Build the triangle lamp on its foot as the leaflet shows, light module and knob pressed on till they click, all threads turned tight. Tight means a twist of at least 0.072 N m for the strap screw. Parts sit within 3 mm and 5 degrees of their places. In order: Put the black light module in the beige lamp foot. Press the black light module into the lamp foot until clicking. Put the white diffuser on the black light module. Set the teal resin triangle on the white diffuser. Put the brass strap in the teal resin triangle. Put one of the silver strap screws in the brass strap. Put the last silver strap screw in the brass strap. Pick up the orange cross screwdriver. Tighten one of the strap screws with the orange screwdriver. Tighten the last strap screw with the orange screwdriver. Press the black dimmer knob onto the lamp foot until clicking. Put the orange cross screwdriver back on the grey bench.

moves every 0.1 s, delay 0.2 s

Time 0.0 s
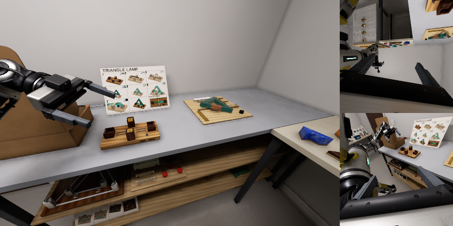C531 R562522263417538540543499590110e621571228 L454539318592538494514480597110e380558266 E506531

hold
R500498500 L500498500
R500493500e500493500 L500493500e500493500
R500485500e499485500 L500485500e500485500
R500479500e500479500 L500478500e500478500
R500474500e503474500 L500474500e500477502
R500476500e502475500 L500476500e500479502
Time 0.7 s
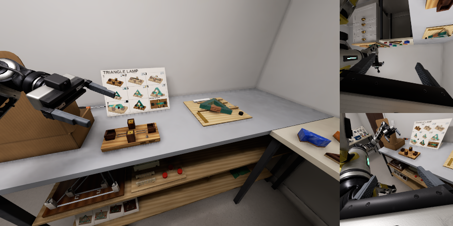C531 R562521263417538540543499590110e621570228 L454538318592538494514480597110e380558266 E506531

R500477500e501477499 L500478500e501480501
R500479500e499479500 L500479500e500479500
R500478500e500478500 L500478500e500478500
R500479500e500480500 L500479500e500478499
R500479500e500480500 L500479500e500478499
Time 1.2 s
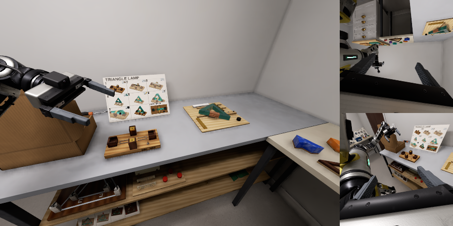C531 R562520263417538540543499590110e622570228 L454537318592538494514480597110e380559267 E506531

R500479500e500480500 L500479500e500478500
R500479500e500479500 L500479500e500479500
R500481500e499481500 L500481500e500480499
R500486500e496487501 L500486500e499481497
L500493500
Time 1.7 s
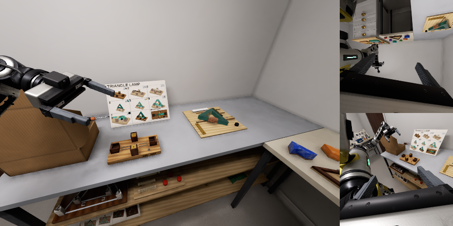C531 R562520263417538540543499590110e622569228 L454537318592538494514480597110e380558267 E506531

hold
hold
R500498500
hold
R501499501500500500460 L500500500500500500460
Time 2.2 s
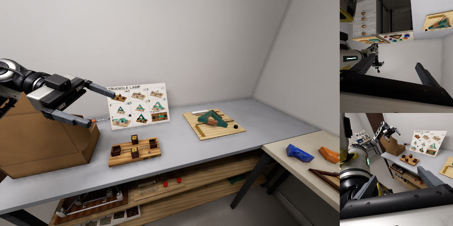C531 R562522263417538540543499590110e621570228 L454538318592538494514480597110e380558266 E506531

R510495513499505504460 L496500500503498505460
R523489529497512508460 L490500500506495511460
R532488538495516510460 L486499499508493514475
R535491539495517509460 L484500499508493515500
R537497539495517509486 L483501499508493515500
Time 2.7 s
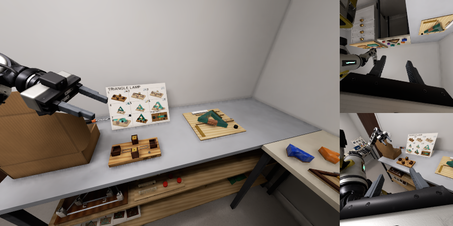C531 R570518273420532550555507583040e621570227 L451538318587550503511474596045e378554263 E506531

R539502538494517508500 L483501499508494515500
R540507537493518508500 L483501498508494515500
R542512535493518507500 L482500498508494515500
R543517533493518506500 L481501497508494515500
R544522531492518505500 L481501497507494515500
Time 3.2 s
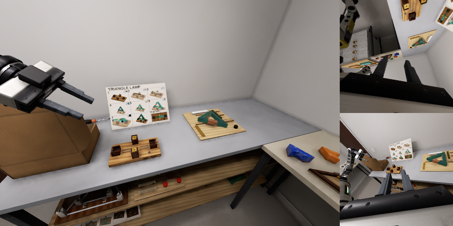C531 R593521294436529571577527558026e621570225 L440539317566571523509462592045e373544256 E506531

R545527528492518505500 L480501497507495516500e495478481
R546531526491518504500 L479500497507495516500
R545535522490518503500 L479500496507495516500e497457463
R543537518491517502500 L479501494507495516500e500460462
R529527511494511501500 L479500493507495516500
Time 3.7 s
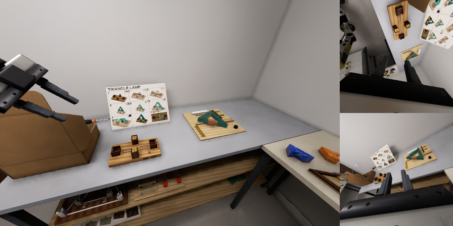C531 R614535307456536582587539530026e620572222 L431539315543582538512454588045e371529243 E506531

R512511505 L478500493506495515500
L477500493506495516500
R500500500 L478500492505495516500
L485500494503497511500
hold
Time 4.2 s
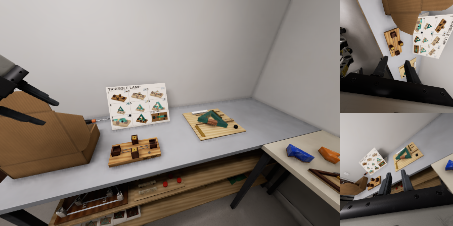C531 R622542310463540584589541519026e620573221 L418539311512585550519448583045e372518229 E506531

L499500500500500501500
hold
hold
hold
B501500497
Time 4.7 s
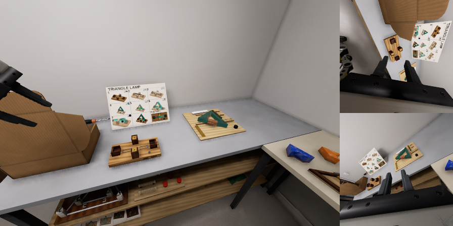C531 R622542310463540584589541519026e620573221 L418539311511585551520448583045e373517227 E506531

B504500490
R500500500 B508500481
B511500473
R501500500 B514499465
B517499457
R501500500500501500500 L501500501 B521499450
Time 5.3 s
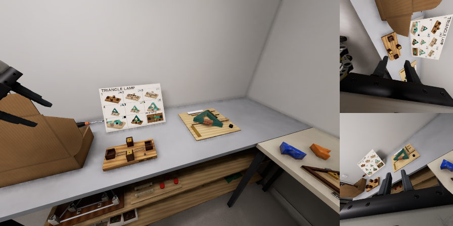C531 R622542310463540584589541519026e620573221 L418539311511585551520448583045e373517227 E506531

R500501500 B523499443
R500501500 B526499437
B528498431
R501500500 B529498427
L501500501 B531498423
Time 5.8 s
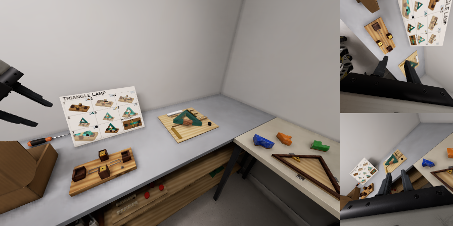C531 R622542309464540584589541518026e620574221 L418539311511586551520448583045e373517228 E506531

B532498420
B533497418
B534497416
R501500499 B534497415
B534498416
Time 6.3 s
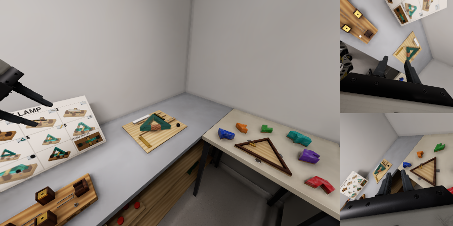C531 R622542309464540584589541518026e620574218 L418539311511586551520448583045e373517234 E506531

R500500500 B533498418
B532498420
B531497422
B530498426
B528498431
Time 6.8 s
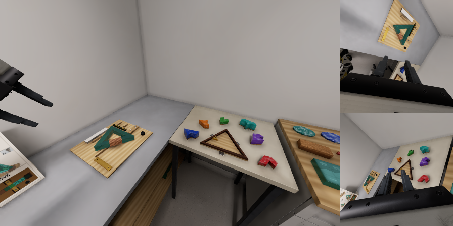C531 R622542309464540584589541518026e620574219 L418539311511586551520448583045e373517233 E506531

B526499436
B523499442
R500500500 B521499449
B518499456
R499500501 L500500499 B515499463
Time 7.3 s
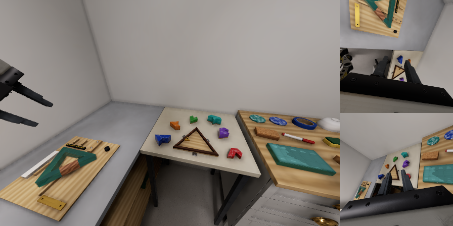C531 R622542309464540584589541518026e620574219 L418539311511586551520448583045e373517231 E506531

B511500471
B508500480
L499499499 B504500489
R499500500 L499500499
B500500504
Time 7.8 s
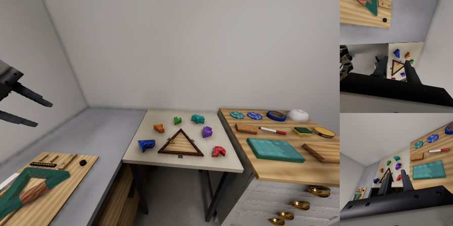C531 R622542310464540584589541518026e620573220 L418539311511586551520448583045e373517227 E506531

B500500509
R500500501 B500500514
B500500519
B501500524
L499500499 B501500529
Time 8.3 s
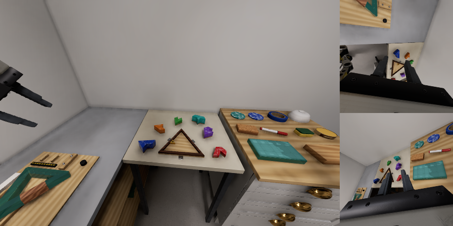C531 R622542310464540584589541518026e620573221 L418539311511585551520448583045e373517227 E506531

R499500501 L499500500 B500500534
R499500501500499500500 B500500539
B500500543
L500500500500499500500 B500500547
B500500552
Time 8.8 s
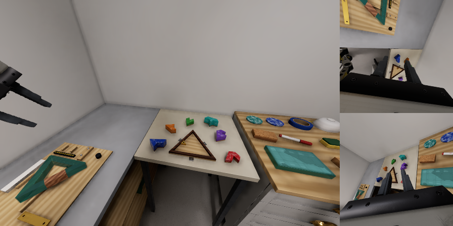C531 R621542310463540584589541519026e620573221 L417539311511585551520448583045e373517227 E506531

B500500556
B500500560
B500500564
B500500568
L499500500 B500500571
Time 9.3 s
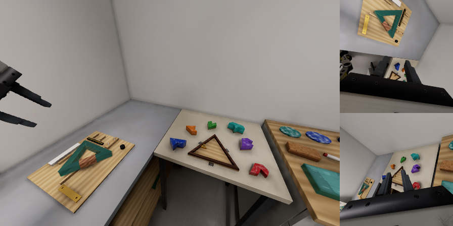C531 R621542310463540584589541519026e620573224 L417539311510585551519448583045e373517224 E506531

B500500573
B500500576
R500500500 L500500499 B500500579
B500500581
R499500500 B500500583
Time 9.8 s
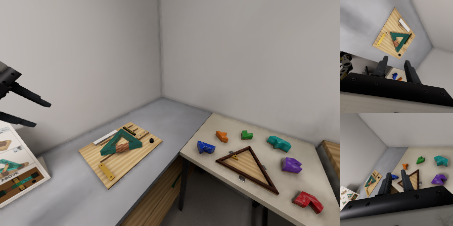C531 R621542310463540584589541519026e620573224 L417539311510585551519448583045e373517223 E506531

B500500584
B500500586
B500500587
R500500500 B500500588
B500500588
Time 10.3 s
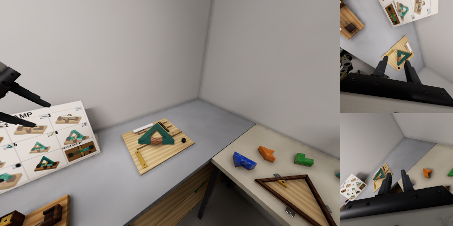C531 R621542310463540584589541519026e620573225 L417539310510585551519448583045e373517222 E506531

B500500588
B500500588
B500500588
B500500587
B500500586
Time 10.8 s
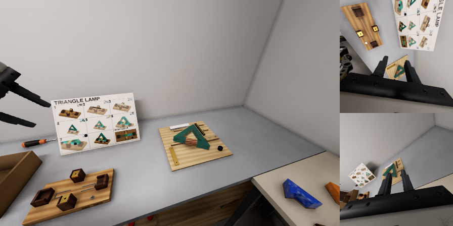C531 R621542310463540584589542519026e620573225 L417539310510585551519448583045e373517222 E506531

B500500584
B500500583
B500500581
B500500578
B500500576
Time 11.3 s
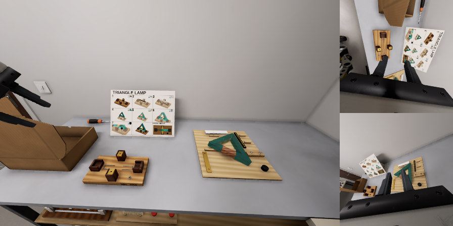C531 R621542310463540584589541519026e620573224 L417539310510585551519448583045e373517223 E506531

B500500573
B500500570
B500500567
B500500563
R501500499 B500500559
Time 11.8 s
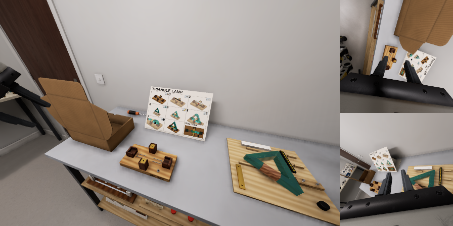C531 R621542310463540584589541519026e620573221 L417539310510585551519448583045e373517226 E506531

B500500556
B500500552
B500500547
L501500501 B500500542
B500500538
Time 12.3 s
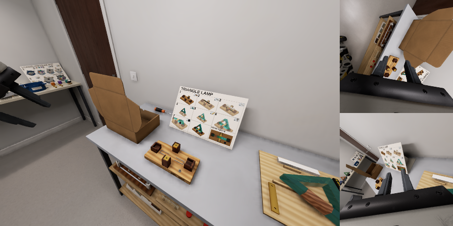C531 R621542310463540584589541519026e620573223 L417539310510585551519448583045e373517224 E506531

B500500533
B500500529
B500500524
R501500499 B500500518
B500500513
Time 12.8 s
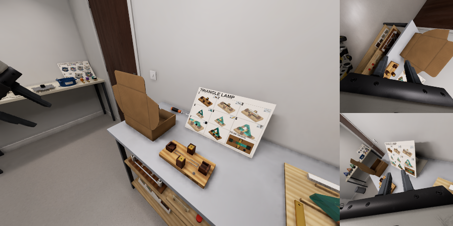C531 R621542310463540584589541519026e620573221 L417539311510585551519448583045e373517227 E506531

R501500499 L501500500 B500500508
hold
hold
hold
E490501
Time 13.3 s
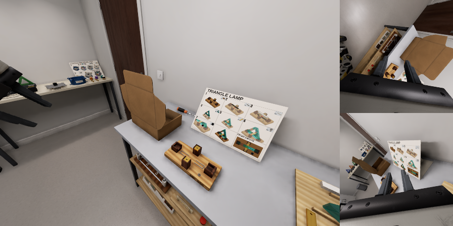C531 R622542310463540584589541519026e620573221 L418539311510585551519448583045e373517227 E506531

E466505
E432510
E400516
E379519
E374519
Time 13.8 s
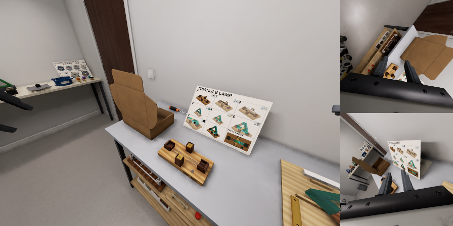C533 R600541335446540574583541538026e618572248 L401539290499585552500448585045e376516199 E493533

E387517
E416513
hold
hold
hold
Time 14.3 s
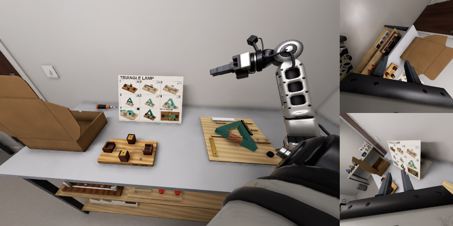C538 R530539372415540535551541575026e590571307 L382537231472585544456448573045e408514140 E462538

hold
hold
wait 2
R517517505497504495500
R535535509494509490500
R543542511493511488500
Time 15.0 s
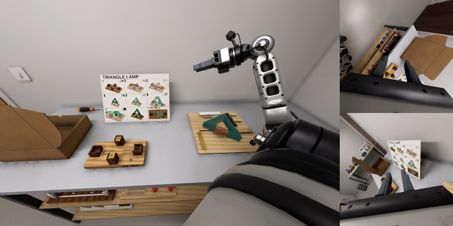C538 R527539373415541533550541576026e589571308 L382537228471585543454448572045e410514138 E460538

R544541511493511488500
R544541512493512488500
R544540512494512488500
R544539511494512488500
R545539511494512488500
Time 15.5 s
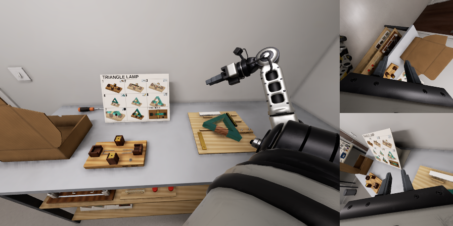C538 R550561379434562542572537559026e592574300 L382537228471585543454448572045e410514138 E460538

R545539511495513488500
R545539511495513488500
R545539510495513488500
R544539510496513488500
R544540510497514488500
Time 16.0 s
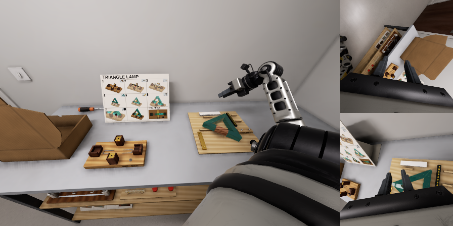C538 R574582385459578547590525537026e595574295 L382537228471585543454448572045e410514138 E460538

R542541510497514489500
R538544509497514489500
R533544507497513489500
R521534504498509492500
R508520502500505495500
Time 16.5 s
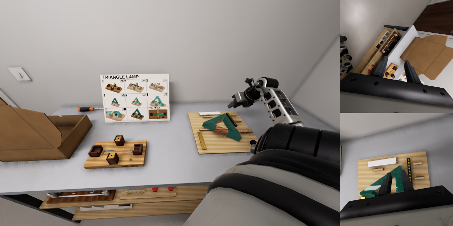C538 R597607390491587548599505510026e596574293 L382537228471585543454448572045e410514138 E460538

R501509501
R500502500500501499500
R500500500
hold
hold
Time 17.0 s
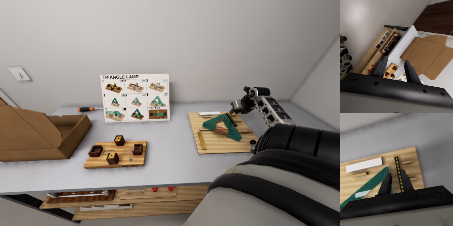C538 R600612390497588548600500505026e596575293 L382537228471585543454448572045e410514138 E460538

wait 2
R503504499500500500494e497504499
R505509498
R504518498
R502524499
R501523500
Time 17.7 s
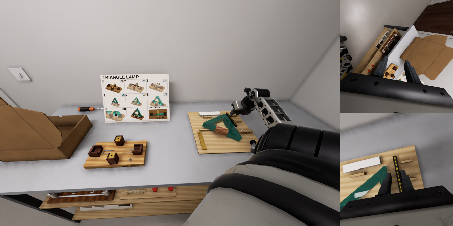C538 R601618390497588547600500505020e595577293 L382537228471585543454448572045e410514138 E460538

R500517500
R499508500
R500503500
hold
R500500500
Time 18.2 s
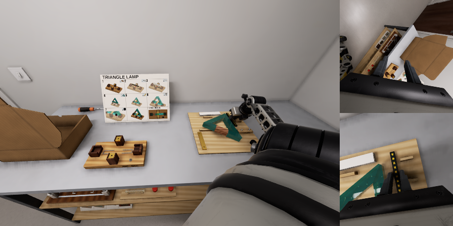C538 R601624390498588548600500505020e593579292 L382537228471585543454448572045e410514138 E460538

hold
hold
R500500500500500500480
hold
hold
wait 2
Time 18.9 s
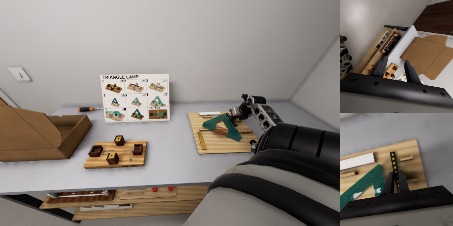C538 R601624390497588548600500505013e593579292 L382537228471585543454448572045e410514138 E460538

hold
R500486500
R498471499
R484462494499495499500
R469462488497489498500
R457467484496486498500e504496499
R451475482496485499500
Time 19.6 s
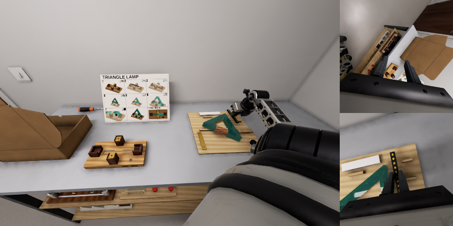C538 R597612388496588547599499510013e596575291 L382537228471585543454448572045e410514138 E460538

R448481480496486499500
R446484479496486499500
R445486479497485499500
R445487479497485500500
R445489479497485500500
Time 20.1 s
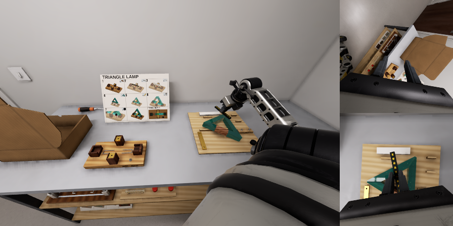C538 R568599377487591538592497538013e597574292 L382536228471585543454448572045e410514138 E460538

R444490479497485500500
R444491479498485500500
R444492479498485500500
R444493479499485501500
R444493479499485501500e490486525
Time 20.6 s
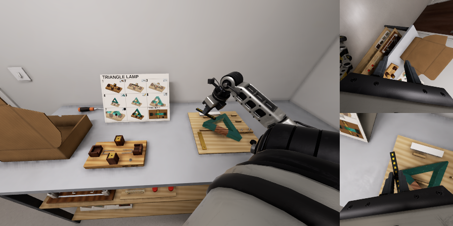C538 R541594367480593531581498559013e596569301 L382537228471585543454448572045e410514138 E460538

R447494480499486501500
R450495482499487502500
R454497483499488502500e483492524
R455498484499488502500e475505522
R453498482499488502500e466516520
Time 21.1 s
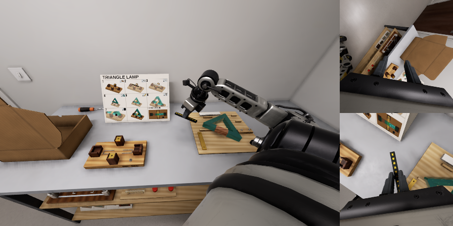C538 R512591356472593522562500579013e589561314 L382537228471585543454448572045e410514138 E460538

R449498481500487502500e459522518
R446499480500486502500
R444500479500486503500
R444501479500486503500
R445503479501485503500
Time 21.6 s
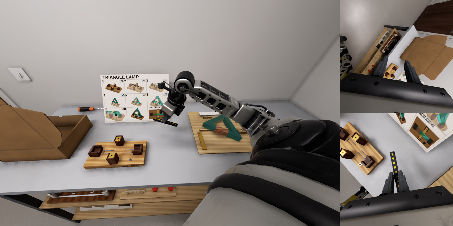C538 R484591345465592514541502591013e567571323 L382537228471585543454448572045e410514138 E460538

R445504479501486503500
R445506479501486503500
R446508479501486504500e455510497
R447512479501486504500
R449518480502486504500
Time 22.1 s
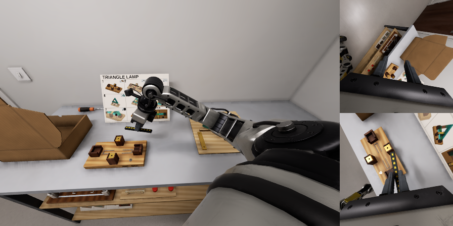C538 R458593335459591506518502598013e542577326 L382537228471585543454448572045e410514138 E460538

R453522482502487504500
R470520488501491504500
R487515495500495503500
R497509499
hold
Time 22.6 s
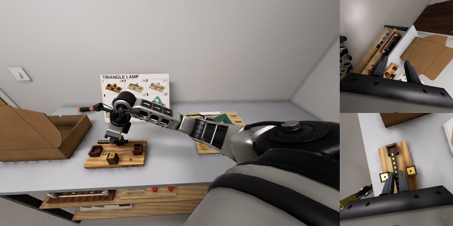C538 R436602326453588498496500600013e529580322 L382537228471585543454448572045e411514138 E460538

hold
hold
hold
R504504502
R506508502
R505514501
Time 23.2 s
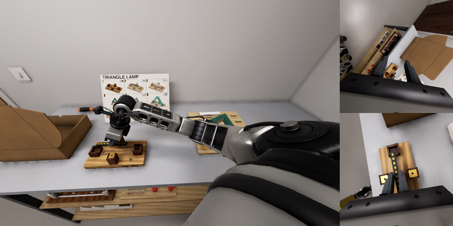C538 R436604327452588498496500600013e530581322 L382537228471585543454448572045e410514138 E460538

R502518500
R500520500
R500520500
R500516500
R500512500
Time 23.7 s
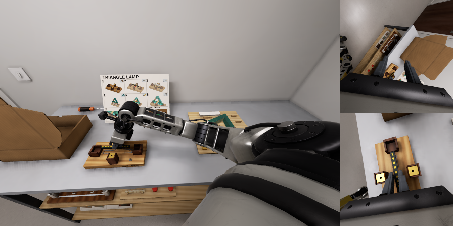C538 R437613327452588498496500600013e533584320 L382537228471585543454448572045e410514138 E460538

R500511500
R500510500
R500506500
hold
hold
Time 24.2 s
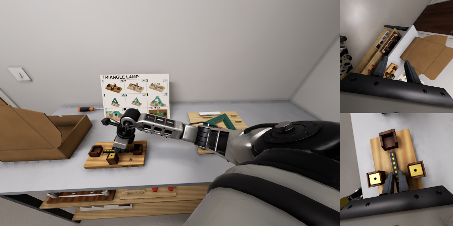C538 R437619327452588497496501600013e534585319 L382537228471585543454448572045e410514138 E460538

R500502500501500499510
R500502500501500499509
R500501500500500500500
hold
hold
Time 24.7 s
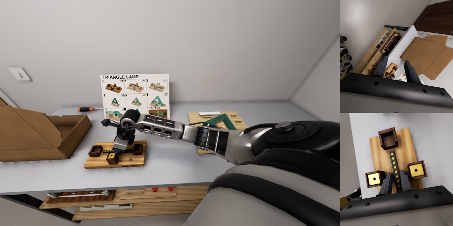C538 R437619327452588498496500600022e534585318 L382537228471585543454448572045e410514138 E460538

R500500500
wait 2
R499502500
R498503500
hold
R500501500
R500501500500500500478
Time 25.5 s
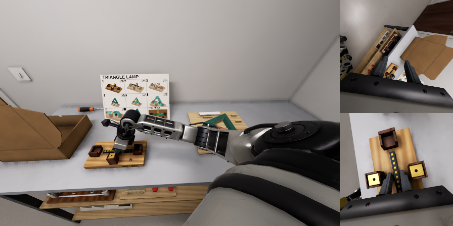C538 R437620327452588498496500600022e533585318 L382537228471585543454448572045e410514138 E460538

hold
R500500500
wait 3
R500503500
R499506500
R499509500
R499511500
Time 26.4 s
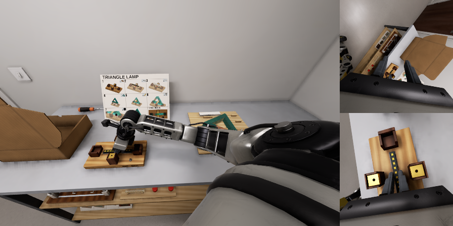C538 R437620327452588498496500600013e533586318 L382537228471585543454448572045e410514138 E460538

hold
hold
R499507500
R500504500e499503497
R500500500
R500498500
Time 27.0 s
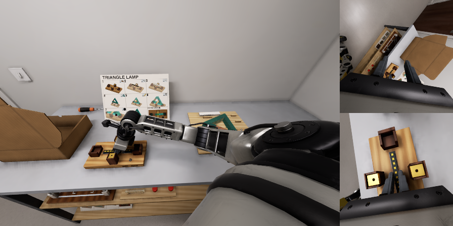C538 R437620327452588498496500600013e533586318 L382537228471585543454448572045e410514138 E460538

R500497500
hold
hold
R500498500
R500500500
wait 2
R501500500500500500510
R501500500500500500509
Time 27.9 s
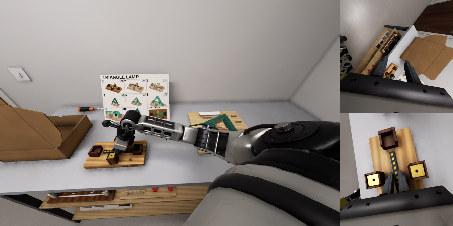C538 R437620327452588498496500600013e533586318 L382537228471585543454448572045e410514138 E460538

hold
R500501500
hold
hold
hold
hold
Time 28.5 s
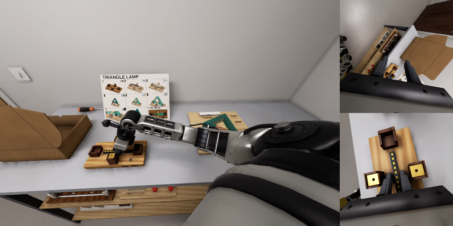C538 R437620327452588498496500600022e533586318 L382537228471585543454448572045e410514138 E460538

hold
R500489500
R500478500
R500472501
R501474502500501499500
R508480513498507496500
R517486525497515494500
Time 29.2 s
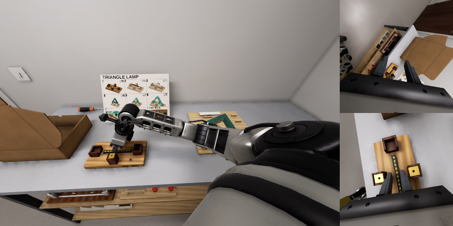C538 R437609328453588498497500600022e532583321 L382537228471585543454448572045e410514138 E460538

R528489538495524491500
R535490547495530489516e506490509
R540492550495532489500e507490509
R543496549496533489500e510490508
R546498548497534490500e512490508
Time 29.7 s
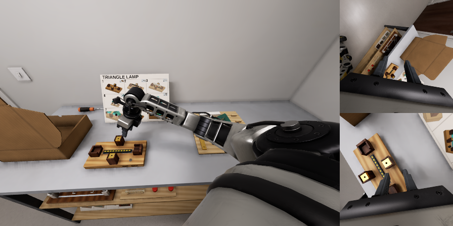C538 R452604347468595508540505592038e535577325 L382536228471585543454448572045e410514138 E460538

R547499547498534491500e514489508
R550500545499534492500e518484510
R552500543500535492500e520482510
R554500541501535493500e521481510
R555500538502535493500e519485507
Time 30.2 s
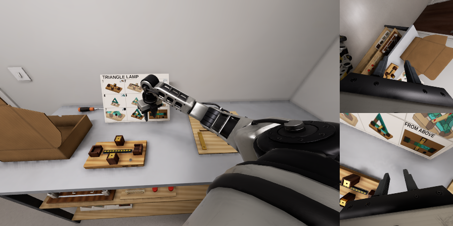C538 R481603374495598517590497544038e543570330 L382537228471585543454448572045e410514138 E460538

R557500536503536494500
R558500533504536494500e519486504
R560500530505536495500
R561499528505536495500
R562500524506536495500
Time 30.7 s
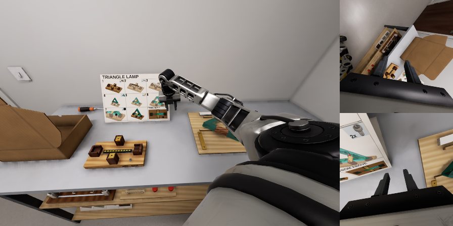C538 R509603391516597520598487485038e554562333 L382536228471585543454448572045e410514138 E460538

R562500521507536496500e516487502
R563503518508536496500
R563504515508536496500
R562508511508536496500
R563511508509536495500
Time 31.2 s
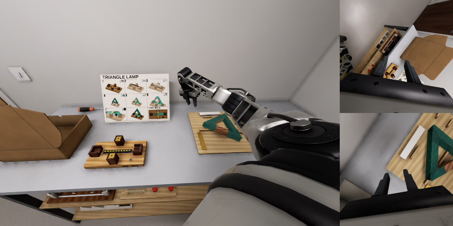C538 R542604401534593514566487426038e561558333 L382537228471585543454448572045e410514138 E460538

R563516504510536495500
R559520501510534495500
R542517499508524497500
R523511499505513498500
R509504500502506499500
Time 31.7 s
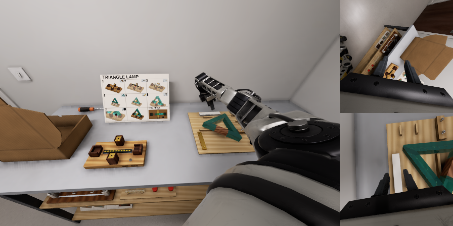C538 R572612403547588504511498401038e564558331 L382537228471585543454448572045e410514138 E460538

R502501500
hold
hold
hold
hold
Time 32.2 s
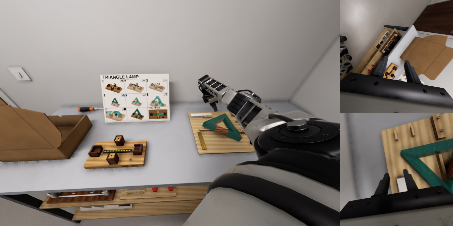C538 R575614403548588503506500400038e564558331 L382537228471585543454448572045e410514138 E460538

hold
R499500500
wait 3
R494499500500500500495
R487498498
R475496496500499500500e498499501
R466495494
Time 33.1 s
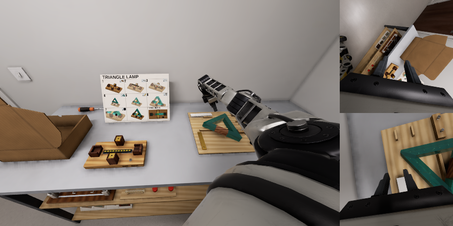C538 R572613403548588503506500400033e564558332 L382537228471585543454448572045e410514138 E460538

R461495494500499500500
R461497494500499500500e488499504
R473503496500499500500e491499503
R487508498
R496507499
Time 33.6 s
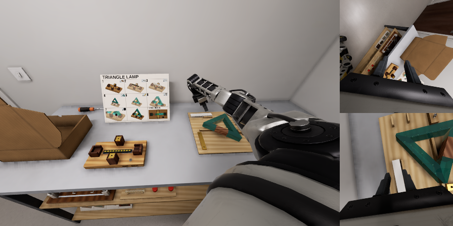C538 R555611400548588504508500400033e560558333 L382537228471585543454448572045e410514138 E460538

hold
R500500500
hold
hold
R500508500
R500516500
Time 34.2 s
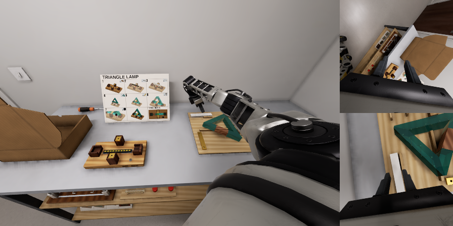C538 R553614400548588504508500400033e559559333 L382537228471585543454448572045e410514138 E460538

R500520500500501500500
R500519501
R500517501500501500500
R500514500
R500508500
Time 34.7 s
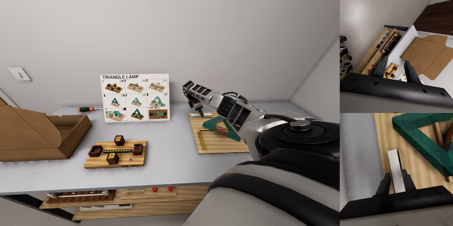C538 R553623400548588503507500400033e555562333 L382537228471585543454448572045e410514138 E460538

hold
hold
hold
R500500500500500500467
hold
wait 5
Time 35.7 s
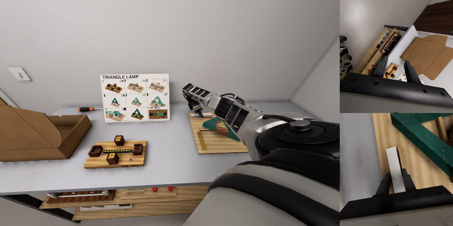C538 R553625400548588503507500400033e554562333 L382537228471585543454448572045e410514138 E460538

hold
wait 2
R500486500
R499471499499499500500
R494466496496492503500
R487470492492484505500
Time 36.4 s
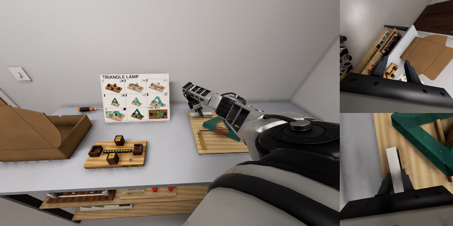C538 R553619400548588503507500400027e556560333 L382537228471585543454448572045e410514138 E460538

R475472484488476507500
R463472477486471509500
R456475472486468510500
R454479471487466511500
R453483470489466511500
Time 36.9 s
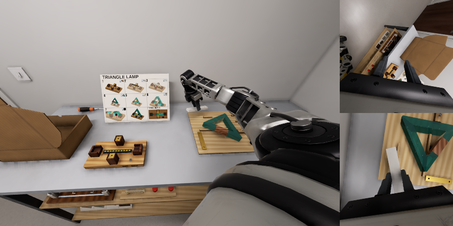C538 R536603389532595503556484419027e564556332 L382537228471585543454448572045e410514138 E460538

R452485470490466511500e500494502
R451487469491465511500e497494503
R450489469493465511500e495493504
R450491469495465511500e493495504
R450492469496465511500e489501503
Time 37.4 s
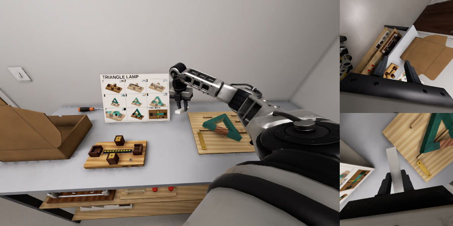C538 R510595373511599502595490472027e564554333 L382537228471585543454448572045e410514138 E460538

R449494469497464511500
R449495469499464512500
R450496468501465512500
R450497468502465512500
R450499469504465511500
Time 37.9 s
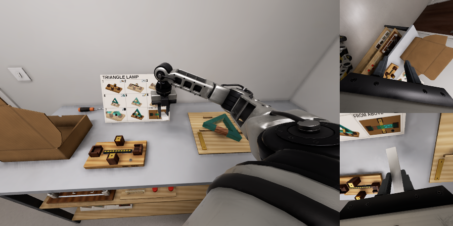C538 R483593356490599501593509537027e557556334 L382537228471585543454448572045e410514138 E460538

R450500469505465511500
R450503469507466512500
R450505469508466512500
R451508469510466512500
R452511470511467512500
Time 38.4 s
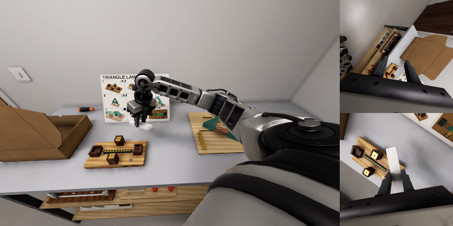C538 R459594341472596499554517582027e544561334 L382537228471585543454448572045e410514138 E460538

R455519471512468512500
R460524475513469512500
R474522484510478509500
R489516493506488505500
R498509499503495502500
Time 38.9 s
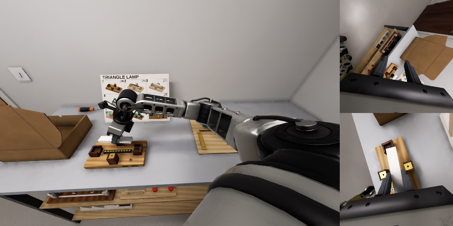C538 R438603327454589498500502600027e534568331 L382537228471585543454448572045e410514138 E460538

hold
hold
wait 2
R500510501
R500521501
R501526500
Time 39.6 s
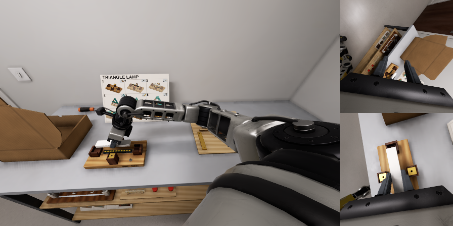C538 R437605327452588498496500600027e535569331 L382537228471585543454448572045e410514138 E460538

R501524500
R500519500
R500514500
R500511500
R500509500
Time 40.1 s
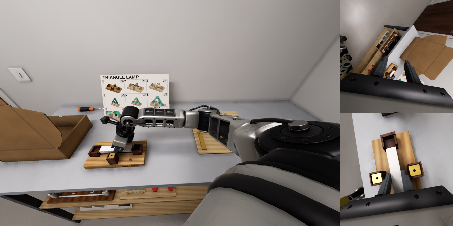C538 R437618327452588498496500600027e536573328 L382537228471585543454448572045e410514138 E460538

R500506500
hold
hold
R500501500500500500510
R500501500500500500507
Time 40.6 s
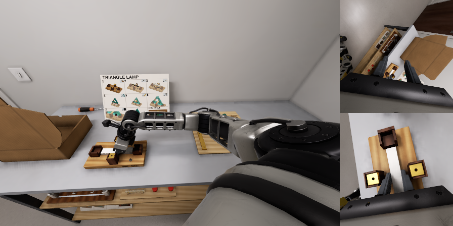C538 R437620327452588498496500600027e536574328 L382537228471585543454448572045e410514138 E460538

R500500500
hold
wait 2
R500485500
R501471501500501500500
R506465503498507497500
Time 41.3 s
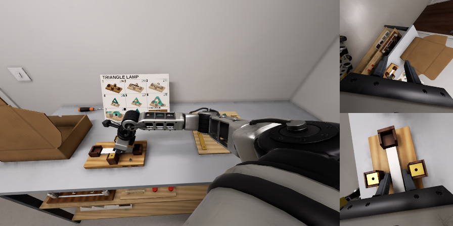C538 R438620327452588498495500600034e536573328 L382537228471585543454448572045e410514138 E460538

R515467506496513493500
R528464512496521490500
R540461517496527489510
R549461521496530489500
R553465522497530489500
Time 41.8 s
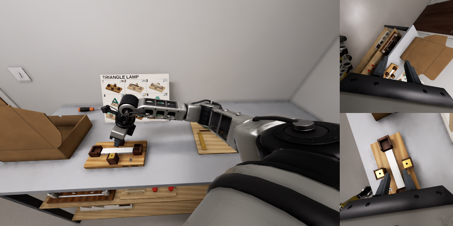C538 R446601331462592504519504598036e539565333 L382537228471585543454448572045e410514138 E460538

R556470523499530489500
R558475524500531489500e529476506
R560479525501532490500e535471504
R562482526503531491500e538470500
R563485526505531492500e538474496
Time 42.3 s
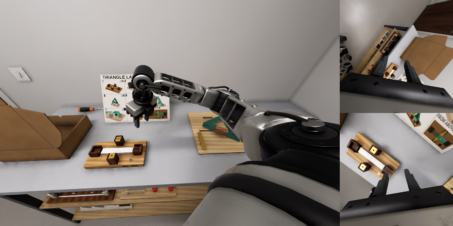C538 R478583344488598518573497568044e553552336 L382537228471585543454448572045e410514138 E460538

R563489526506531493500e539477492
R563494526507531494500e539482488
R563497526508531494500e535486486
R563501526510530494500
R563504526512529495500
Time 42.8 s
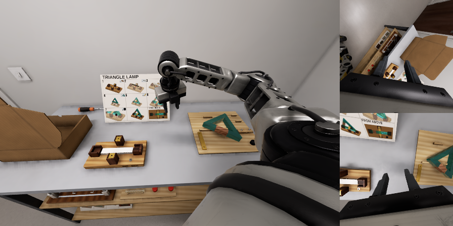C538 R508578357510595528596483522044e574541331 L382537228471585543454448572045e410514138 E460538

R562509525513529496500
R561512525515529496500
R560517525516528497500
R558520524517527497500
R557525523519526498500
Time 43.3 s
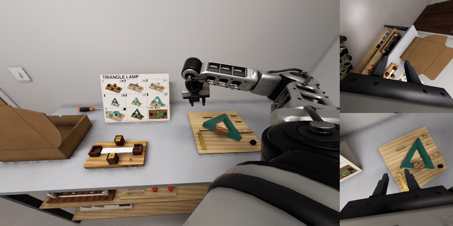C538 R541582370536586537591477465044e590537321 L382537228471585543454448572045e410514138 E460538

R553530522520525498500
R549536519521524499500
R541540517521522499500
R527533511516515499500
R511522505510508500500
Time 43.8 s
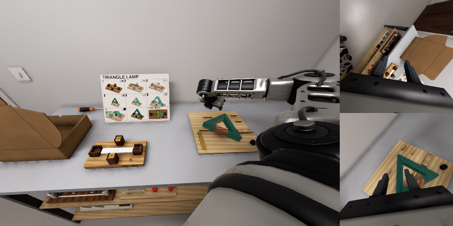C538 R570598382557570543563496423044e593537318 L382537228471585543454448572045e410514138 E460538

R502510501
R499503500501501500500
hold
hold
hold
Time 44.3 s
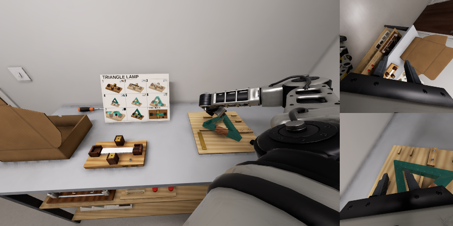C538 R575606384563564544554506416044e592539319 L382537228471585543454448572045e410514138 E460538

R499509500
R499518500
R500522499
R500521499500501500500
R500518500
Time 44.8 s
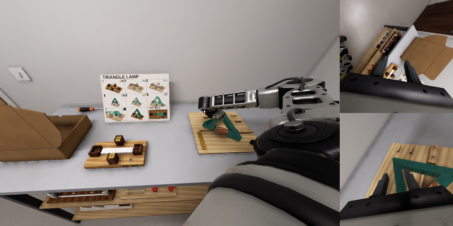C538 R575612384563564544554506416044e590542320 L382537228471585543454448572045e410514138 E460538

R500515500500500500500
R500514500
R500513500
R500508500
hold
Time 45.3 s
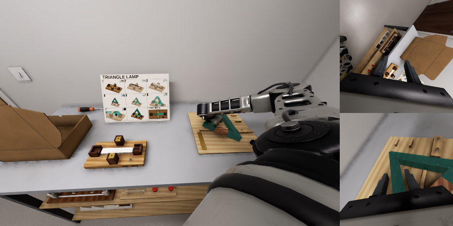C538 R575620384563564544553506415044e588546322 L382537228471585543454448572045e410514138 E460538

hold
hold
R500501500500500500460
R500500500500500500460
R500500500501500500460
R500500500501499500490
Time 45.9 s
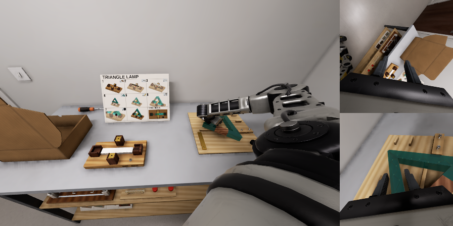C538 R575621384563564544553506415028e588546322 L382537228471585543454448572045e410514138 E460538

R500500500500500499490
R500501500500500499490
hold
hold
hold
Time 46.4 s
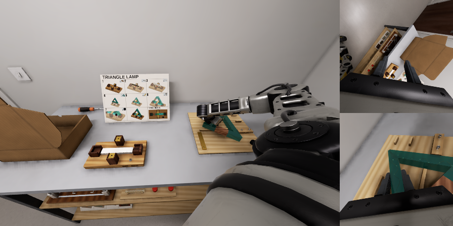C538 R575621384563564544553506416028e588546322 L382537228471585543454448572045e410514138 E460538

hold
R500486500
R499472500500499499500
R496467499495494496500
R488472495488487492500
R477478490482480488500
R467480486479476485500
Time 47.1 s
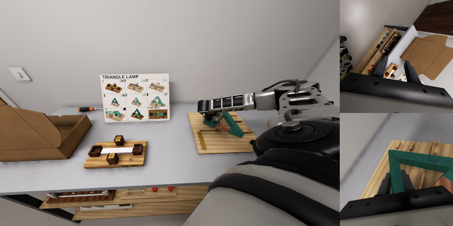C538 R572610382562565545561496421028e590541320 L382537228471585543454448572045e410514138 E460538

R461484483477474484500
R460487481477473483500
R460489481477473483500
R459490482477473483500e482507513
R459490482478473483500
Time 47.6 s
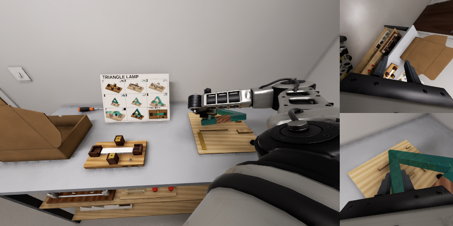C538 R553602374559566547581451468028e586544323 L382537228471585543454448572045e410514138 E460538

R459490482479472483500
R460492481479473483500
R461492482479473483500e470498516
R461492482480473483500e464483519
R460491483481473483500e460476519
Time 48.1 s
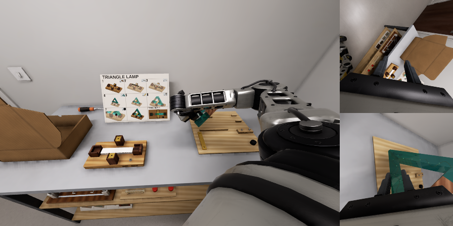C538 R534598365555568549566429525028e572547331 L382536228471585543454448572045e410514138 E460538

R460491482481473482500e459479516 Le502498499
R459490482481473482500e456483512
R459490481481472482500e455478509 Le501498499
R458491481481471482500e451470506 Le499502501
R459491481482471482500e449464501
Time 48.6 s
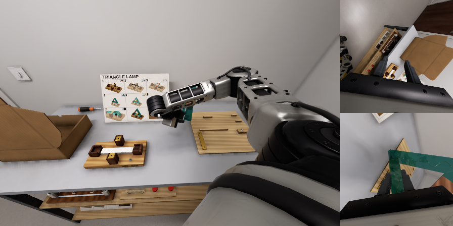C538 R512594355551569551516434573028e550536339 L382537228471585543454448572045e410514137 E460538

R459490481483472482500e447459495
R459491481483472481500e447466490
R459491482483472481500e453479488
R459491482483471482500
R459491481483471482500e460491485
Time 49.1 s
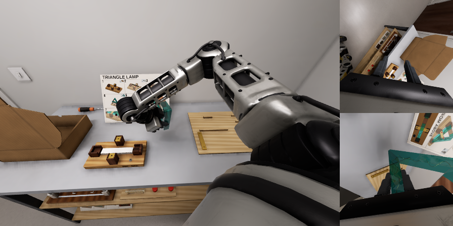C538 R488589345547570553449472582028e524519336 L382537228471585543454448572045e410514138 E460538

R458492481484471481500e459488481
R458492481485470481500e461491480
R459494481485470481500e466498481
R459496481485471481500e468503481
R459501482485471481500e468507480
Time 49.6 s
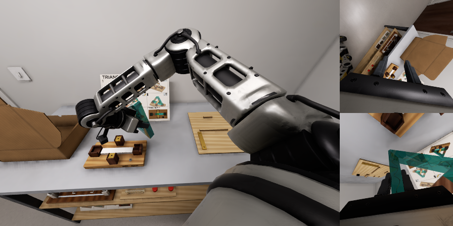C538 R468586336543571555414515549028e504515327 L382537228471586543454448572045e410514138 E460538

R461505483486471482500e469509479
R474509488490478487500e479509485
R488510494494487493500
R497506499498494497500
hold
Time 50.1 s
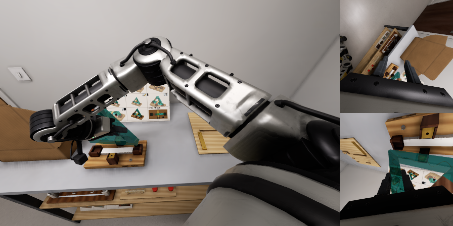C538 R451588328540572557413549499028e491520319 L382537228471585543454448572045e411514138 E460538

R500499500500500501500
hold
hold
hold
hold
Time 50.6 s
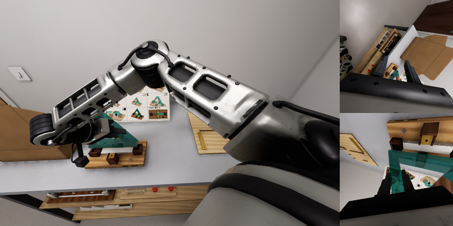C538 R450590327539572557414550496028e490520319 L382537228471585543454448572045e410514138 E460538

hold
R500506500501500501500
R499512500
R499513499
R499510500
R500510500
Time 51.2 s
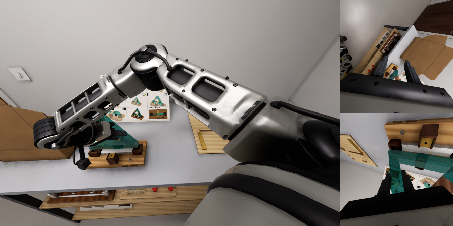C538 R450594327539572558413550496028e490522318 L382537228471585543454448572045e410514138 E460538

R500510500
R500509499
R500509500
R500505500
hold
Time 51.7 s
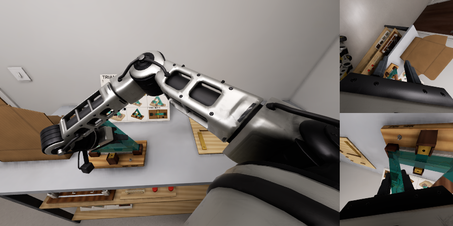C538 R450599327539572558413550496028e489526318 L382537228471585543454448572045e410514138 E460538

hold
R500501500500500500510
hold
R500501500
hold
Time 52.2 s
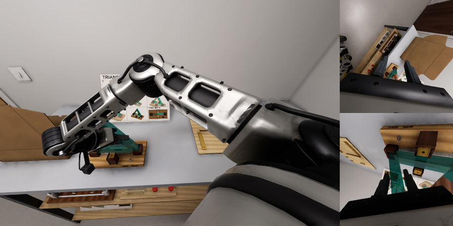C538 R450600328539572558413550496038e488526318 L382537228471585543454448572045e410514138 E460538

hold
R495490492
R489480483
R486474479
R489475479500501501500
R502479482500506505500e500478494
R518482485500512510500e511470503
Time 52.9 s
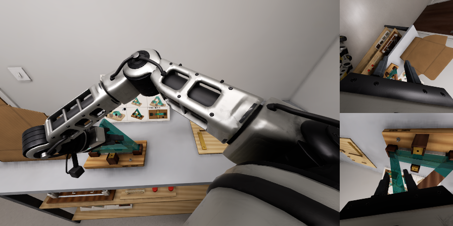C538 R445590320538572558413549496038e485522314 L382537228471585543454448572045e410514138 E460538

R530477489500520515500e524462511
R535472491500526518494e535462517
R536471495499530519500e542469520
R534474499499531518500
R534477502499532516500
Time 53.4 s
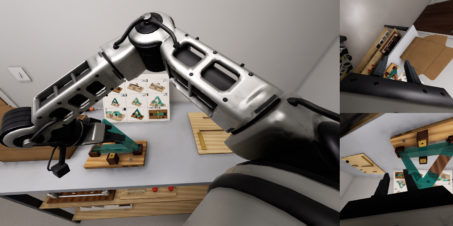C538 R458579314537581546407528525032e499504319 L382537228471585543454448572045e410514138 E460538

R534481503498532515500
R536485505498532513500
R537489506498533512500
R539494507498534510500
R541497508497534509500e557502508
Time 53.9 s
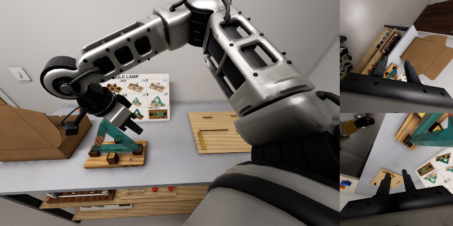C538 R476568315532592524432505573032e526498329 L382536228471585543454448572045e410514138 E460538

R542500509497534507500e559506505
R543503509497534506500e559513502
R544508510496534504500e560520499
R545511511495534502500e559525495
R546515512495534501500
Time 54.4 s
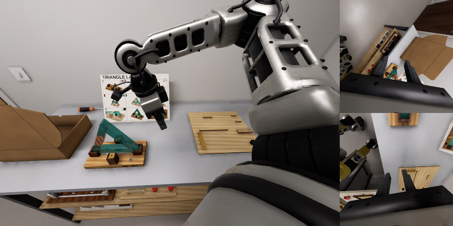C538 R501569320525597498495504600032e558503331 L382537228471585543454448572045e410514138 E460538

R546518513495534500500e555541488
R545522514495534498500e548544485
R545525516494534496500e542543481
R543529518493533495500e534538480
R541532520493533493500
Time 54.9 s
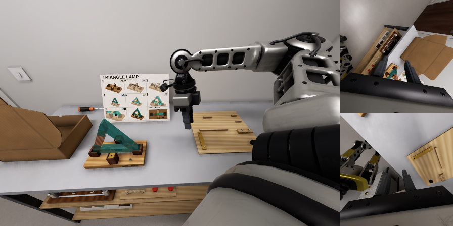C538 R525579327516595474555513583032e586525324 L382537228471585543454448572045e410514138 E460538

R538535522492533492500
R534538524492532491500
R526542527492530490500
R517543530492528489500e480499518 Le500500499
R504541530492524490500
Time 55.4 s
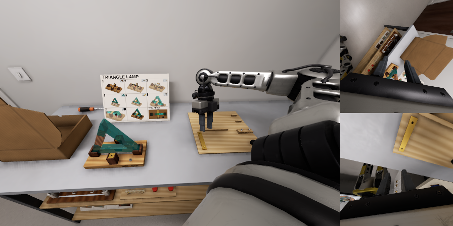C538 R542596338508589454591512539032e592533319 L382536228471585543454448572045e410514138 E460538

R495538528493520491500
R491526522496512494500
R493514512499506497500e482508510
R496506504
R498502501
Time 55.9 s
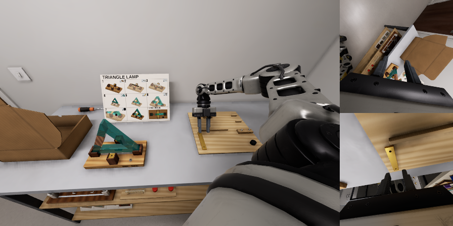C538 R543614351502581442600500505032e577535330 L382537228471585543454448572045e410515138 E460538

hold
hold
R500500500500500500500
hold
hold
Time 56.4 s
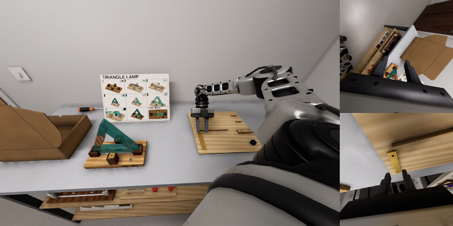C538 R543615351502582442600500503032e577536330 L382537228471585543454448572045e410515138 E460538

hold
R500506501
R501513502
R501517501
R501516501500501500500
R500515501
R500514501
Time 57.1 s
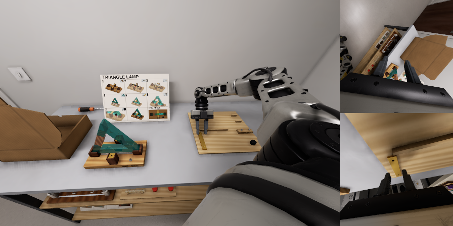C538 R543621352502581442600500503032e574538332 L382537228471585543454448572045e410515138 E460538

R500509500
hold
hold
R500500500500500500468
hold
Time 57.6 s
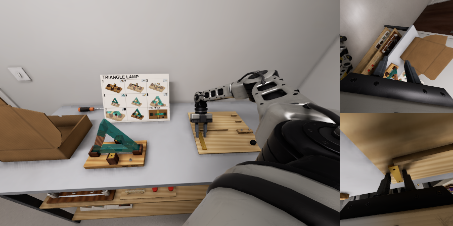C538 R543625352502581442600500503032e572540332 L382537228471585543454448572045e410515138 E460538

hold
hold
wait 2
R500485500
R499471500500499501500
R496468499502494505500
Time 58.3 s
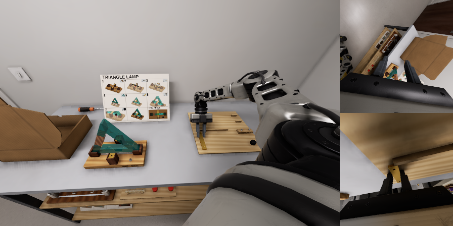C538 R543623352502581442600500503021e573539332 L382537228471585543454448572045e410514138 E460538

R491473495505487509500
R481474490507479513500
R472473486509474515500
R466475482509471516500
R464479480509471515500
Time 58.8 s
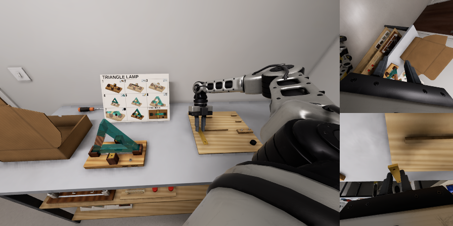C538 R533606347502589453591518537021e582534327 L382537228471585543454448572045e410514138 E460538

R462483479510470514500
R461485479510470513500
R461487478509469512500e488492507
R461488477509468511500e483491510
R461490477510468509500e478491512
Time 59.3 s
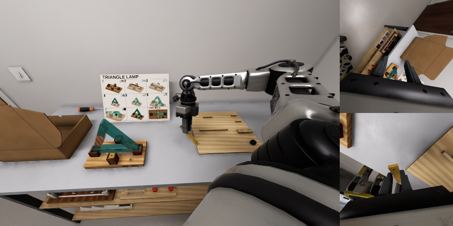C538 R513598336501596471550524583021e580531328 L382537228471585543454448572045e410515138 E460538

R460492477510469508500
R460493477510468507500
R460495476510468506500
R460496476510467504500
R460496477510467503500e452489511
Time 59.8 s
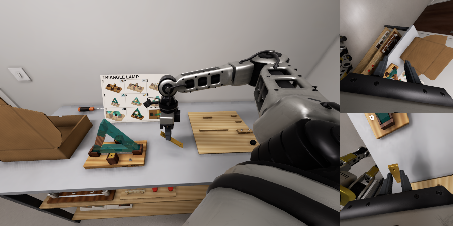C538 R494595325500599489498511599021e565527335 L382537228471585543454448572045e410515138 E460538

R460497477510467502500e446488507
R460499477511468500500
R459500477511468499500
R459501477510467498500
R460502477510467496500
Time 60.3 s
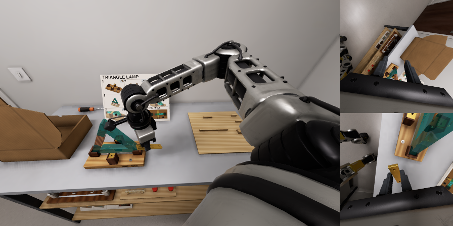C538 R472594313500600509440493580021e535522339 L382537228471585543454448572045e410515138 E460538

R460503478511468495500
R458505479511468494500e441495477
R458508481511468493500
R458511486511468492500
R461513493510470491500
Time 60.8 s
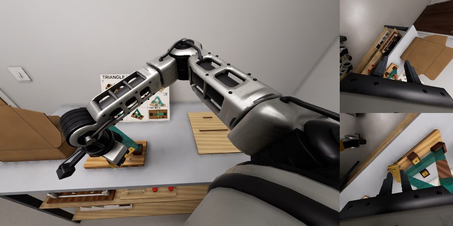C538 R448597300499595530403492524021e504520329 L382537228471585543454448572045e410515138 E460538

R474510502508479493500
R488506508505488496500
R497503507502495498500
hold
hold
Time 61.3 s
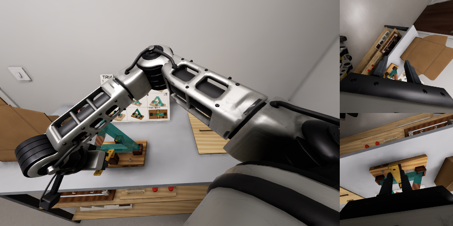C538 R438601301498592539400500496021e492522321 L382537228471585543454448572045e410515138 E460538

R500499500
hold
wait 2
R499503513504499500500
R499506525508499501500
R499508530509500501500
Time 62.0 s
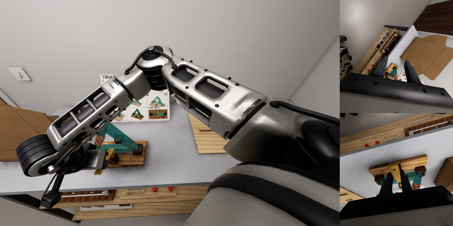C538 R438602303498591541400500495021e492523321 L382537228471585543454448572045e410515138 E460538

R499507530509500501500
R499507530509500500500
R499507529509500500500
R499505520507500500500
R499502511504500500500
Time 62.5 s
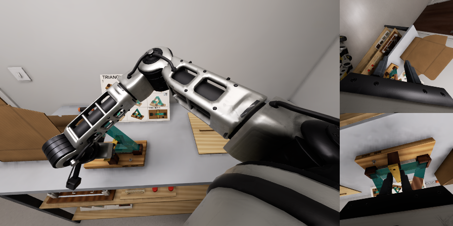C538 R438606319497583555400500495021e493524322 L382537228471585543454448572045e410515138 E460538

R500500504
hold
R500500500
hold
hold
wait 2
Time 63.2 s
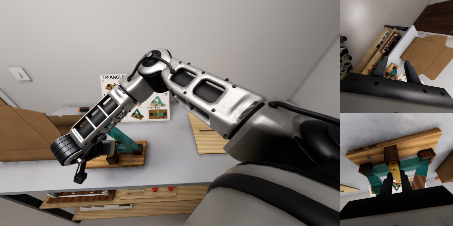C538 R437606322497582558400500495021e493525322 L382537228471585543454448572045e410515138 E460538

hold
R501499499
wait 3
R500500499
R501500498
R501503498
R500505500
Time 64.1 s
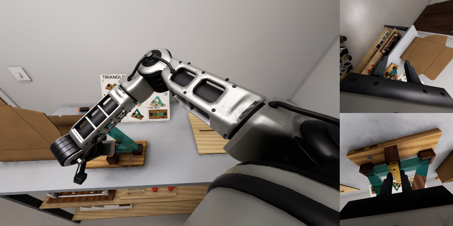C538 R438606322497582558400500495021e493524321 L382537228471585543454448572045e410515138 E460538

R500507500
R500506500
R500504500
hold
hold
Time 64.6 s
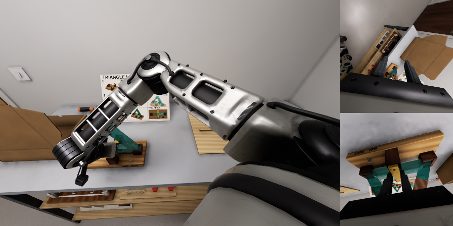C538 R438609322497581558400500495021e492526321 L382537228471585543454448572045e410515138 E460538

R500498500
R500494500
R500493500
R501494500
hold
R500499500
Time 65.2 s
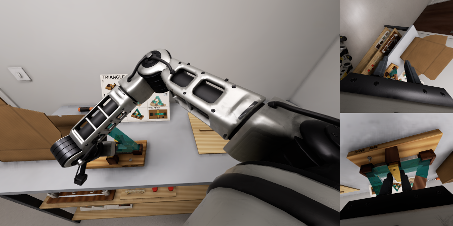C538 R438606322497582558400500495021e493525322 L382536228471585543454448572045e410515138 E460538

hold
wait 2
R499500499500501500500
R499500499500502500500
R499502499
R499505500
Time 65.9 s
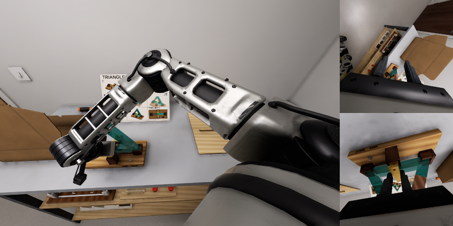C538 R438606321498582558400500497021e492525321 L382537228471585543454448572045e410515138 E460538

R500507500
R500506500
R500504500
hold
hold
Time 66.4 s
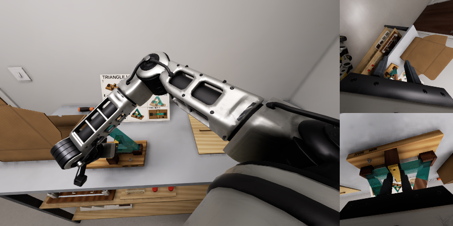C538 R437609322498581558400500497021e491526321 L382537228471585543454448572045e410515138 E460538

R500498500
R500494500
R500493500
R500495500
R500497500
hold
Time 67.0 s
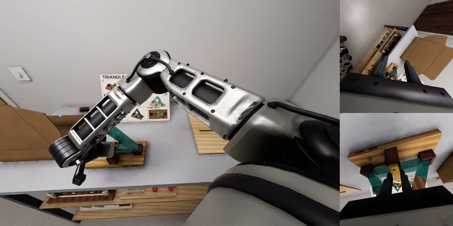C538 R438607321498582558400500497021e492525321 L382536228471585543454448572045e410515138 E460538

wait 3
R501500500
hold
R501503500
R500505500
R500507500
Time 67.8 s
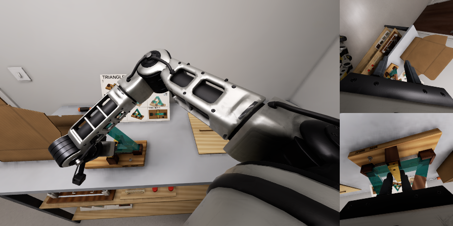C538 R438607321498582558400500497021e492525321 L382537228471585543454448572045e410515138 E460538

R500506500
hold
R500504500500500500500
hold
hold
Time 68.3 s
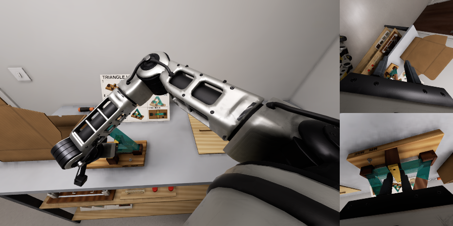C538 R438608322498581559400500497021e492526321 L382537228471585543454448572045e410515138 E460538

R500499500
R501495500
R500493500
hold
R500497500
hold
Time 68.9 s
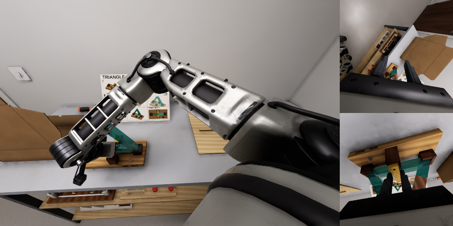C538 R438607321498581558400500497021e492525321 L382536228471585543454448572045e410515138 E460538

hold
R500500500
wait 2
R499500500
R498500500500499500500
R498503500
R499505500
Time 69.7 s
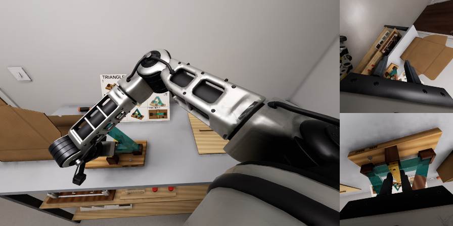C538 R438606322498581558400500496021e492525321 L382537228471585543454448572045e410515138 E460538

R500507500
R500506500
R500504500
hold
hold
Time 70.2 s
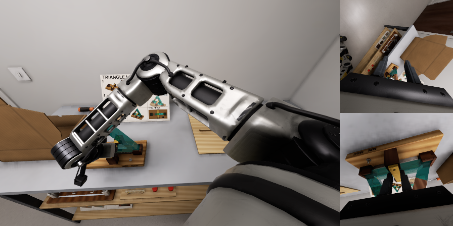C538 R437609322498581558400500496021e491526321 L382537228471585543454448572045e410515138 E460538

R500498500
R500494500
R500493500
R501495500
R500497500
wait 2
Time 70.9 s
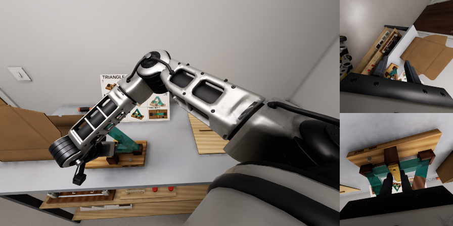C538 R437606322498581558400500496021e492525321 L382536228471585543454448572045e410515138 E460538

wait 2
R501502500
R501505501
R500507501
R500507501
hold
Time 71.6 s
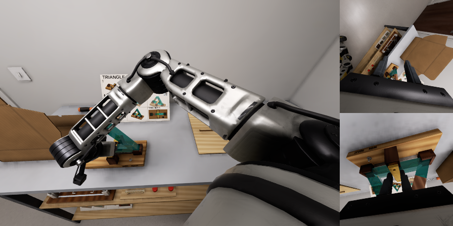C538 R438608322498581558400500496021e492526321 L382537228471585543454448572045e410515138 E460538

hold
R500501499
hold
R500501499499500500510
R500501499499500500507
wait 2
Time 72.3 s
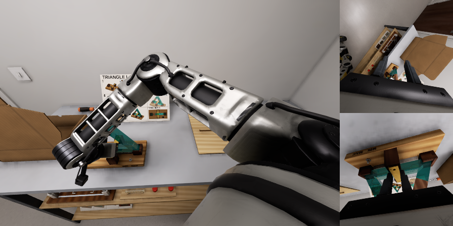C538 R437609322498581558400500496021e492527321 L382537228471585543454448572045e410515138 E460538

hold
hold
hold
R500500501
hold
hold
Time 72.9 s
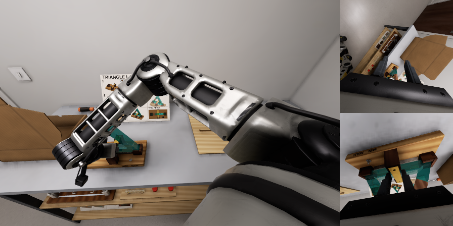C538 R437609322498582558400500496028e492527321 L382537228471585543454448572045e410515138 E460538

hold
R500489495
R502478488500500501500
R508478482501499503500
R516484478502499506500
R525485475502501512500
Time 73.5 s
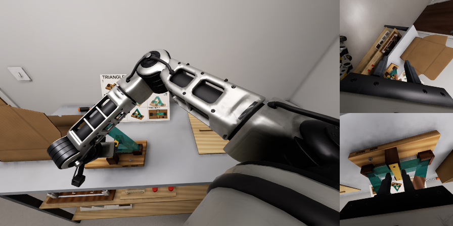C538 R439603317496581558400498495028e493522321 L382537228471585543454448572045e410515138 E460538

R534485474502505517492
R538488484501513521500
R538493498500522525500
R534498512498528526500e522506516
R530501521496531525500
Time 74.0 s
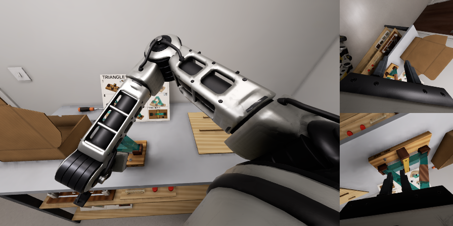C538 R454596308481576562405471507020e501518326 L382537228471585543454448572045e410515138 E460538

R526502527495532524500
R524503531495532523500
R523503533495532523500
R523503534495532523500
R523502535494531523500
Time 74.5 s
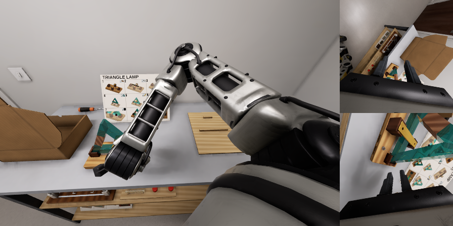C538 R469597321484573567445437555020e519525336 L382537228471585543454448572045e410515138 E460538

R523502536494531524500
R523502536495532524500
R524502536495532523500e546506501
R525501536495531523500
R526501536495531523500
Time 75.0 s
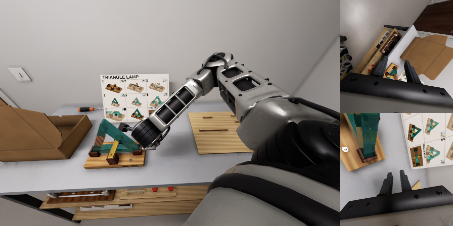C538 R482599341492575566522437574020e544530339 L382537228471585543454448572045e410515138 E460538

R528501536495532522500
R530500535495532522500
R532500534495532522500
R534500533495532522500
R536499532494532521500
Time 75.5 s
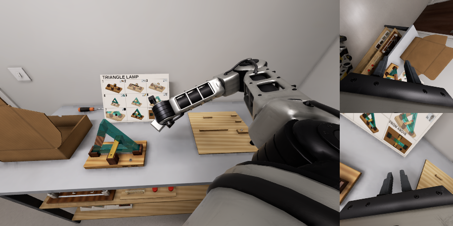C538 R498599360498579561581466548020e568534335 L382537228471585543454448572045e410515138 E460538

R539499530494532520500
R543500527494533518500
R546501524494533517500
R550501521494534516500
R554501518494534514500
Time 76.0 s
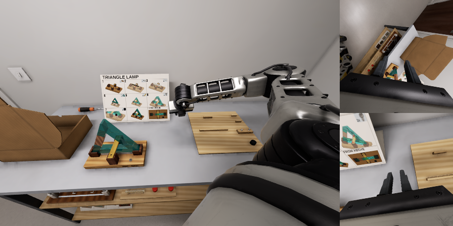C538 R517599374502585553600499498020e585535325 L382537228471585543454448572045e410515138 E460538

R558502513493534511500
R562504508493534508500
R565507501494534505500
R568509495494533502500
R568510489494531499500e514503482
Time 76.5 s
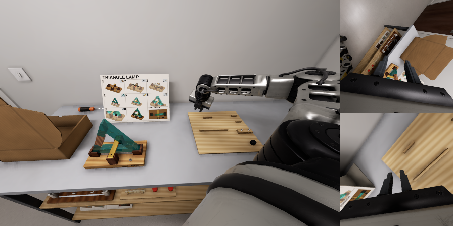C538 R548600382512592538577515438020e596535315 L382537228471585543454448572045e410515138 E460538

R567512485495529495500e513505483 Le501499500
R565514480496528492500
R564516476497526490500
R563519471497524488500
R557519470498522487500
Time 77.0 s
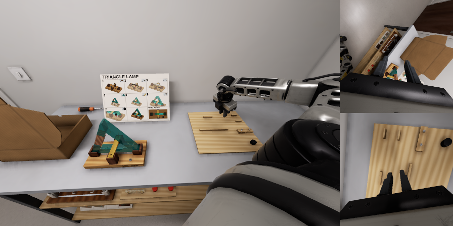C538 R587607372537592515529504404020e603535306 L382536228471585543454448572045e410514138 E460538

R540515477499516490500
R523509487500509494500
R509503495500504497500
hold
R499500500
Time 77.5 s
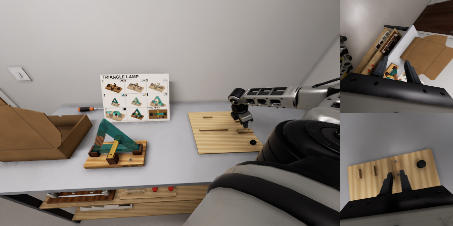C538 R605614362552585502504500400020e605534303 L382536228471585543454448572045e410514138 E460538

hold
hold
R500500500
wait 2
R499509501
R499517501
R499518501500499500500
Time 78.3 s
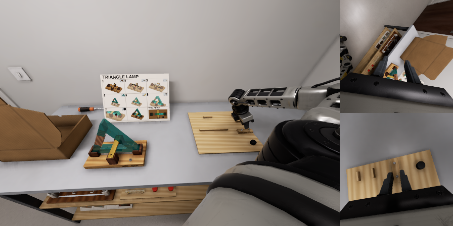C538 R605616363552585502504500400020e604534304 L382536228471585543454448572045e410514138 E460538

R499514501
R500508500
hold
hold
hold
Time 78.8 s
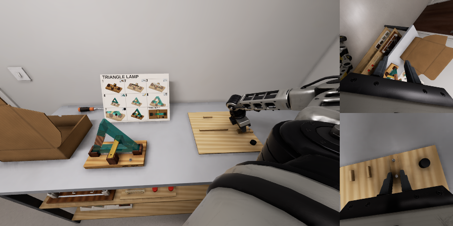C538 R605621363552585502505500400020e602535307 L382536228471585543454448572045e410514138 E460538

hold
hold
R499500501
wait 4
R500501501500500500480
hold
R500500500
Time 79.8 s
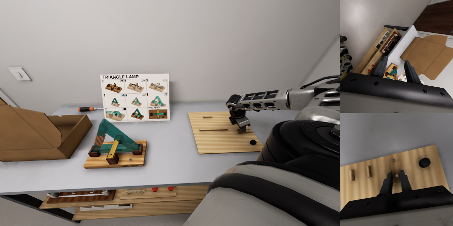C538 R605621363552585503505500400008e602535307 L382536228471585543454448572045e410514138 E460538

hold
hold
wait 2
R500486500
R497471499500499500500e509500485
R482467494498493503500e511501481
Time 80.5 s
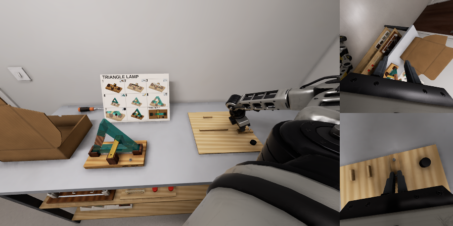C538 R605619363552585503505500400008e603535306 L382536228471585543454448572045e410514138 E460538

R465471489496486505500e509502484
R453479486496483505500e505501491
R448487484496483505500
R445493482496482505500
R444495482497482505500
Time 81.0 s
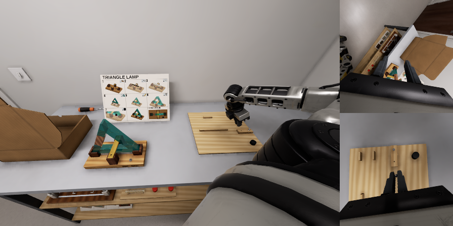C538 R583606357543590510531496405008e606535300 L382537228471585543454448572045e410514138 E460538

R444496482497482505500
R444496482497482505500
R445497482498481504500
R445497482499481504500
R444497482499481504500
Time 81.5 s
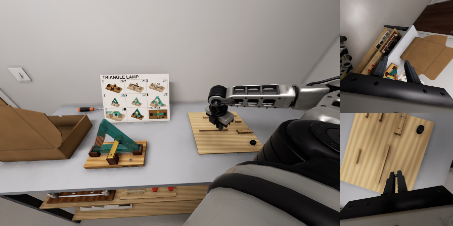C538 R557604348532593518559496419008e602535307 L382537228471585543454448572045e410514138 E460538

R444497481499481504500
R444497482500482503500
R445497482500482503500
R445497482501481503500e460498532
R445497481501481502500e454496531
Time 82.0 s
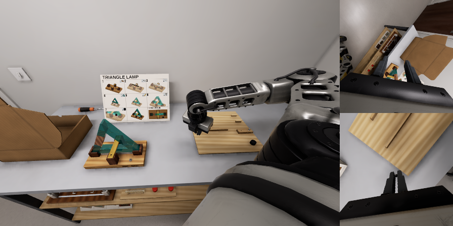C538 R524602337518595527585500447008e587536323 L382537228471585543454448572045e410514138 E460538

R444496482502481502500e449498528
R444497482502481502500e446498524
R445496482503481502500
R445496482503481501500
R444497481503482501500
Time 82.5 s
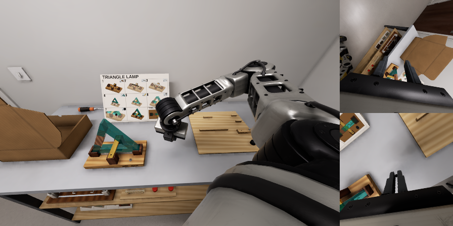C538 R494600327504593536598504480008e559534337 L382537228471585543454448572045e410514138 E460538

R444497482504482501500
R444497482505481501500e443498499
R444497482505481501500e445496495
R444498482506482500500e447499490
R444500483506482500500e449499487
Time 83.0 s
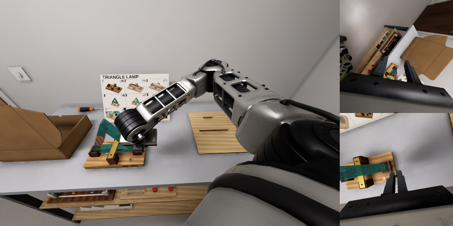C538 R464598318490590542599504514008e528534339 L382537228471585543454448572045e410514138 E460538

R445505485506482500500
R448509489507483500500
R465511494505487500500
R483511499503493500500
R495507502501497500500
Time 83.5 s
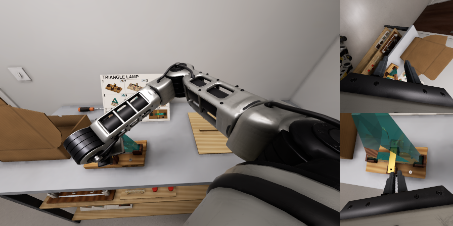C538 R440602312479586547591500541008e506535331 L382537228471585543454448572045e411514138 E460538

hold
hold
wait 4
R501500500
hold
hold
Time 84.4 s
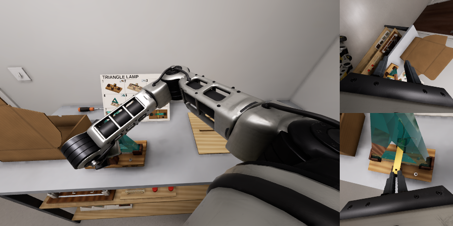C538 R440603312478585547591500542008e505536331 L382537228471585543454448572045e410514138 E460538

hold
R496502507
R493503514500499500500
R495504512
R498504506
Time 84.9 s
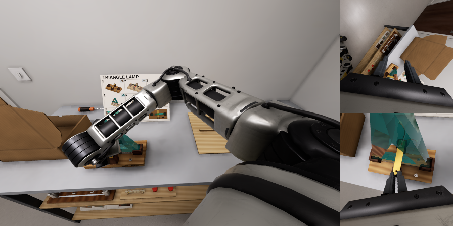C538 R438604316478585547590500543008e505536331 L382537228471585543454448572045e410514138 E460538

R499504502
R499504500
R499505500
R500505500
hold
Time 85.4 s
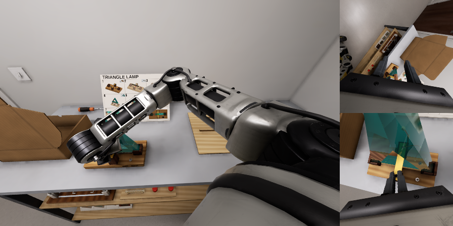C538 R437606317478585547590500543008e506538331 L382537228471585543454448572045e410514138 E460538

hold
R500499500
R500497499
R500496499
R501498499
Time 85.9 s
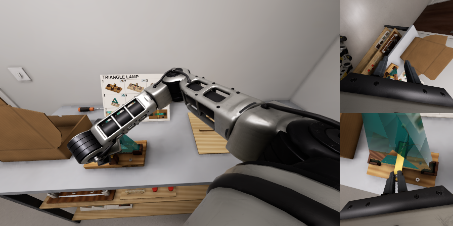C538 R437606316478585547590500543008e506537331 L382537228471585543454448572045e410514138 E460538

hold
R500502500
R500504500
R500505500
R500503500
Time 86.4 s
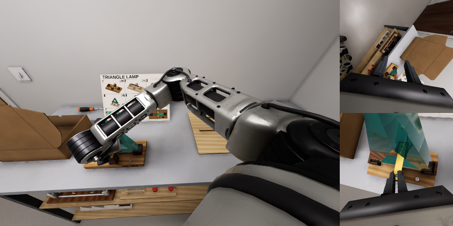C538 R438606316478585547590500543008e506538331 L382537228471585543454448572045e410514138 E460538

R500503500
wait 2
R500499500
R500497500
R499496502
R499498503
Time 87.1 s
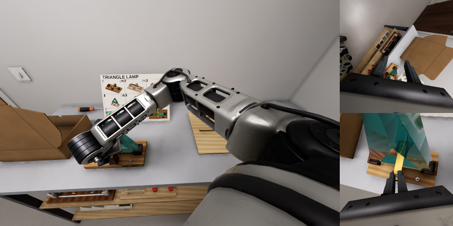C538 R438606316478585547590500543008e506538331 L382537228471585543454448572045e410514138 E460538

R499501502
hold
R500504500
R500505500
hold
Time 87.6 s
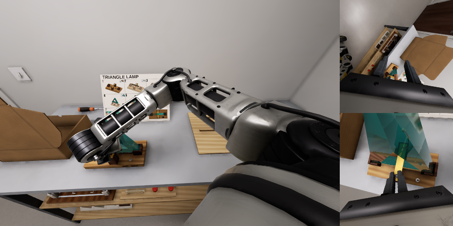C538 R437606317478585547590500543008e506538331 L382537228471585543454448572045e410514138 E460538

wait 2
R500499500
R500497500
R501496498
R502498496
R501501496
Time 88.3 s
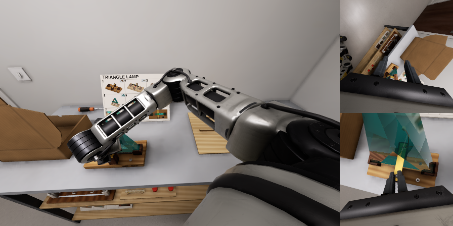C538 R437606317478585547590500543008e506538331 L382537228471585543454448572045e410514138 E460538

R500503498e498499499
R500504500e498498499
R500504501
R500503500
hold
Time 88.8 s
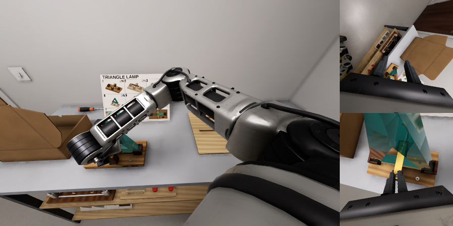C538 R438606316477585547590500543008e505537331 L382537228471585543454448572045e410514138 E460538

hold
R500500500
R500497501
R499496503
R498498505
R498501504
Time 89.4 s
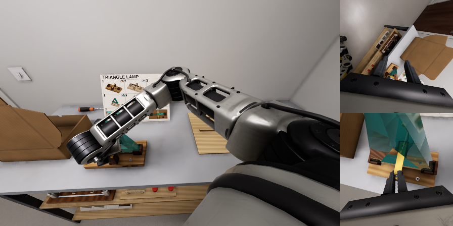C538 R437605317478585547590500543008e506537331 L382537228471585543454448572045e410514138 E460538

R499502502
R500504501
R500505500
hold
hold
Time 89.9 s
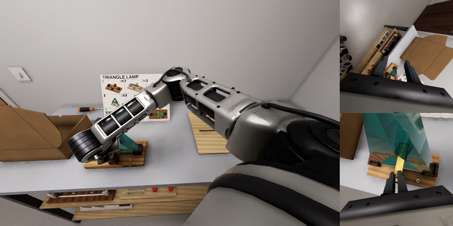C538 R437606318477585547590500543008e505537331 L382537228471585543454448572045e410514138 E460538

hold
R500500500
R500497499
R502496496
R503498493
R503501495
R501502498
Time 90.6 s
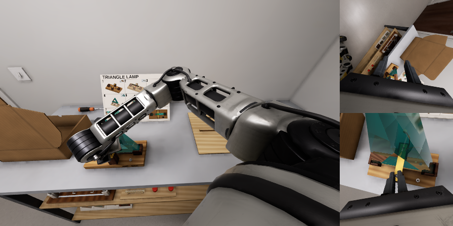C538 R438605316478585547590500543008e506537331 L382537228471585543454448572045e410514138 E460538

R500504500
R500505500
hold
hold
hold
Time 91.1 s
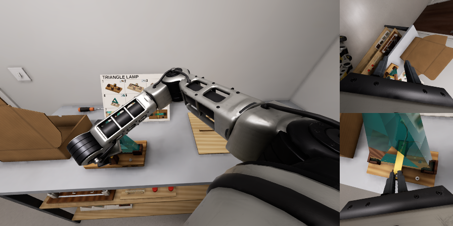C538 R438606316477585548590500543008e505538331 L382537228471585543454448572045e410514138 E460538

R500500499
R500497500
R498496503
R497498506
R497501504
R499502501
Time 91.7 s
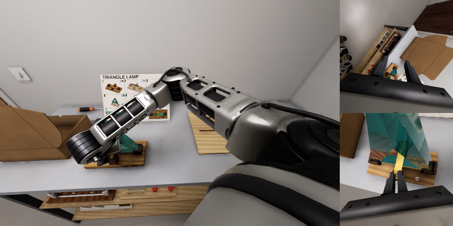C538 R437605317478585547590500543008e506537331 L382537228471585543454448572045e410514138 E460538

R500503500
R500505500
hold
hold
hold
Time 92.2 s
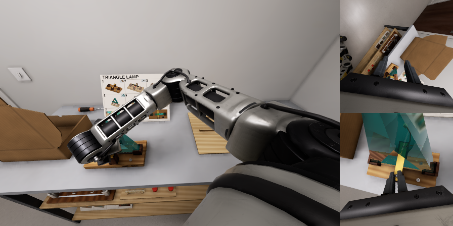C538 R437607317478585547590500543008e505538331 L382537228471585543454448572045e410514138 E460538

R500501500500500500509
hold
R502501498
R502500497500500501509
R502500498
R502500501
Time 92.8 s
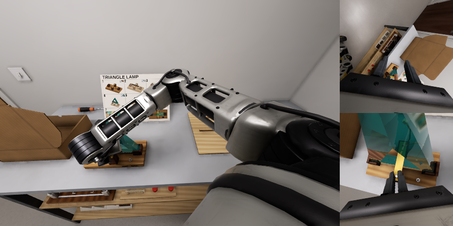C538 R437608316477585547590500543009e506538331 L382537228471585543454448572045e410514138 E460538

R500500502
R499500502
R499500500
R499500499
R500500498
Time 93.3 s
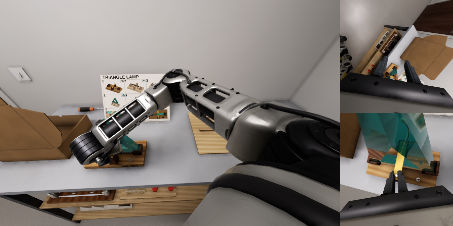C538 R437608316477585547590501543008e506539331 L382537228471585543454448572045e410514138 E460538

R501500498500500500500
R501500499
R500500501
R500501501
hold
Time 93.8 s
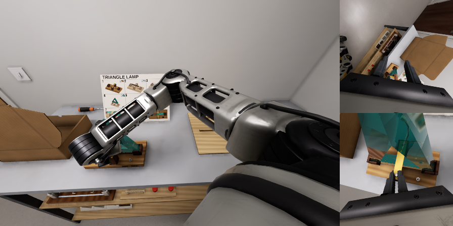C538 R437608316477585547590500543008e505539331 L382537228471585543454448572045e410514138 E460538

R500502501
hold
R500501501
hold
R500501501500500500510
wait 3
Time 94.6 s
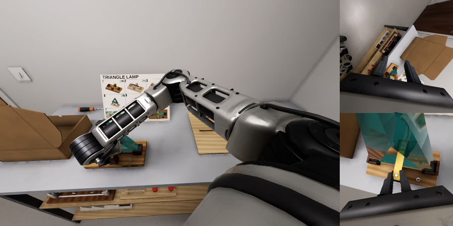C538 R437608316477585547590500543018e506539331 L382537228471585543454448572045e410514138 E460538

R502487496
R507475493500501500500
R523472496497507500500e514483508
R540478502494513500500e529484513
R551487509493516501500
R556495513494517500500
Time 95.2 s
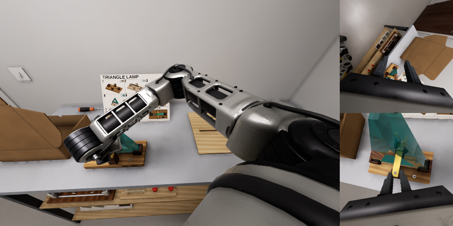C538 R447598315481587545594502534018e512533334 L382537228471585543454448572045e410514138 E460538

R557500515494517500500
R557503516494518500500
R557504516495518499500
R557504516495518499500e554500499
R556504516496518499500e557499496
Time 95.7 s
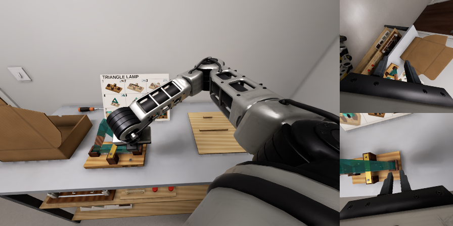C538 R476597323494592540600505503018e539534340 L382537228471585543454448572045e410514138 E460538

R556504516496517499500e559500490
R556505516496517499500e559502485
R556504517497518499500e557502480
R556504517498518498500e554502475
R556504516498518498500
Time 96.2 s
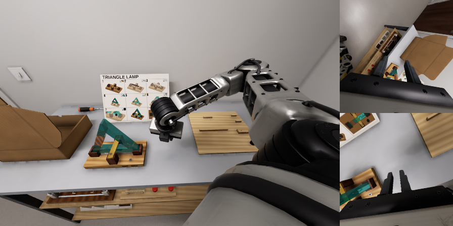C538 R503599331505594533596504474018e571534333 L382537228471585543454448572045e410514138 E460538

R556504516498518498500
R555504517499518497500
R555504517499517497500
R555504517499517497500
R556503516500518497500
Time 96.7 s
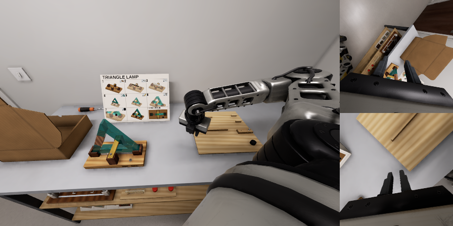C538 R536602340520595526581499441018e595535316 L382537228471585543454448572045e410514138 E460538

R556503516501518497500e521503468
R556504516501518496500e518503472
R555504516501517496500e513502477
R555504516501517496500e510500481
R555504517502517496500e507501485
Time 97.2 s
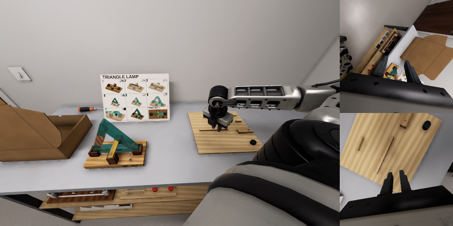C538 R566603349532593517558495418018e606536300 L382537228471585543454448572045e410514138 E460538

R555504517503517495500e505501489
R555505516503517495500
R555506515503517495500
R554508516504517495500
R553513515504517494500
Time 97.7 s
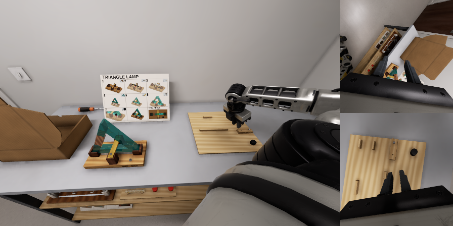C538 R596606358543590509529496404018e609535295 L382537228471585543454448572045e410514138 E460538

R549517514504516494500e494502511
R532516510503511496500e494504512
R514512505502506498500
R503507501
hold
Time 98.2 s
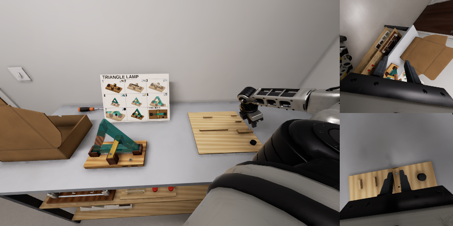C538 R616613363552586502505499400018e607536299 L382537228471585543454448572045e410514138 E460538

hold
hold
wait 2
R500509501
R500517501
R500518501
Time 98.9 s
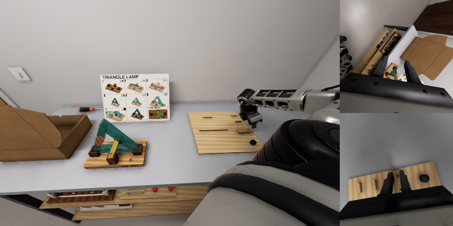C538 R616614363552586502505500400018e606536300 L382537228471585543454448572045e410514138 E460538

R500514500
R500508500
hold
R500500500
hold
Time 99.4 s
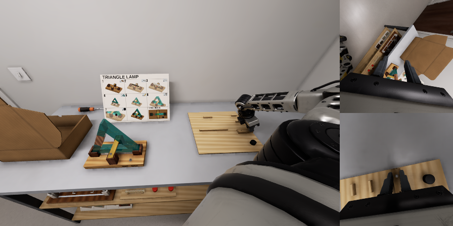C538 R616622364552585502505500400018e604536304 L382537228471585543454448572045e410514138 E460538

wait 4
R499500500
hold
hold
hold
R500501500500500499481
hold
R500500500500500500500
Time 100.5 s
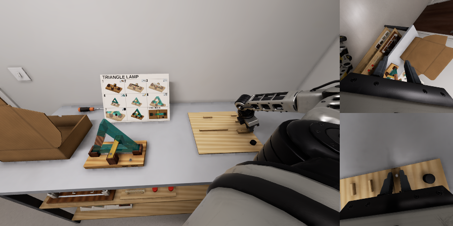C538 R616622364552585502505500400008e604536304 L382537228471585543454448572045e410514138 E460538

hold
hold
hold
R500485500
R499472500499499500500
R491470499495493502500
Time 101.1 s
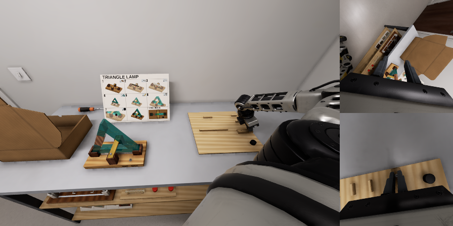C538 R616621363552585502505500400008e605536302 L382537228471585543454448572045e410514138 E460538

R480476497489486504500
R465482496484478506500e500502499
R452487494481472507500
R444490494480469508500
R443493493480469509500
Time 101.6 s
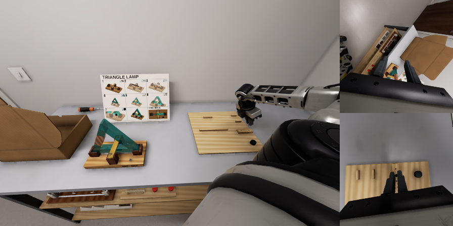C538 R605608362546589499530484406008e606536300 L382537228471585543454448572045e410514138 E460538

R443495493481468510500
R443496493483468511500
R443497493484468511500
R443497493485468512500
R443497493486467513500
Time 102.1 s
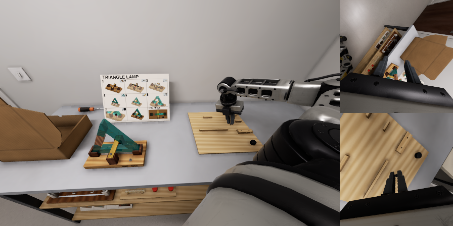C538 R571604358531595491583468454008e600535310 L382537228471585543454448572045e410514138 E460538

R443497493487467513500
R443497494488467514500
R443497494489467514500
R443497494491466515500e475497522
R443497493492466516500e473497521
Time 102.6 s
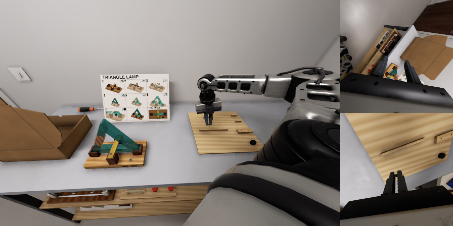C538 R541603355516597482598487518008e589535322 L382537228471585543454448572045e410514138 E460538

R443496494493467516500e472498520
R443497494494467516500e470500519
R443496494495466517500e469500517
R443496493496466518500e468501515
R443497493497467518500
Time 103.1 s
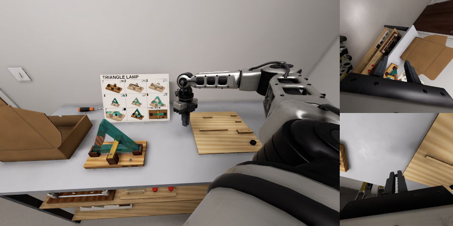C538 R510601351501597475568517572008e573534332 L382537228471585543454448572045e410514138 E460538

R443497494499467518500
R443497494500467519500
R443496493501468520500
R443497493502468520500
R443498493503468520500
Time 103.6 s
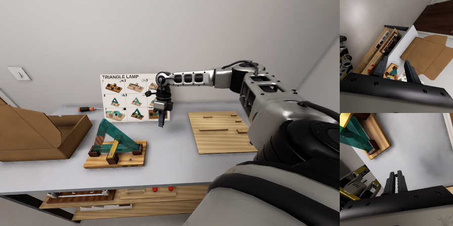C538 R480599348486594469506532594008e554536338 L382536228471585543454448572045e410514138 E460538

R444499493504468521500
R444500493505469522500
R445505491506470522500
R448510490507472521500
R464512493506479515500
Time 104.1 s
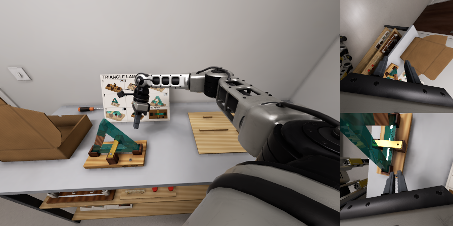C538 R453599344472589463448518584008e533543339 L382536228471585543454448572045e410514138 E460538

R483510496504488509500
R495506499502495504500
hold
hold
hold
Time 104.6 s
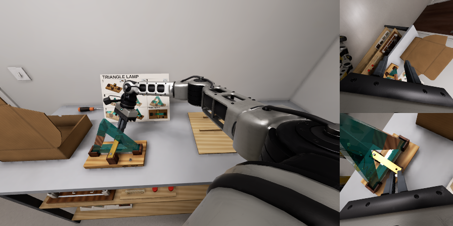C538 R439603341465585461426500567008e525547337 L382536228471585543454448572045e410514138 E460538

hold
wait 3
R501500499
hold
hold
R500500500
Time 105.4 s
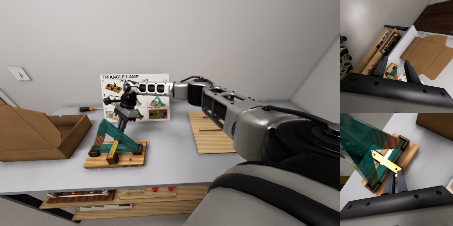C538 R440603341465585461426500567008e526547337 L382536228471585543454448572045e410514138 E460538

hold
R497501497e497497500
R490503490
R489504489
R493504493
R498503498
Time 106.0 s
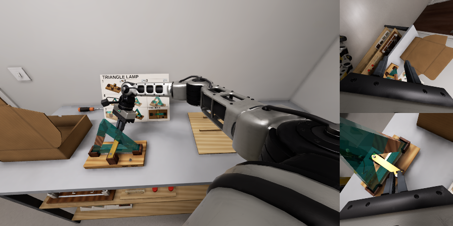C538 R437604338465585461426500567008e524547336 L382537228471585543454448572045e410514138 E460538

R499503499
hold
R500501500
hold
hold
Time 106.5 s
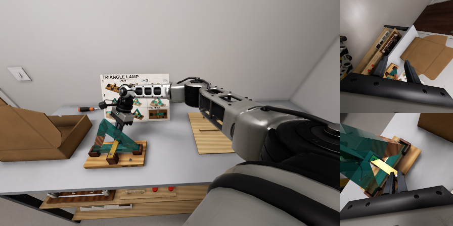C538 R436606337465585461426500567008e523548336 L382537228471585543454448572045e410514138 E460538

R500501500
R499502500
R499503500
R500504500
hold
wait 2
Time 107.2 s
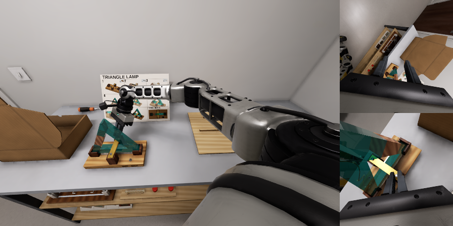C538 R436607337465585461426500567008e523549336 L382537228471585543454448572045e410514138 E460538

R500501500
R500502500
hold
R499501500500500500510
hold
hold
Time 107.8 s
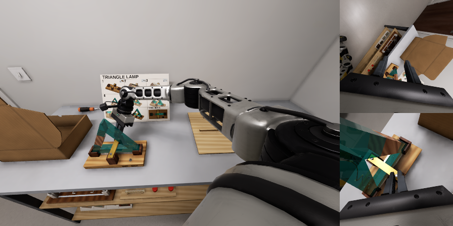C538 R436608338465585461426500567013e522549336 L382537228471585543454448572045e410514138 E460538

hold
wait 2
R503487503
R506475507501499501500
R508469512506495504500
R511469513511490507500
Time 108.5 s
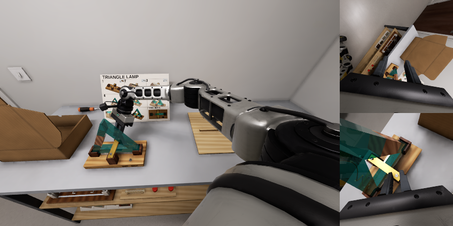C538 R437604338465585461426500567018e524546337 L382537228471585543454448572045e410514138 E460538

R519461511517485509500
R527453507522482510519
R532448500524480510500
R534448491523480508500
R533450481522481506500
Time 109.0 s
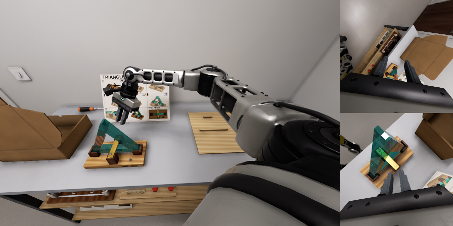C538 R448580343459589480413469539037e541536340 L382537228471585543454448572045e410514138 E460538

R530453473522482504500e533477495
R523457463522482503500e522476494
R515463455523481502500
R503476450524480500500
R489488449525480499500
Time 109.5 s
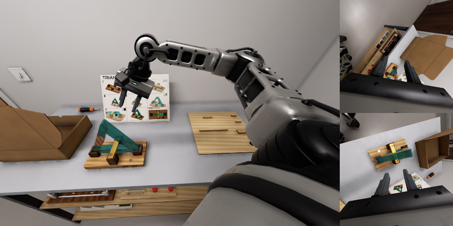C538 R462556327454589503411454491037e557523337 L382536228471586543454448572045e410514138 E460538

R475507453523482498500
R467520461519486498500
R477517477510492499500
R492507492503497500500
hold
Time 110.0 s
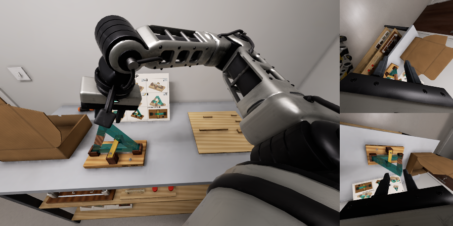C538 R452558306453585522418467453037e535517338 L382536228471586543454448572045e410514138 E460538

hold
B500500501
B500500504
B500500509
B500500516
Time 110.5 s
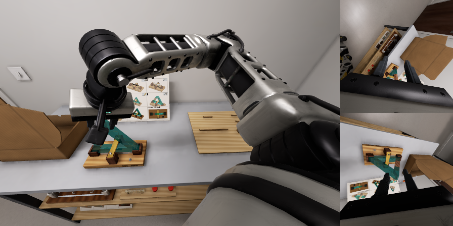C538 R451559306452585522419467452037e535517338 L382536228471585543454448572045e410514138 E460538

B500500523
R499500499 L500500499 B500500530
B500500536
B500500542
B500500548
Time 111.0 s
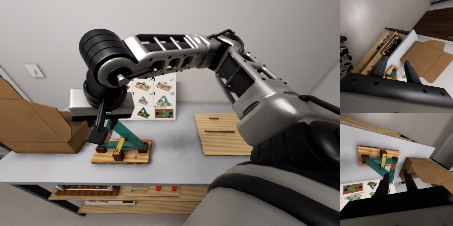C538 R451559306452585522419467452037e533517338 L382536228471585543454448572045e411514136 E460538

B500500553
B500500558
R499499500500499500500 L500500499 B500500563
B500500568
B500500573
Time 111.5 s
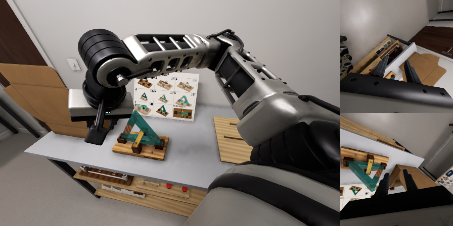C538 R451558306452585522419467451037e534517337 L382536228471585543454448572045e410514138 E460538

B500500576
B500500579
B500500581
B500500583
B500500585
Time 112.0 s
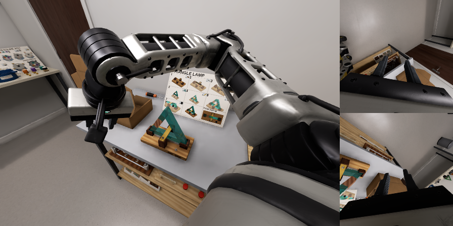C538 R451558306452585521419467451037e535517337 L382536228471585543454448572045e411514138 E460538

B500500586
L500500499 B500500586
B500500586
B500500586
B500500585
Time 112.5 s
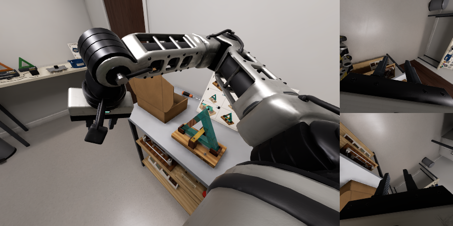C538 R451558306452585521419467451037e531517338 L382536228471585543454448572045e413514134 E460538

B500500583
B500500581
B500500578
B500500575
B500500571
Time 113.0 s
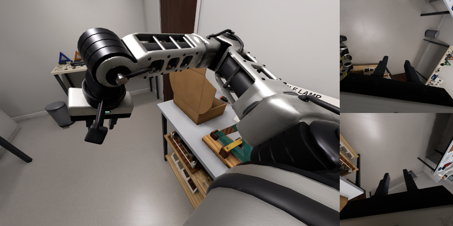C538 R451558306452585521419467451037e535517338 L382536228471585543454448572045e411514137 E460538

L500500501 B500500567
B500500562
B500500557
B500500552
R501500500 B500500547
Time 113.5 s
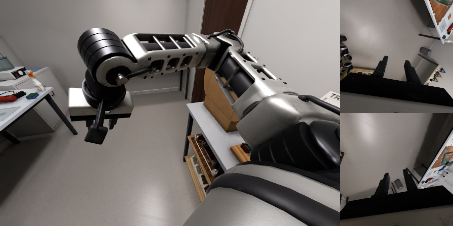C538 R451558306452585521419467451037e532517338 L382536228471585543454448572045e412514136 E460538

B500500541
B500500534
L500500501 B500500528
B500500521
B500500514
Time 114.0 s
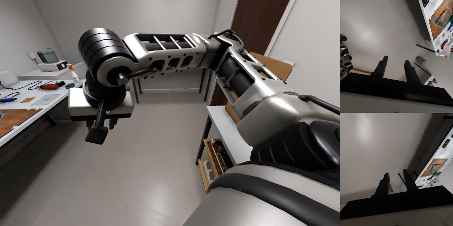C538 R451558306452585521419467451037e534517338 L382536228471585543454448572045e411514137 E460538

R501500501500501500500 L500500501 B500500508
B501500502
B505500496
B511500491
B517500488
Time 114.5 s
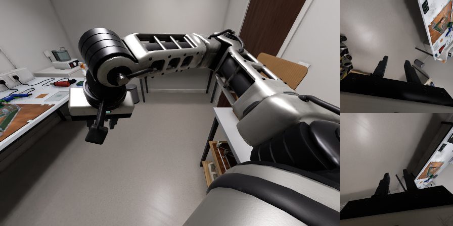C538 R451558306453585522419467452037e535517338 L382536228471585543454448572045e409514139 E460538

R499501501 B523500484
B529499479
B534499475
B539499471
B543499468
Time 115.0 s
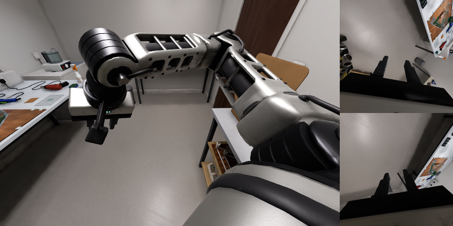C538 R451558306452585522419467452037e535517338 L382536228471585543454448572045e410514138 E460538

B548498465
L500500501 B553498461
L500500502 B557498458
B561498455
B564497453
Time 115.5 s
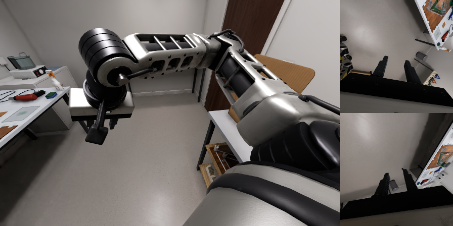C538 R451558306452585522419467452037e534517340 L382536228471585543454448572045e406514142 E460538

R501500501 B567497451
B569497449
B571496447
B573496446
B574496445
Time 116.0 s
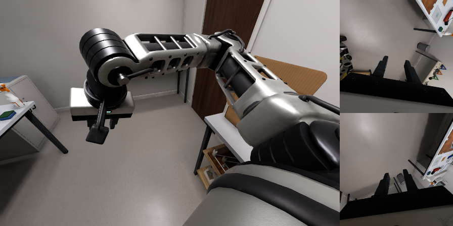C538 R452558306453585522419467452037e535517338 L382536229471585543454448572045e410514139 E460538

B575496444
B575496444
B575497445
B575497445
B574496446
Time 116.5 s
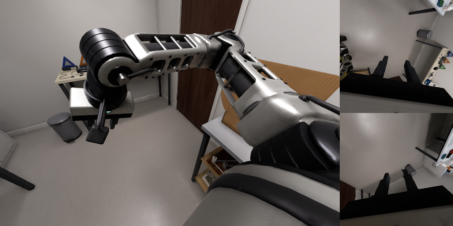C538 R452558306453585522419467452037e535517340 L382536229471586543454448572045e405514143 E460538

B572496447
B570497448
B568497450
B565497452
B561497454
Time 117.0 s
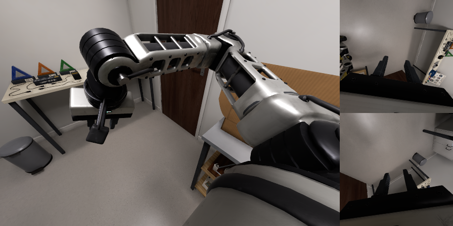C538 R452558306453585522419467452037e535517340 L382536229471586543454448572045e406514143 E460538

B558498457
B554498460
B550498463
B545499466
B541499470
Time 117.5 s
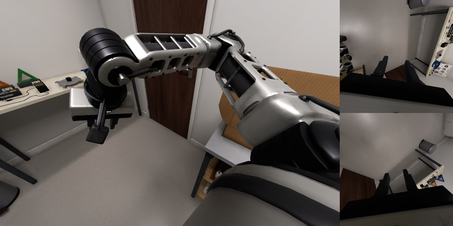C538 R452558306453585522419467452037e535517337 L382536229471586543454448572045e410514138 E460538

R500500499 B535499474
B530499478
L501500499 B524500482
R500499499 L501500498 B519500486
B513500491
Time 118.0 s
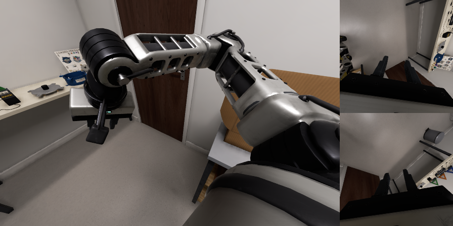C538 R452559306453585522419467452037e535517337 L382536228471586543454448572045e410514138 E460538

B507500495
B504500497
B505500496
B510500492
B517500487
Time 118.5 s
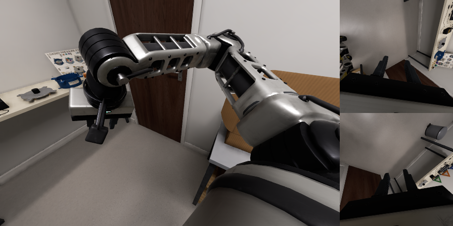C538 R451558306452585522419467452037e535517338 L382536228471585543454448572045e410514139 E460538

B523500483
B529500479
B534499474
B539499470
R500501501 L500500502 B544498466
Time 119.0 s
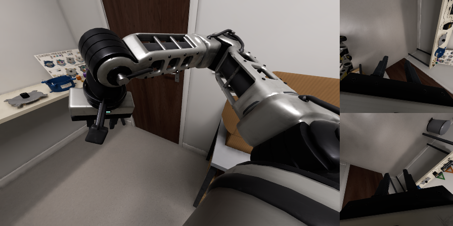C538 R451558306452585522419467452037e535517338 L382536228471585543454448572045e410514138 E460538

B549498462
B553498459
B557498456
B561498453
B565497451
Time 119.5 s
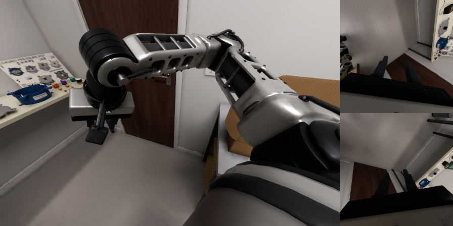C538 R451558306452585522419467452037e535517338 L382536228471585543454448572045e410514138 E460538

B567497449
L500500501 B570496446
B572496444
R501500501 L500500501 B573496444
B574496443
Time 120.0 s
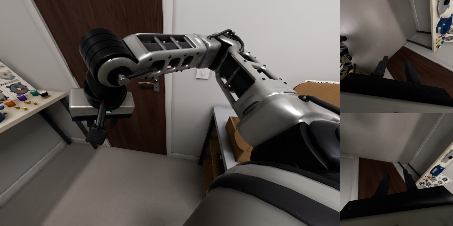C538 R451558306452585522419467452037e535517340 L382536229471585543454448572045e406514144 E460538

B575496442
B575496442
B575496443
B574496443
B573497444
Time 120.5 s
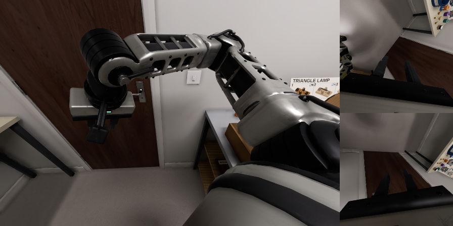C538 R452558306453585522419467452037e535517340 L382536229471586543454448572045e406514143 E460538

B571497445
B569497447
B566496449
B563497451
B560497454
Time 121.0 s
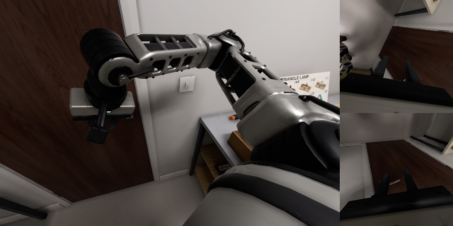C538 R452558306453585522419467452037e535517340 L382536229471586543454448572045e406514143 E460538

B556498457
B551498461
B547499464
B542499467
B537499471
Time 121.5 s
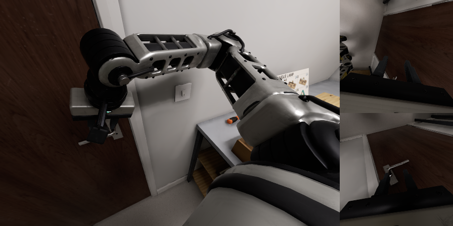C538 R452558306453585522419467452037e535517339 L382536229471586543454448572045e407514141 E460538

R500500499 B532499476
L501499499 B526500480
B520500484
R499499499 L500500498 B514500489
R500499499 B509500494
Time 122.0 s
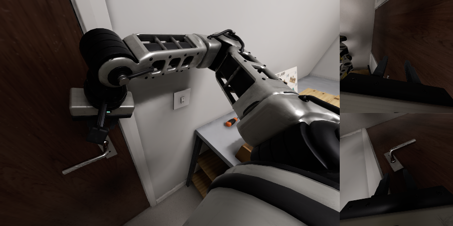C538 R452559306453585522419467452037e535517338 L382536228471586543454448572045e409514139 E460538

B504500495
B500500486
B499500469
L501499501 B500500452
R501501502 B501500442
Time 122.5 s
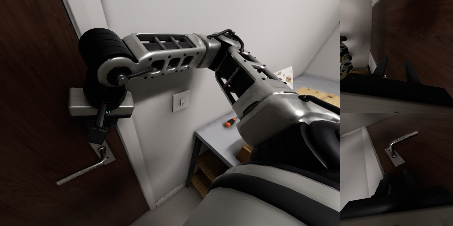C538 R451558306453585522419467452037e537517337 L382536228471585543454448572045e409514140 E460538

B501500442
B500500450
R500499499 B500500466
B500500485
R498500499 L499501499
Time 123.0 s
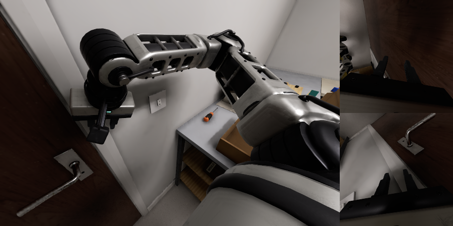C538 R452558306452585522419467452037e536517337 L382536228471586543454448572045e409514139 E460538

hold
hold
L501499500
hold
hold
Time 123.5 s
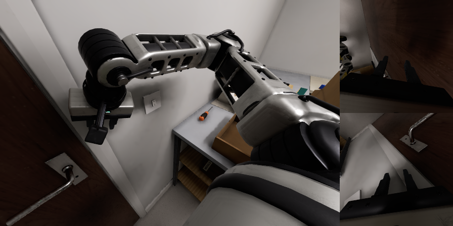C538 R451558306453585522419467452037e535517337 L382536228471585543454448572045e410514138 E460538

hold
R514514499497503500500
R528528499495505499500
R540532507494505494500
R546527516493504488500
R550523522493503484500
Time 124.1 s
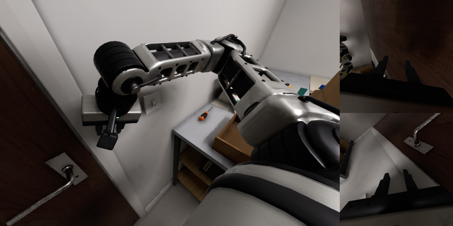C538 R459566306455587520416466457037e543522339 L382536228471585543454448572045e410514138 E460538

R551521525494503483500
R550518527494503483500
R550516527495503483500e534505490
R550514528496504483500e531502489
R550513529496504483500
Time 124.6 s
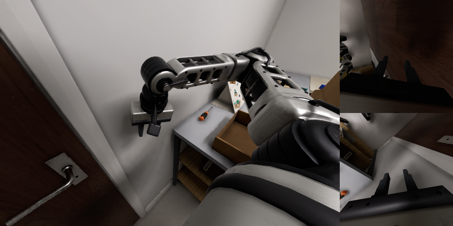C538 R488578320485598510407489466037e565527335 L382536228471585543454448572045e410514138 E460538

R550511530497505483500
R550510530498505483500
R550509531498506484500
R550509531499507485500
R549508531500508485500
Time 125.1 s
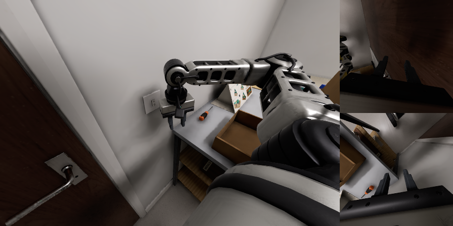C538 R512583334512599505405513473037e579530329 L382536228471585543454448572045e410514138 E460538

R548506532500508485500
R548505533501509486500
R549505533502510487500
R548505533503511488500
R547505533503512489500
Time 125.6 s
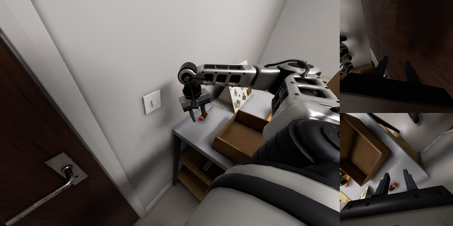C538 R538587350537593499408537487037e586533324 L382536228471585543454448572045e410514138 E460538

R546504534504513490500
R545504535506514491500
R544504535507516493500e500499501
R541505535508517495500e497498503
R536506535509517498500e495499505
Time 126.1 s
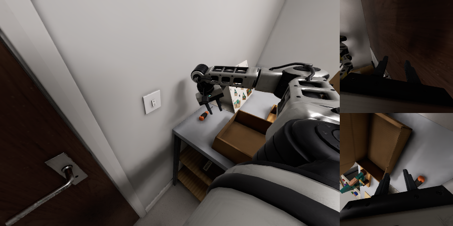C538 R563590367552585493416553511037e588534323 L382536228471585543454448572045e410514138 E460538

R529508534510516500500e494501506
R522509532512515503500e494501506
R515509530512514506500e493500505
R507511527512513509500
R500513525513511511500
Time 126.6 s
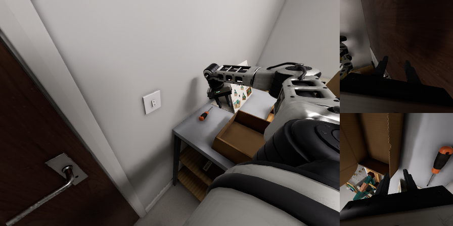C538 R580594384549587491424548544037e584534325 L382536228471585543454448572045e410514138 E460538

R494515523513509512500
R489515520513508513500
R484517518512506514500
R481519516512504515500
R477521515512502515500
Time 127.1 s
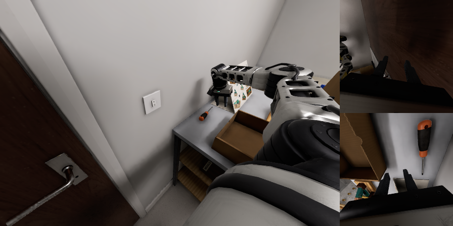C538 R578602396529596504427520565037e583535326 L382536228471585543454448572045e410514138 E460538

R475521513512501515500
R479516508509500511500
R488510504505500507500
R494504502
hold
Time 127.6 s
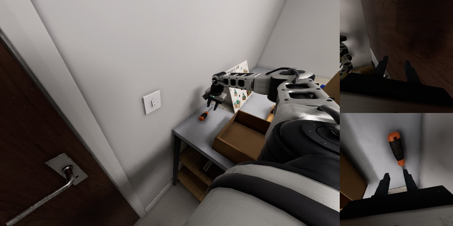C538 R567612402506598521428490568037e585537325 L382536228471585543454448572045e410514138 E460538

hold
hold
hold
R496499506500497500500
R492498511500493500500
R492500509500494500500
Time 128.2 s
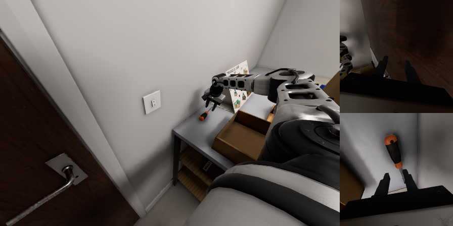C538 R566612403504598522427488567037e584537325 L382536228471585543454448572045e410514138 E460538

R496502504500497500500
hold
R500500501500499500500
hold
R500500500
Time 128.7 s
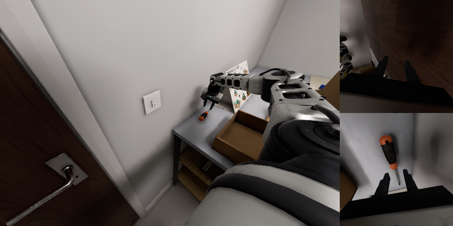C538 R564612406503598522423488562037e582538327 L382536228471585543454448572045e410514138 E460538

hold
hold
R501508500
R501515500
R500519499
R500518500
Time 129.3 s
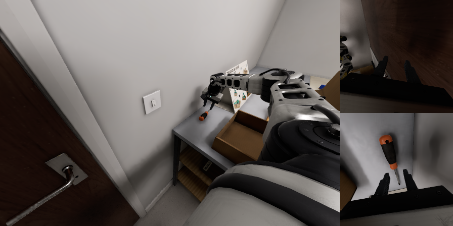C538 R564615406503598522423488562037e581539328 L382536228471585543454448572045e410514138 E460538

R500517499
R500515500
R500514500
R499513500
R500507500
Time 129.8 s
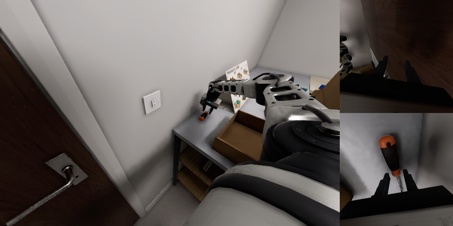C538 R564623406503598522423488562037e578542329 L382536228471585543454448572045e410514138 E460538

hold
R500500500
hold
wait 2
R500500500500500500463
hold
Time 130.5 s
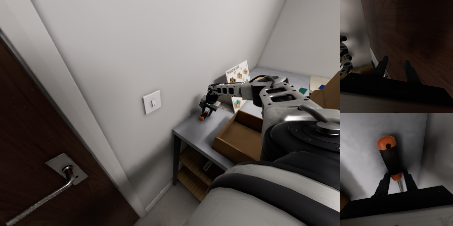C538 R564626406503598522423488562037e577543329 L382536228471585543454448572045e410514138 E460538

hold
hold
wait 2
R500485500
R502471501501501500500
R513462509502504502500
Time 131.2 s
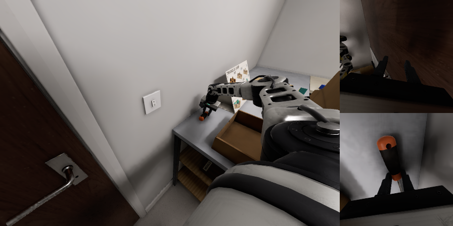C538 R564624405503598522423488562027e578542329 L382536228471585543454448572045e410514138 E460538

R521459515502507505500
R513453508500507505500
R499449495498504504500
R487448485496501503500
R482450479494499502500
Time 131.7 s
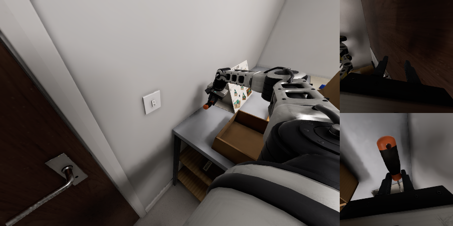C538 R568601408498597523429483569027e584536326 L382536228471585543454448572045e410514138 E460538

R478452476493498502500
R476454473493498501500
R474456471492498501500
R473457470491498501500
R473458469491498501500e494490503
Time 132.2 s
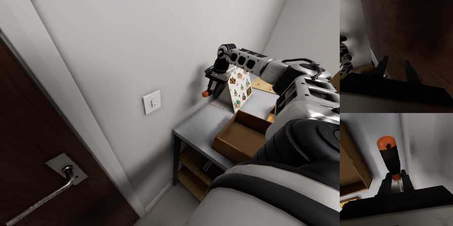C538 R557575395495599511428488569027e587532323 L382536228471585543454448572045e410514138 E460538

R473459467491499500500e494488503
R473461465491499501500
R473464465491500501500
R477472470492500501500
R481479474493501501500e496488501
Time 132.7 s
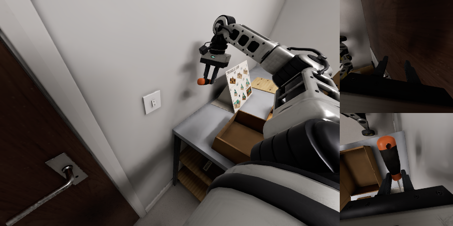C538 R542552376493600495428498569027e585527325 L382536228471585543454448572045e410514138 E460538

R480481471494502501500e500482497
R476479465494502502500e502482495
R472480459494503503500e502489496
R469483455494505504500e501494498
R467487453494506505500
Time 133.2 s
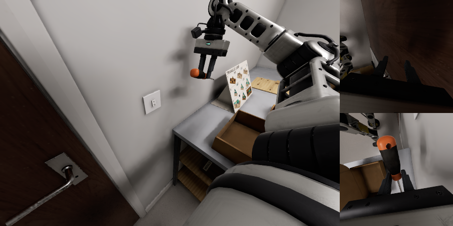C538 R530542358489598485431503572027e585520324 L382536228471585543454448572045e410514138 E460538

R465490453495506506500
R463494453496506507500
R462496453497506507500
R462497454497505506500
R462498454497505506500e494490502
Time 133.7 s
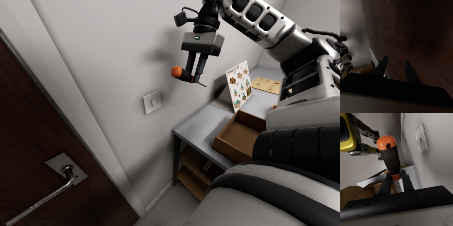C538 R513538336478596481438502578027e585519323 L382536228471585543454448572045e410514138 E460538

R461498455497505507500e492487502
R460498455498505507500
R460498455498505507500
R460499456498505507500
R459499456498504506500e475476505
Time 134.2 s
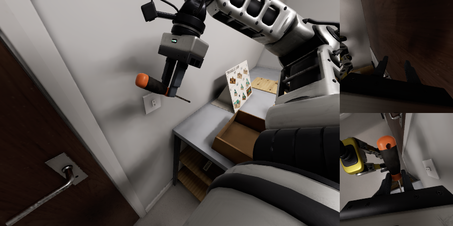C538 R493538312467592480445499584027e579512325 L382536228471585543454448572045e410514138 E460538

R459498456498504506500e471473504
R459498456498504506500e467472502
R459498456498504507500e463471499
R458498457498504507500e459469496
R461497460498503506500e459471493
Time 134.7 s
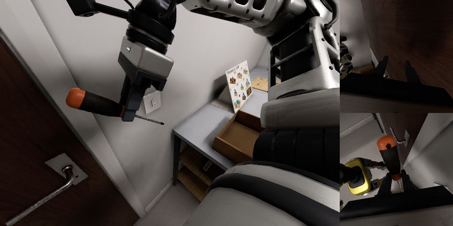C538 R470537287455588481454495588027e563498326 L382536228471585543454448572045e410515138 E460538

R475498474
R490498489
hold
R499499500500500501500
hold
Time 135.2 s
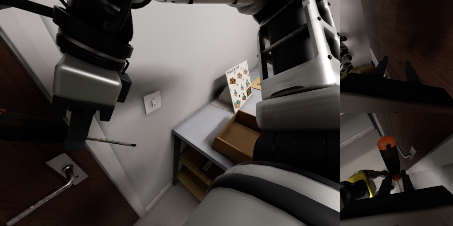C538 R462537278452586481456495589027e551490324 L382536228471585543454448572045e410514138 E460538

hold
hold
B498500502
B495500505
B491500509
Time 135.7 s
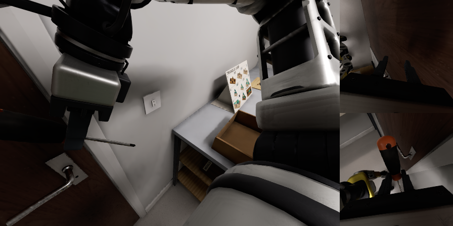C538 R461537278451585481456495589027e551489324 L382536228471585543454448572045e410514138 E460538

B487500512
B484500516
B480500519
B476499523
B473499526
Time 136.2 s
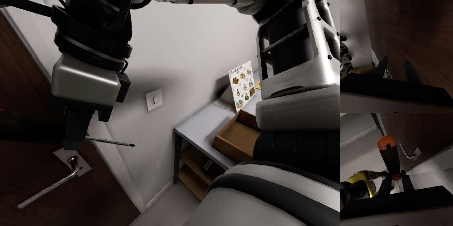C538 R461537278451585481456495589027e551489324 L382536228471586543454448572045e410514138 E460538

B470499530
L500500499 B466499533
R500500499 B463499536
B460499539
B456498543
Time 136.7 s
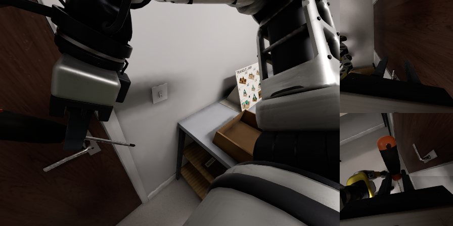C538 R461537278452585481456495589027e551489324 L382536228471585543454448572045e410515138 E460538

B453498546
B450498548
B448498551
B445497554
B443497556
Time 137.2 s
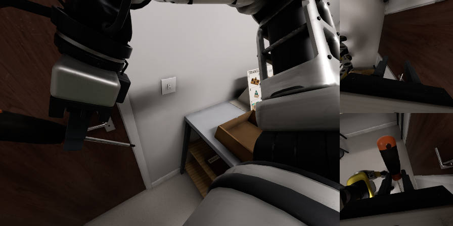C538 R461537278452585481456495589027e551489324 L382536228471585543454448572045e410515138 E460538

B440497558
B438496561
L500500499 B435496563
B433496565
B431496567
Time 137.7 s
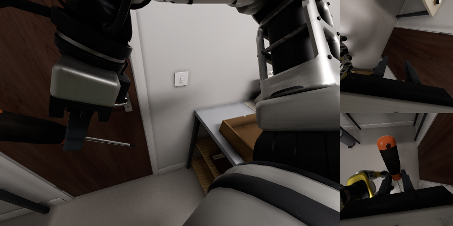C538 R461537278452585481456495589027e551489326 L382536228471585543454448572045e406515143 E460538

B430496568
B429495570
B427495571
B426495573
B425495573
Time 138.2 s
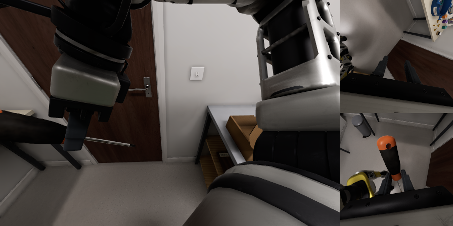C538 R461537278452585481456495589027e551489326 L382536228471585543454448572045e406515143 E460538

B424495574
B423495575
B423495576
B422494576
B422494576
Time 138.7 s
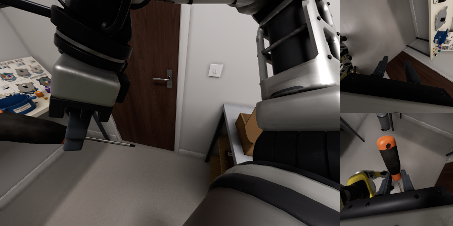C538 R461537278452585481456495589027e551489324 L382536228471585543454448572045e410515138 E460538

B422495576
B423495576
L500500500 B423495575
B423495575
B424495574
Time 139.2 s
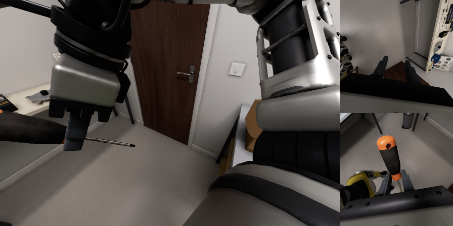C538 R461537278452585481456495589027e551489324 L382536228471585543454448572045e411515138 E460538

B425495573
B426495572
B427495571
B429495570
B431495568
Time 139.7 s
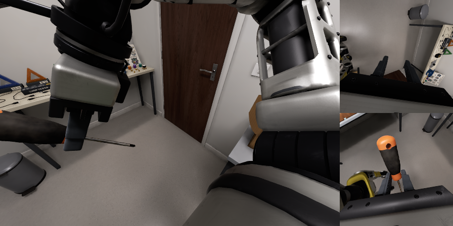C538 R461537278452585481456495589027e551489326 L382536228471585543454448572045e406515143 E460538

B432496567
B434496565
B436497563
B438497560
B440497558
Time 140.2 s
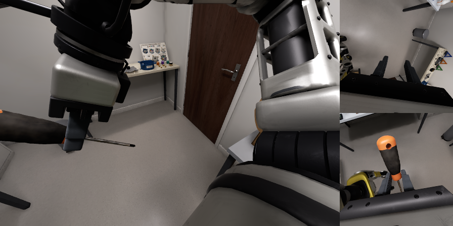C538 R461537278452585481456494589027e551489324 L382536228471585543454448572045e410515138 E460538

B443497556
B445497553
L500500501 B448498550
B451498548
B454498545
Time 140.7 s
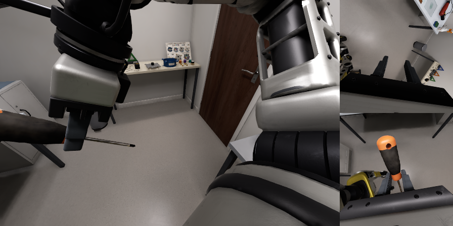C538 R461537278451585481456494589027e551489324 L382536228471585543454448572045e410515138 E460538

B457498542
B460499539
B463499536
B467499533
L500500501 B470499529
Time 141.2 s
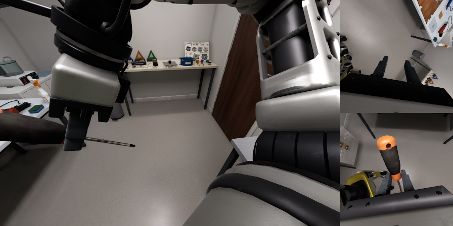C538 R461537278451585481456494589027e551489324 L382536228471585543454448572045e410515138 E460538

B474499526
B477500522
B481500519
B484500515
R500500501 L500501501 B488500512
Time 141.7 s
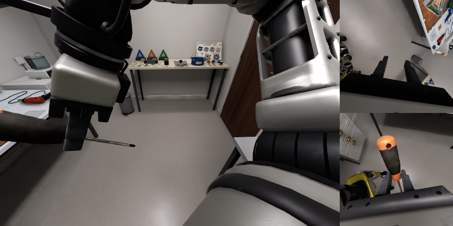C538 R461537278451585481456494589027e551489325 L382536228471585543454448572045e409515139 E460538

B492500508
L500500501 B495500505
B498500501
B500500496
B501500491
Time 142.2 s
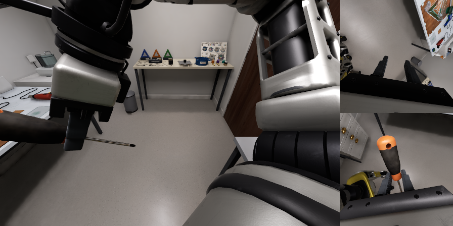C538 R461537278451585481456494589027e551489324 L382536228471585543454448572045e410515138 E460538

B500500486
B500500481
B500500475
L500500501 B500500471
B499500466
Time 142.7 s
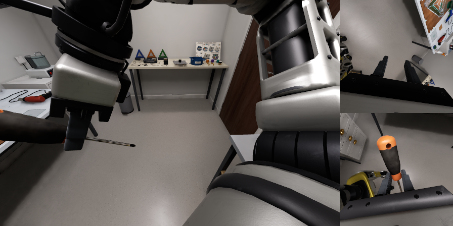C538 R461537278451585481456495589027e550490325 L382536228471585543454448572045e411515137 E460538

R501499500 B499500462
R501499500 B500500457
B500500453
B500500448
B500500444
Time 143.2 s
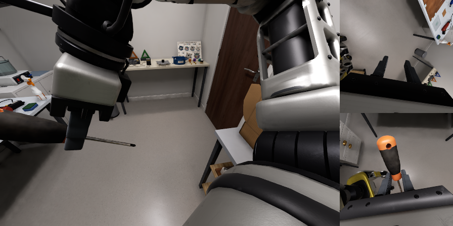C538 R462537278451585481456495589027e549490325 L382536228471586543454448572045e411515136 E460538

R501500500 B500500440
L500500501 B500500437
B500500434
B500500430
B500500427
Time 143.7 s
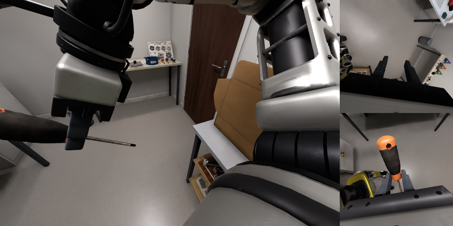C538 R462537279451585481456495589027e551490324 L382536229471586543454448572045e409515138 E460538

B500500424
B500500422
B500500420
B500500418
B500500416
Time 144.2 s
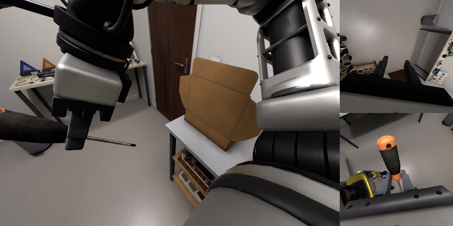C538 R462537279451585481456495589027e551490324 L382536229471586543454448572045e409515138 E460538

B500500414
B500500413
B500500412
B500500412
B500500412
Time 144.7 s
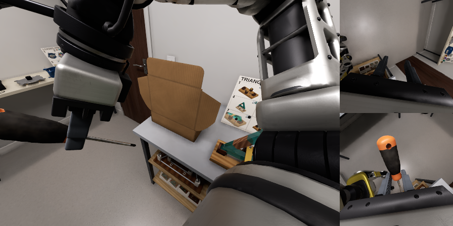C538 R462537279451585481456495589027e551490324 L382536229471586543454448572045e409515138 E460538

B500500412
B500500411
B500500412
B500500413
B500500415
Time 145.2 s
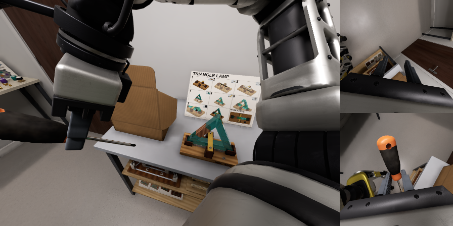C538 R462537279451585481456495589027e551490324 L382536229471586543454448572045e409515138 E460538

B500500416
B500500418
B500500420
B500500422
B500500425
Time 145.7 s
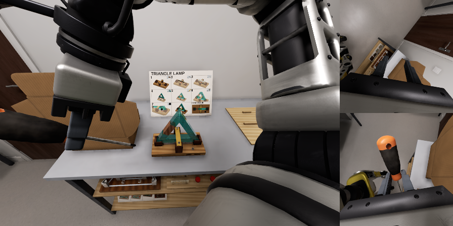C538 R462537279451585481456495589027e548490326 L382536229471586543454448572045e412515136 E460538

B500500427
B500500430
B500500434
B500500438
B500500441
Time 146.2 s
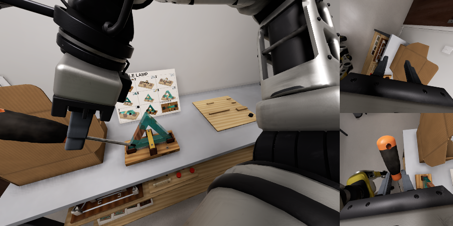C538 R462537279451585481456495589027e551490324 L382536229471586543454448572045e409515138 E460538

B500500445
B500500449
B500500453
B500500457
B500500462
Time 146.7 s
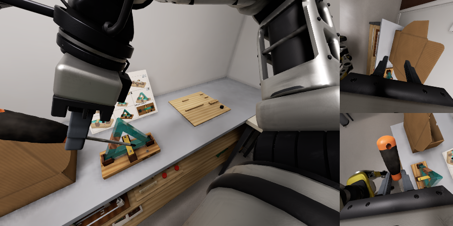C538 R462537279451585481456495589027e551490324 L382536229471586543454448572045e409515138 E460538

L500500499 B500500467
B500500472
B500500477
B500500482
R499500499 L500500499 B500500487
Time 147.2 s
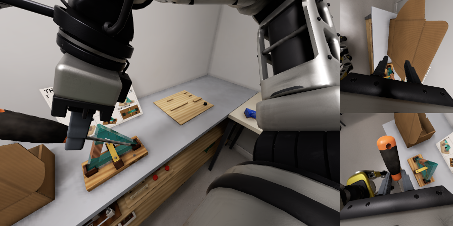C538 R462537279451585481456495589027e551490324 L382536228471586543454448572045e410515138 E460538

B500500492
hold
hold
hold
R503512513503499497500 L502502510505501494500
R506525525507498495500 L504504520510501489500
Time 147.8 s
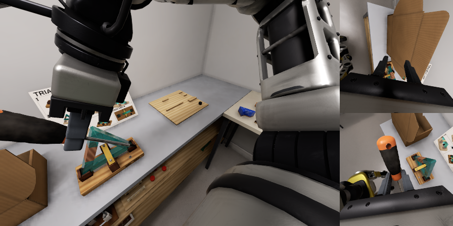C538 R461537278451585481456495589027e551490324 L382536228471585543454448572045e410515138 E460538

R508531532508497493500 L506505527512502486500
R508530532508497493500 L508504528512503486500
R508530531508498493500 L510502528511503486500
R508527528508498494500e500506503 L512501529511503485500
R505517518505499496500 L515500531510504485500
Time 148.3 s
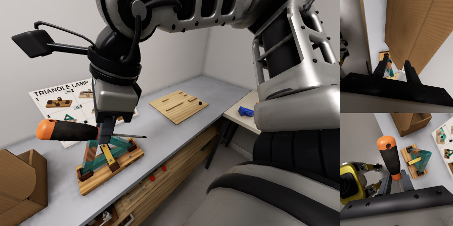C538 R465552293462592491451488586027e551496328 L386538241493580560444447564045e402522143 E460538

L518498532509505485500
L521496532508505484500
R500500500 L523495532507506484500
L527494532506506484500
L531493531504507484500
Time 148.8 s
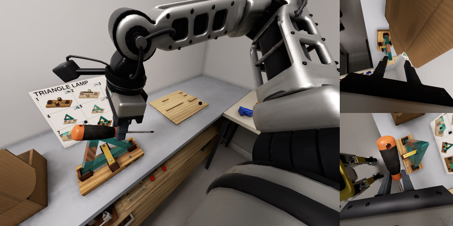C538 R467556298466594495449486585027e552496329 L396537258520567571435455561045e390540159 E460538

L535492530503508484500
L539492529501509484500
L544493527499509485500
L548495524497509486500
L550500520495509488500
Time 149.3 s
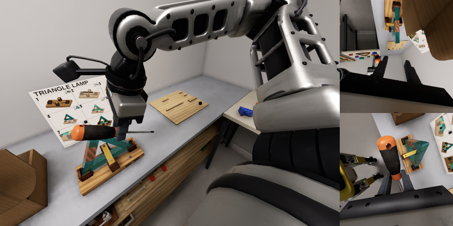C538 R467556298466594495449486585027e552496329 L413533272546556569434470569045e383550183 E460538

L551505517493509490500
L550512514492507492500
L547516512492506494500
L534514508494504497500
L519509504497502499500
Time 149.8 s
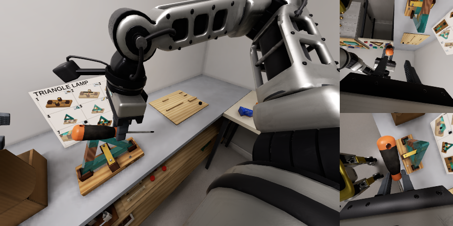C538 R467556298466594495449486585027e552496329 L440536282566553554441491580045e384554203 E460538

L507504501
hold
hold
hold
hold
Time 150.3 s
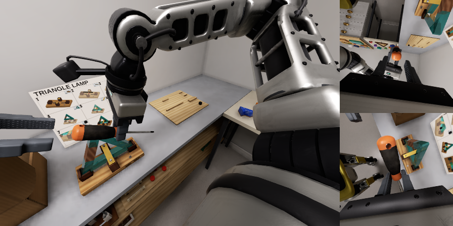C538 R467556298466594495449486585027e552496329 L447539284568554550443496582045e384555206 E460538

L507506506499500500500
L514512512
L517514514
L516513512
L514511510
L513510509
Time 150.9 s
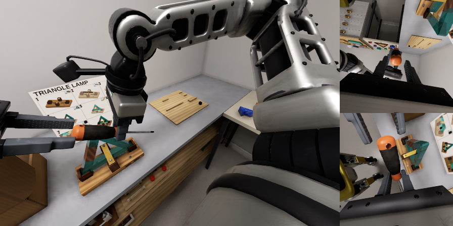C538 R467556298466594495449486585027e552496329 L454545289568554549443496582045e386557211 E460538

L513510509
L512510509
L508506506
hold
hold
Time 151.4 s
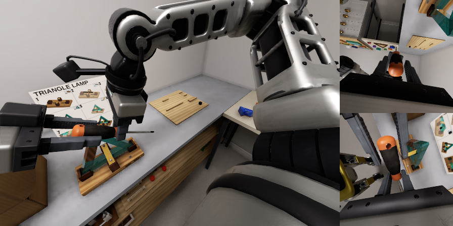C538 R467556298466594495449486585027e552496329 L460549293568554549443496582045e389559216 E460538

L500500499500500500460
L500500500500500500460
L500500500500500500467
hold
hold
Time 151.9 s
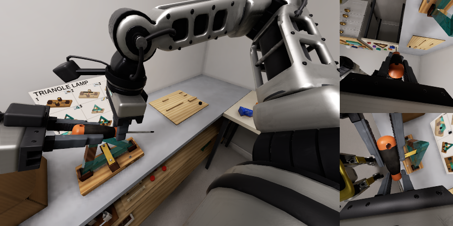C538 R467556298466594495449486585027e552496329 L460550293568554549443497582033e389560216 E460538

hold
R500500500500499500516
hold
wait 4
R504490500
R507479501
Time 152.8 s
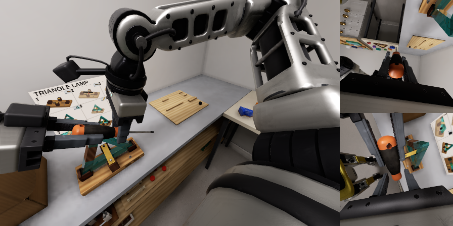C538 R467556298466594494449486585043e552496329 L460550293568554549443497582033e389559216 E460538

R509474502 L500499500
R510475504501501500500
R512476515507504501500
R513477528514507502500 L499500500498499499500
R513483538517509502500e519495491 L497503503489492497500
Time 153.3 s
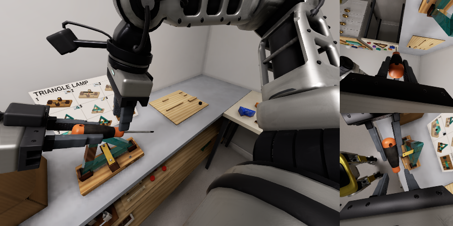C538 R472543303464593502452480585043e559495326 L460549293568554549443497582033e389559216 E460538

R512489544517509503500e519500493 L494506506478485495500
R512492547517509503500e518504495 L493506508473481495500
R512492544516509503500 L492506508472479495500
R508494527511506502500 L492506507473477495500
L491505506474476496500
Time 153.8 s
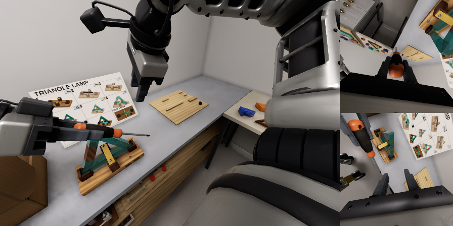C538 R478537325462586535468453582043e568496323 L456552296559568543423532555033e388553221 E460538

L491505507476476497500
L492505507477475497500
R500500500 L492505507477474498500
L491504507478473498500
L491504507479472499500
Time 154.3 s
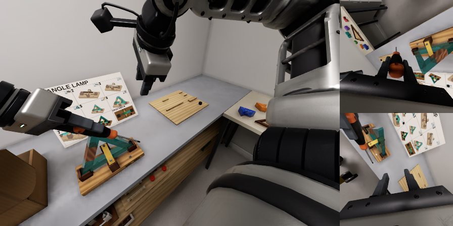C538 R479537326463585537468451581043e569496323 L452555300545583533413549497033e390544229 E460538

L491504507480471500500
L492504507481471501500
L491504507482470501500
L491504507483469502500
L491504507484469503500
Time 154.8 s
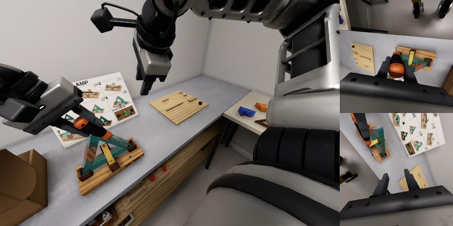C538 R479537326463585537468451581043e569496323 L448557304531592523428539443033e393535236 E460538

L492505506486469504500
L492506506487468505500
L492506505488468506500
L493507505488468506500
L494509503490467507500
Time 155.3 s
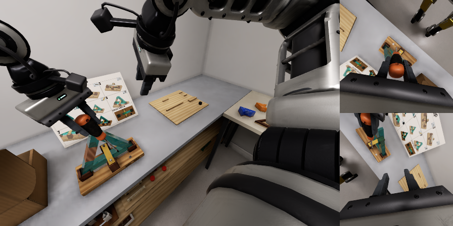C538 R479537326463585537468451581043e569496323 L443561307512599509477512403033e399528243 E460538

L495510501491469508500e510487508
L497507500494477506500e507484504
L499503500497487503500e505488503
L500501500499494502500
hold
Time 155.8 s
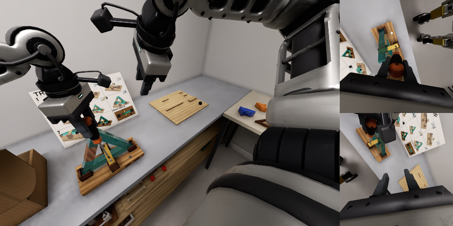C538 R479537326463585537468451581043e569496323 L441565308500600500518500402033e404522247 E460538

hold
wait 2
L500504501
L501507503
L501506502
L500503501
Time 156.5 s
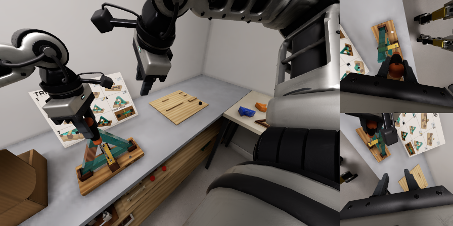C538 R479537326463585537468451581043e569496323 L441566308500600500519500402033e404523248 E460538

hold
L500501500
hold
hold
hold
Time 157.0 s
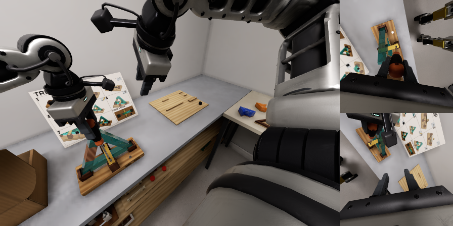C538 R479537326463585537468451581043e569496323 L441567308500600500519500402033e404523248 E460538

L501500500
L501501500
L501503500
L500504500
L500504500
L500504500
hold
L500503500500500499500
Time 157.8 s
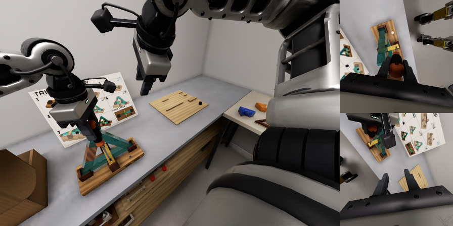C538 R479537326463585537468451581043e569496323 L441569308499600500519500402033e404524248 E460538

hold
hold
L500504500500525500500
L500504499500549500500
L499504499500560499500
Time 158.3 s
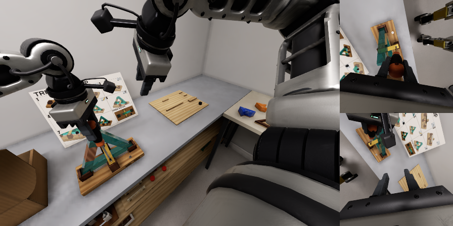C538 R479537326463585537468451581043e569496323 L441569308500600500506500400033e404524248 E460538

L499504500499561499500
L499504500499561500500
L500504499500560500500
L499504499500560499500
L499503500500561499500
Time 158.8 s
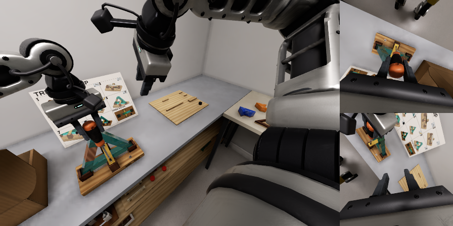C538 R479537326463585537468451581043e569496323 L441569308499600500420500440033e404525248 E460538

L499503500500561500500
L499503501500561500500
L499503501500561500500
L499503501500561500500
L500503501500561500500
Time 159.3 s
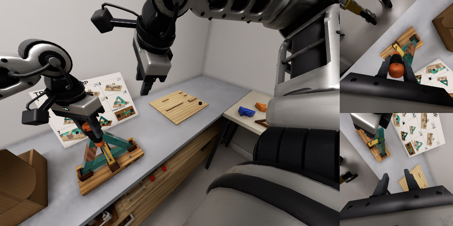C538 R479537326463585537468451581043e569496323 L441569308500600500416500554033e403527248 E460538

L500503501500560500500
L500503501500560500500
L500503501499561500500
L500503501499561500500
L500503501500561499500
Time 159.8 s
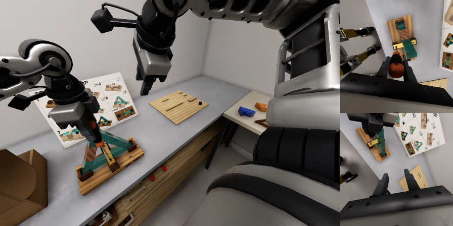C538 R479537326463585537468451581043e569496323 L441569309500600500510500600033e404527248 E460538

L500503501500561499500
L501503501500560500500
L502503501500560500500
L501503500500557500500
L501503500500537500500
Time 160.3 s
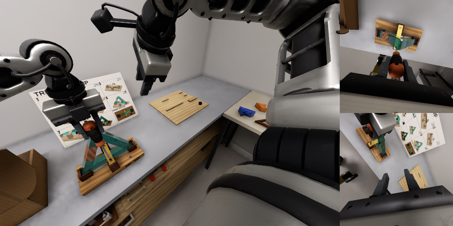C538 R479537326463585537468451581043e569496323 L441569309500600500593500537033e404528248 E460538

hold
hold
hold
L499500500500497499500
L499497500500491499500
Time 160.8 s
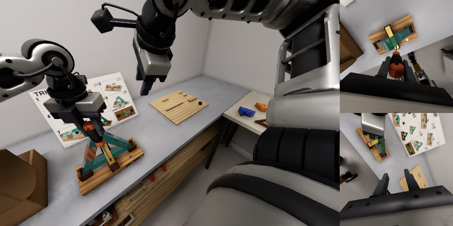C538 R479537326463585537468451581043e569496323 L441569309500600500600500505033e404528249 E460538

L499497500500472500500
L499498500500453500500
L499500500500443500500
L499500500500441500500
L500500500500441500500
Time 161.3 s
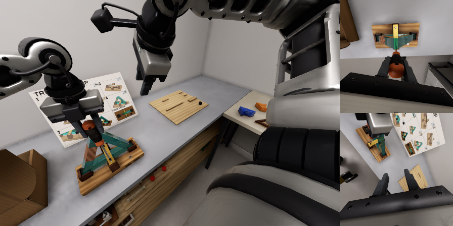C538 R479537326463585537468451581043e569496323 L441568309500600500579500561033e404527248 E460538

L500500499500442500500
L500500499500442500500
L499500499500441500500
L500500499500441500500
L500500499500442500500
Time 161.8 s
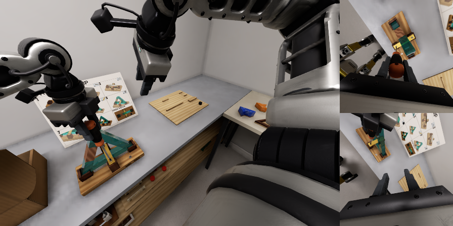C538 R479537326463585537468451581043e569496323 L440568308500600500473500596033e404526248 E460538

L500499499500442500500
L500499500500441500500
L501500500500441500500
L501500500500441500500
L501500499500442500500
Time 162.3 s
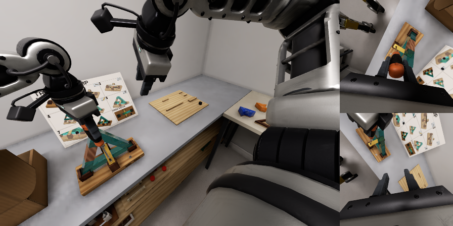C538 R479537326463585537468451581043e569496323 L441568308500600500403500523033e404525247 E460538

L500500499500442500500
L501500500500441500500
L501500501500441500500
L501500501500442500500
L500499501500442500500
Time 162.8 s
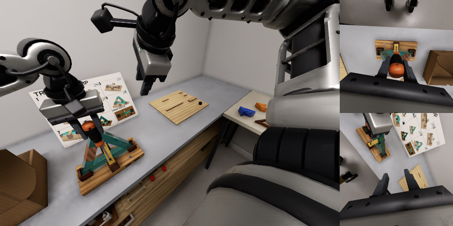C538 R479537326463585537468451581043e569496323 L441569308500600500434500425033e403524247 E460538

L500499501500441500500
L501500500500444500500
L501503500500458500500
L500504500500474500500
L499503501500488500500
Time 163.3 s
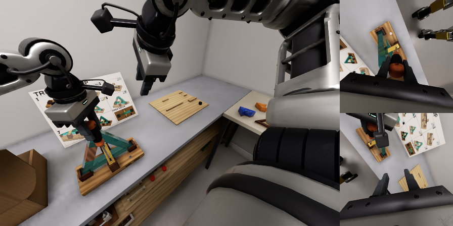C538 R479537326463585537468451581043e569496323 L441569308500600500519500402033e404523247 E460538

hold
L500503500
L500503500500500500500
hold
L500503500500505500500
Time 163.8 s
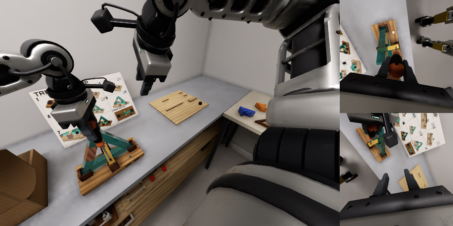C538 R479537326463585537468451581043e569496323 L441569308500600500526500403033e404522247 E460538

L500503500500526500500
L499503500500548500500
L499503500500559500500
L499503499500562500500
L499503499500562500500
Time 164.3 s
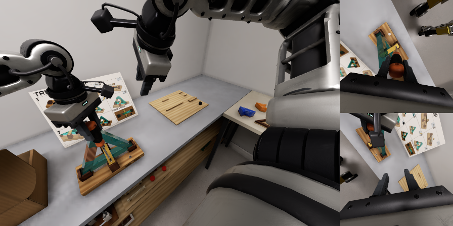C538 R479537326463585537468451581043e569496323 L441569308500600500459500409033e404523247 E460538

L499503500500562500500
L499503500500562500500
L499503500500562500500
L499503500500562500500
L499503500500563500500
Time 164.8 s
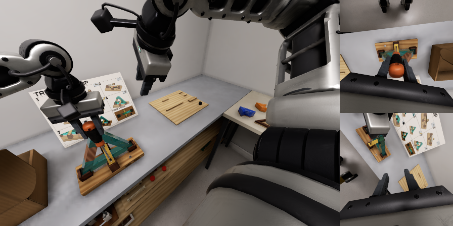C538 R479537326463585537468451581043e569496323 L441569308500600500401500485033e403525247 E460538

L499503501500563500500
L499503501500562500500
L499503501500562500500
L499503501500562500500
L499503501500562500500
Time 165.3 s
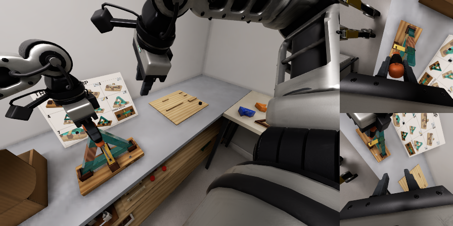C538 R479537326463585537468451581043e569496323 L440569308500600500453500588033e403526248 E460538

L500503501500562500500
L500503501500563500500
L500503501500563500500
L500503501500562500500
L501503500500562500500
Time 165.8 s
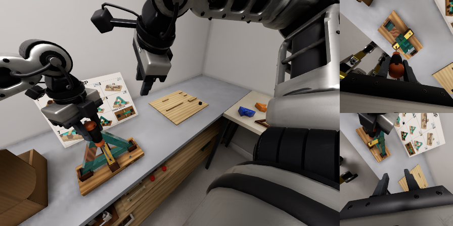C538 R479537326463585537468451581043e569496323 L440569309500600500550500587033e404527248 E460538

L501503500500562500500
L501502500500558500500
L500500500500534500500
L500497500500505500500
L500497500500475500500
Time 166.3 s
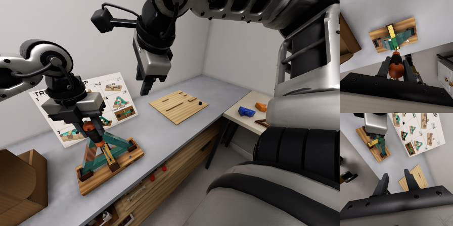C538 R479537326463585537468451581043e569496323 L441569309500600500599500510033e404528248 E460538

L499498500500454500500
L499500500500444500500
L499501500500442500500
L500500500500442500500
L500500499500441500500
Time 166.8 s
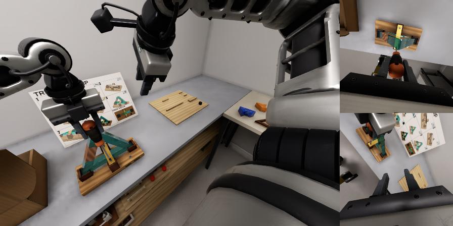C538 R479537326463585537468451581043e569496323 L441569309500600500556500583033e404527248 E460538

L500500499500441500500
L500500499500442500500
L500499500500442500500
L500500500500441500500
L500500499500441500500
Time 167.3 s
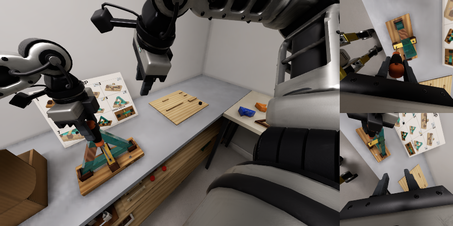C538 R479537326463585537468451581043e569496323 L440568308500600500453500589033e404526248 E460538

L500500499500442500500
L500499499500442500500
L500500500500441500500
L501500500500441500500
L501500500500441500500
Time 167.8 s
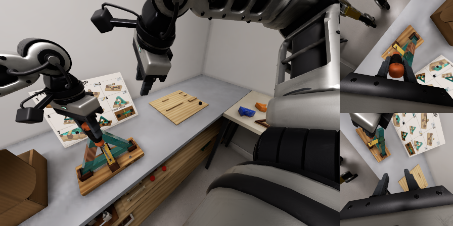C538 R479537326463585537468451581043e569496323 L441568308500600500401500512033e403525247 E460538

L501499500500442500500
L500499500500442500500
L500500500500441500500
L501500500500441500500
L501500500500441500500e501500501
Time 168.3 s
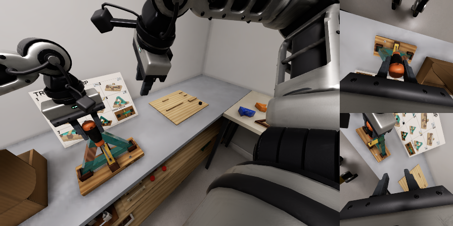C538 R479537326463585537468451581043e569496323 L441568308500600500442500418033e403523247 E460538

L501500501500444500500
L500502501499458500500
L500504500499475500500
L500504500500488500500
hold
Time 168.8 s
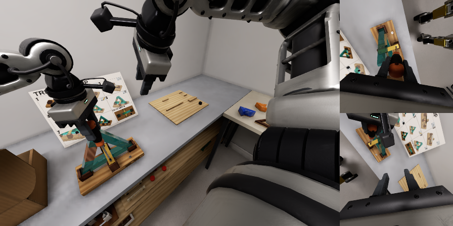C538 R479536326463585537468451581043e569496323 L441569309500600500524500403033e404523247 E460538

hold
L500503500500525500500
L500503499500550500500
L499503499500561500500
L499503500500562500500
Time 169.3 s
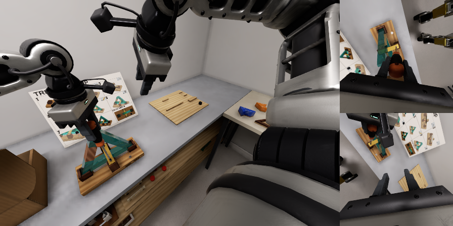C538 R479536326463585537468451581043e569496323 L441569308500600500481500402033e404523247 E460538

L499503500500563500500
L499503500500563500500
L499503500500562500500
L499503500500562500500
L499503500500562500500
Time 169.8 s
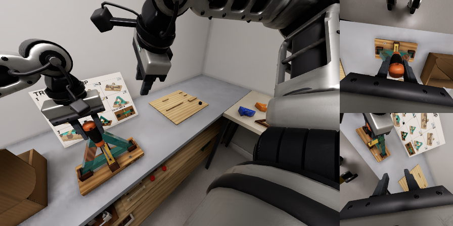C538 R479536326463585537468451581043e569496323 L441569308500600500403500474033e403525247 E460538

L499503500500562500500
L499503500500562500500
L499503501500563500500
L499503501500563500500
L499503501500562500500
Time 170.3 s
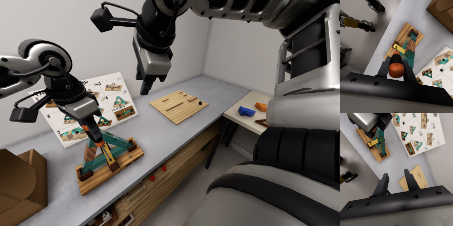C538 R479536326463585537468451581043e569496323 L441569308500600500426500568033e403526248 E460538

L499503501500562500500
L500503501500562500500
L500503501500562500500
L500503501500562500500
L500503501500563500500
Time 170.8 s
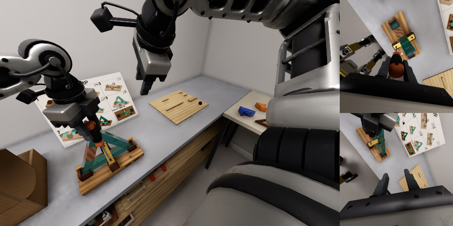C538 R479536326463585537468451581043e569496323 L440569309500600500528500596033e404527248 E460538

L501503501500563500500
L501503500500562500500
L501502500500557500500
L500500500500534500500
L500497500500506500500
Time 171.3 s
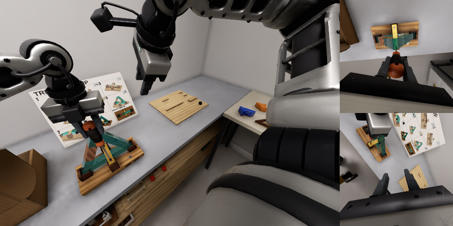C538 R479536326463585537468451581043e569496323 L441569309500600500598500519033e404528248 E460538

L500497500500476500500
L500498500500454500500
L499500500500444500500
L499501500500442500500
L499500499500441500500
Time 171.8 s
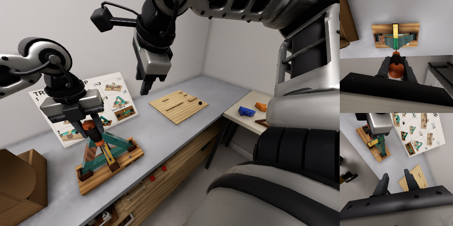C538 R479536326463585537468451581043e569496323 L440568309500600500572500569033e404527248 E460538

L500500499500441500500
L500500499500441500500
L500500499500441500500
L500499499500442500500
L500499500500442500500
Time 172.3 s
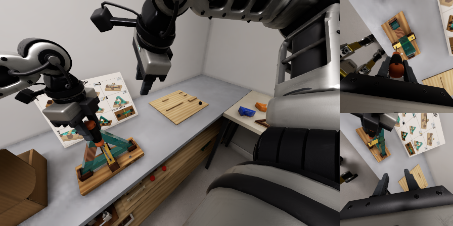C538 R479536326463585537468451581043e569496323 L440568308500600500483500599033e404526248 E460538

L500500500500441500500
L500500499500441500500
L500500499500442500500
L501500500500442500500
L501500500500441500500
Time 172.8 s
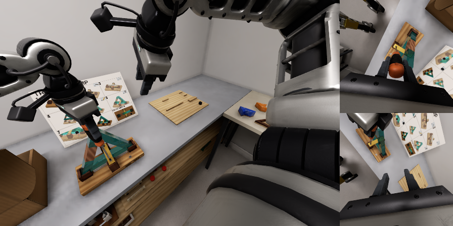C538 R479536326463585537468451581043e569496323 L441568308500600500403500523033e403525247 E460538

L501500500500441500500
L501499500500441500500
L501499500500442500500
L501500500500442500500
L500500500500441500500
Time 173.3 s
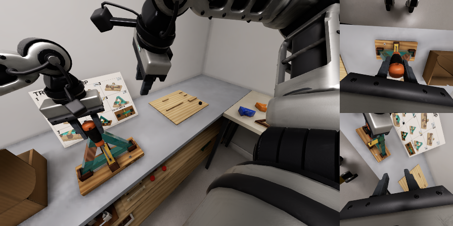C538 R479536326463585537468451581043e569496323 L441568308500600500434500425033e404523247 E460538

L500500501500441500500
L500500501500444500500
L501502501500458500500
L500504500500474500500
L500504500500488500500
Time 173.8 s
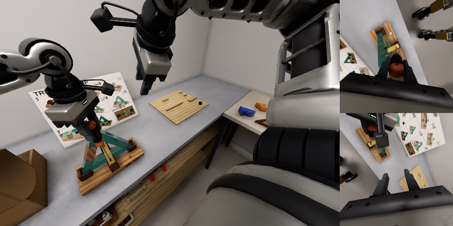C538 R479536326463585537468451581043e569496323 L441569308500600500515500401033e404522247 E460538

hold
hold
L499503500500525500500
L499503500500550500500
L499503500500561500500
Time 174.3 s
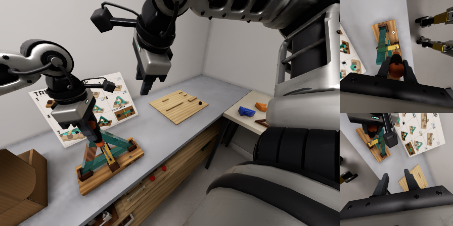C538 R479536326463585537468451581043e569496323 L441569308500600500514500401033e404522247 E460538

L499503500500562500500
L499503500500563500500
L499503499500563500500
L499503499500562500500
L499503500500562500500
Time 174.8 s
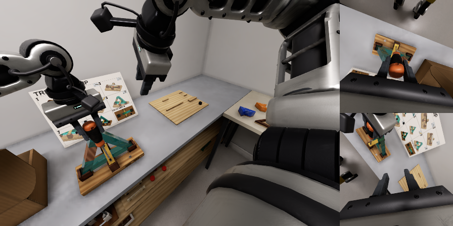C538 R479536326463585537468451581043e569496323 L441569308500600500411500454033e404524247 E460538

L499503500500562500500
L499503500500562500500
L499503500500562500500
L499503501500563500500
L499503501500563500500
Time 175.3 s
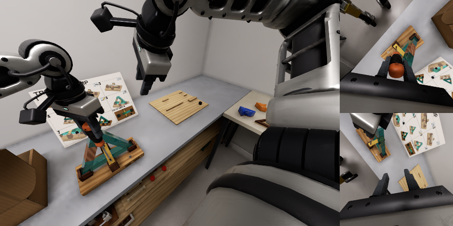C538 R479536326463585537468451581043e569496323 L441569308500600500419500559033e403525247 E460538

L499503501500562500500
L499503501500562500500
L500503501500562500500
L500503501500562500500
L500503501500563500500
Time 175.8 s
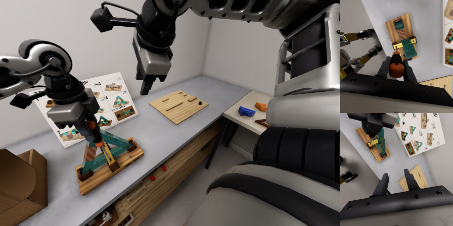C538 R479536326463585537468451581043e569496323 L440569309500600500507500600033e404526248 E460538

L500503501500563500500
L501503500500562500500
L501503500500562500500
L501502500500558500500
L500500500500534500500
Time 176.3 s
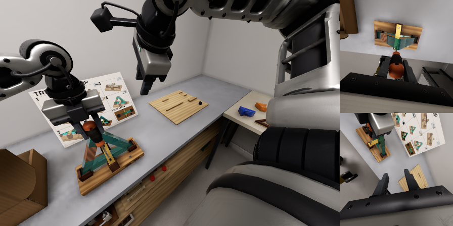C538 R479536326463585537468451581043e569496323 L441569309500600500593500538033e404527248 E460538

L500497500500505500500
L500497500500475500500
L499498500500454500500
L499500500500444500500
L499500500500442500500
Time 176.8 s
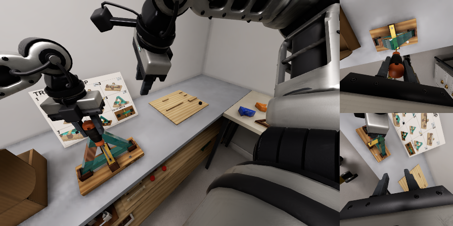C538 R479536326463585537468451581043e569496323 L441568309500600500590500543033e404527248 E460538

L500500499500442500500
L500500499500442500500
L500500499500441500500
L500500499500441500500
L500500499500441500500
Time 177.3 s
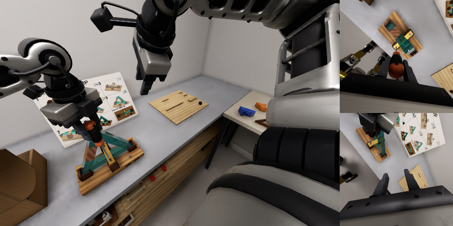C538 R479536326463585537468451581043e569496323 L440568308500600500494500600033e404526248 E460538

L500500500500442500500
L500500500500442500500
L500500499500441500500
L500500499500441500500
L501500500500441500500
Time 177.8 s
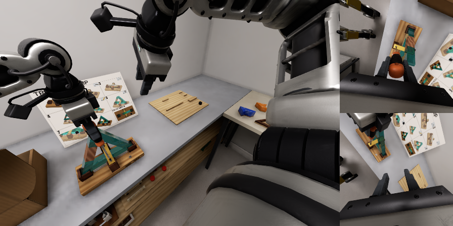C538 R479536326463585537468451581043e569496323 L441569308500600500415500552033e403525247 E460538

L501499500500442500500
L501499500500442500500
L501500500500441500500
L501500500500441500500
L500500500500442500500
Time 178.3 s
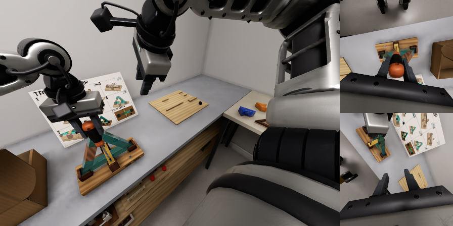C538 R479536326463585537468451581043e569496323 L441569308500600500414500449033e403523247 E460538

L500500500500442500500
L500500501500441500500
L501500501500444500500
L500502501500458500500
L500504500500474500500
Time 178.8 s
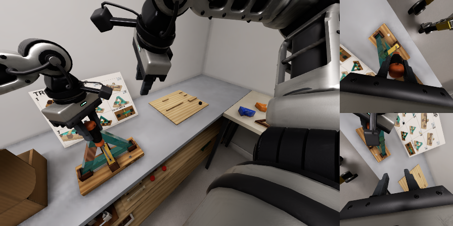C538 R479536326463585537468451581043e569496323 L441569308500600500502500400033e404522247 E460538

L500504500500488500500
hold
hold
L500503500500525500500
L500503500500550500500
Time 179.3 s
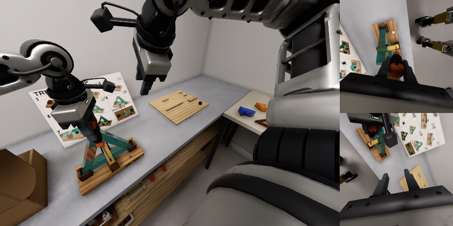C538 R479536326463585537468451581043e569496323 L441569308500600500526500403033e404521247 E460538

L499503500500561500500
L499503500500562500500
L499503500500562500500
L499503500500562500500
L499503500500562500500
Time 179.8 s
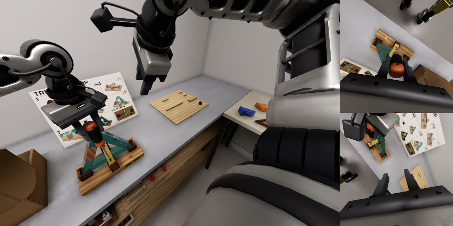C538 R479536326463585537468451581043e569496323 L441569308500600500432500427033e404523247 E460538

L499503500500562500500
L499503500500562500500
L499503500500563500500
L499503500500563500500
L499503500500562500500
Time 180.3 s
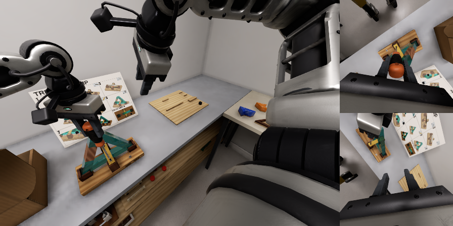C538 R479536326463585537468451581043e569496323 L441569308500600500404500529033e403525247 E460538

L499503501500562500500
L499503501500562500500
L499503501500562500500
L499503501500562500500
L500503501500562500500
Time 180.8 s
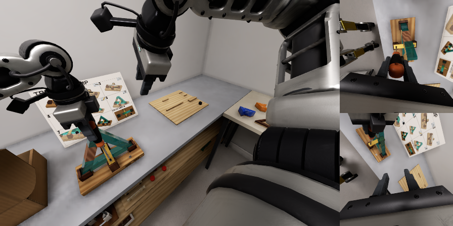C538 R479536326463585537468451581043e569496323 L440569309500600500495500600033e403526248 E460538

L500503501500562500500
L500503501500563500500
L500503501500563500500
L501503501500562500500
L501502500500557500500
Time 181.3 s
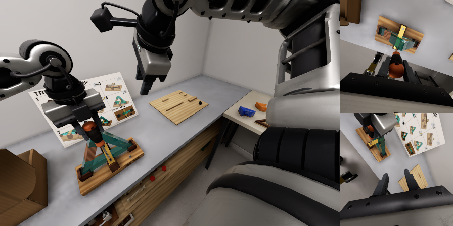C538 R479536326463585537468451581043e569496323 L441569309500600500588500548033e404527248 E460538

L500500500500534500500
L500497500500506500500
L500497500500475500500
L500498500500453500500
L499500500500444500500
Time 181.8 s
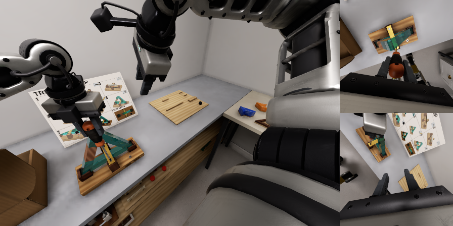C538 R479536326463585537468451581043e569496323 L441568309500600500597500525033e404527248 E460538

L499500499500442500500
L499500499500442500500
L500500499500442500500
L500500500500441500500
L500500499500441500500
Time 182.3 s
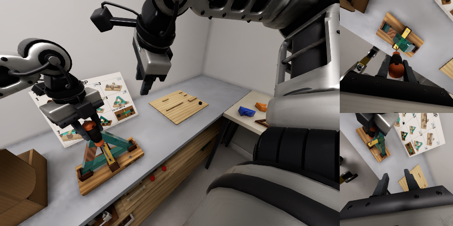C538 R479536326463585537468451581043e569496323 L440569308500600500516500599033e404526248 E460538

L500500499500441500500
L500500499500442500500
L500500500500442500500
L500500500500441500500
L501500499500441500500
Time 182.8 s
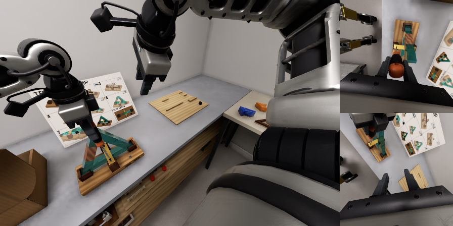C538 R479536326463585537468451581043e569496323 L440569308500600500428500569033e403525247 E460538

L501499499500441500500
L501499500500442500500
L501500501500442500500
L501500500500441500500
L500500500500441500500
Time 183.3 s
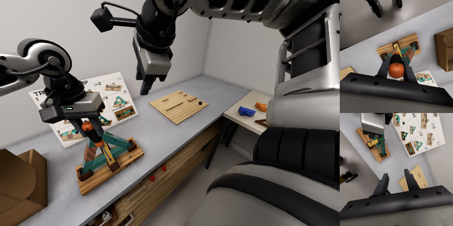C538 R479536326463585537468451581043e569496323 L441569308500600500405500469033e404524247 E460538

L500500500500442500500
L501500501500442500500
L501499501500441500500
L500500501500444500500
L500502500500458500500
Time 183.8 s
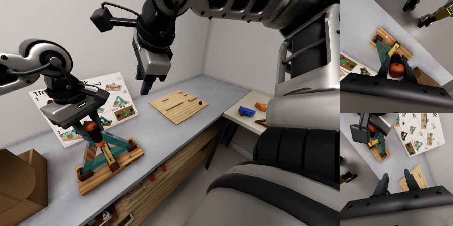C538 R479536326463585537468451581043e569496323 L441569308500600500482500402033e404522247 E460538

L500504500500474500500
L500504500500488500500
hold
hold
hold
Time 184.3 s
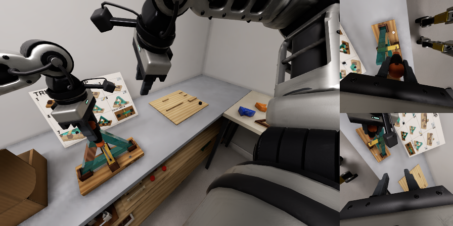C538 R479536326463585537468451581043e569496323 L441569308500600500526500404033e404521247 E460538

L500503500500525500500
L499503500500550500500
L499503500500561500500
L499503500500562500500
L499503500500562500500
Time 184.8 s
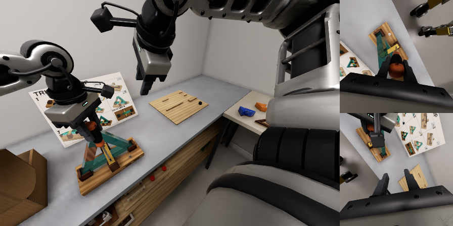C538 R479536326463585537468451581043e569496323 L441569308500600500471500404033e404522247 E460538

L499503500500562500500
L499503500500562500500
L499503500500562500500
L499503500500563500500
L499503500500563500500
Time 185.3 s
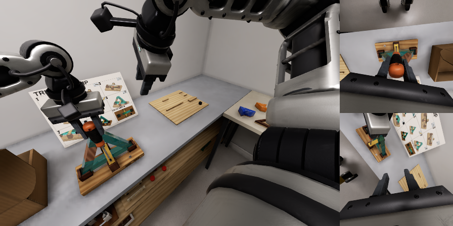C538 R479536326463585537468451581043e569496323 L441569308500600500400500495033e404524247 E460538

L499503500500562500500
L499503500500562500500
L499503500500562500500
L499503501500562500500
L499503501500562500500
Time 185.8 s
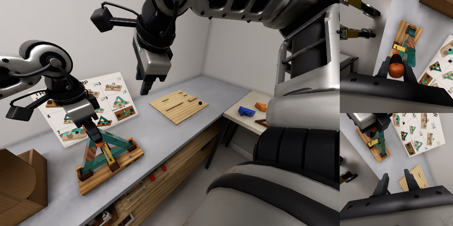C538 R479536326463585537468451581043e569496323 L440569308500600500443500582033e403526247 E460538

L500503501500563500500
L500503501500563500500
L500503501500562500500
L500503501500562500500
L501503501500562500500
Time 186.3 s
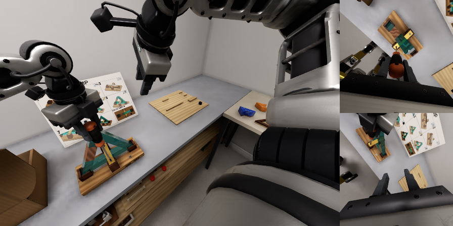C538 R479536326463585537468451581043e569496323 L440569309500600500558500581033e404527248 E460538

L501503500500562500500
L501502500500558500500
L500500500500535500500
L500497500500506500500
L500497500500475500500
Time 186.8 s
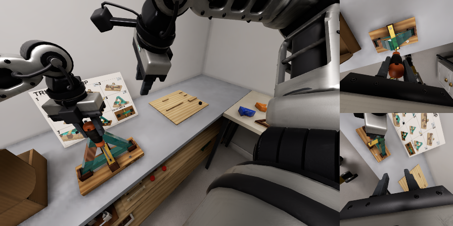C538 R479536326463585537468451581043e569496323 L441569309500600500599500510033e404527248 E460538

L500498500500453500500
L499500500500444500500
L499500500500442500500
L499500499500441500500
L500500499500441500500
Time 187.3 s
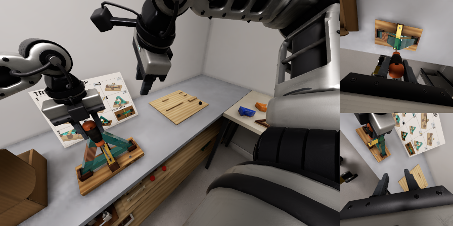C538 R479536326463585537468451581043e569496323 L440569309500600500564500577033e404526248 E460538

L500500499500442500500
L500500499500442500500
L500500499500441500500
L500500500500441500500
L500500500500441500500
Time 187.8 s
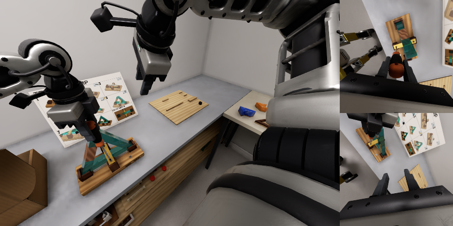C538 R479536326463585537468451581043e569496323 L441569308500600500453500588033e404525247 E460538

L501500499500442500500
L501500499500442500500
L500499500500441500500
L500499500500441500500
L501499500500441500500
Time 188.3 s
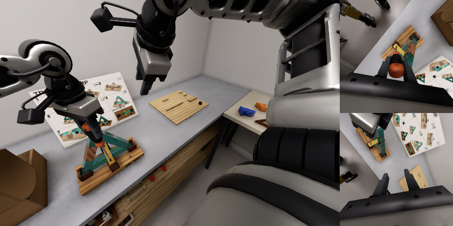C538 R479536326463585537468451581043e569496323 L441569308500600500401500511033e403524247 E460538

L501500500500442500500
L501500500500442500500
L501500500500441500500
L500500501500441500500
L500500501500442500500
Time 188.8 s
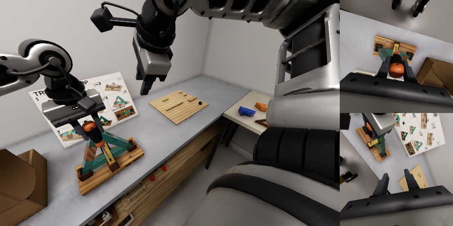C538 R479536326463585537468451581043e569496323 L441569308500600500443500418033e404522247 E460538

L500500501500444500500e502493501
L500502500500458500500
L500504500500474500500
L500504500500488500500
hold
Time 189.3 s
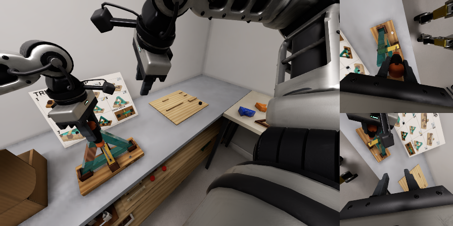C538 R479537326463585537468451581043e569496323 L441570308500600500523500403033e404521247 E460538

hold
L500503500500523500500
L500503500500545500500
L500503500500555500500
L500503499500556500500
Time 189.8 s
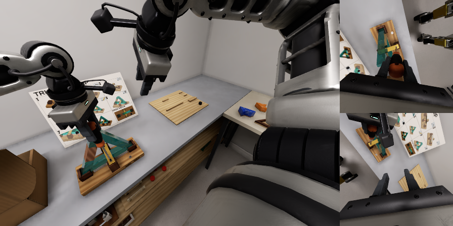C538 R479537326463585537468451581043e569496323 L441570308500600500486500401033e404521247 E460538

L499503499500556500500
L499503500500556500500
L499503500500556500500
L499503500500556500500
L499503500500556500500
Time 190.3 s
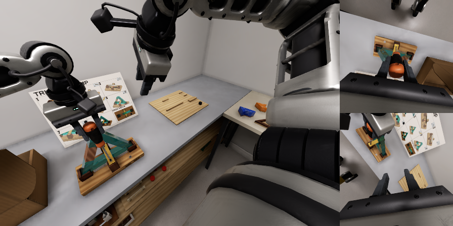C538 R479537326463585537468451581043e569496323 L441570308500600500414500450033e403523247 E460538

L499503500500556500500
L499503500500556500500
L499503500500556500500
L499503500500556500500
L499503501500556500500
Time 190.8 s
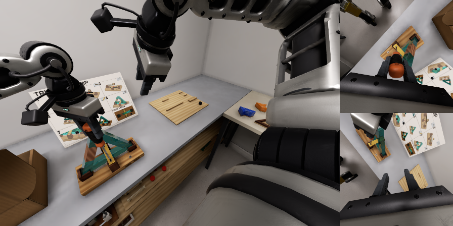C538 R479537326463585537468451581043e569496323 L441570308500600500411500546033e403525247 E460538

L499503501500557500500
L499503501500553500500
L500503501500534500500
hold
L500503500500503500500
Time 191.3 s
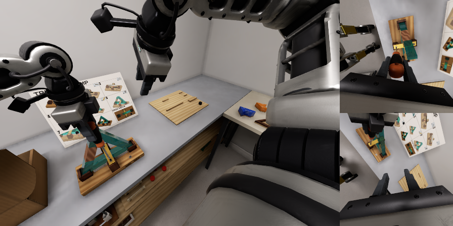C538 R479537326463585537468451581043e569496323 L440570309500600500480500598033e403526248 E460538

hold
L500503500500505500500
L500503500500525500500
L500503501500543500500
L499503501500534500500
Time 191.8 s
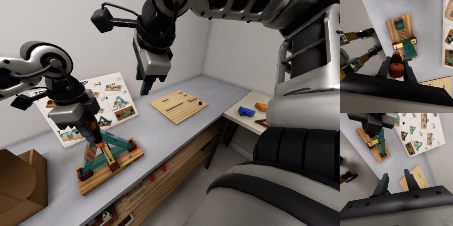C538 R479537326463585537468451581043e569496323 L440570309500600500495500600033e403526248 E460538

L499503500500515500500
L500503500
hold
L500503500500504500500
L500503501500525500500
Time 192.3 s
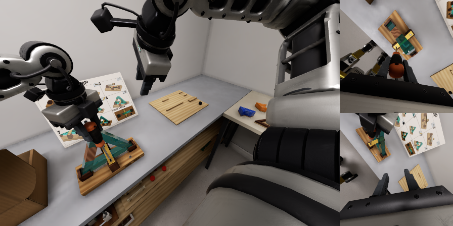C538 R479537326463585537468451581043e569496323 L440570309500600500525500597033e403526248 E460538

L500503501500543500500
L500503501500534500500
L500503500500515500500
hold
hold
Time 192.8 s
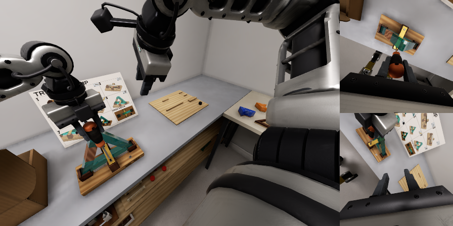C538 R479537326463585537468451581043e569496323 L441570309500600500564500577033e404527248 E460538

L500503501500525500500
L500503501500545500500
L500503501500535500500
L500503500500515500500
hold
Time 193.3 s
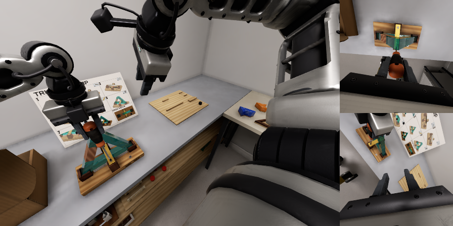C538 R479537326463585537468451581043e569496323 L441570309500600500589500546033e404527248 E460538

hold
L500503500500525500500
L501503500500546500500
L501503500500536500500
L500503500500516500500
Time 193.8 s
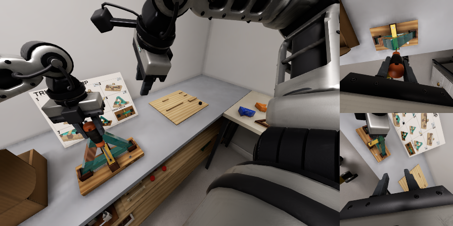C538 R479537326463585537468451581043e569496323 L441570309500600500600500507033e404527248 E460538

hold
hold
L500502500500496500500
L500500500500491500500
L500500501500493500500
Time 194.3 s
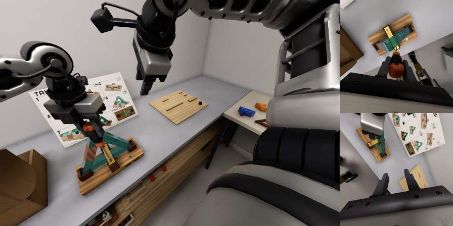C538 R479537326463585537468451581043e569496323 L441570309500600500600500504033e404527248 E460538

hold
L500500500
hold
L500498500
L500488500
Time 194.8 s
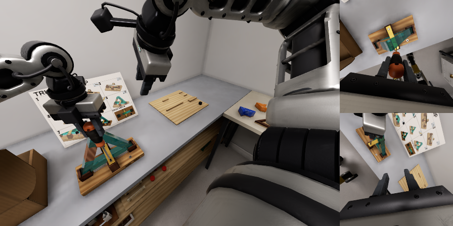C538 R479537326463585537468451581043e569496323 L441570309500600500600500510033e404527248 E460538

L501479500500498500500
L506485499500491500500
L510497498500481500500
L510501496500471500500
L508499493500465500500
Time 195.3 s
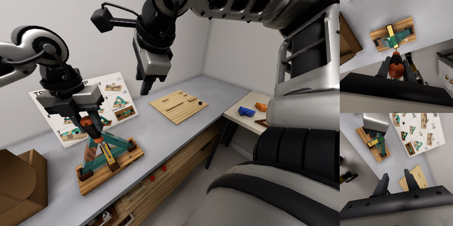C538 R479537326463585537468451581043e569496323 L443564308500600500596500529033e405524249 E460538

L504496490500462500500
L500494489499461500500e494492492
L497492488499460500500e494482490
L496491488500460500500e493482488
L494490488500461500500e492488488
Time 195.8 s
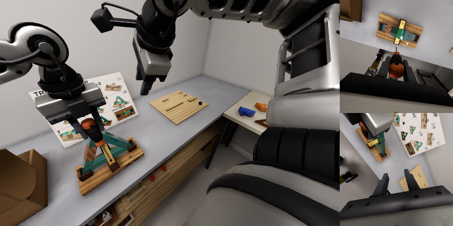C538 R479537326463585537468451581043e569496323 L444562303500600500560500580033e403520246 E460538

L492490488500461500500e492490488
L491488489500461500500
L489487488500461500500
L487486488500461500500
L486486489500460500500
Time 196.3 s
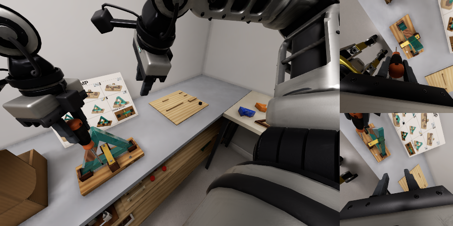C538 R479537326463585537468451581043e569496323 L440557297500600500492500600033e399514239 E460538

L483485490500460500500
L480484491500461500500
L475483493500461500500
L471483497500461500500
L468486507500461500500
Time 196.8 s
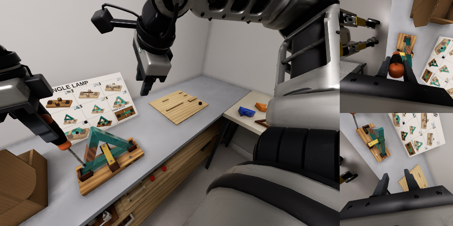C538 R479537326463585537468451581043e569496323 L430548292500600500428500569033e395509231 E460538

L468492516500461500500
L474499520500461500500e507494507
L482504521500461500500
L490507522500462501500
L494509522500462501500
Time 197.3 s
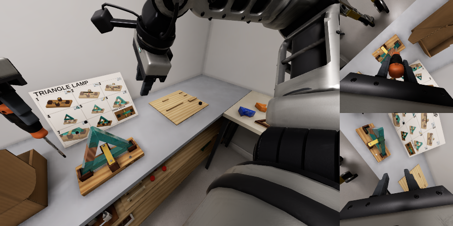C538 R479537326463585537468451581043e569496323 L416545299501600500400501504033e397506232 E460538

L496510521500461501500
L498510519501461500500
L500511519501461500500
L502512518500461500500
L504512518500461500500
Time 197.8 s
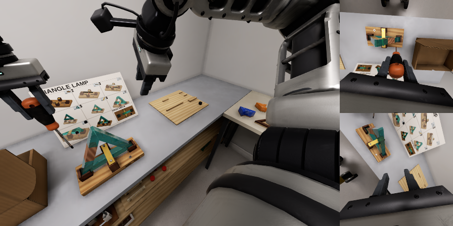C538 R479537326463585537468451581043e569496323 L414551311500600500427500431033e403507240 E460538

L505511518500461500500
L506512517500461500500
L507513516500461500500
L509513515500461501500
L512512514500461501500
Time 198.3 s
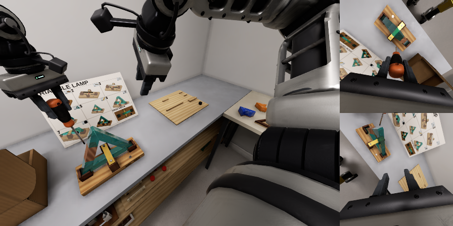C538 R479537326463585537468451581043e569496323 L417557320500600500483500401033e410510248 E460538

L517513512500461500500
L519513510500463500500
L516510506501472500500
L511506502501484500500
L505502499500493500500
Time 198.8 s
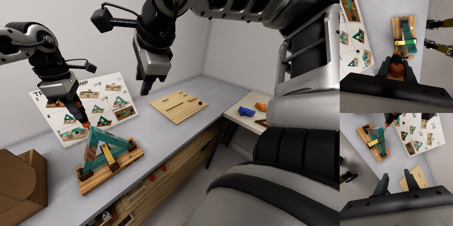C538 R479537326463585537468451581043e569496323 L425564325500600500549500413033e416512254 E460538

hold
hold
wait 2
L501504500
L501507501
L501506501
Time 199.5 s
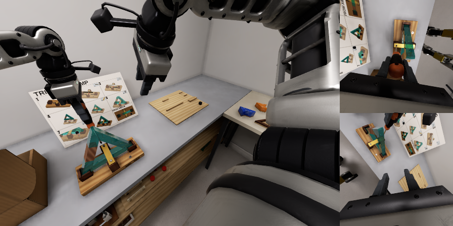C538 R479537326463585537468451581043e569496323 L426565325500600500552500415033e416512254 E460538

L500503500
hold
hold
L500500500
hold
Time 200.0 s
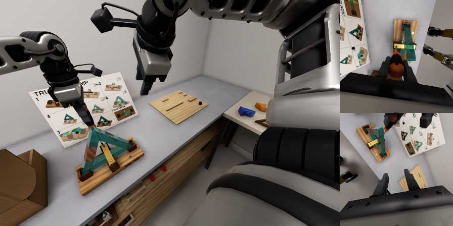C538 R479537326463585537468451581043e569496323 L426567326500600500552500415033e416513254 E460538

hold
L501501500
L501502500
L501503500
L500503500
L500504500
L500504500
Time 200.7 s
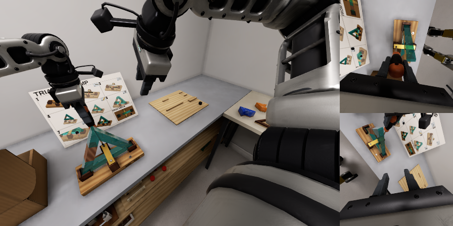C538 R479537326463585537468451581043e569496323 L427568326500600500552500415033e416514254 E460538

L500503500
hold
hold
L499503500500524500500
L499504499500548500500
L499504499500559500500
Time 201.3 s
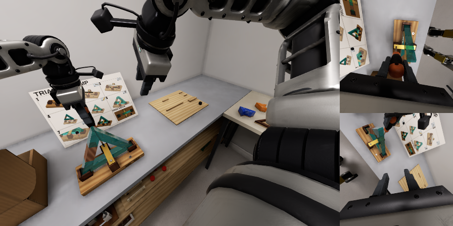C538 R479537326463585537468451581043e569496323 L427568326500600500541500409033e415514254 E460538

L499504499500560500500
L499504500500560500500
L499504500500560501500
L499503500500561501500
L499503500500561500500
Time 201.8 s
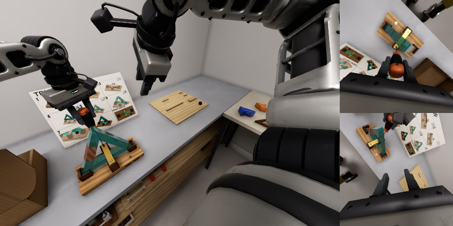C538 R479537326463585537468451581043e569496323 L426569325500600500431500428033e414517254 E460538

L498503500500560500500
L499503500500560500500
L499503500500560500500
L499503500500560500500
L499503500500560500500
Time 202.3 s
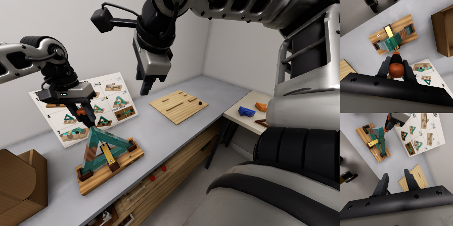C538 R479537326463585537468451581043e569496323 L426569325500600500404500528033e413519254 E460538

L499503500500560500500e500500500
L499503501500560500500
L499503501500561500500
L500503501500561501500
L500503501500560501500
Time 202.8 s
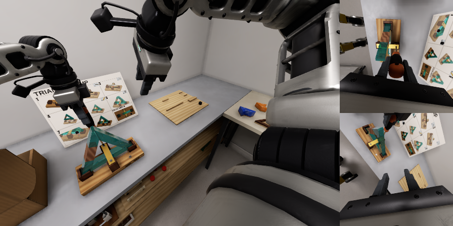C538 R479536326463585537468451581043e569496323 L425569325500600500471500596033e413519254 E460538

L500503501500560500500
L500503501500560500500
L500503501500560500500
L500503501500556501500
L500502500500536501500
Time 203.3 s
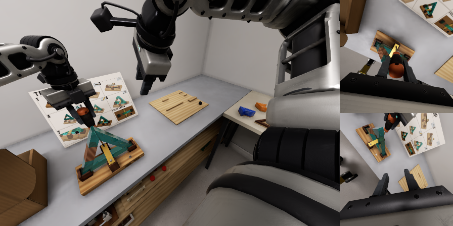C538 R479536326463585537468451581043e569496323 L426569326500600500571499570033e413521255 E460538

hold
L499502500499503500500
hold
hold
L500500500500496501500
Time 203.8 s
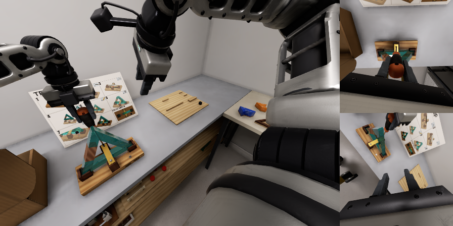C538 R479536326463585537468451581043e569496323 L426569326501600500590499544033e414521255 E460538

L500497500500490501500
L500497500500472500500
L500498500500453500500
L500500499500443500500
L500500499500442500500
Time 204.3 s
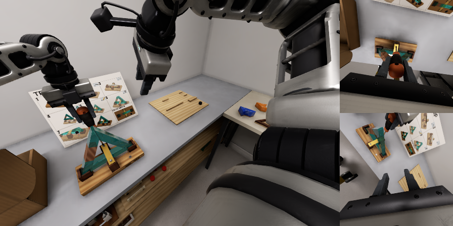C538 R479536326463585537468451581043e569496323 L426568326500600500558500582033e414520255 E460538

L499500499500442500500
L499500499500441500500
L500500499500441500500
L501500500500442500500
L501499500500442500500
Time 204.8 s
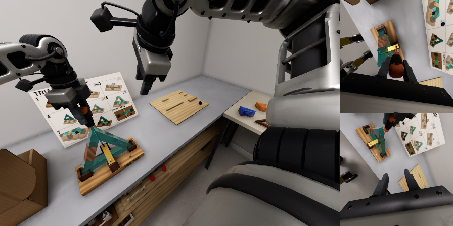C538 R479536326463585537468451581043e569496323 L426568325500600500456500590033e413519254 E460538

L501499499500441500500
L500500499500441500500e500494499
L500500500500442500500
L501499500500442500500
L502500500500441500500
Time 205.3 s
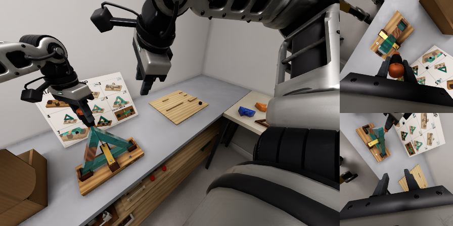C538 R479537326463585537468451581043e569496323 L426568325500600500401500515033e414518254 E460538

L501500500500441500500
L501500500500442500500
L501500500500442500500
L501500501500441500500
L500499501500441500500
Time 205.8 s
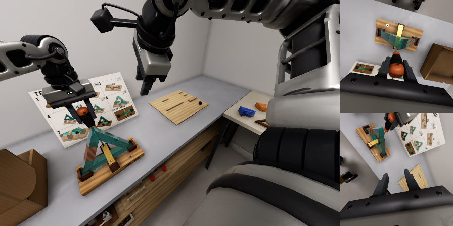C538 R479537326463585537468451581043e569496323 L426568325500600500440500420033e414516254 E460538

L500499501500442500500
L500500500500442500500
L500500500500444500500
L500502501500458500500
L500504501500474500500
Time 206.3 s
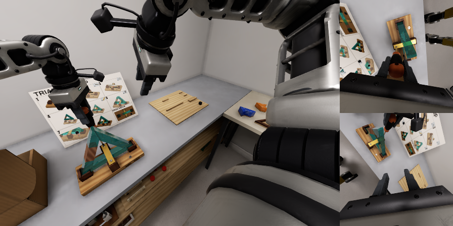C538 R479537326463585537468451581043e569496323 L426568325500600500540500409033e415514254 E460538

L500504500500488500500
hold
hold
L499504500500525500500
L499504500500550500500
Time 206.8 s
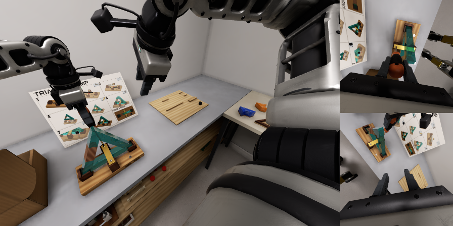C538 R479537326463585537468451581043e569496323 L427569326500600500561500421033e415514254 E460538

L499503500500561500500
L499503499500562500500
L499503499500562500500
L499503500500562500500e499502500
L499503500500562500500
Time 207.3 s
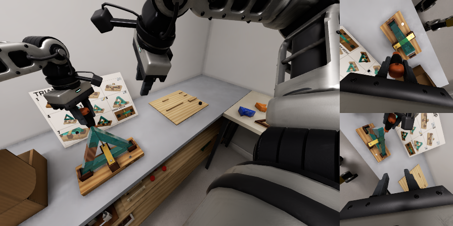C538 R479537326463585537468451581043e569496323 L426569325500600500455500411033e414516254 E460538

L499503500500562500500
L499503500500562500500
L499503500500562500500
L499503500500562500500
L499503500500562500500
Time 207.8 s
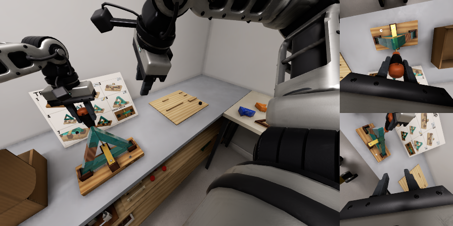C538 R479537326463585537468451581043e569496323 L426569325500600500400500501033e414518254 E460538

L499503500500562500500
L499503500500562500500
L499503501500562500500
L499503501500563500500
L499503501500563500500
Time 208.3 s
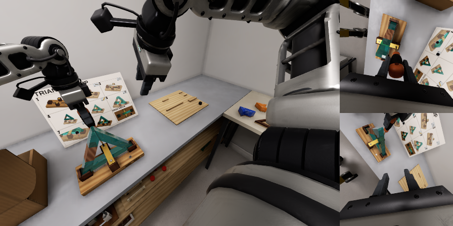C538 R479537326463585537468451581043e569496323 L426569325500600500457500590033e413519255 E460538

L499503501500562500500
L500503501500562500500
L500503501500562500500
L500503501500562500500
L500502501500557500500
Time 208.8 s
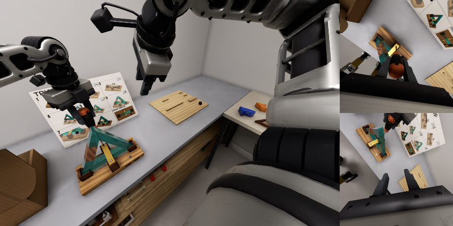C538 R479537326463585537468451581043e569496323 L426569326500600500554500584033e413521255 E460538

L500500501500534500500
L500497500500505500500
L500497500500475500500
L500498499500454500500
L499500499500444500500
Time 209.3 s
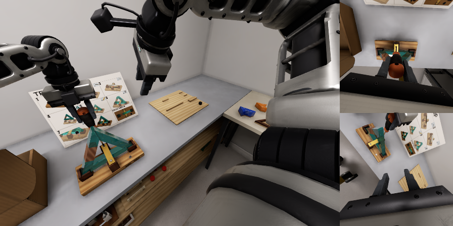C538 R479537326463585537468451581043e569496323 L426568326500600500580500561033e414521255 E460538

L499500499500441500500
L500500500500441500500
L500500500500442500500e501494499
L500500499500442500500
L500499499500441500500
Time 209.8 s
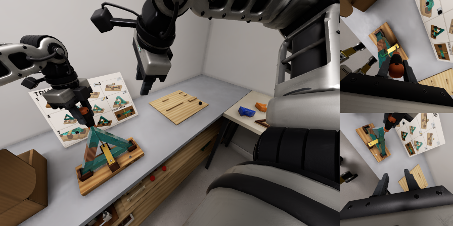C538 R479537326463585537468451581043e569496323 L426568326500600500476500597033e414520255 E460538

L500499499500441500500
L501500500500442500500
L501500499500442500500
L501500500500441500500
L500500500500441500500
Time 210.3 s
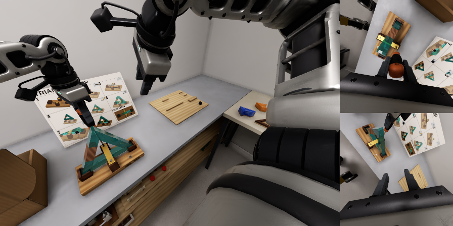C538 R479536326463585537468451581043e569496323 L426568325500600500403500525033e414518254 E460538

L501500500500442500500
L501500500500442500500
L501499500500441500500
L501499500500441500500
L501500500500442500500
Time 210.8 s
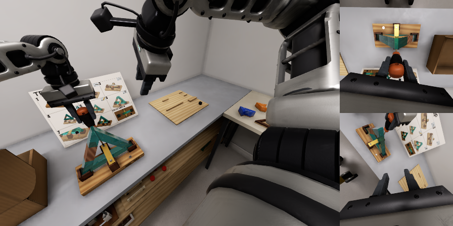C538 R479536326463585537468451581043e569496323 L426568325500600500432500427033e414516254 E460538

L500500501500442500500
L500500501500441500500
L500500501499441500500
L500500501499444500500
L500502500500458500500
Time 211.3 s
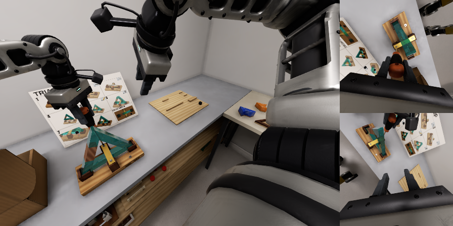C538 R479536326463585537468451581043e569496323 L426568326500600500522500402033e415515254 E460538

L500504500500474500500
L499503500500488500500
hold
hold
hold
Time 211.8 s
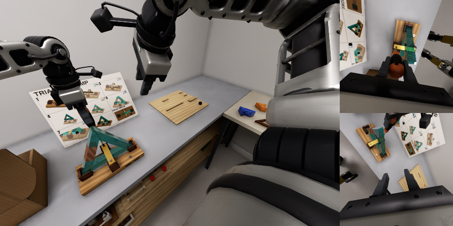C538 R479536326463585537468451581043e569496323 L426569326500600500561500421033e416514254 E460538

L500503500500525500500
L500503499500550500500
L500503499500561500500
L500503499500562500500
L500503499500562500500
L499503499500562500500e497502498
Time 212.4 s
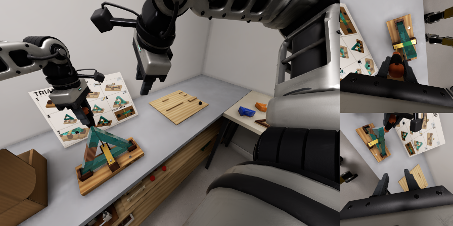C538 R479536326463585537468451581043e569496323 L427569325500600500488500401033e415516254 E460538

L499503500500562500500
L499503500500562500500
L499503500500563500500
L499503500500563500500
L499503500500562500500
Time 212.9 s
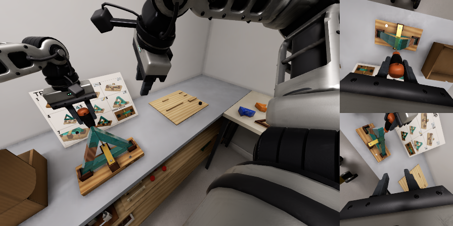C538 R479537326463585537468451581043e569496323 L426569325500600500405500468033e414517254 E460538

L499503500500562500500
L499503500500562500500
L499503501500562500500
L499503501500562500500
L499503501500562500500
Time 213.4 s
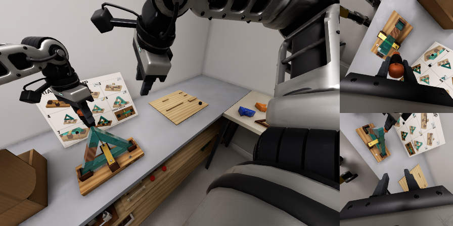C538 R479537326463585537468451581043e569496323 L426569325500600500422500562033e413519254 E460538

L499503501500563500500
L499503501500563500500
L500503501500562500500
L500503501500562500500
L500503501500562500500
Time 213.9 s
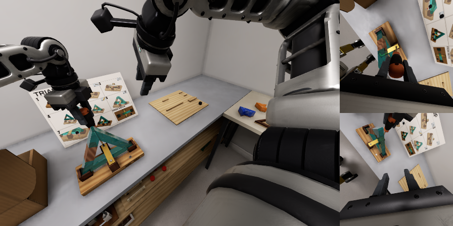C538 R479537326463585537468451581043e569496323 L426569326500600500522500597033e413521255 E460538

L500502501500558500500
L500500501500534500500
L500497500500505500500
L500497500500475501500
L500498500500453501500
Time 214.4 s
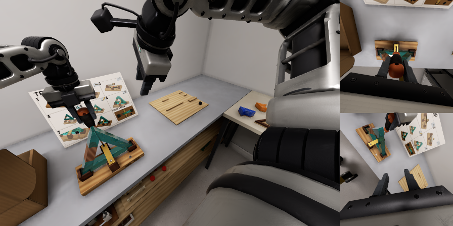C538 R479537326463585537468451581043e569496323 L426569326501600500587499549033e414521255 E460538

L500500499500444500500
L499500499500442499500
L499500499500441500500
L500500499500441500500e500494499
L501500499500442500500
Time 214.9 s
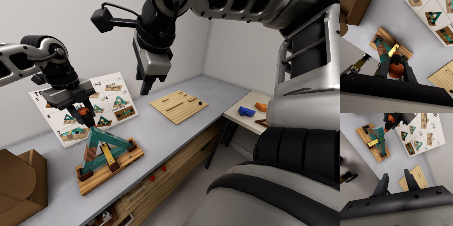C538 R479537326463585537468451581043e569496323 L426569326500600500518500598033e414521255 E460538

L500499499500442500500
L500500499500441500500
L501500500500441500500
L501500500500442500500
L501499500500442500500
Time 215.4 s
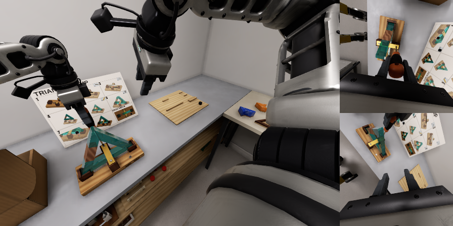C538 R479537326463585537468451581043e569496323 L426569325500600500416500554033e414518254 E460538

L501499500500441500500
L501500500500441500500
L501500500500442500500
L501500500500442500500
L501500500500441500500
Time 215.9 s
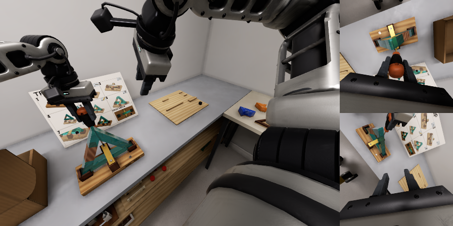C538 R479537326463585537468451581043e569496323 L426569325500600500408500461033e414517254 E460538

L500500501500441500500
L500499501499442500500
L500499501499442500500
L500500501500441500500
L500501501500444500500e503493500
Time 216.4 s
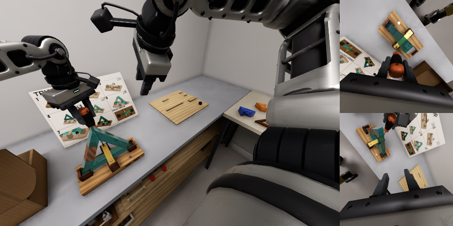C538 R479537326463585537468451581043e569496323 L427568326500600500500500400033e415515254 E460538

L500502500500458500500
L500503500500474500500
L500503500500488500500
hold
hold
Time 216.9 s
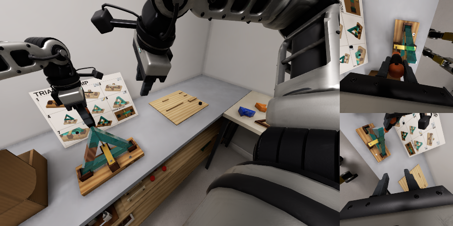C538 R479537326463585537468451581043e569496323 L426569326500600500562500421033e416514254 E460538

L500503500500525500500
L500503499500550500500
L500503499500561500500
L500503499500562500500
L499503499500562500500
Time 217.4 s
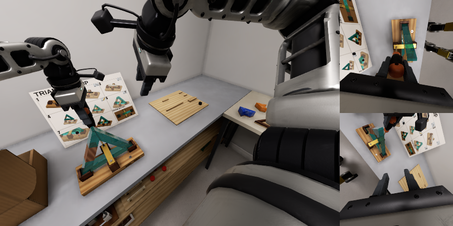C538 R479537326463585537468451581043e569496323 L427569326500600500521500402033e415515254 E460538

L499503499500562500500
L499503499500563500500
L499503500500563500500
L499503500500562500500
L499503500500562500500
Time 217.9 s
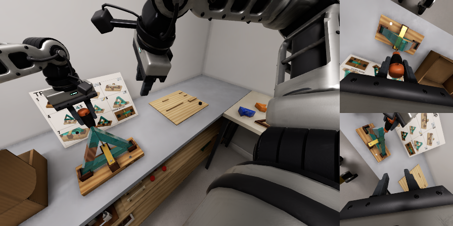C538 R479537326463585537468451581043e569496323 L426569325500600500415500447033e414517254 E460538

L499503500500562500500
L499503500500562500500
L499503500500563500500
L498503501500563500500
L498503501500562500500
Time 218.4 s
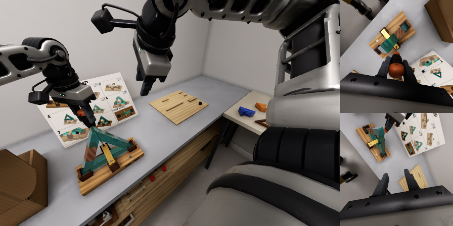C538 R479537326463585537468451581043e569496323 L426569325500600500410500543033e413519254 E460538

L499503501500562500500
L499503501500562500500
L500503501500562500500
L500503501500562500500
L500503501500563500500
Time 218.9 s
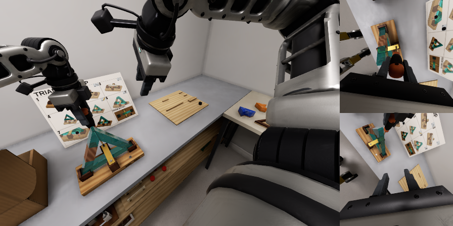C538 R479537326463585537468451581043e569496323 L426569326500600500510500599033e413521255 E460538

L500503501500563500500
L501502501500558500500
L500500501500534500500
L500497500500505500500
L500497500500475500500
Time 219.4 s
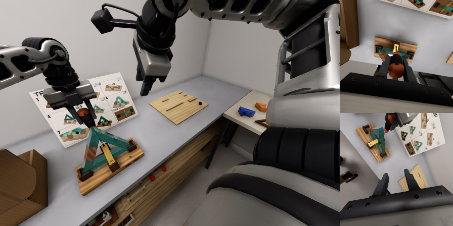C538 R479537326463585537468451581043e569496323 L426569326500600500586500550033e414522255 E460538

L500498499500453501500
L499500499500444500500
L499500499500442500500
L499500499500441500500
L500500500500441500500e501495499
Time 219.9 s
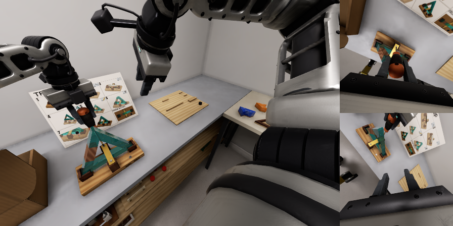C538 R479537326463585537468451581043e569496323 L426569326500600500539500592033e413521255 E460538

L501500499500442500500
L501499499500442500500
L500500499500442500500
L500500500500441500500
L501500500500441500500
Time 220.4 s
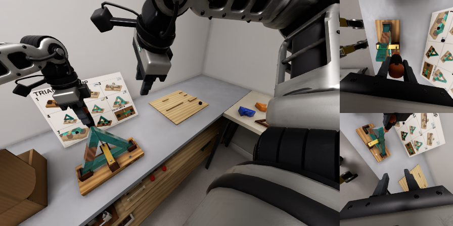C538 R479536326463585537468451581043e569496323 L426569325500600500437500578033e413519254 E460538

L501499500500441500500
L501500499500442500500
L501500500500442500500
L501500500500441500500
L501500500500441500500
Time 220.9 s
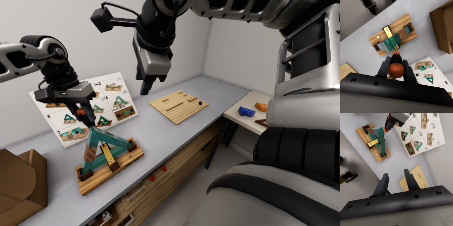C538 R479536326463585537468451581043e569496323 L426569325500600500402500482033e414517254 E460538

L501500500500442500500
L500499501500442500500
L500499501500441500500e504493502
L501500501499441500500
L501500501499442500500
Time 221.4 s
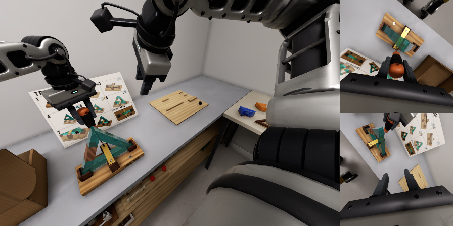C538 R479537326463585537468451581043e569496323 L426569325500600500469500405033e415515254 E460538

L500500501500444500500
L499502501500458500500
L499504500500474500500
L500504500500488500500
L500503500
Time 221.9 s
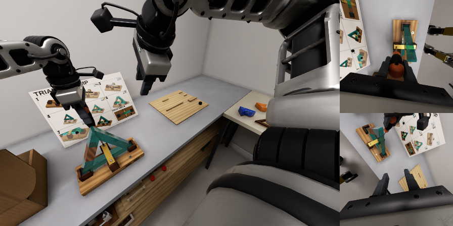C538 R479537326463585537468451581043e569496323 L426569326500600500557500418033e416514255 E460538

hold
hold
L500503500500525500500
L500503499500550500500
L500503499500561500500
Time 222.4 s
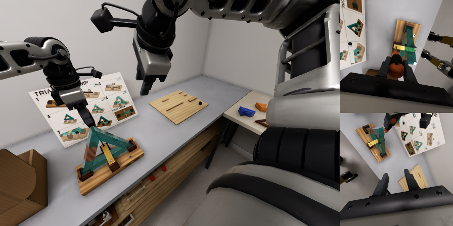C538 R479537326463585537468451581043e569496323 L426569326500600500552500415033e416514255 E460538

L500503499500562500500
L499503499500563500500
L499503499500563500500
L499503499500562500500
L499503500500562500500
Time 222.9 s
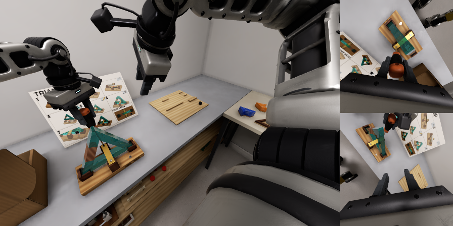C538 R479537326463585537468451581043e569496323 L426569325500600500456500410033e414516254 E460538

L499503500500562500500
L499503500500563500500
L499503500500563500500
L499503500500562500500
L499503500500562500500
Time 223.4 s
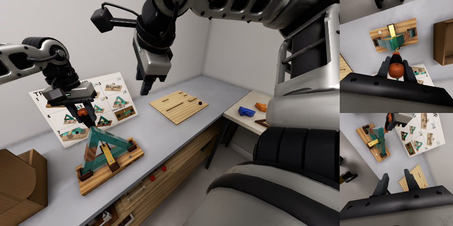C538 R479537326463585537468451581043e569496323 L426569325500600500401500511033e414519254 E460538

L499503500500562500500
L499503501500563500500
L499503501500563500500
L499503501500562500500
L500503501500562500500
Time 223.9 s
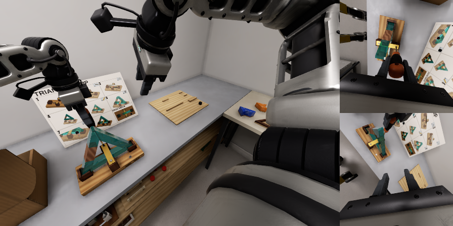C538 R479537326463585537468451581043e569496323 L426569325500600500456500590033e413520255 E460538

L500503501500562500500
L500503501500563500500
L500503501500563500500
L500502501500558500500
L500500501500534500500
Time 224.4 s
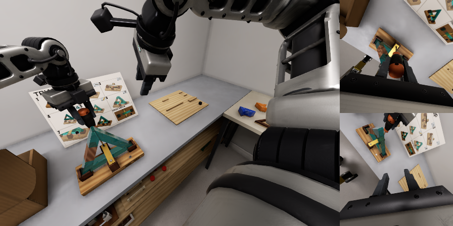C538 R479537326463585537468451581043e569496323 L426569326500600500570500571033e413522255 E460538

L500497500500505500500
L500497500500475500500
L500498499500453501500
L500500499500444500500e499495498
L500500499500442500500
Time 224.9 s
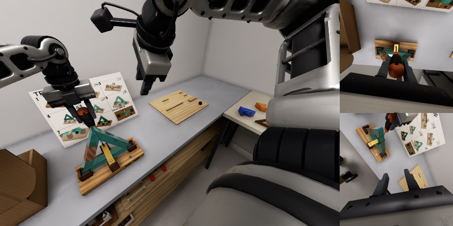C538 R479537326463585537468451581043e569496323 L426569326500600500565500576033e414521255 E460538

L499500499500441500500
L500500500500441500500
L500500500500442500500
L500500499500442500500
L500500499500441500500
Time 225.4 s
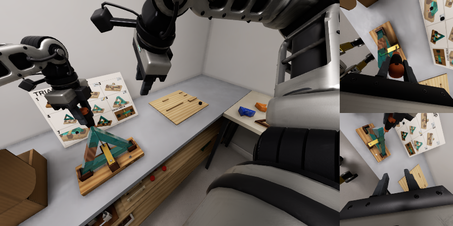C538 R479537326463585537468451581043e569496323 L426569325500600500465500594033e414520255 E460538

L500499499500441500500
L501499499500442500500
L501500500500442500500
L501500500500441500500
L501500500500441500500
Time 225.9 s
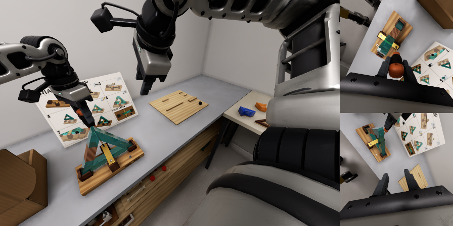C538 R479537326463585537468451581043e569496323 L426569325500600500403500525033e413518254 E460538

L501499500500442500500
L501500500500442500500e502493500
L501500501500441500500
L501500501500441500500
L500500501500442500500
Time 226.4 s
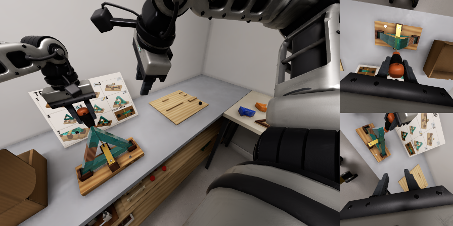C538 R479537326463585537468451581043e569496323 L426569325500600500432500426033e414516254 E460538

L500500501500442500500
L500499501500441500500
L500500501500444500500
L500502500500458500500
L500504500500474500500
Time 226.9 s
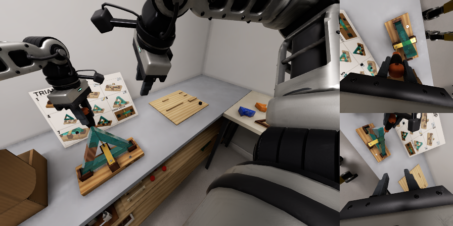C538 R479537326463585537468451581043e569496323 L426569326500600500541500409033e415514254 E460538

L500504500500488500500
hold
hold
L500503500500525500500
L500503500500550500500
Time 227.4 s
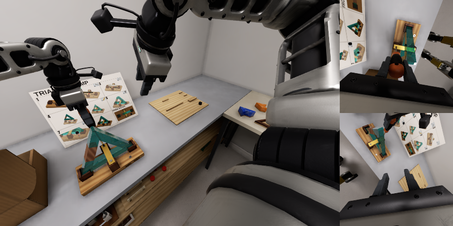C538 R479537326463585537468451581043e569496323 L426569326500600500562500422033e415514254 E460538

L500503500500561500500
L499503499500562500500
L499503499500563500500
L499503499500563500500
L499503500500562500500
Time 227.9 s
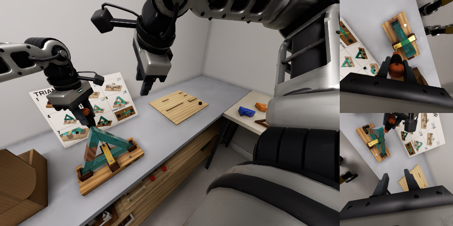C538 R479537326463585537468451581043e569496323 L427569325500600500478500403033e414516254 E460538

L499503500500562500500
L499503500500562500500
L499503500500562500500
L499503500500563500500
L498503500500563500500
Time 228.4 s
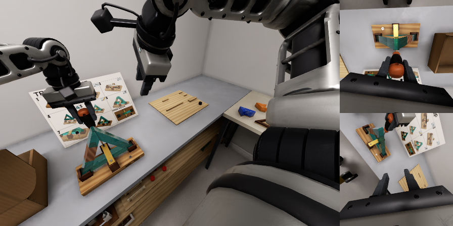C538 R479537326463585537468451581043e569496323 L426570325500600500401500488033e414518254 E460538

L498503500500562500500
L499503501500562500500
L499503501500562500500
L499503501500562500500
L499503501500563500500
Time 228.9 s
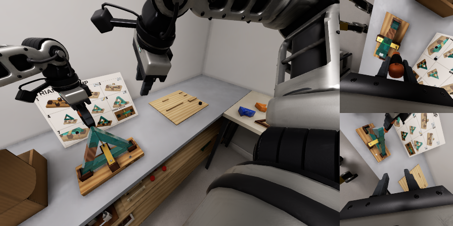C538 R479537326463585537468451581043e569496323 L426570325500600500446500584033e413520255 E460538

L499503501500563500500
L500503501500562500500
L500503501500562500500
L500503501500562500500
L500502501500558500500
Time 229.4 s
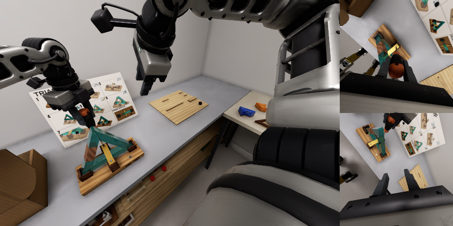C538 R479537326463585537468451581043e569496323 L426570326500600500543500590033e413521255 E460538

L500500501500534500500
L500497500500505500500
L500497500500475500500
L499498499500454500500
L499500499500444500500
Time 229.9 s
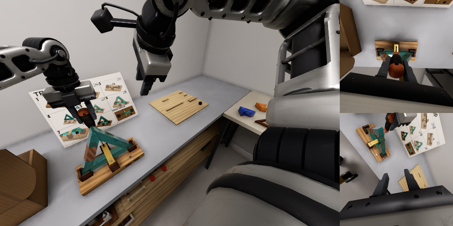C538 R479537326463585537468451581043e569496323 L426569326500600500579500561033e414522255 E460538

L499500499500442500500e500494500
L500500499500441500500
L500500499500441500500
L500500499500442500500
L500500499500442500500
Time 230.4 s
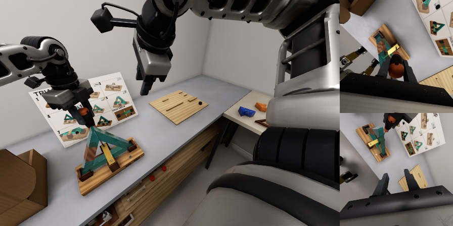C538 R479537326463585537468451581043e569496323 L426569325500600500485500599033e413520254 E460538

L501500500500441500500
L501500500500441500500
L501499500500442500500
L501499499500442500500
L501500500500441500500
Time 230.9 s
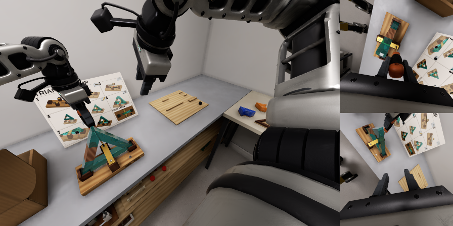C538 R479537326463585537468451581043e569496323 L426569325500600500406500535033e414518254 E460538

L501500500500441500500
L501500500500441500500
L501500500500442500500
L500500501500442500500
L501499501500441500500
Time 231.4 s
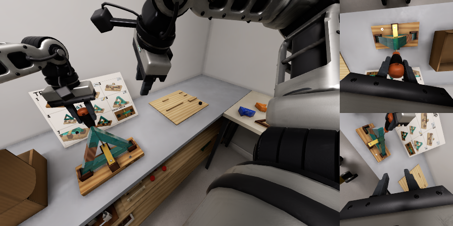C538 R479537326463585537468451581043e569496323 L426569325500600500425500434033e414517254 E460538

L501499501500441500500e504493501
L501500501500442500500
L500500501500442500500
L499500501500444500500
L499502501500458500500
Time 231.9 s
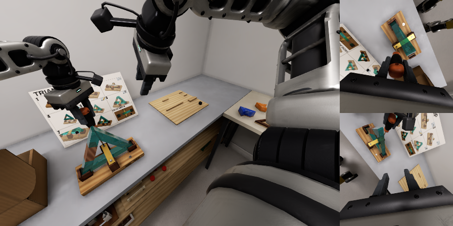C538 R479536326463585537468451581043e569496323 L427569326500600500512500401033e415514254 E460538

L500504500500474500500
L500504500500488500500
hold
hold
hold
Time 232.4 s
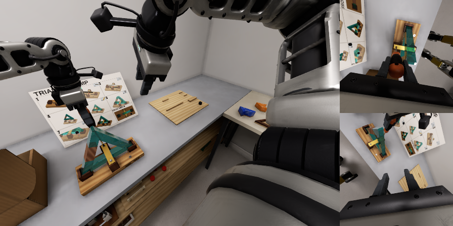C538 R479536326463585537468451581043e569496323 L426569326500600500562500422033e416514255 E460538

L500503500500523500500
L500503499500546500500
L500503499500555500500
L499503499500556500500
L499503499500557500500
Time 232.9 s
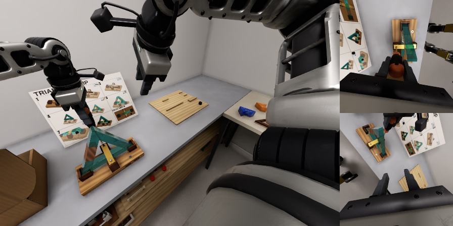C538 R479536326463585537468451581043e569496323 L427569326500600500525500403033e415515254 E460538

L499503499500557500500
L499503500500557500500
L499503500500557500500
L499503500500557500500
L499503500500557500500
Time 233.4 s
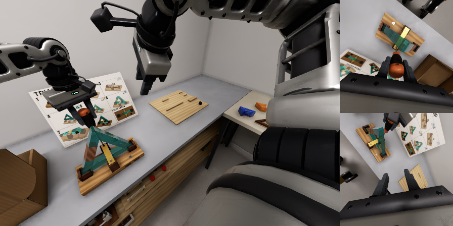C538 R479536326463585537468451581043e569496323 L426569325500600500431500427033e414517254 E460538

L499503500500557500500
L499503500500557500500
L499503500500557500500
L499503500500557500500
L499503500500557500500
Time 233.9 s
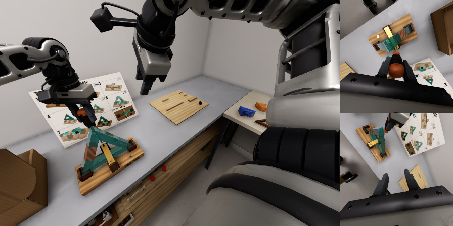C538 R479536326463585537468451581043e569496323 L426569325500600500402500521033e413519254 E460538

L499503501500553500500
L499503501500534500500
L499503500500514500500
hold
hold
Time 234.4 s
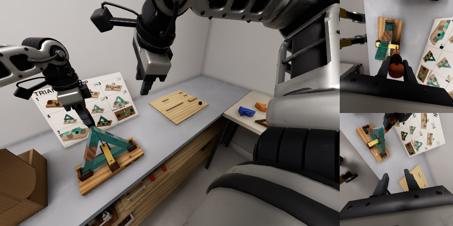C538 R479536326463585537468451581043e569496323 L426569325500600500447500585033e413520255 E460538

L500503501500525500500
L500503501500545500500
L500503501500536500500
hold
hold
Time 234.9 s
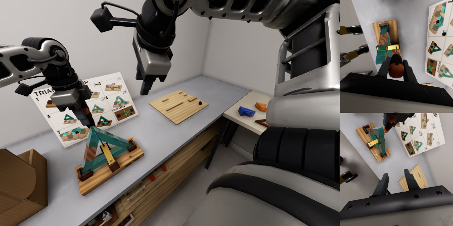C538 R479536326463585537468451581043e569496323 L426569326500600500486500599033e413521255 E460538

hold
L500503501500526500500
L500503501500546500500
L500503501500536500500
hold
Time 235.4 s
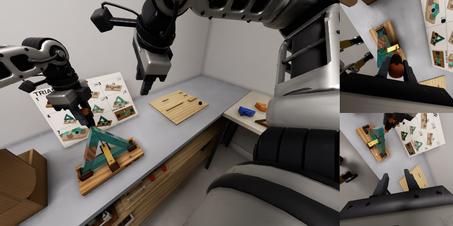C538 R479536326463585537468451581043e569496323 L426569326500600500511500599033e414521255 E460538

hold
L500503500500501500500
L500503500500505500500
L500503500500525500500
L500503501500543500500
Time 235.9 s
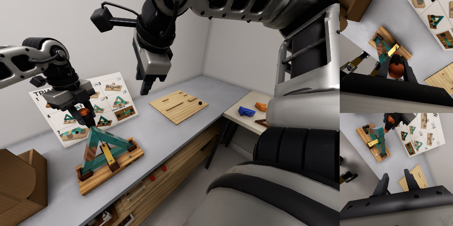C538 R479536326463585537468451581043e569496323 L426569326500600500532500595033e413521255 E460538

L500503501500534500500
L500503501500515500500
hold
hold
L500501500500496500500
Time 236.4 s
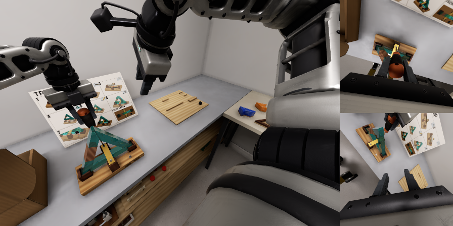C538 R479536326463585537468451581043e569496323 L426569326500600500569500573033e414522255 E460538

L500500500500491500500
L500500500500493500500
hold
hold
R488501522493511507494 L500488500500500500500
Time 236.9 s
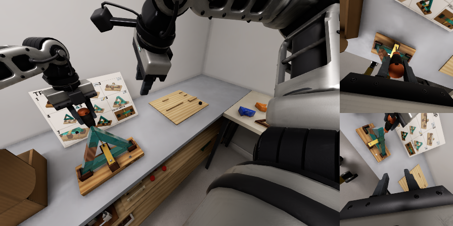C538 R479536326463585537468451581043e569496323 L426569326500600500562500578033e414521255 E460538

R477502544485522514500 L496477498499500501500
R477507558482528516500e490510511 L480477487496501507500
R482512560484529515500e490510510 L462484474492503513500
R488516561487528513500e491511509 L453486467490507514500
R494521561488528512500e491512509 L456486466489510511500
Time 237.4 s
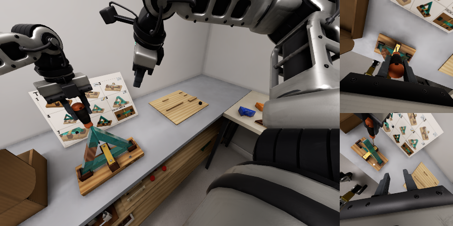C538 R470539347457585532509469595037e565501327 L418561320490599495563510577033e412516252 E460538

R501525561489528511500 L469484470491513505500e485484481
R507527560491527509500 L484482474493515498500e488480481
R513530558493526508500 L500485479495513490500e492481483
R518532555494526507500 L513490484497510485500e492490485
R523534553495525506500 L523498487499506482500e489500488
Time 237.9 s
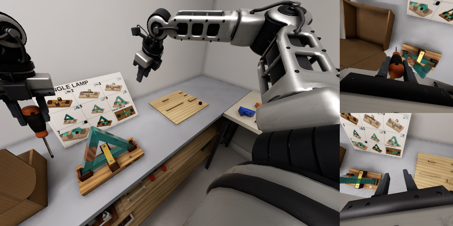C538 R470551376459584536553491584037e561507332 L404554306482597485577524560033e405508243 E460538

R527534551496524505500 L529504486500503481500e485507486
R531535548497524504500e498522507 L531513480501499482500
R535536545498524503500 L531519473502496484500
R540536542499523503500 L523522468504494489500
R543534539500522502500 L512521464506494495500
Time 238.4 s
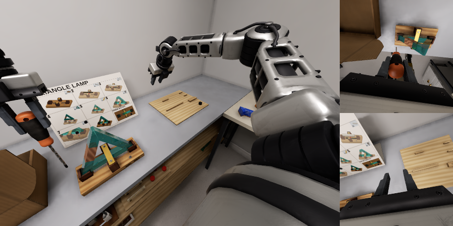C538 R484569402469584545585503553037e559517335 L417556297512598486584498554033e395512233 E460538

R547534535501521501500 L501518460508494502500
R549534532502520500500 L492514458509495508500
R552533529502520500500 L484509458510497512500
R554532527503520500500 L480504459511499515500
R555531523504518499500 L478501461511500516500
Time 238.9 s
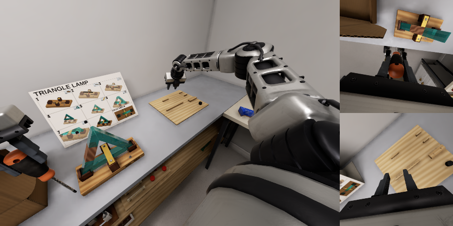C538 R510589423488583555599505513037e559525337 L418566275509600503579491561033e384515207 E460538

R557531520504517498500e505522500 L478500465509501515500
R558530517505517497500e505522500 L486500478505501509500
R559529515505516497500
R560528513506515497500
R558527510506514496500
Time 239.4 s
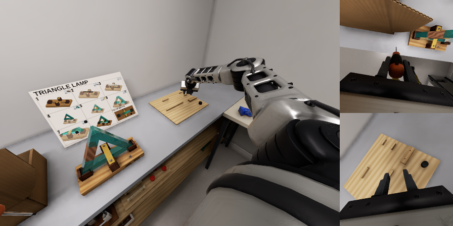C538 R537602433507579561599503485037e560535337 L410566261489598517580499559033e383517188 E460538

R542519505504510497500
R523511502503505498500
R509505501
hold
hold
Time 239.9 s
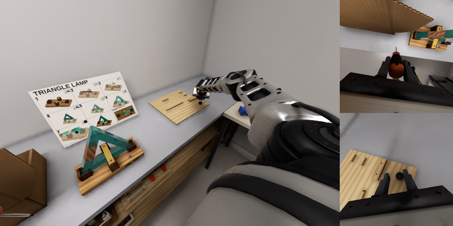C538 R559613436522573565595500468037e560542337 L410566261489598516580499559033e383517188 E460538

hold
hold
R499513500
R499526501
R499526501 L500500500
R500517500
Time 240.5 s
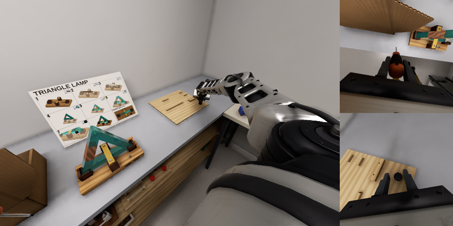C538 R559618436522573565595500468037e557546337 L410566261489598516580499559033e383517188 E460538

R500508499
hold
hold
hold
R500500500500500500463
hold
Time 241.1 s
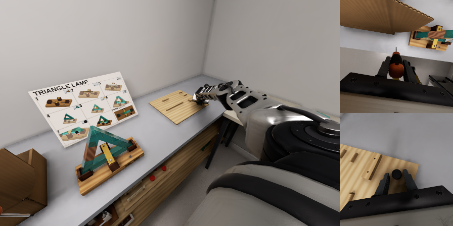C538 R559623436522573565595500468037e554550337 L410566261489598516580499559033e383517188 E460538

hold
hold
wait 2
R500485500
R499472499
R495469492499499500500
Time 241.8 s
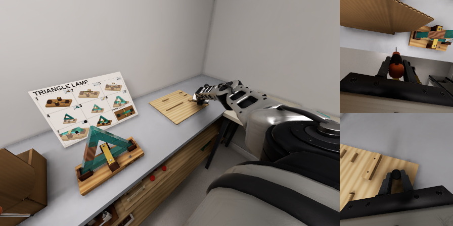C538 R559621436522573565595500468024e555548337 L410566261489598516580499559033e383517188 E460538

R487475485499497500500
R479482477499496500500
R474488471499495501500
R469492465499494501500
R466494461499494500500
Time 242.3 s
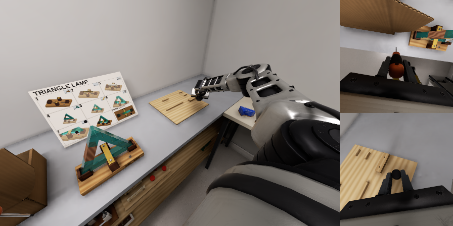C538 R551609427518574565596500473024e569535334 L410566261489598516580499559033e383517188 E460538

R464495459499494500500
R463497459499493500500
R463499459499493500500
R463499458499494500500
R464499458499494500500
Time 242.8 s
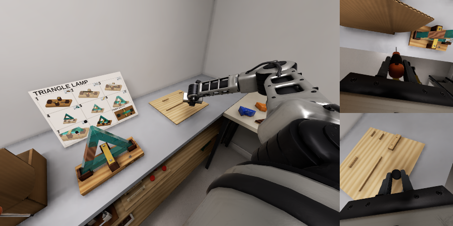C538 R532606406510574566599500485024e577533330 L410566261489598516580499559033e383517188 E460538

R464499458499493500500
R464500458499493500500
R463500458500493500500e487497507
R463499458500494500500e482496509
R464499458500494500500e479498510
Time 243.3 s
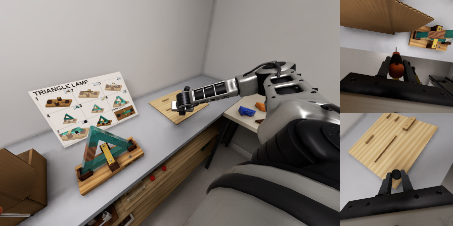C538 R511606381501575567600500498024e575534331 L410566261489598516580499559033e383518188 E460538

R464499458499493500500e476501510
R463498458500493500500e472501511
R464499458500494500500e466501511
R464499458500494500500e462502510
R464499458500493500500e458503507
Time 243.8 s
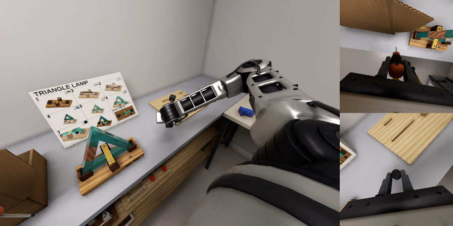C538 R491605358494575566600500510024e560533337 L410566261489598516580499560033e383517188 E460538

R463499458500493500500e456505506
R463499458500494501500e451503503
R463500458500494500500e448502500
R462500459501493500500e447503496
R462502460501493500500e448506492
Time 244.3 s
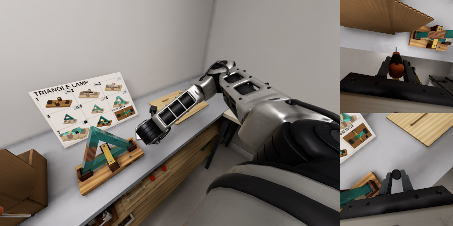C538 R472605336486574565598500522024e536535340 L410566261489598516580499560033e383517188 E460538

R462506462500494500500e451512488
R463510466500494501500e455513485
R474512479500495501500e472511489
R487512493501497500500e487509494
R496508500e497504499
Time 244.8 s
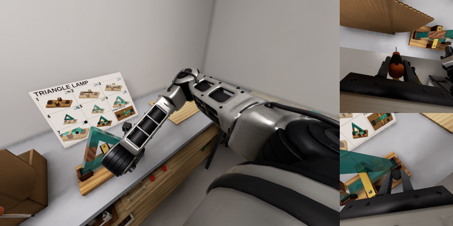C538 R455608320479573565595500531024e512540334 L410567261489598516580499560033e383517188 E460538

R499503501500499500500
hold
hold
hold
R500507500
R499514499
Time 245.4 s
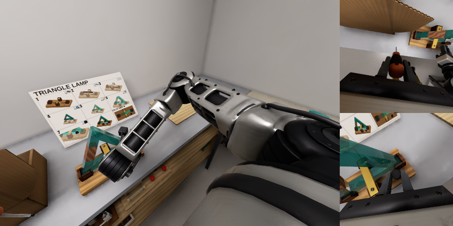C538 R454610320478573564595500532024e511541333 L410566261489598516580499559033e383517188 E460538

R499515499
R500512500
R500511500
R500510500
R499507500
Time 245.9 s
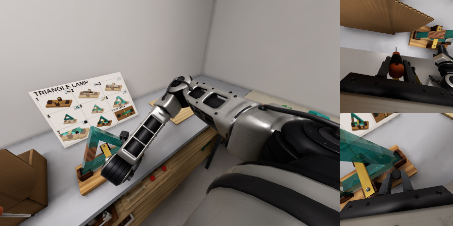C538 R454616320478573565595499532025e510545332 L410566261489598516580499559033e383517188 E460538

hold
hold
R499504500
R499505501
R499507501
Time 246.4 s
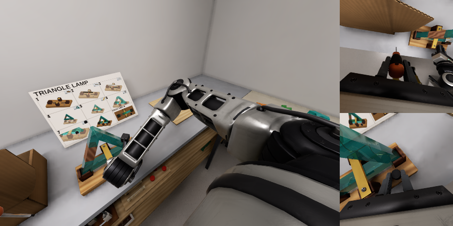C538 R454618320478573565595500532024e510546332 L410566261489598516580499559033e382517188 E460538

R499509501
hold
hold
R499503500
R500498500
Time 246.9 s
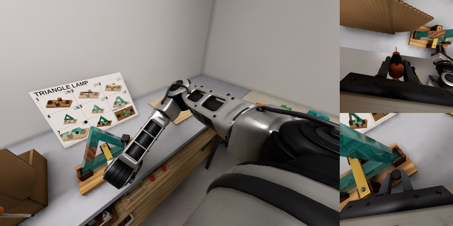C538 R454618320478572566595500532024e509547332 L410566261489598516580499559033e382517189 E460538

R500497500
hold
R500497500
hold
hold
R500499500
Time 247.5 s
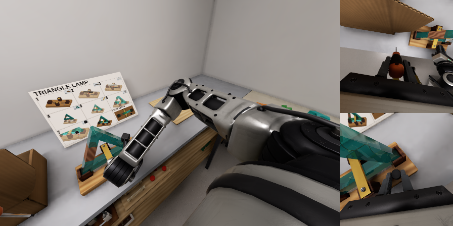C538 R454618320478574564595500532024e511546332 L410566261489598516580499560033e383517188 E460538

R500500500
hold
hold
R500500500501500500510
R500500500501500501506
R500500499500500500500
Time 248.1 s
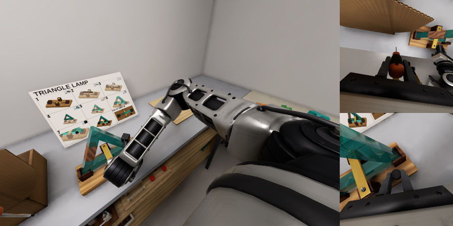C538 R454618320478573565595500532034e510547332 L410566261489598516580499559033e383517188 E460538

R501501499
hold
hold
hold
R502488495e499492501 L499485501
R504476490499500501500e500486502 L499471501
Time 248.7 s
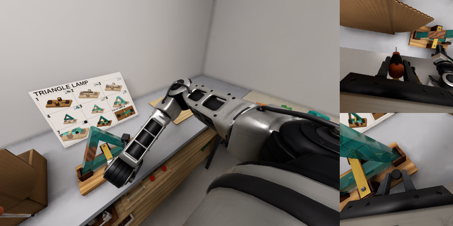C538 R454618320478573565595500532030e510547332 L410566261489598516580499560033e383517188 E460538

R504471490493501502500e510482507 L500464500
R506472495486503503500 L501467499
R509465499483505502500 L501479500
R512458502484506500500
R513453503488507497500
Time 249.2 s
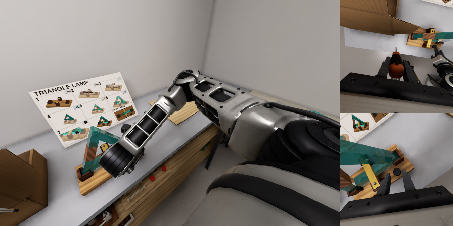C538 R457603317478582553596508528030e519538336 L410551261489598516580499559033e384512189 E460538

R514450504491509495500e515470502
R514449505494510492500e508469500
R514448506496510491500e502468496
R512448505498510490500e498458492
R511447503499511489500e495446485
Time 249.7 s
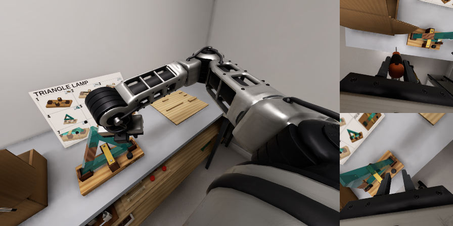C538 R465574319496591541600500510030e527523338 L410552261489598516580499559033e384512189 E460538

R509447501500512489500e494442479
R507447499500512489500e494444474
R505446496500512490500e493446468
R502447491499512492500e493450464
R499449484497512495500e494455462
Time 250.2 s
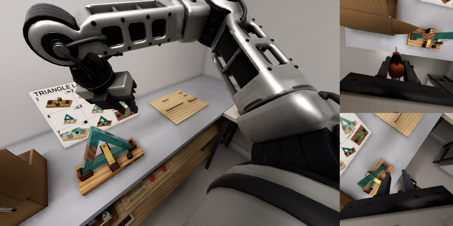C538 R469546318521590539598482488030e524494326 L410552261489598516580499560033e384512189 E460538

R498455477495512499500e497466467
R499471472492509505500e506481483
R501488470490505511500
R506503473490501515500
R509513476491498516500
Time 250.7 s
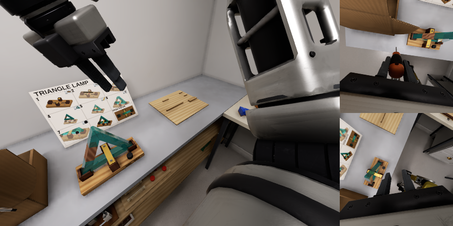C538 R469530305519595523596487476030e526479314 L410552261489598516580499559033e384512189 E460538

R512519479492496516500
R514522482493494516500
R517525485493494517500
R518525487494494516500
R512516492497496510500
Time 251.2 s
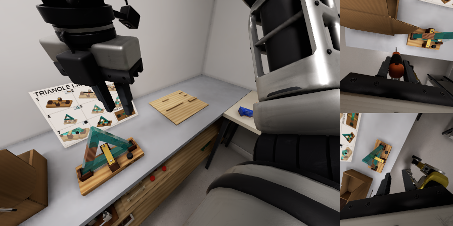C538 R475540296491599511598511484030e545485322 L410552261489598516580499559033e384512189 E460538

hold
hold
hold
hold
B500500503
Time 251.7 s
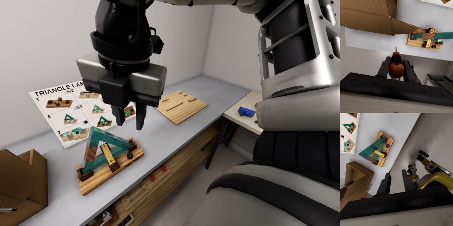C538 R478544294482598508597519487030e552489324 L410552261489598516580499559033e384512189 E460538

B500500509
B500500516
B500500523
L500499499 B500500530
B500500537
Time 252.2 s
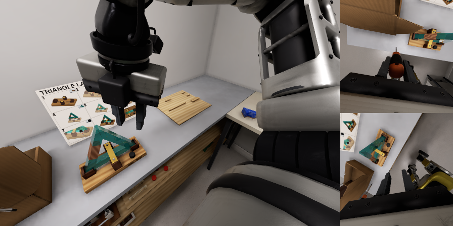C538 R478544294482598508597519487030e551489324 L410552261489598516580499559033e384512189 E460538

R499500499 B500500543
B500500549
B500500554
L500500499 B500500559
B500500564
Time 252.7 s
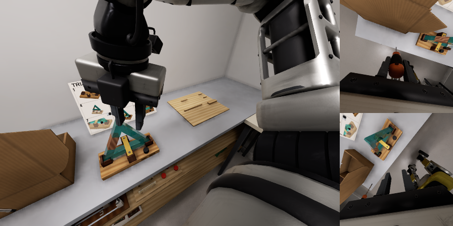C538 R478544294482598508597519487030e553489323 L410552261489598516580499559033e383512191 E460538

B500500569
L499500500 B500500573
B500500577
B500500579
B500500582
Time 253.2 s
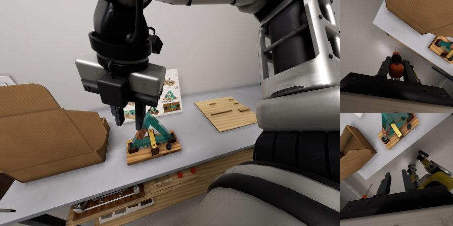C538 R478544294482598508597519487030e551489324 L410552260489598516580499560033e384512188 E460538

B500500584
B500500585
B500500586
R500500500 B500500586
B500500586
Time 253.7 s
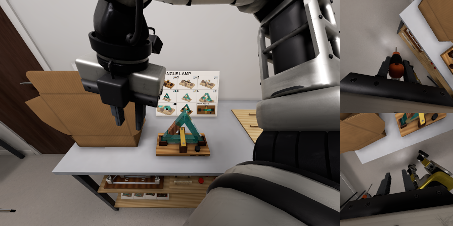C538 R478544294482598508597519487030e551489324 L410552260489598516580499559033e384512188 E460538

B500500585
B500500584
B500500582
B500500579
B500500576
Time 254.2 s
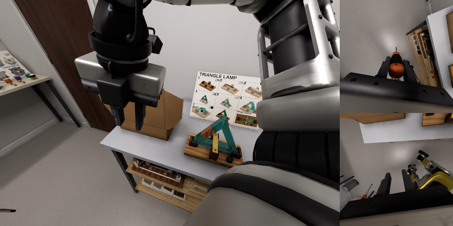C538 R478544294482598508597519487030e551489324 L410552260489598516580499559033e384512188 E460538

B500500572
B500500568
B500500564
B500500560
B500500554
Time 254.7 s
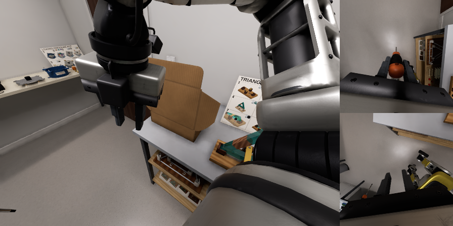C538 R478544294482598508597519487030e553489323 L410552260489598516580499559033e383512191 E460538

B500500548
B500500542
B500500536
L501500501 B500500530
B500500523
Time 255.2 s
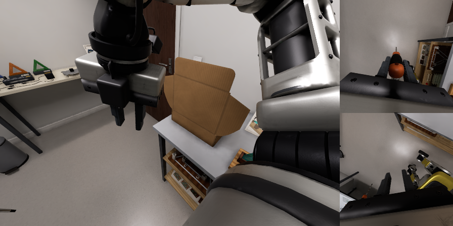C538 R478544294482598508597519487030e552489323 L410552260489598516580499559033e384512190 E460538

R501500500 B500500516
B500500509
B501500504
B506500501
R500500501 B513500500
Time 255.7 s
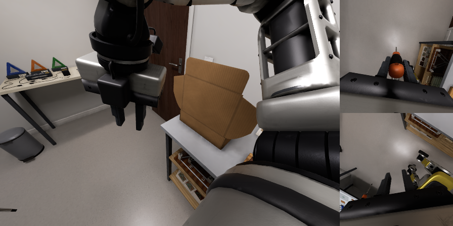C538 R478544294482598508597519487030e551489324 L410552261489598516580499559033e384512189 E460538

B522500499
B530500500
B537500500
B543500500
B550500500
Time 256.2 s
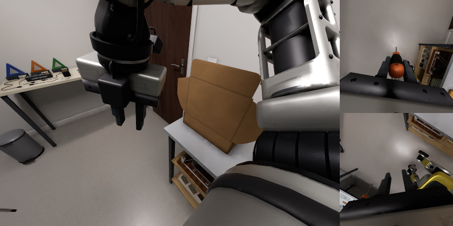C538 R478544294482598508597519487030e551489324 L410552261489598516580499560033e384512189 E460538

B556500500
B561500500
B564500499
B568500499
B570500500
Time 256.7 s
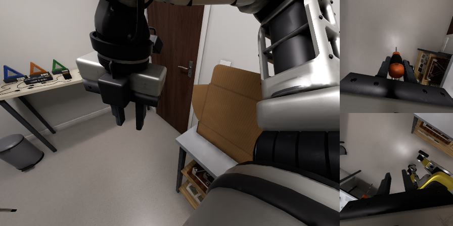C538 R478544294482598508597519487030e554489321 L410552261489598516580499560033e386512186 E460538

B572500500
B573500500
B573500499
B571500500
B569500500
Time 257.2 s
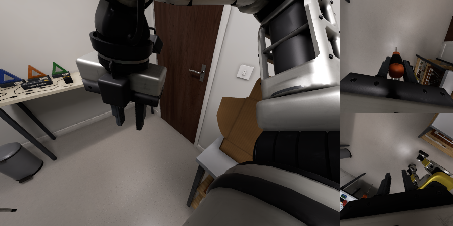C538 R478544294482598508597519487030e551489324 L410552261489598516580499560033e384512189 E460538

B566500500
B563500499
B558500499
B553500500
B547500500
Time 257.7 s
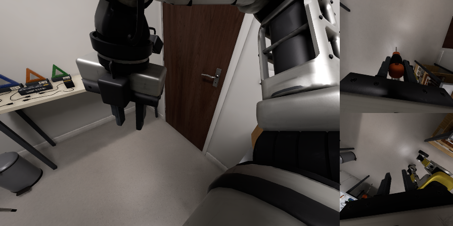C538 R478544294482598508597519487030e553489321 L410552261489598516580499559033e386512186 E460538

B540500500
B533500500
B526500500
B518500500
B510500500
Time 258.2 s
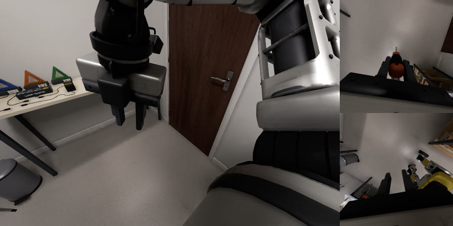C538 R478544294482598508597519487030e552489323 L410552261489598516580499559033e385512188 E460538

B504500499
B503500494
B507500486
B513500478
L500500502 B517499470
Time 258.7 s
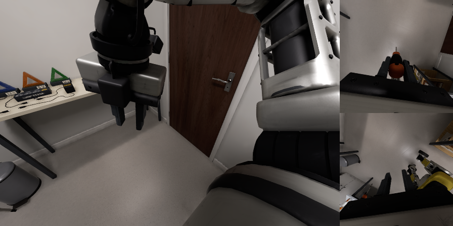C538 R478544294482598509597519487030e551489324 L410552261489598517580499559033e384512189 E460538

L500500502 B521499463
R501500500 B525499456
B529499450
B533498444
L500500501 B536498438
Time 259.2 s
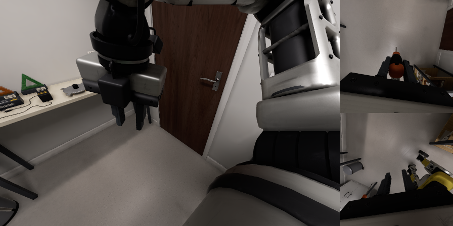C538 R478544294482598508597519487030e551489324 L410552261489598516580499559033e384512189 E460538

R501500501 B538498432
B540498428
B542497424
B545496421
B546496418
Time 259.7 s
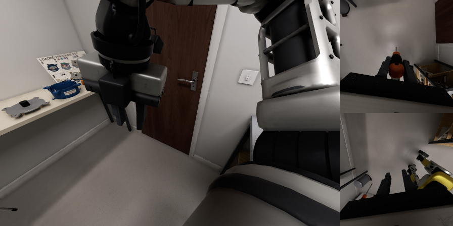C538 R478544294482598508597519487030e550489323 L410552261489598516580499560033e387512184 E460538

B547496416
B548497415
R501500500 B548497415
B548496415
B547496416
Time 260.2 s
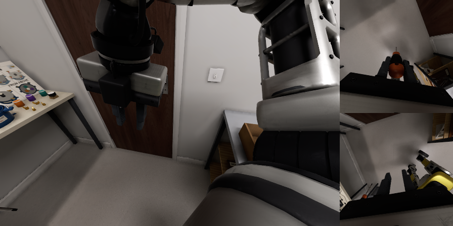C538 R478544294482598508597519487030e550489323 L410552261489598516580499559033e387512183 E460538

B546496418
B545497421
B543497424
B541497427
B538497431
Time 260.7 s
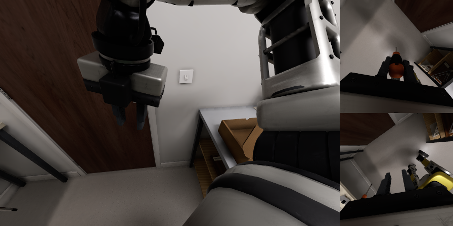C538 R478544294482598508597519487030e552489324 L410552261489598516580499559033e384512189 E460538

B536498437
B532499443
B529499449
B525499455
R500500500 B521499462
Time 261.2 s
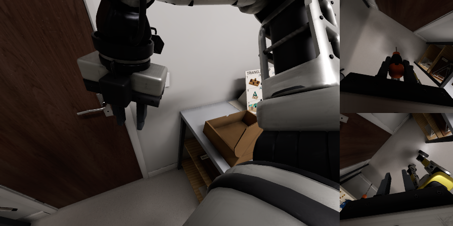C538 R478544294482598508597519487030e551489323 L410552261489598516580499559033e386512186 E460538

B517500469
B513500477
B509500485
R500500499 L500499498 B504500493
B501500496
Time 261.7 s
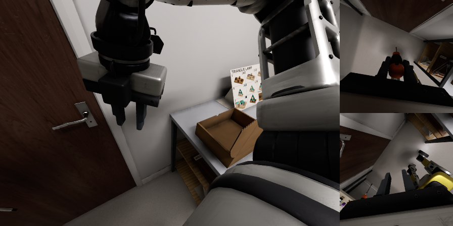C538 R478544294482598508597519487030e552489324 L410552261489598516580499559033e384512188 E460538

B500500492
L500500500 B500500484
R500500501 B500500476
B500500469
B500500462
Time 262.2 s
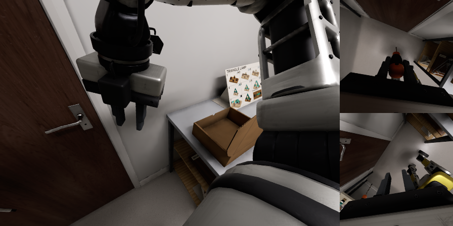C538 R478544294482598508597519487030e550489324 L410552261489598516580499559033e384512187 E460538

L500500501 B500500456
B500500449
R501500501 B500500443
L501499500 B500500437
R501500500 B500500433
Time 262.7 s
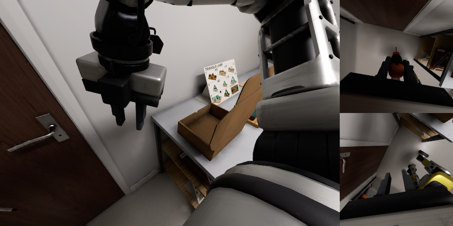C538 R478544294482598508597519487030e549489325 L410552261489598516580499559033e385512186 E460538

B500500428
B500500424
B500500421
B500500419
B500500416
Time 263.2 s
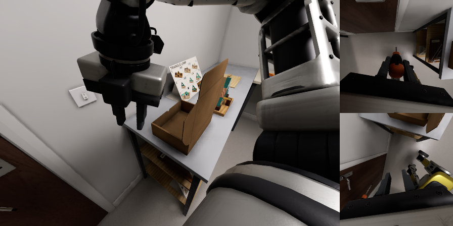C538 R478544294482598508597519487030e549489325 L410552261489598516580499559033e385512185 E460538

B500500415
B500500414
B500500415
L500500500 B500500415
B500500417
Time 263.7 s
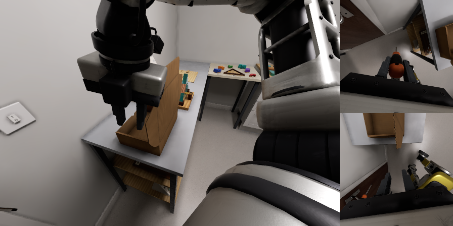C538 R478544294482598508597519487030e548489325 L410552261489598516580499560033e385512185 E460538

B500500419
B500500422
B500500425
B500500429
B500500433
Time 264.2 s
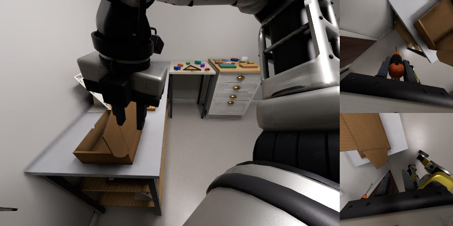C538 R478544294482598508597519487030e552489324 L410552261489598516580499560033e384512189 E460538

B500500439
B500500445
B500500451
B500500457
B500500464
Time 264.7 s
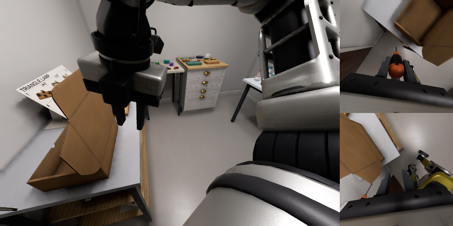C538 R478544294482598508597519487030e552489324 L410552261489598516580499560033e384512189 E460538

B500500471
L500500499 B500500478
R499500499 B500500486
B500500493
L499499499
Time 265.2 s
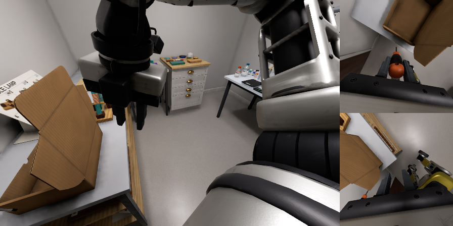C538 R478544294482598508597519487030e551489324 L410552261489598516580499559033e384512189 E460538

hold
hold
hold
E504499
E522497
E551494
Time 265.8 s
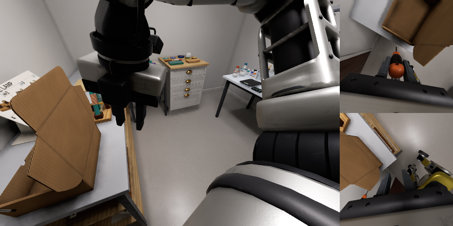C538 R479544294482598509597519486030e552489323 L410552261489598516581499559033e384512190 E461538

E585491
E615488
E638485
E649484
E648484
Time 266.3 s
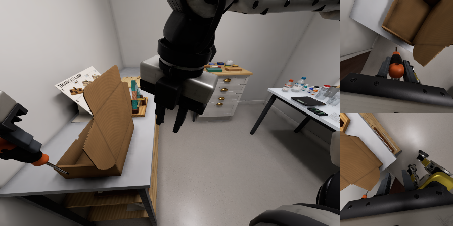C535 R509545296487598515582519446030e588490291 L433553296497598519598499519033e378513242 E486536

E635485
E612488
E579492
hold
hold
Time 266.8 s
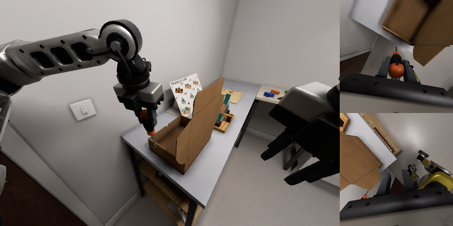C531 R551547273500598520527519406030e608492218 L494554322511598516587499450033e417515317 E527531

hold
hold
hold
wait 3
Le503511505
Le506521509
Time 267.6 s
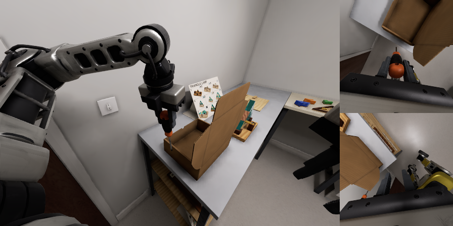C531 R553547271501598520523519405030e608492214 L497555322511598516585499447033e421515320 E529531

Le508522509
Le507521508
Le510522508
Le511524508
Le511524507
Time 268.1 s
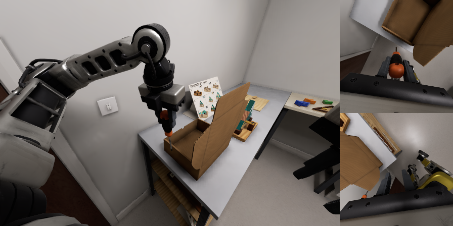C531 R553547271501598520523519405030e608492214 L497554322511598516585499447033e425526324 E529531

Le512523506
Le513521506
hold
hold
hold
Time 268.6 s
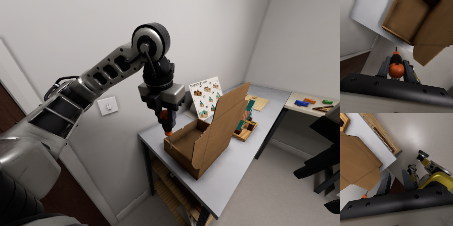C531 R553547271501598520523519405030e608492213 L497555322511598516585499447033e430537327 E529531

hold
L488503509500500492500e466501488
L476506518500499484500e437506472
Re499502499 L474509523500495479500e431510462
L483510524499491478500e443510460
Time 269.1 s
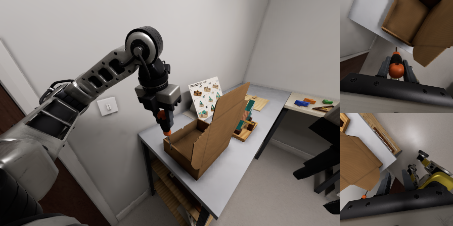C531 R553546271501598520523519405030e608491213 L491555327526595516584486448033e417537322 E529531

L496512524496487478500
L505515524494484478500
L513517523491481478500
L519517522488479479500
L526517521485478480500
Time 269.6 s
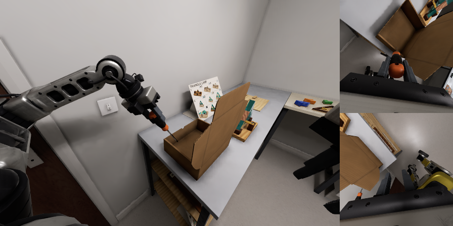C531 R553547271501598520523519405030e608492213 L492564339557580519582448476033e397540306 E529531

L532517521483478480500
L536517519482477481500
L539517519480476481500
L542516518479477482500
L543516517478477482500
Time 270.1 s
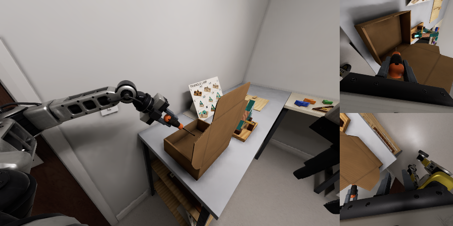C531 R553547271501598520523519405030e608492213 L508572349572565522562424523033e402548310 E529531

L544514517477477482500
L545513517477477482500
L545511516477477482500
L544509516476477482500
L541507517476478482500
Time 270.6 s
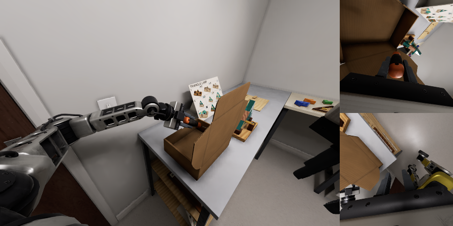C531 R553547271501598520523519405030e608492213 L532580360581550532512434574033e419562317 E529531

L538505517476478481500
L534502517476478481500
L529499517476479481500
L523496519476479480500
L516494520475480480500
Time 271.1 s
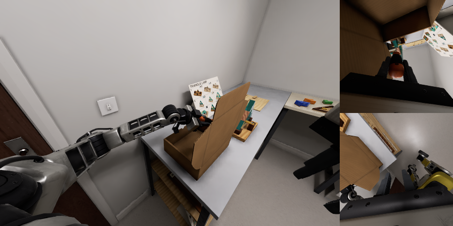C531 R553547271501598520523519405030e608492213 L548582368581540543468470590033e439577317 E529531

L507492520473482480500e522509495
L499490522471483481500e515502499
L488489525470483482500
L479490527471484483500
L467492532476486488500
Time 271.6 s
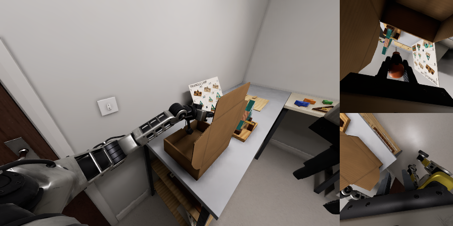C531 R553547271501598520523519405030e608492213 L550578380578536551439531573033e450583315 E529531

L459495536483488495500
L453500541493493505500
L452507543501498514500
L454515545505500519500
L458521545505500521500
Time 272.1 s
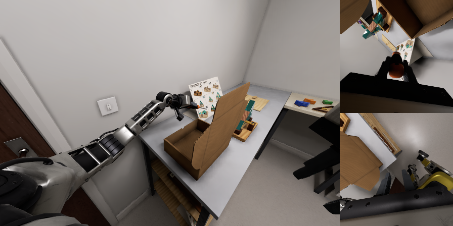C531 R553547271501598520523519405030e608492213 L528578400569548554428546552033e445575319 E529531

L465526543505499521500
L473527538504498520500
L482527531504498517500
L488524526503499514500
L492521521503499512500
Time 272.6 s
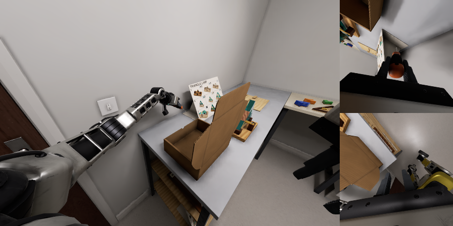C531 R553547271501598520523519405030e608492213 L511591421548565559416515553033e452564325 E529531

L496517516502499510500
L498511511502499506500
L500506506501500503500
L500503502501500502500
hold
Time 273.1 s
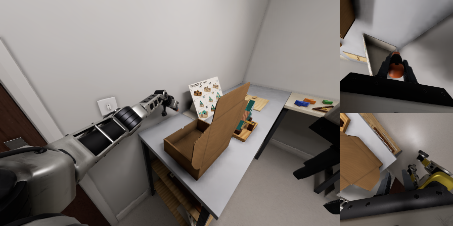C531 R553547271501598520523519405030e608492213 L508599429538569561415501552033e465554327 E529531

L500500500500500500500
hold
hold
L501500499
hold
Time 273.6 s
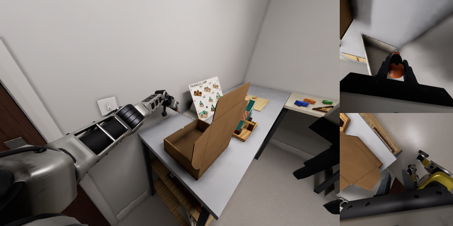C531 R553547271501598520523519405030e608492213 L508599429537569561415500552033e465554327 E529531

hold
L500506501
L500511501
L501510500e514490499
L500506499e507496500
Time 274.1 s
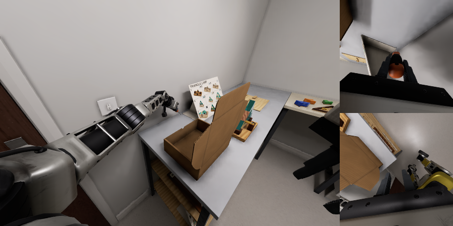C531 R553547271501598520523519405030e608492213 L508602429538570561415500552033e468553327 E529531

Le502499501
hold
hold
hold
L496497500e483516501
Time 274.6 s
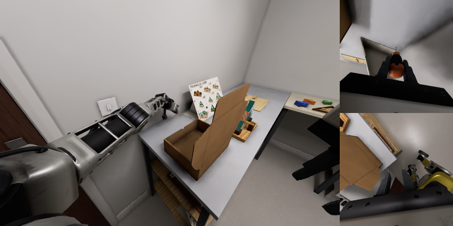C531 R553548271501598520523519405030e608492214 L508604429537570561415500552033e470552327 E529531

L494498495e467529500
L496504492499500500500e474522498
L500505495
L501503499500500500500
hold
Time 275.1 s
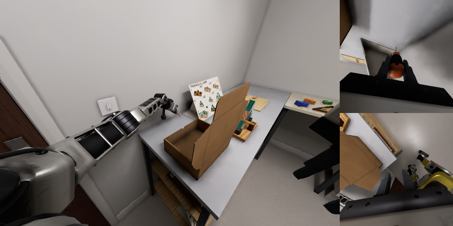C531 R553547271501598520523519405030e608492213 L507604427537570561414500552033e461560326 E529531

hold
hold
hold
L495510493500500500509
L491520486
L489528483499500501500
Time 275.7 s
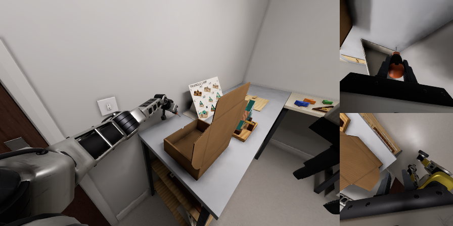C531 R553547271501598520523519405030e608492214 L506607425537569562414500552033e458562326 E529531

L492525486
L494527488500500500497
L494527490
L495526492500500500496
L496524494499500500509
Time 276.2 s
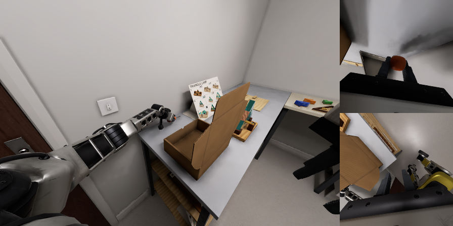C531 R553547271501598520523519405030e608492213 L502621419537569562414500552032e449572321 E529531

L497520496
L498516497
L499509498
hold
hold
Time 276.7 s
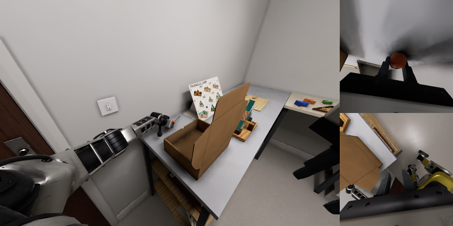C531 R553547271501598520523519405030e608492214 L501629417537570561414500552032e450575320 E529531

hold
hold
L500501500500500500510
hold
hold
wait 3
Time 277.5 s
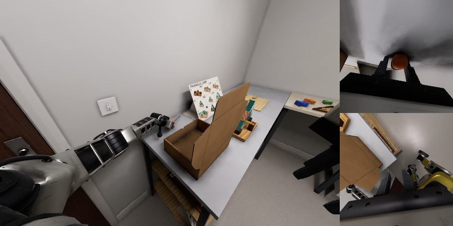C531 R553547271501598520523519405030e608492213 L501629417537570561414500552042e450575320 E529531

L499491499
L499482497
L498478496
L498477496
L498470497
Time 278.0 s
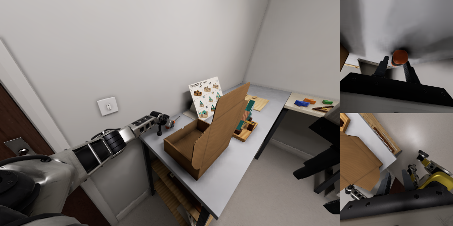C531 R553547271501598520523519405030e608492213 L500624416537570561414500552042e445575320 E529531

L499462498
L499457499
L500457501
L501457502
L502460501
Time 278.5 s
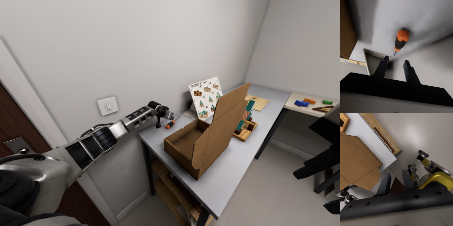C531 R553547271501598520523519405030e608492213 L500605415537570562414500551042e439569322 E529531

L501475500
L500491501
hold
hold
hold
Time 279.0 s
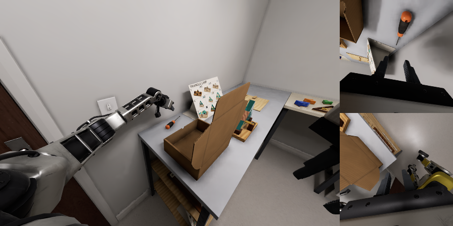C531 R553547271501598520523519405030e608492213 L500592416537570561414500552042e439565323 E529531

hold
hold
hold
hold
hold
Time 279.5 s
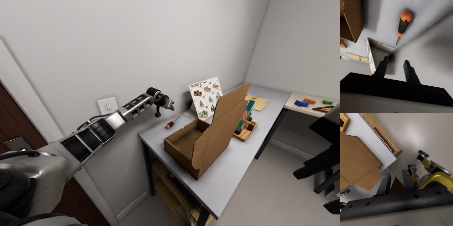C531 R553547271501598520523519405030e608492213 L500592416537570561414500552042e439565323 E529531

hold
hold
hold
hold
hold
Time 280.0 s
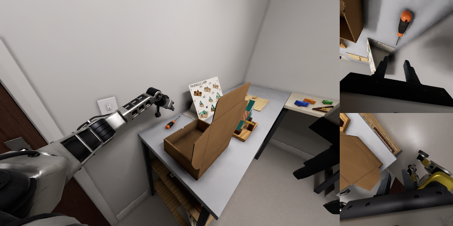C531 R553547271501598520523519405030e608492213 L500592416537570561414500552042e439565323 E529531

done
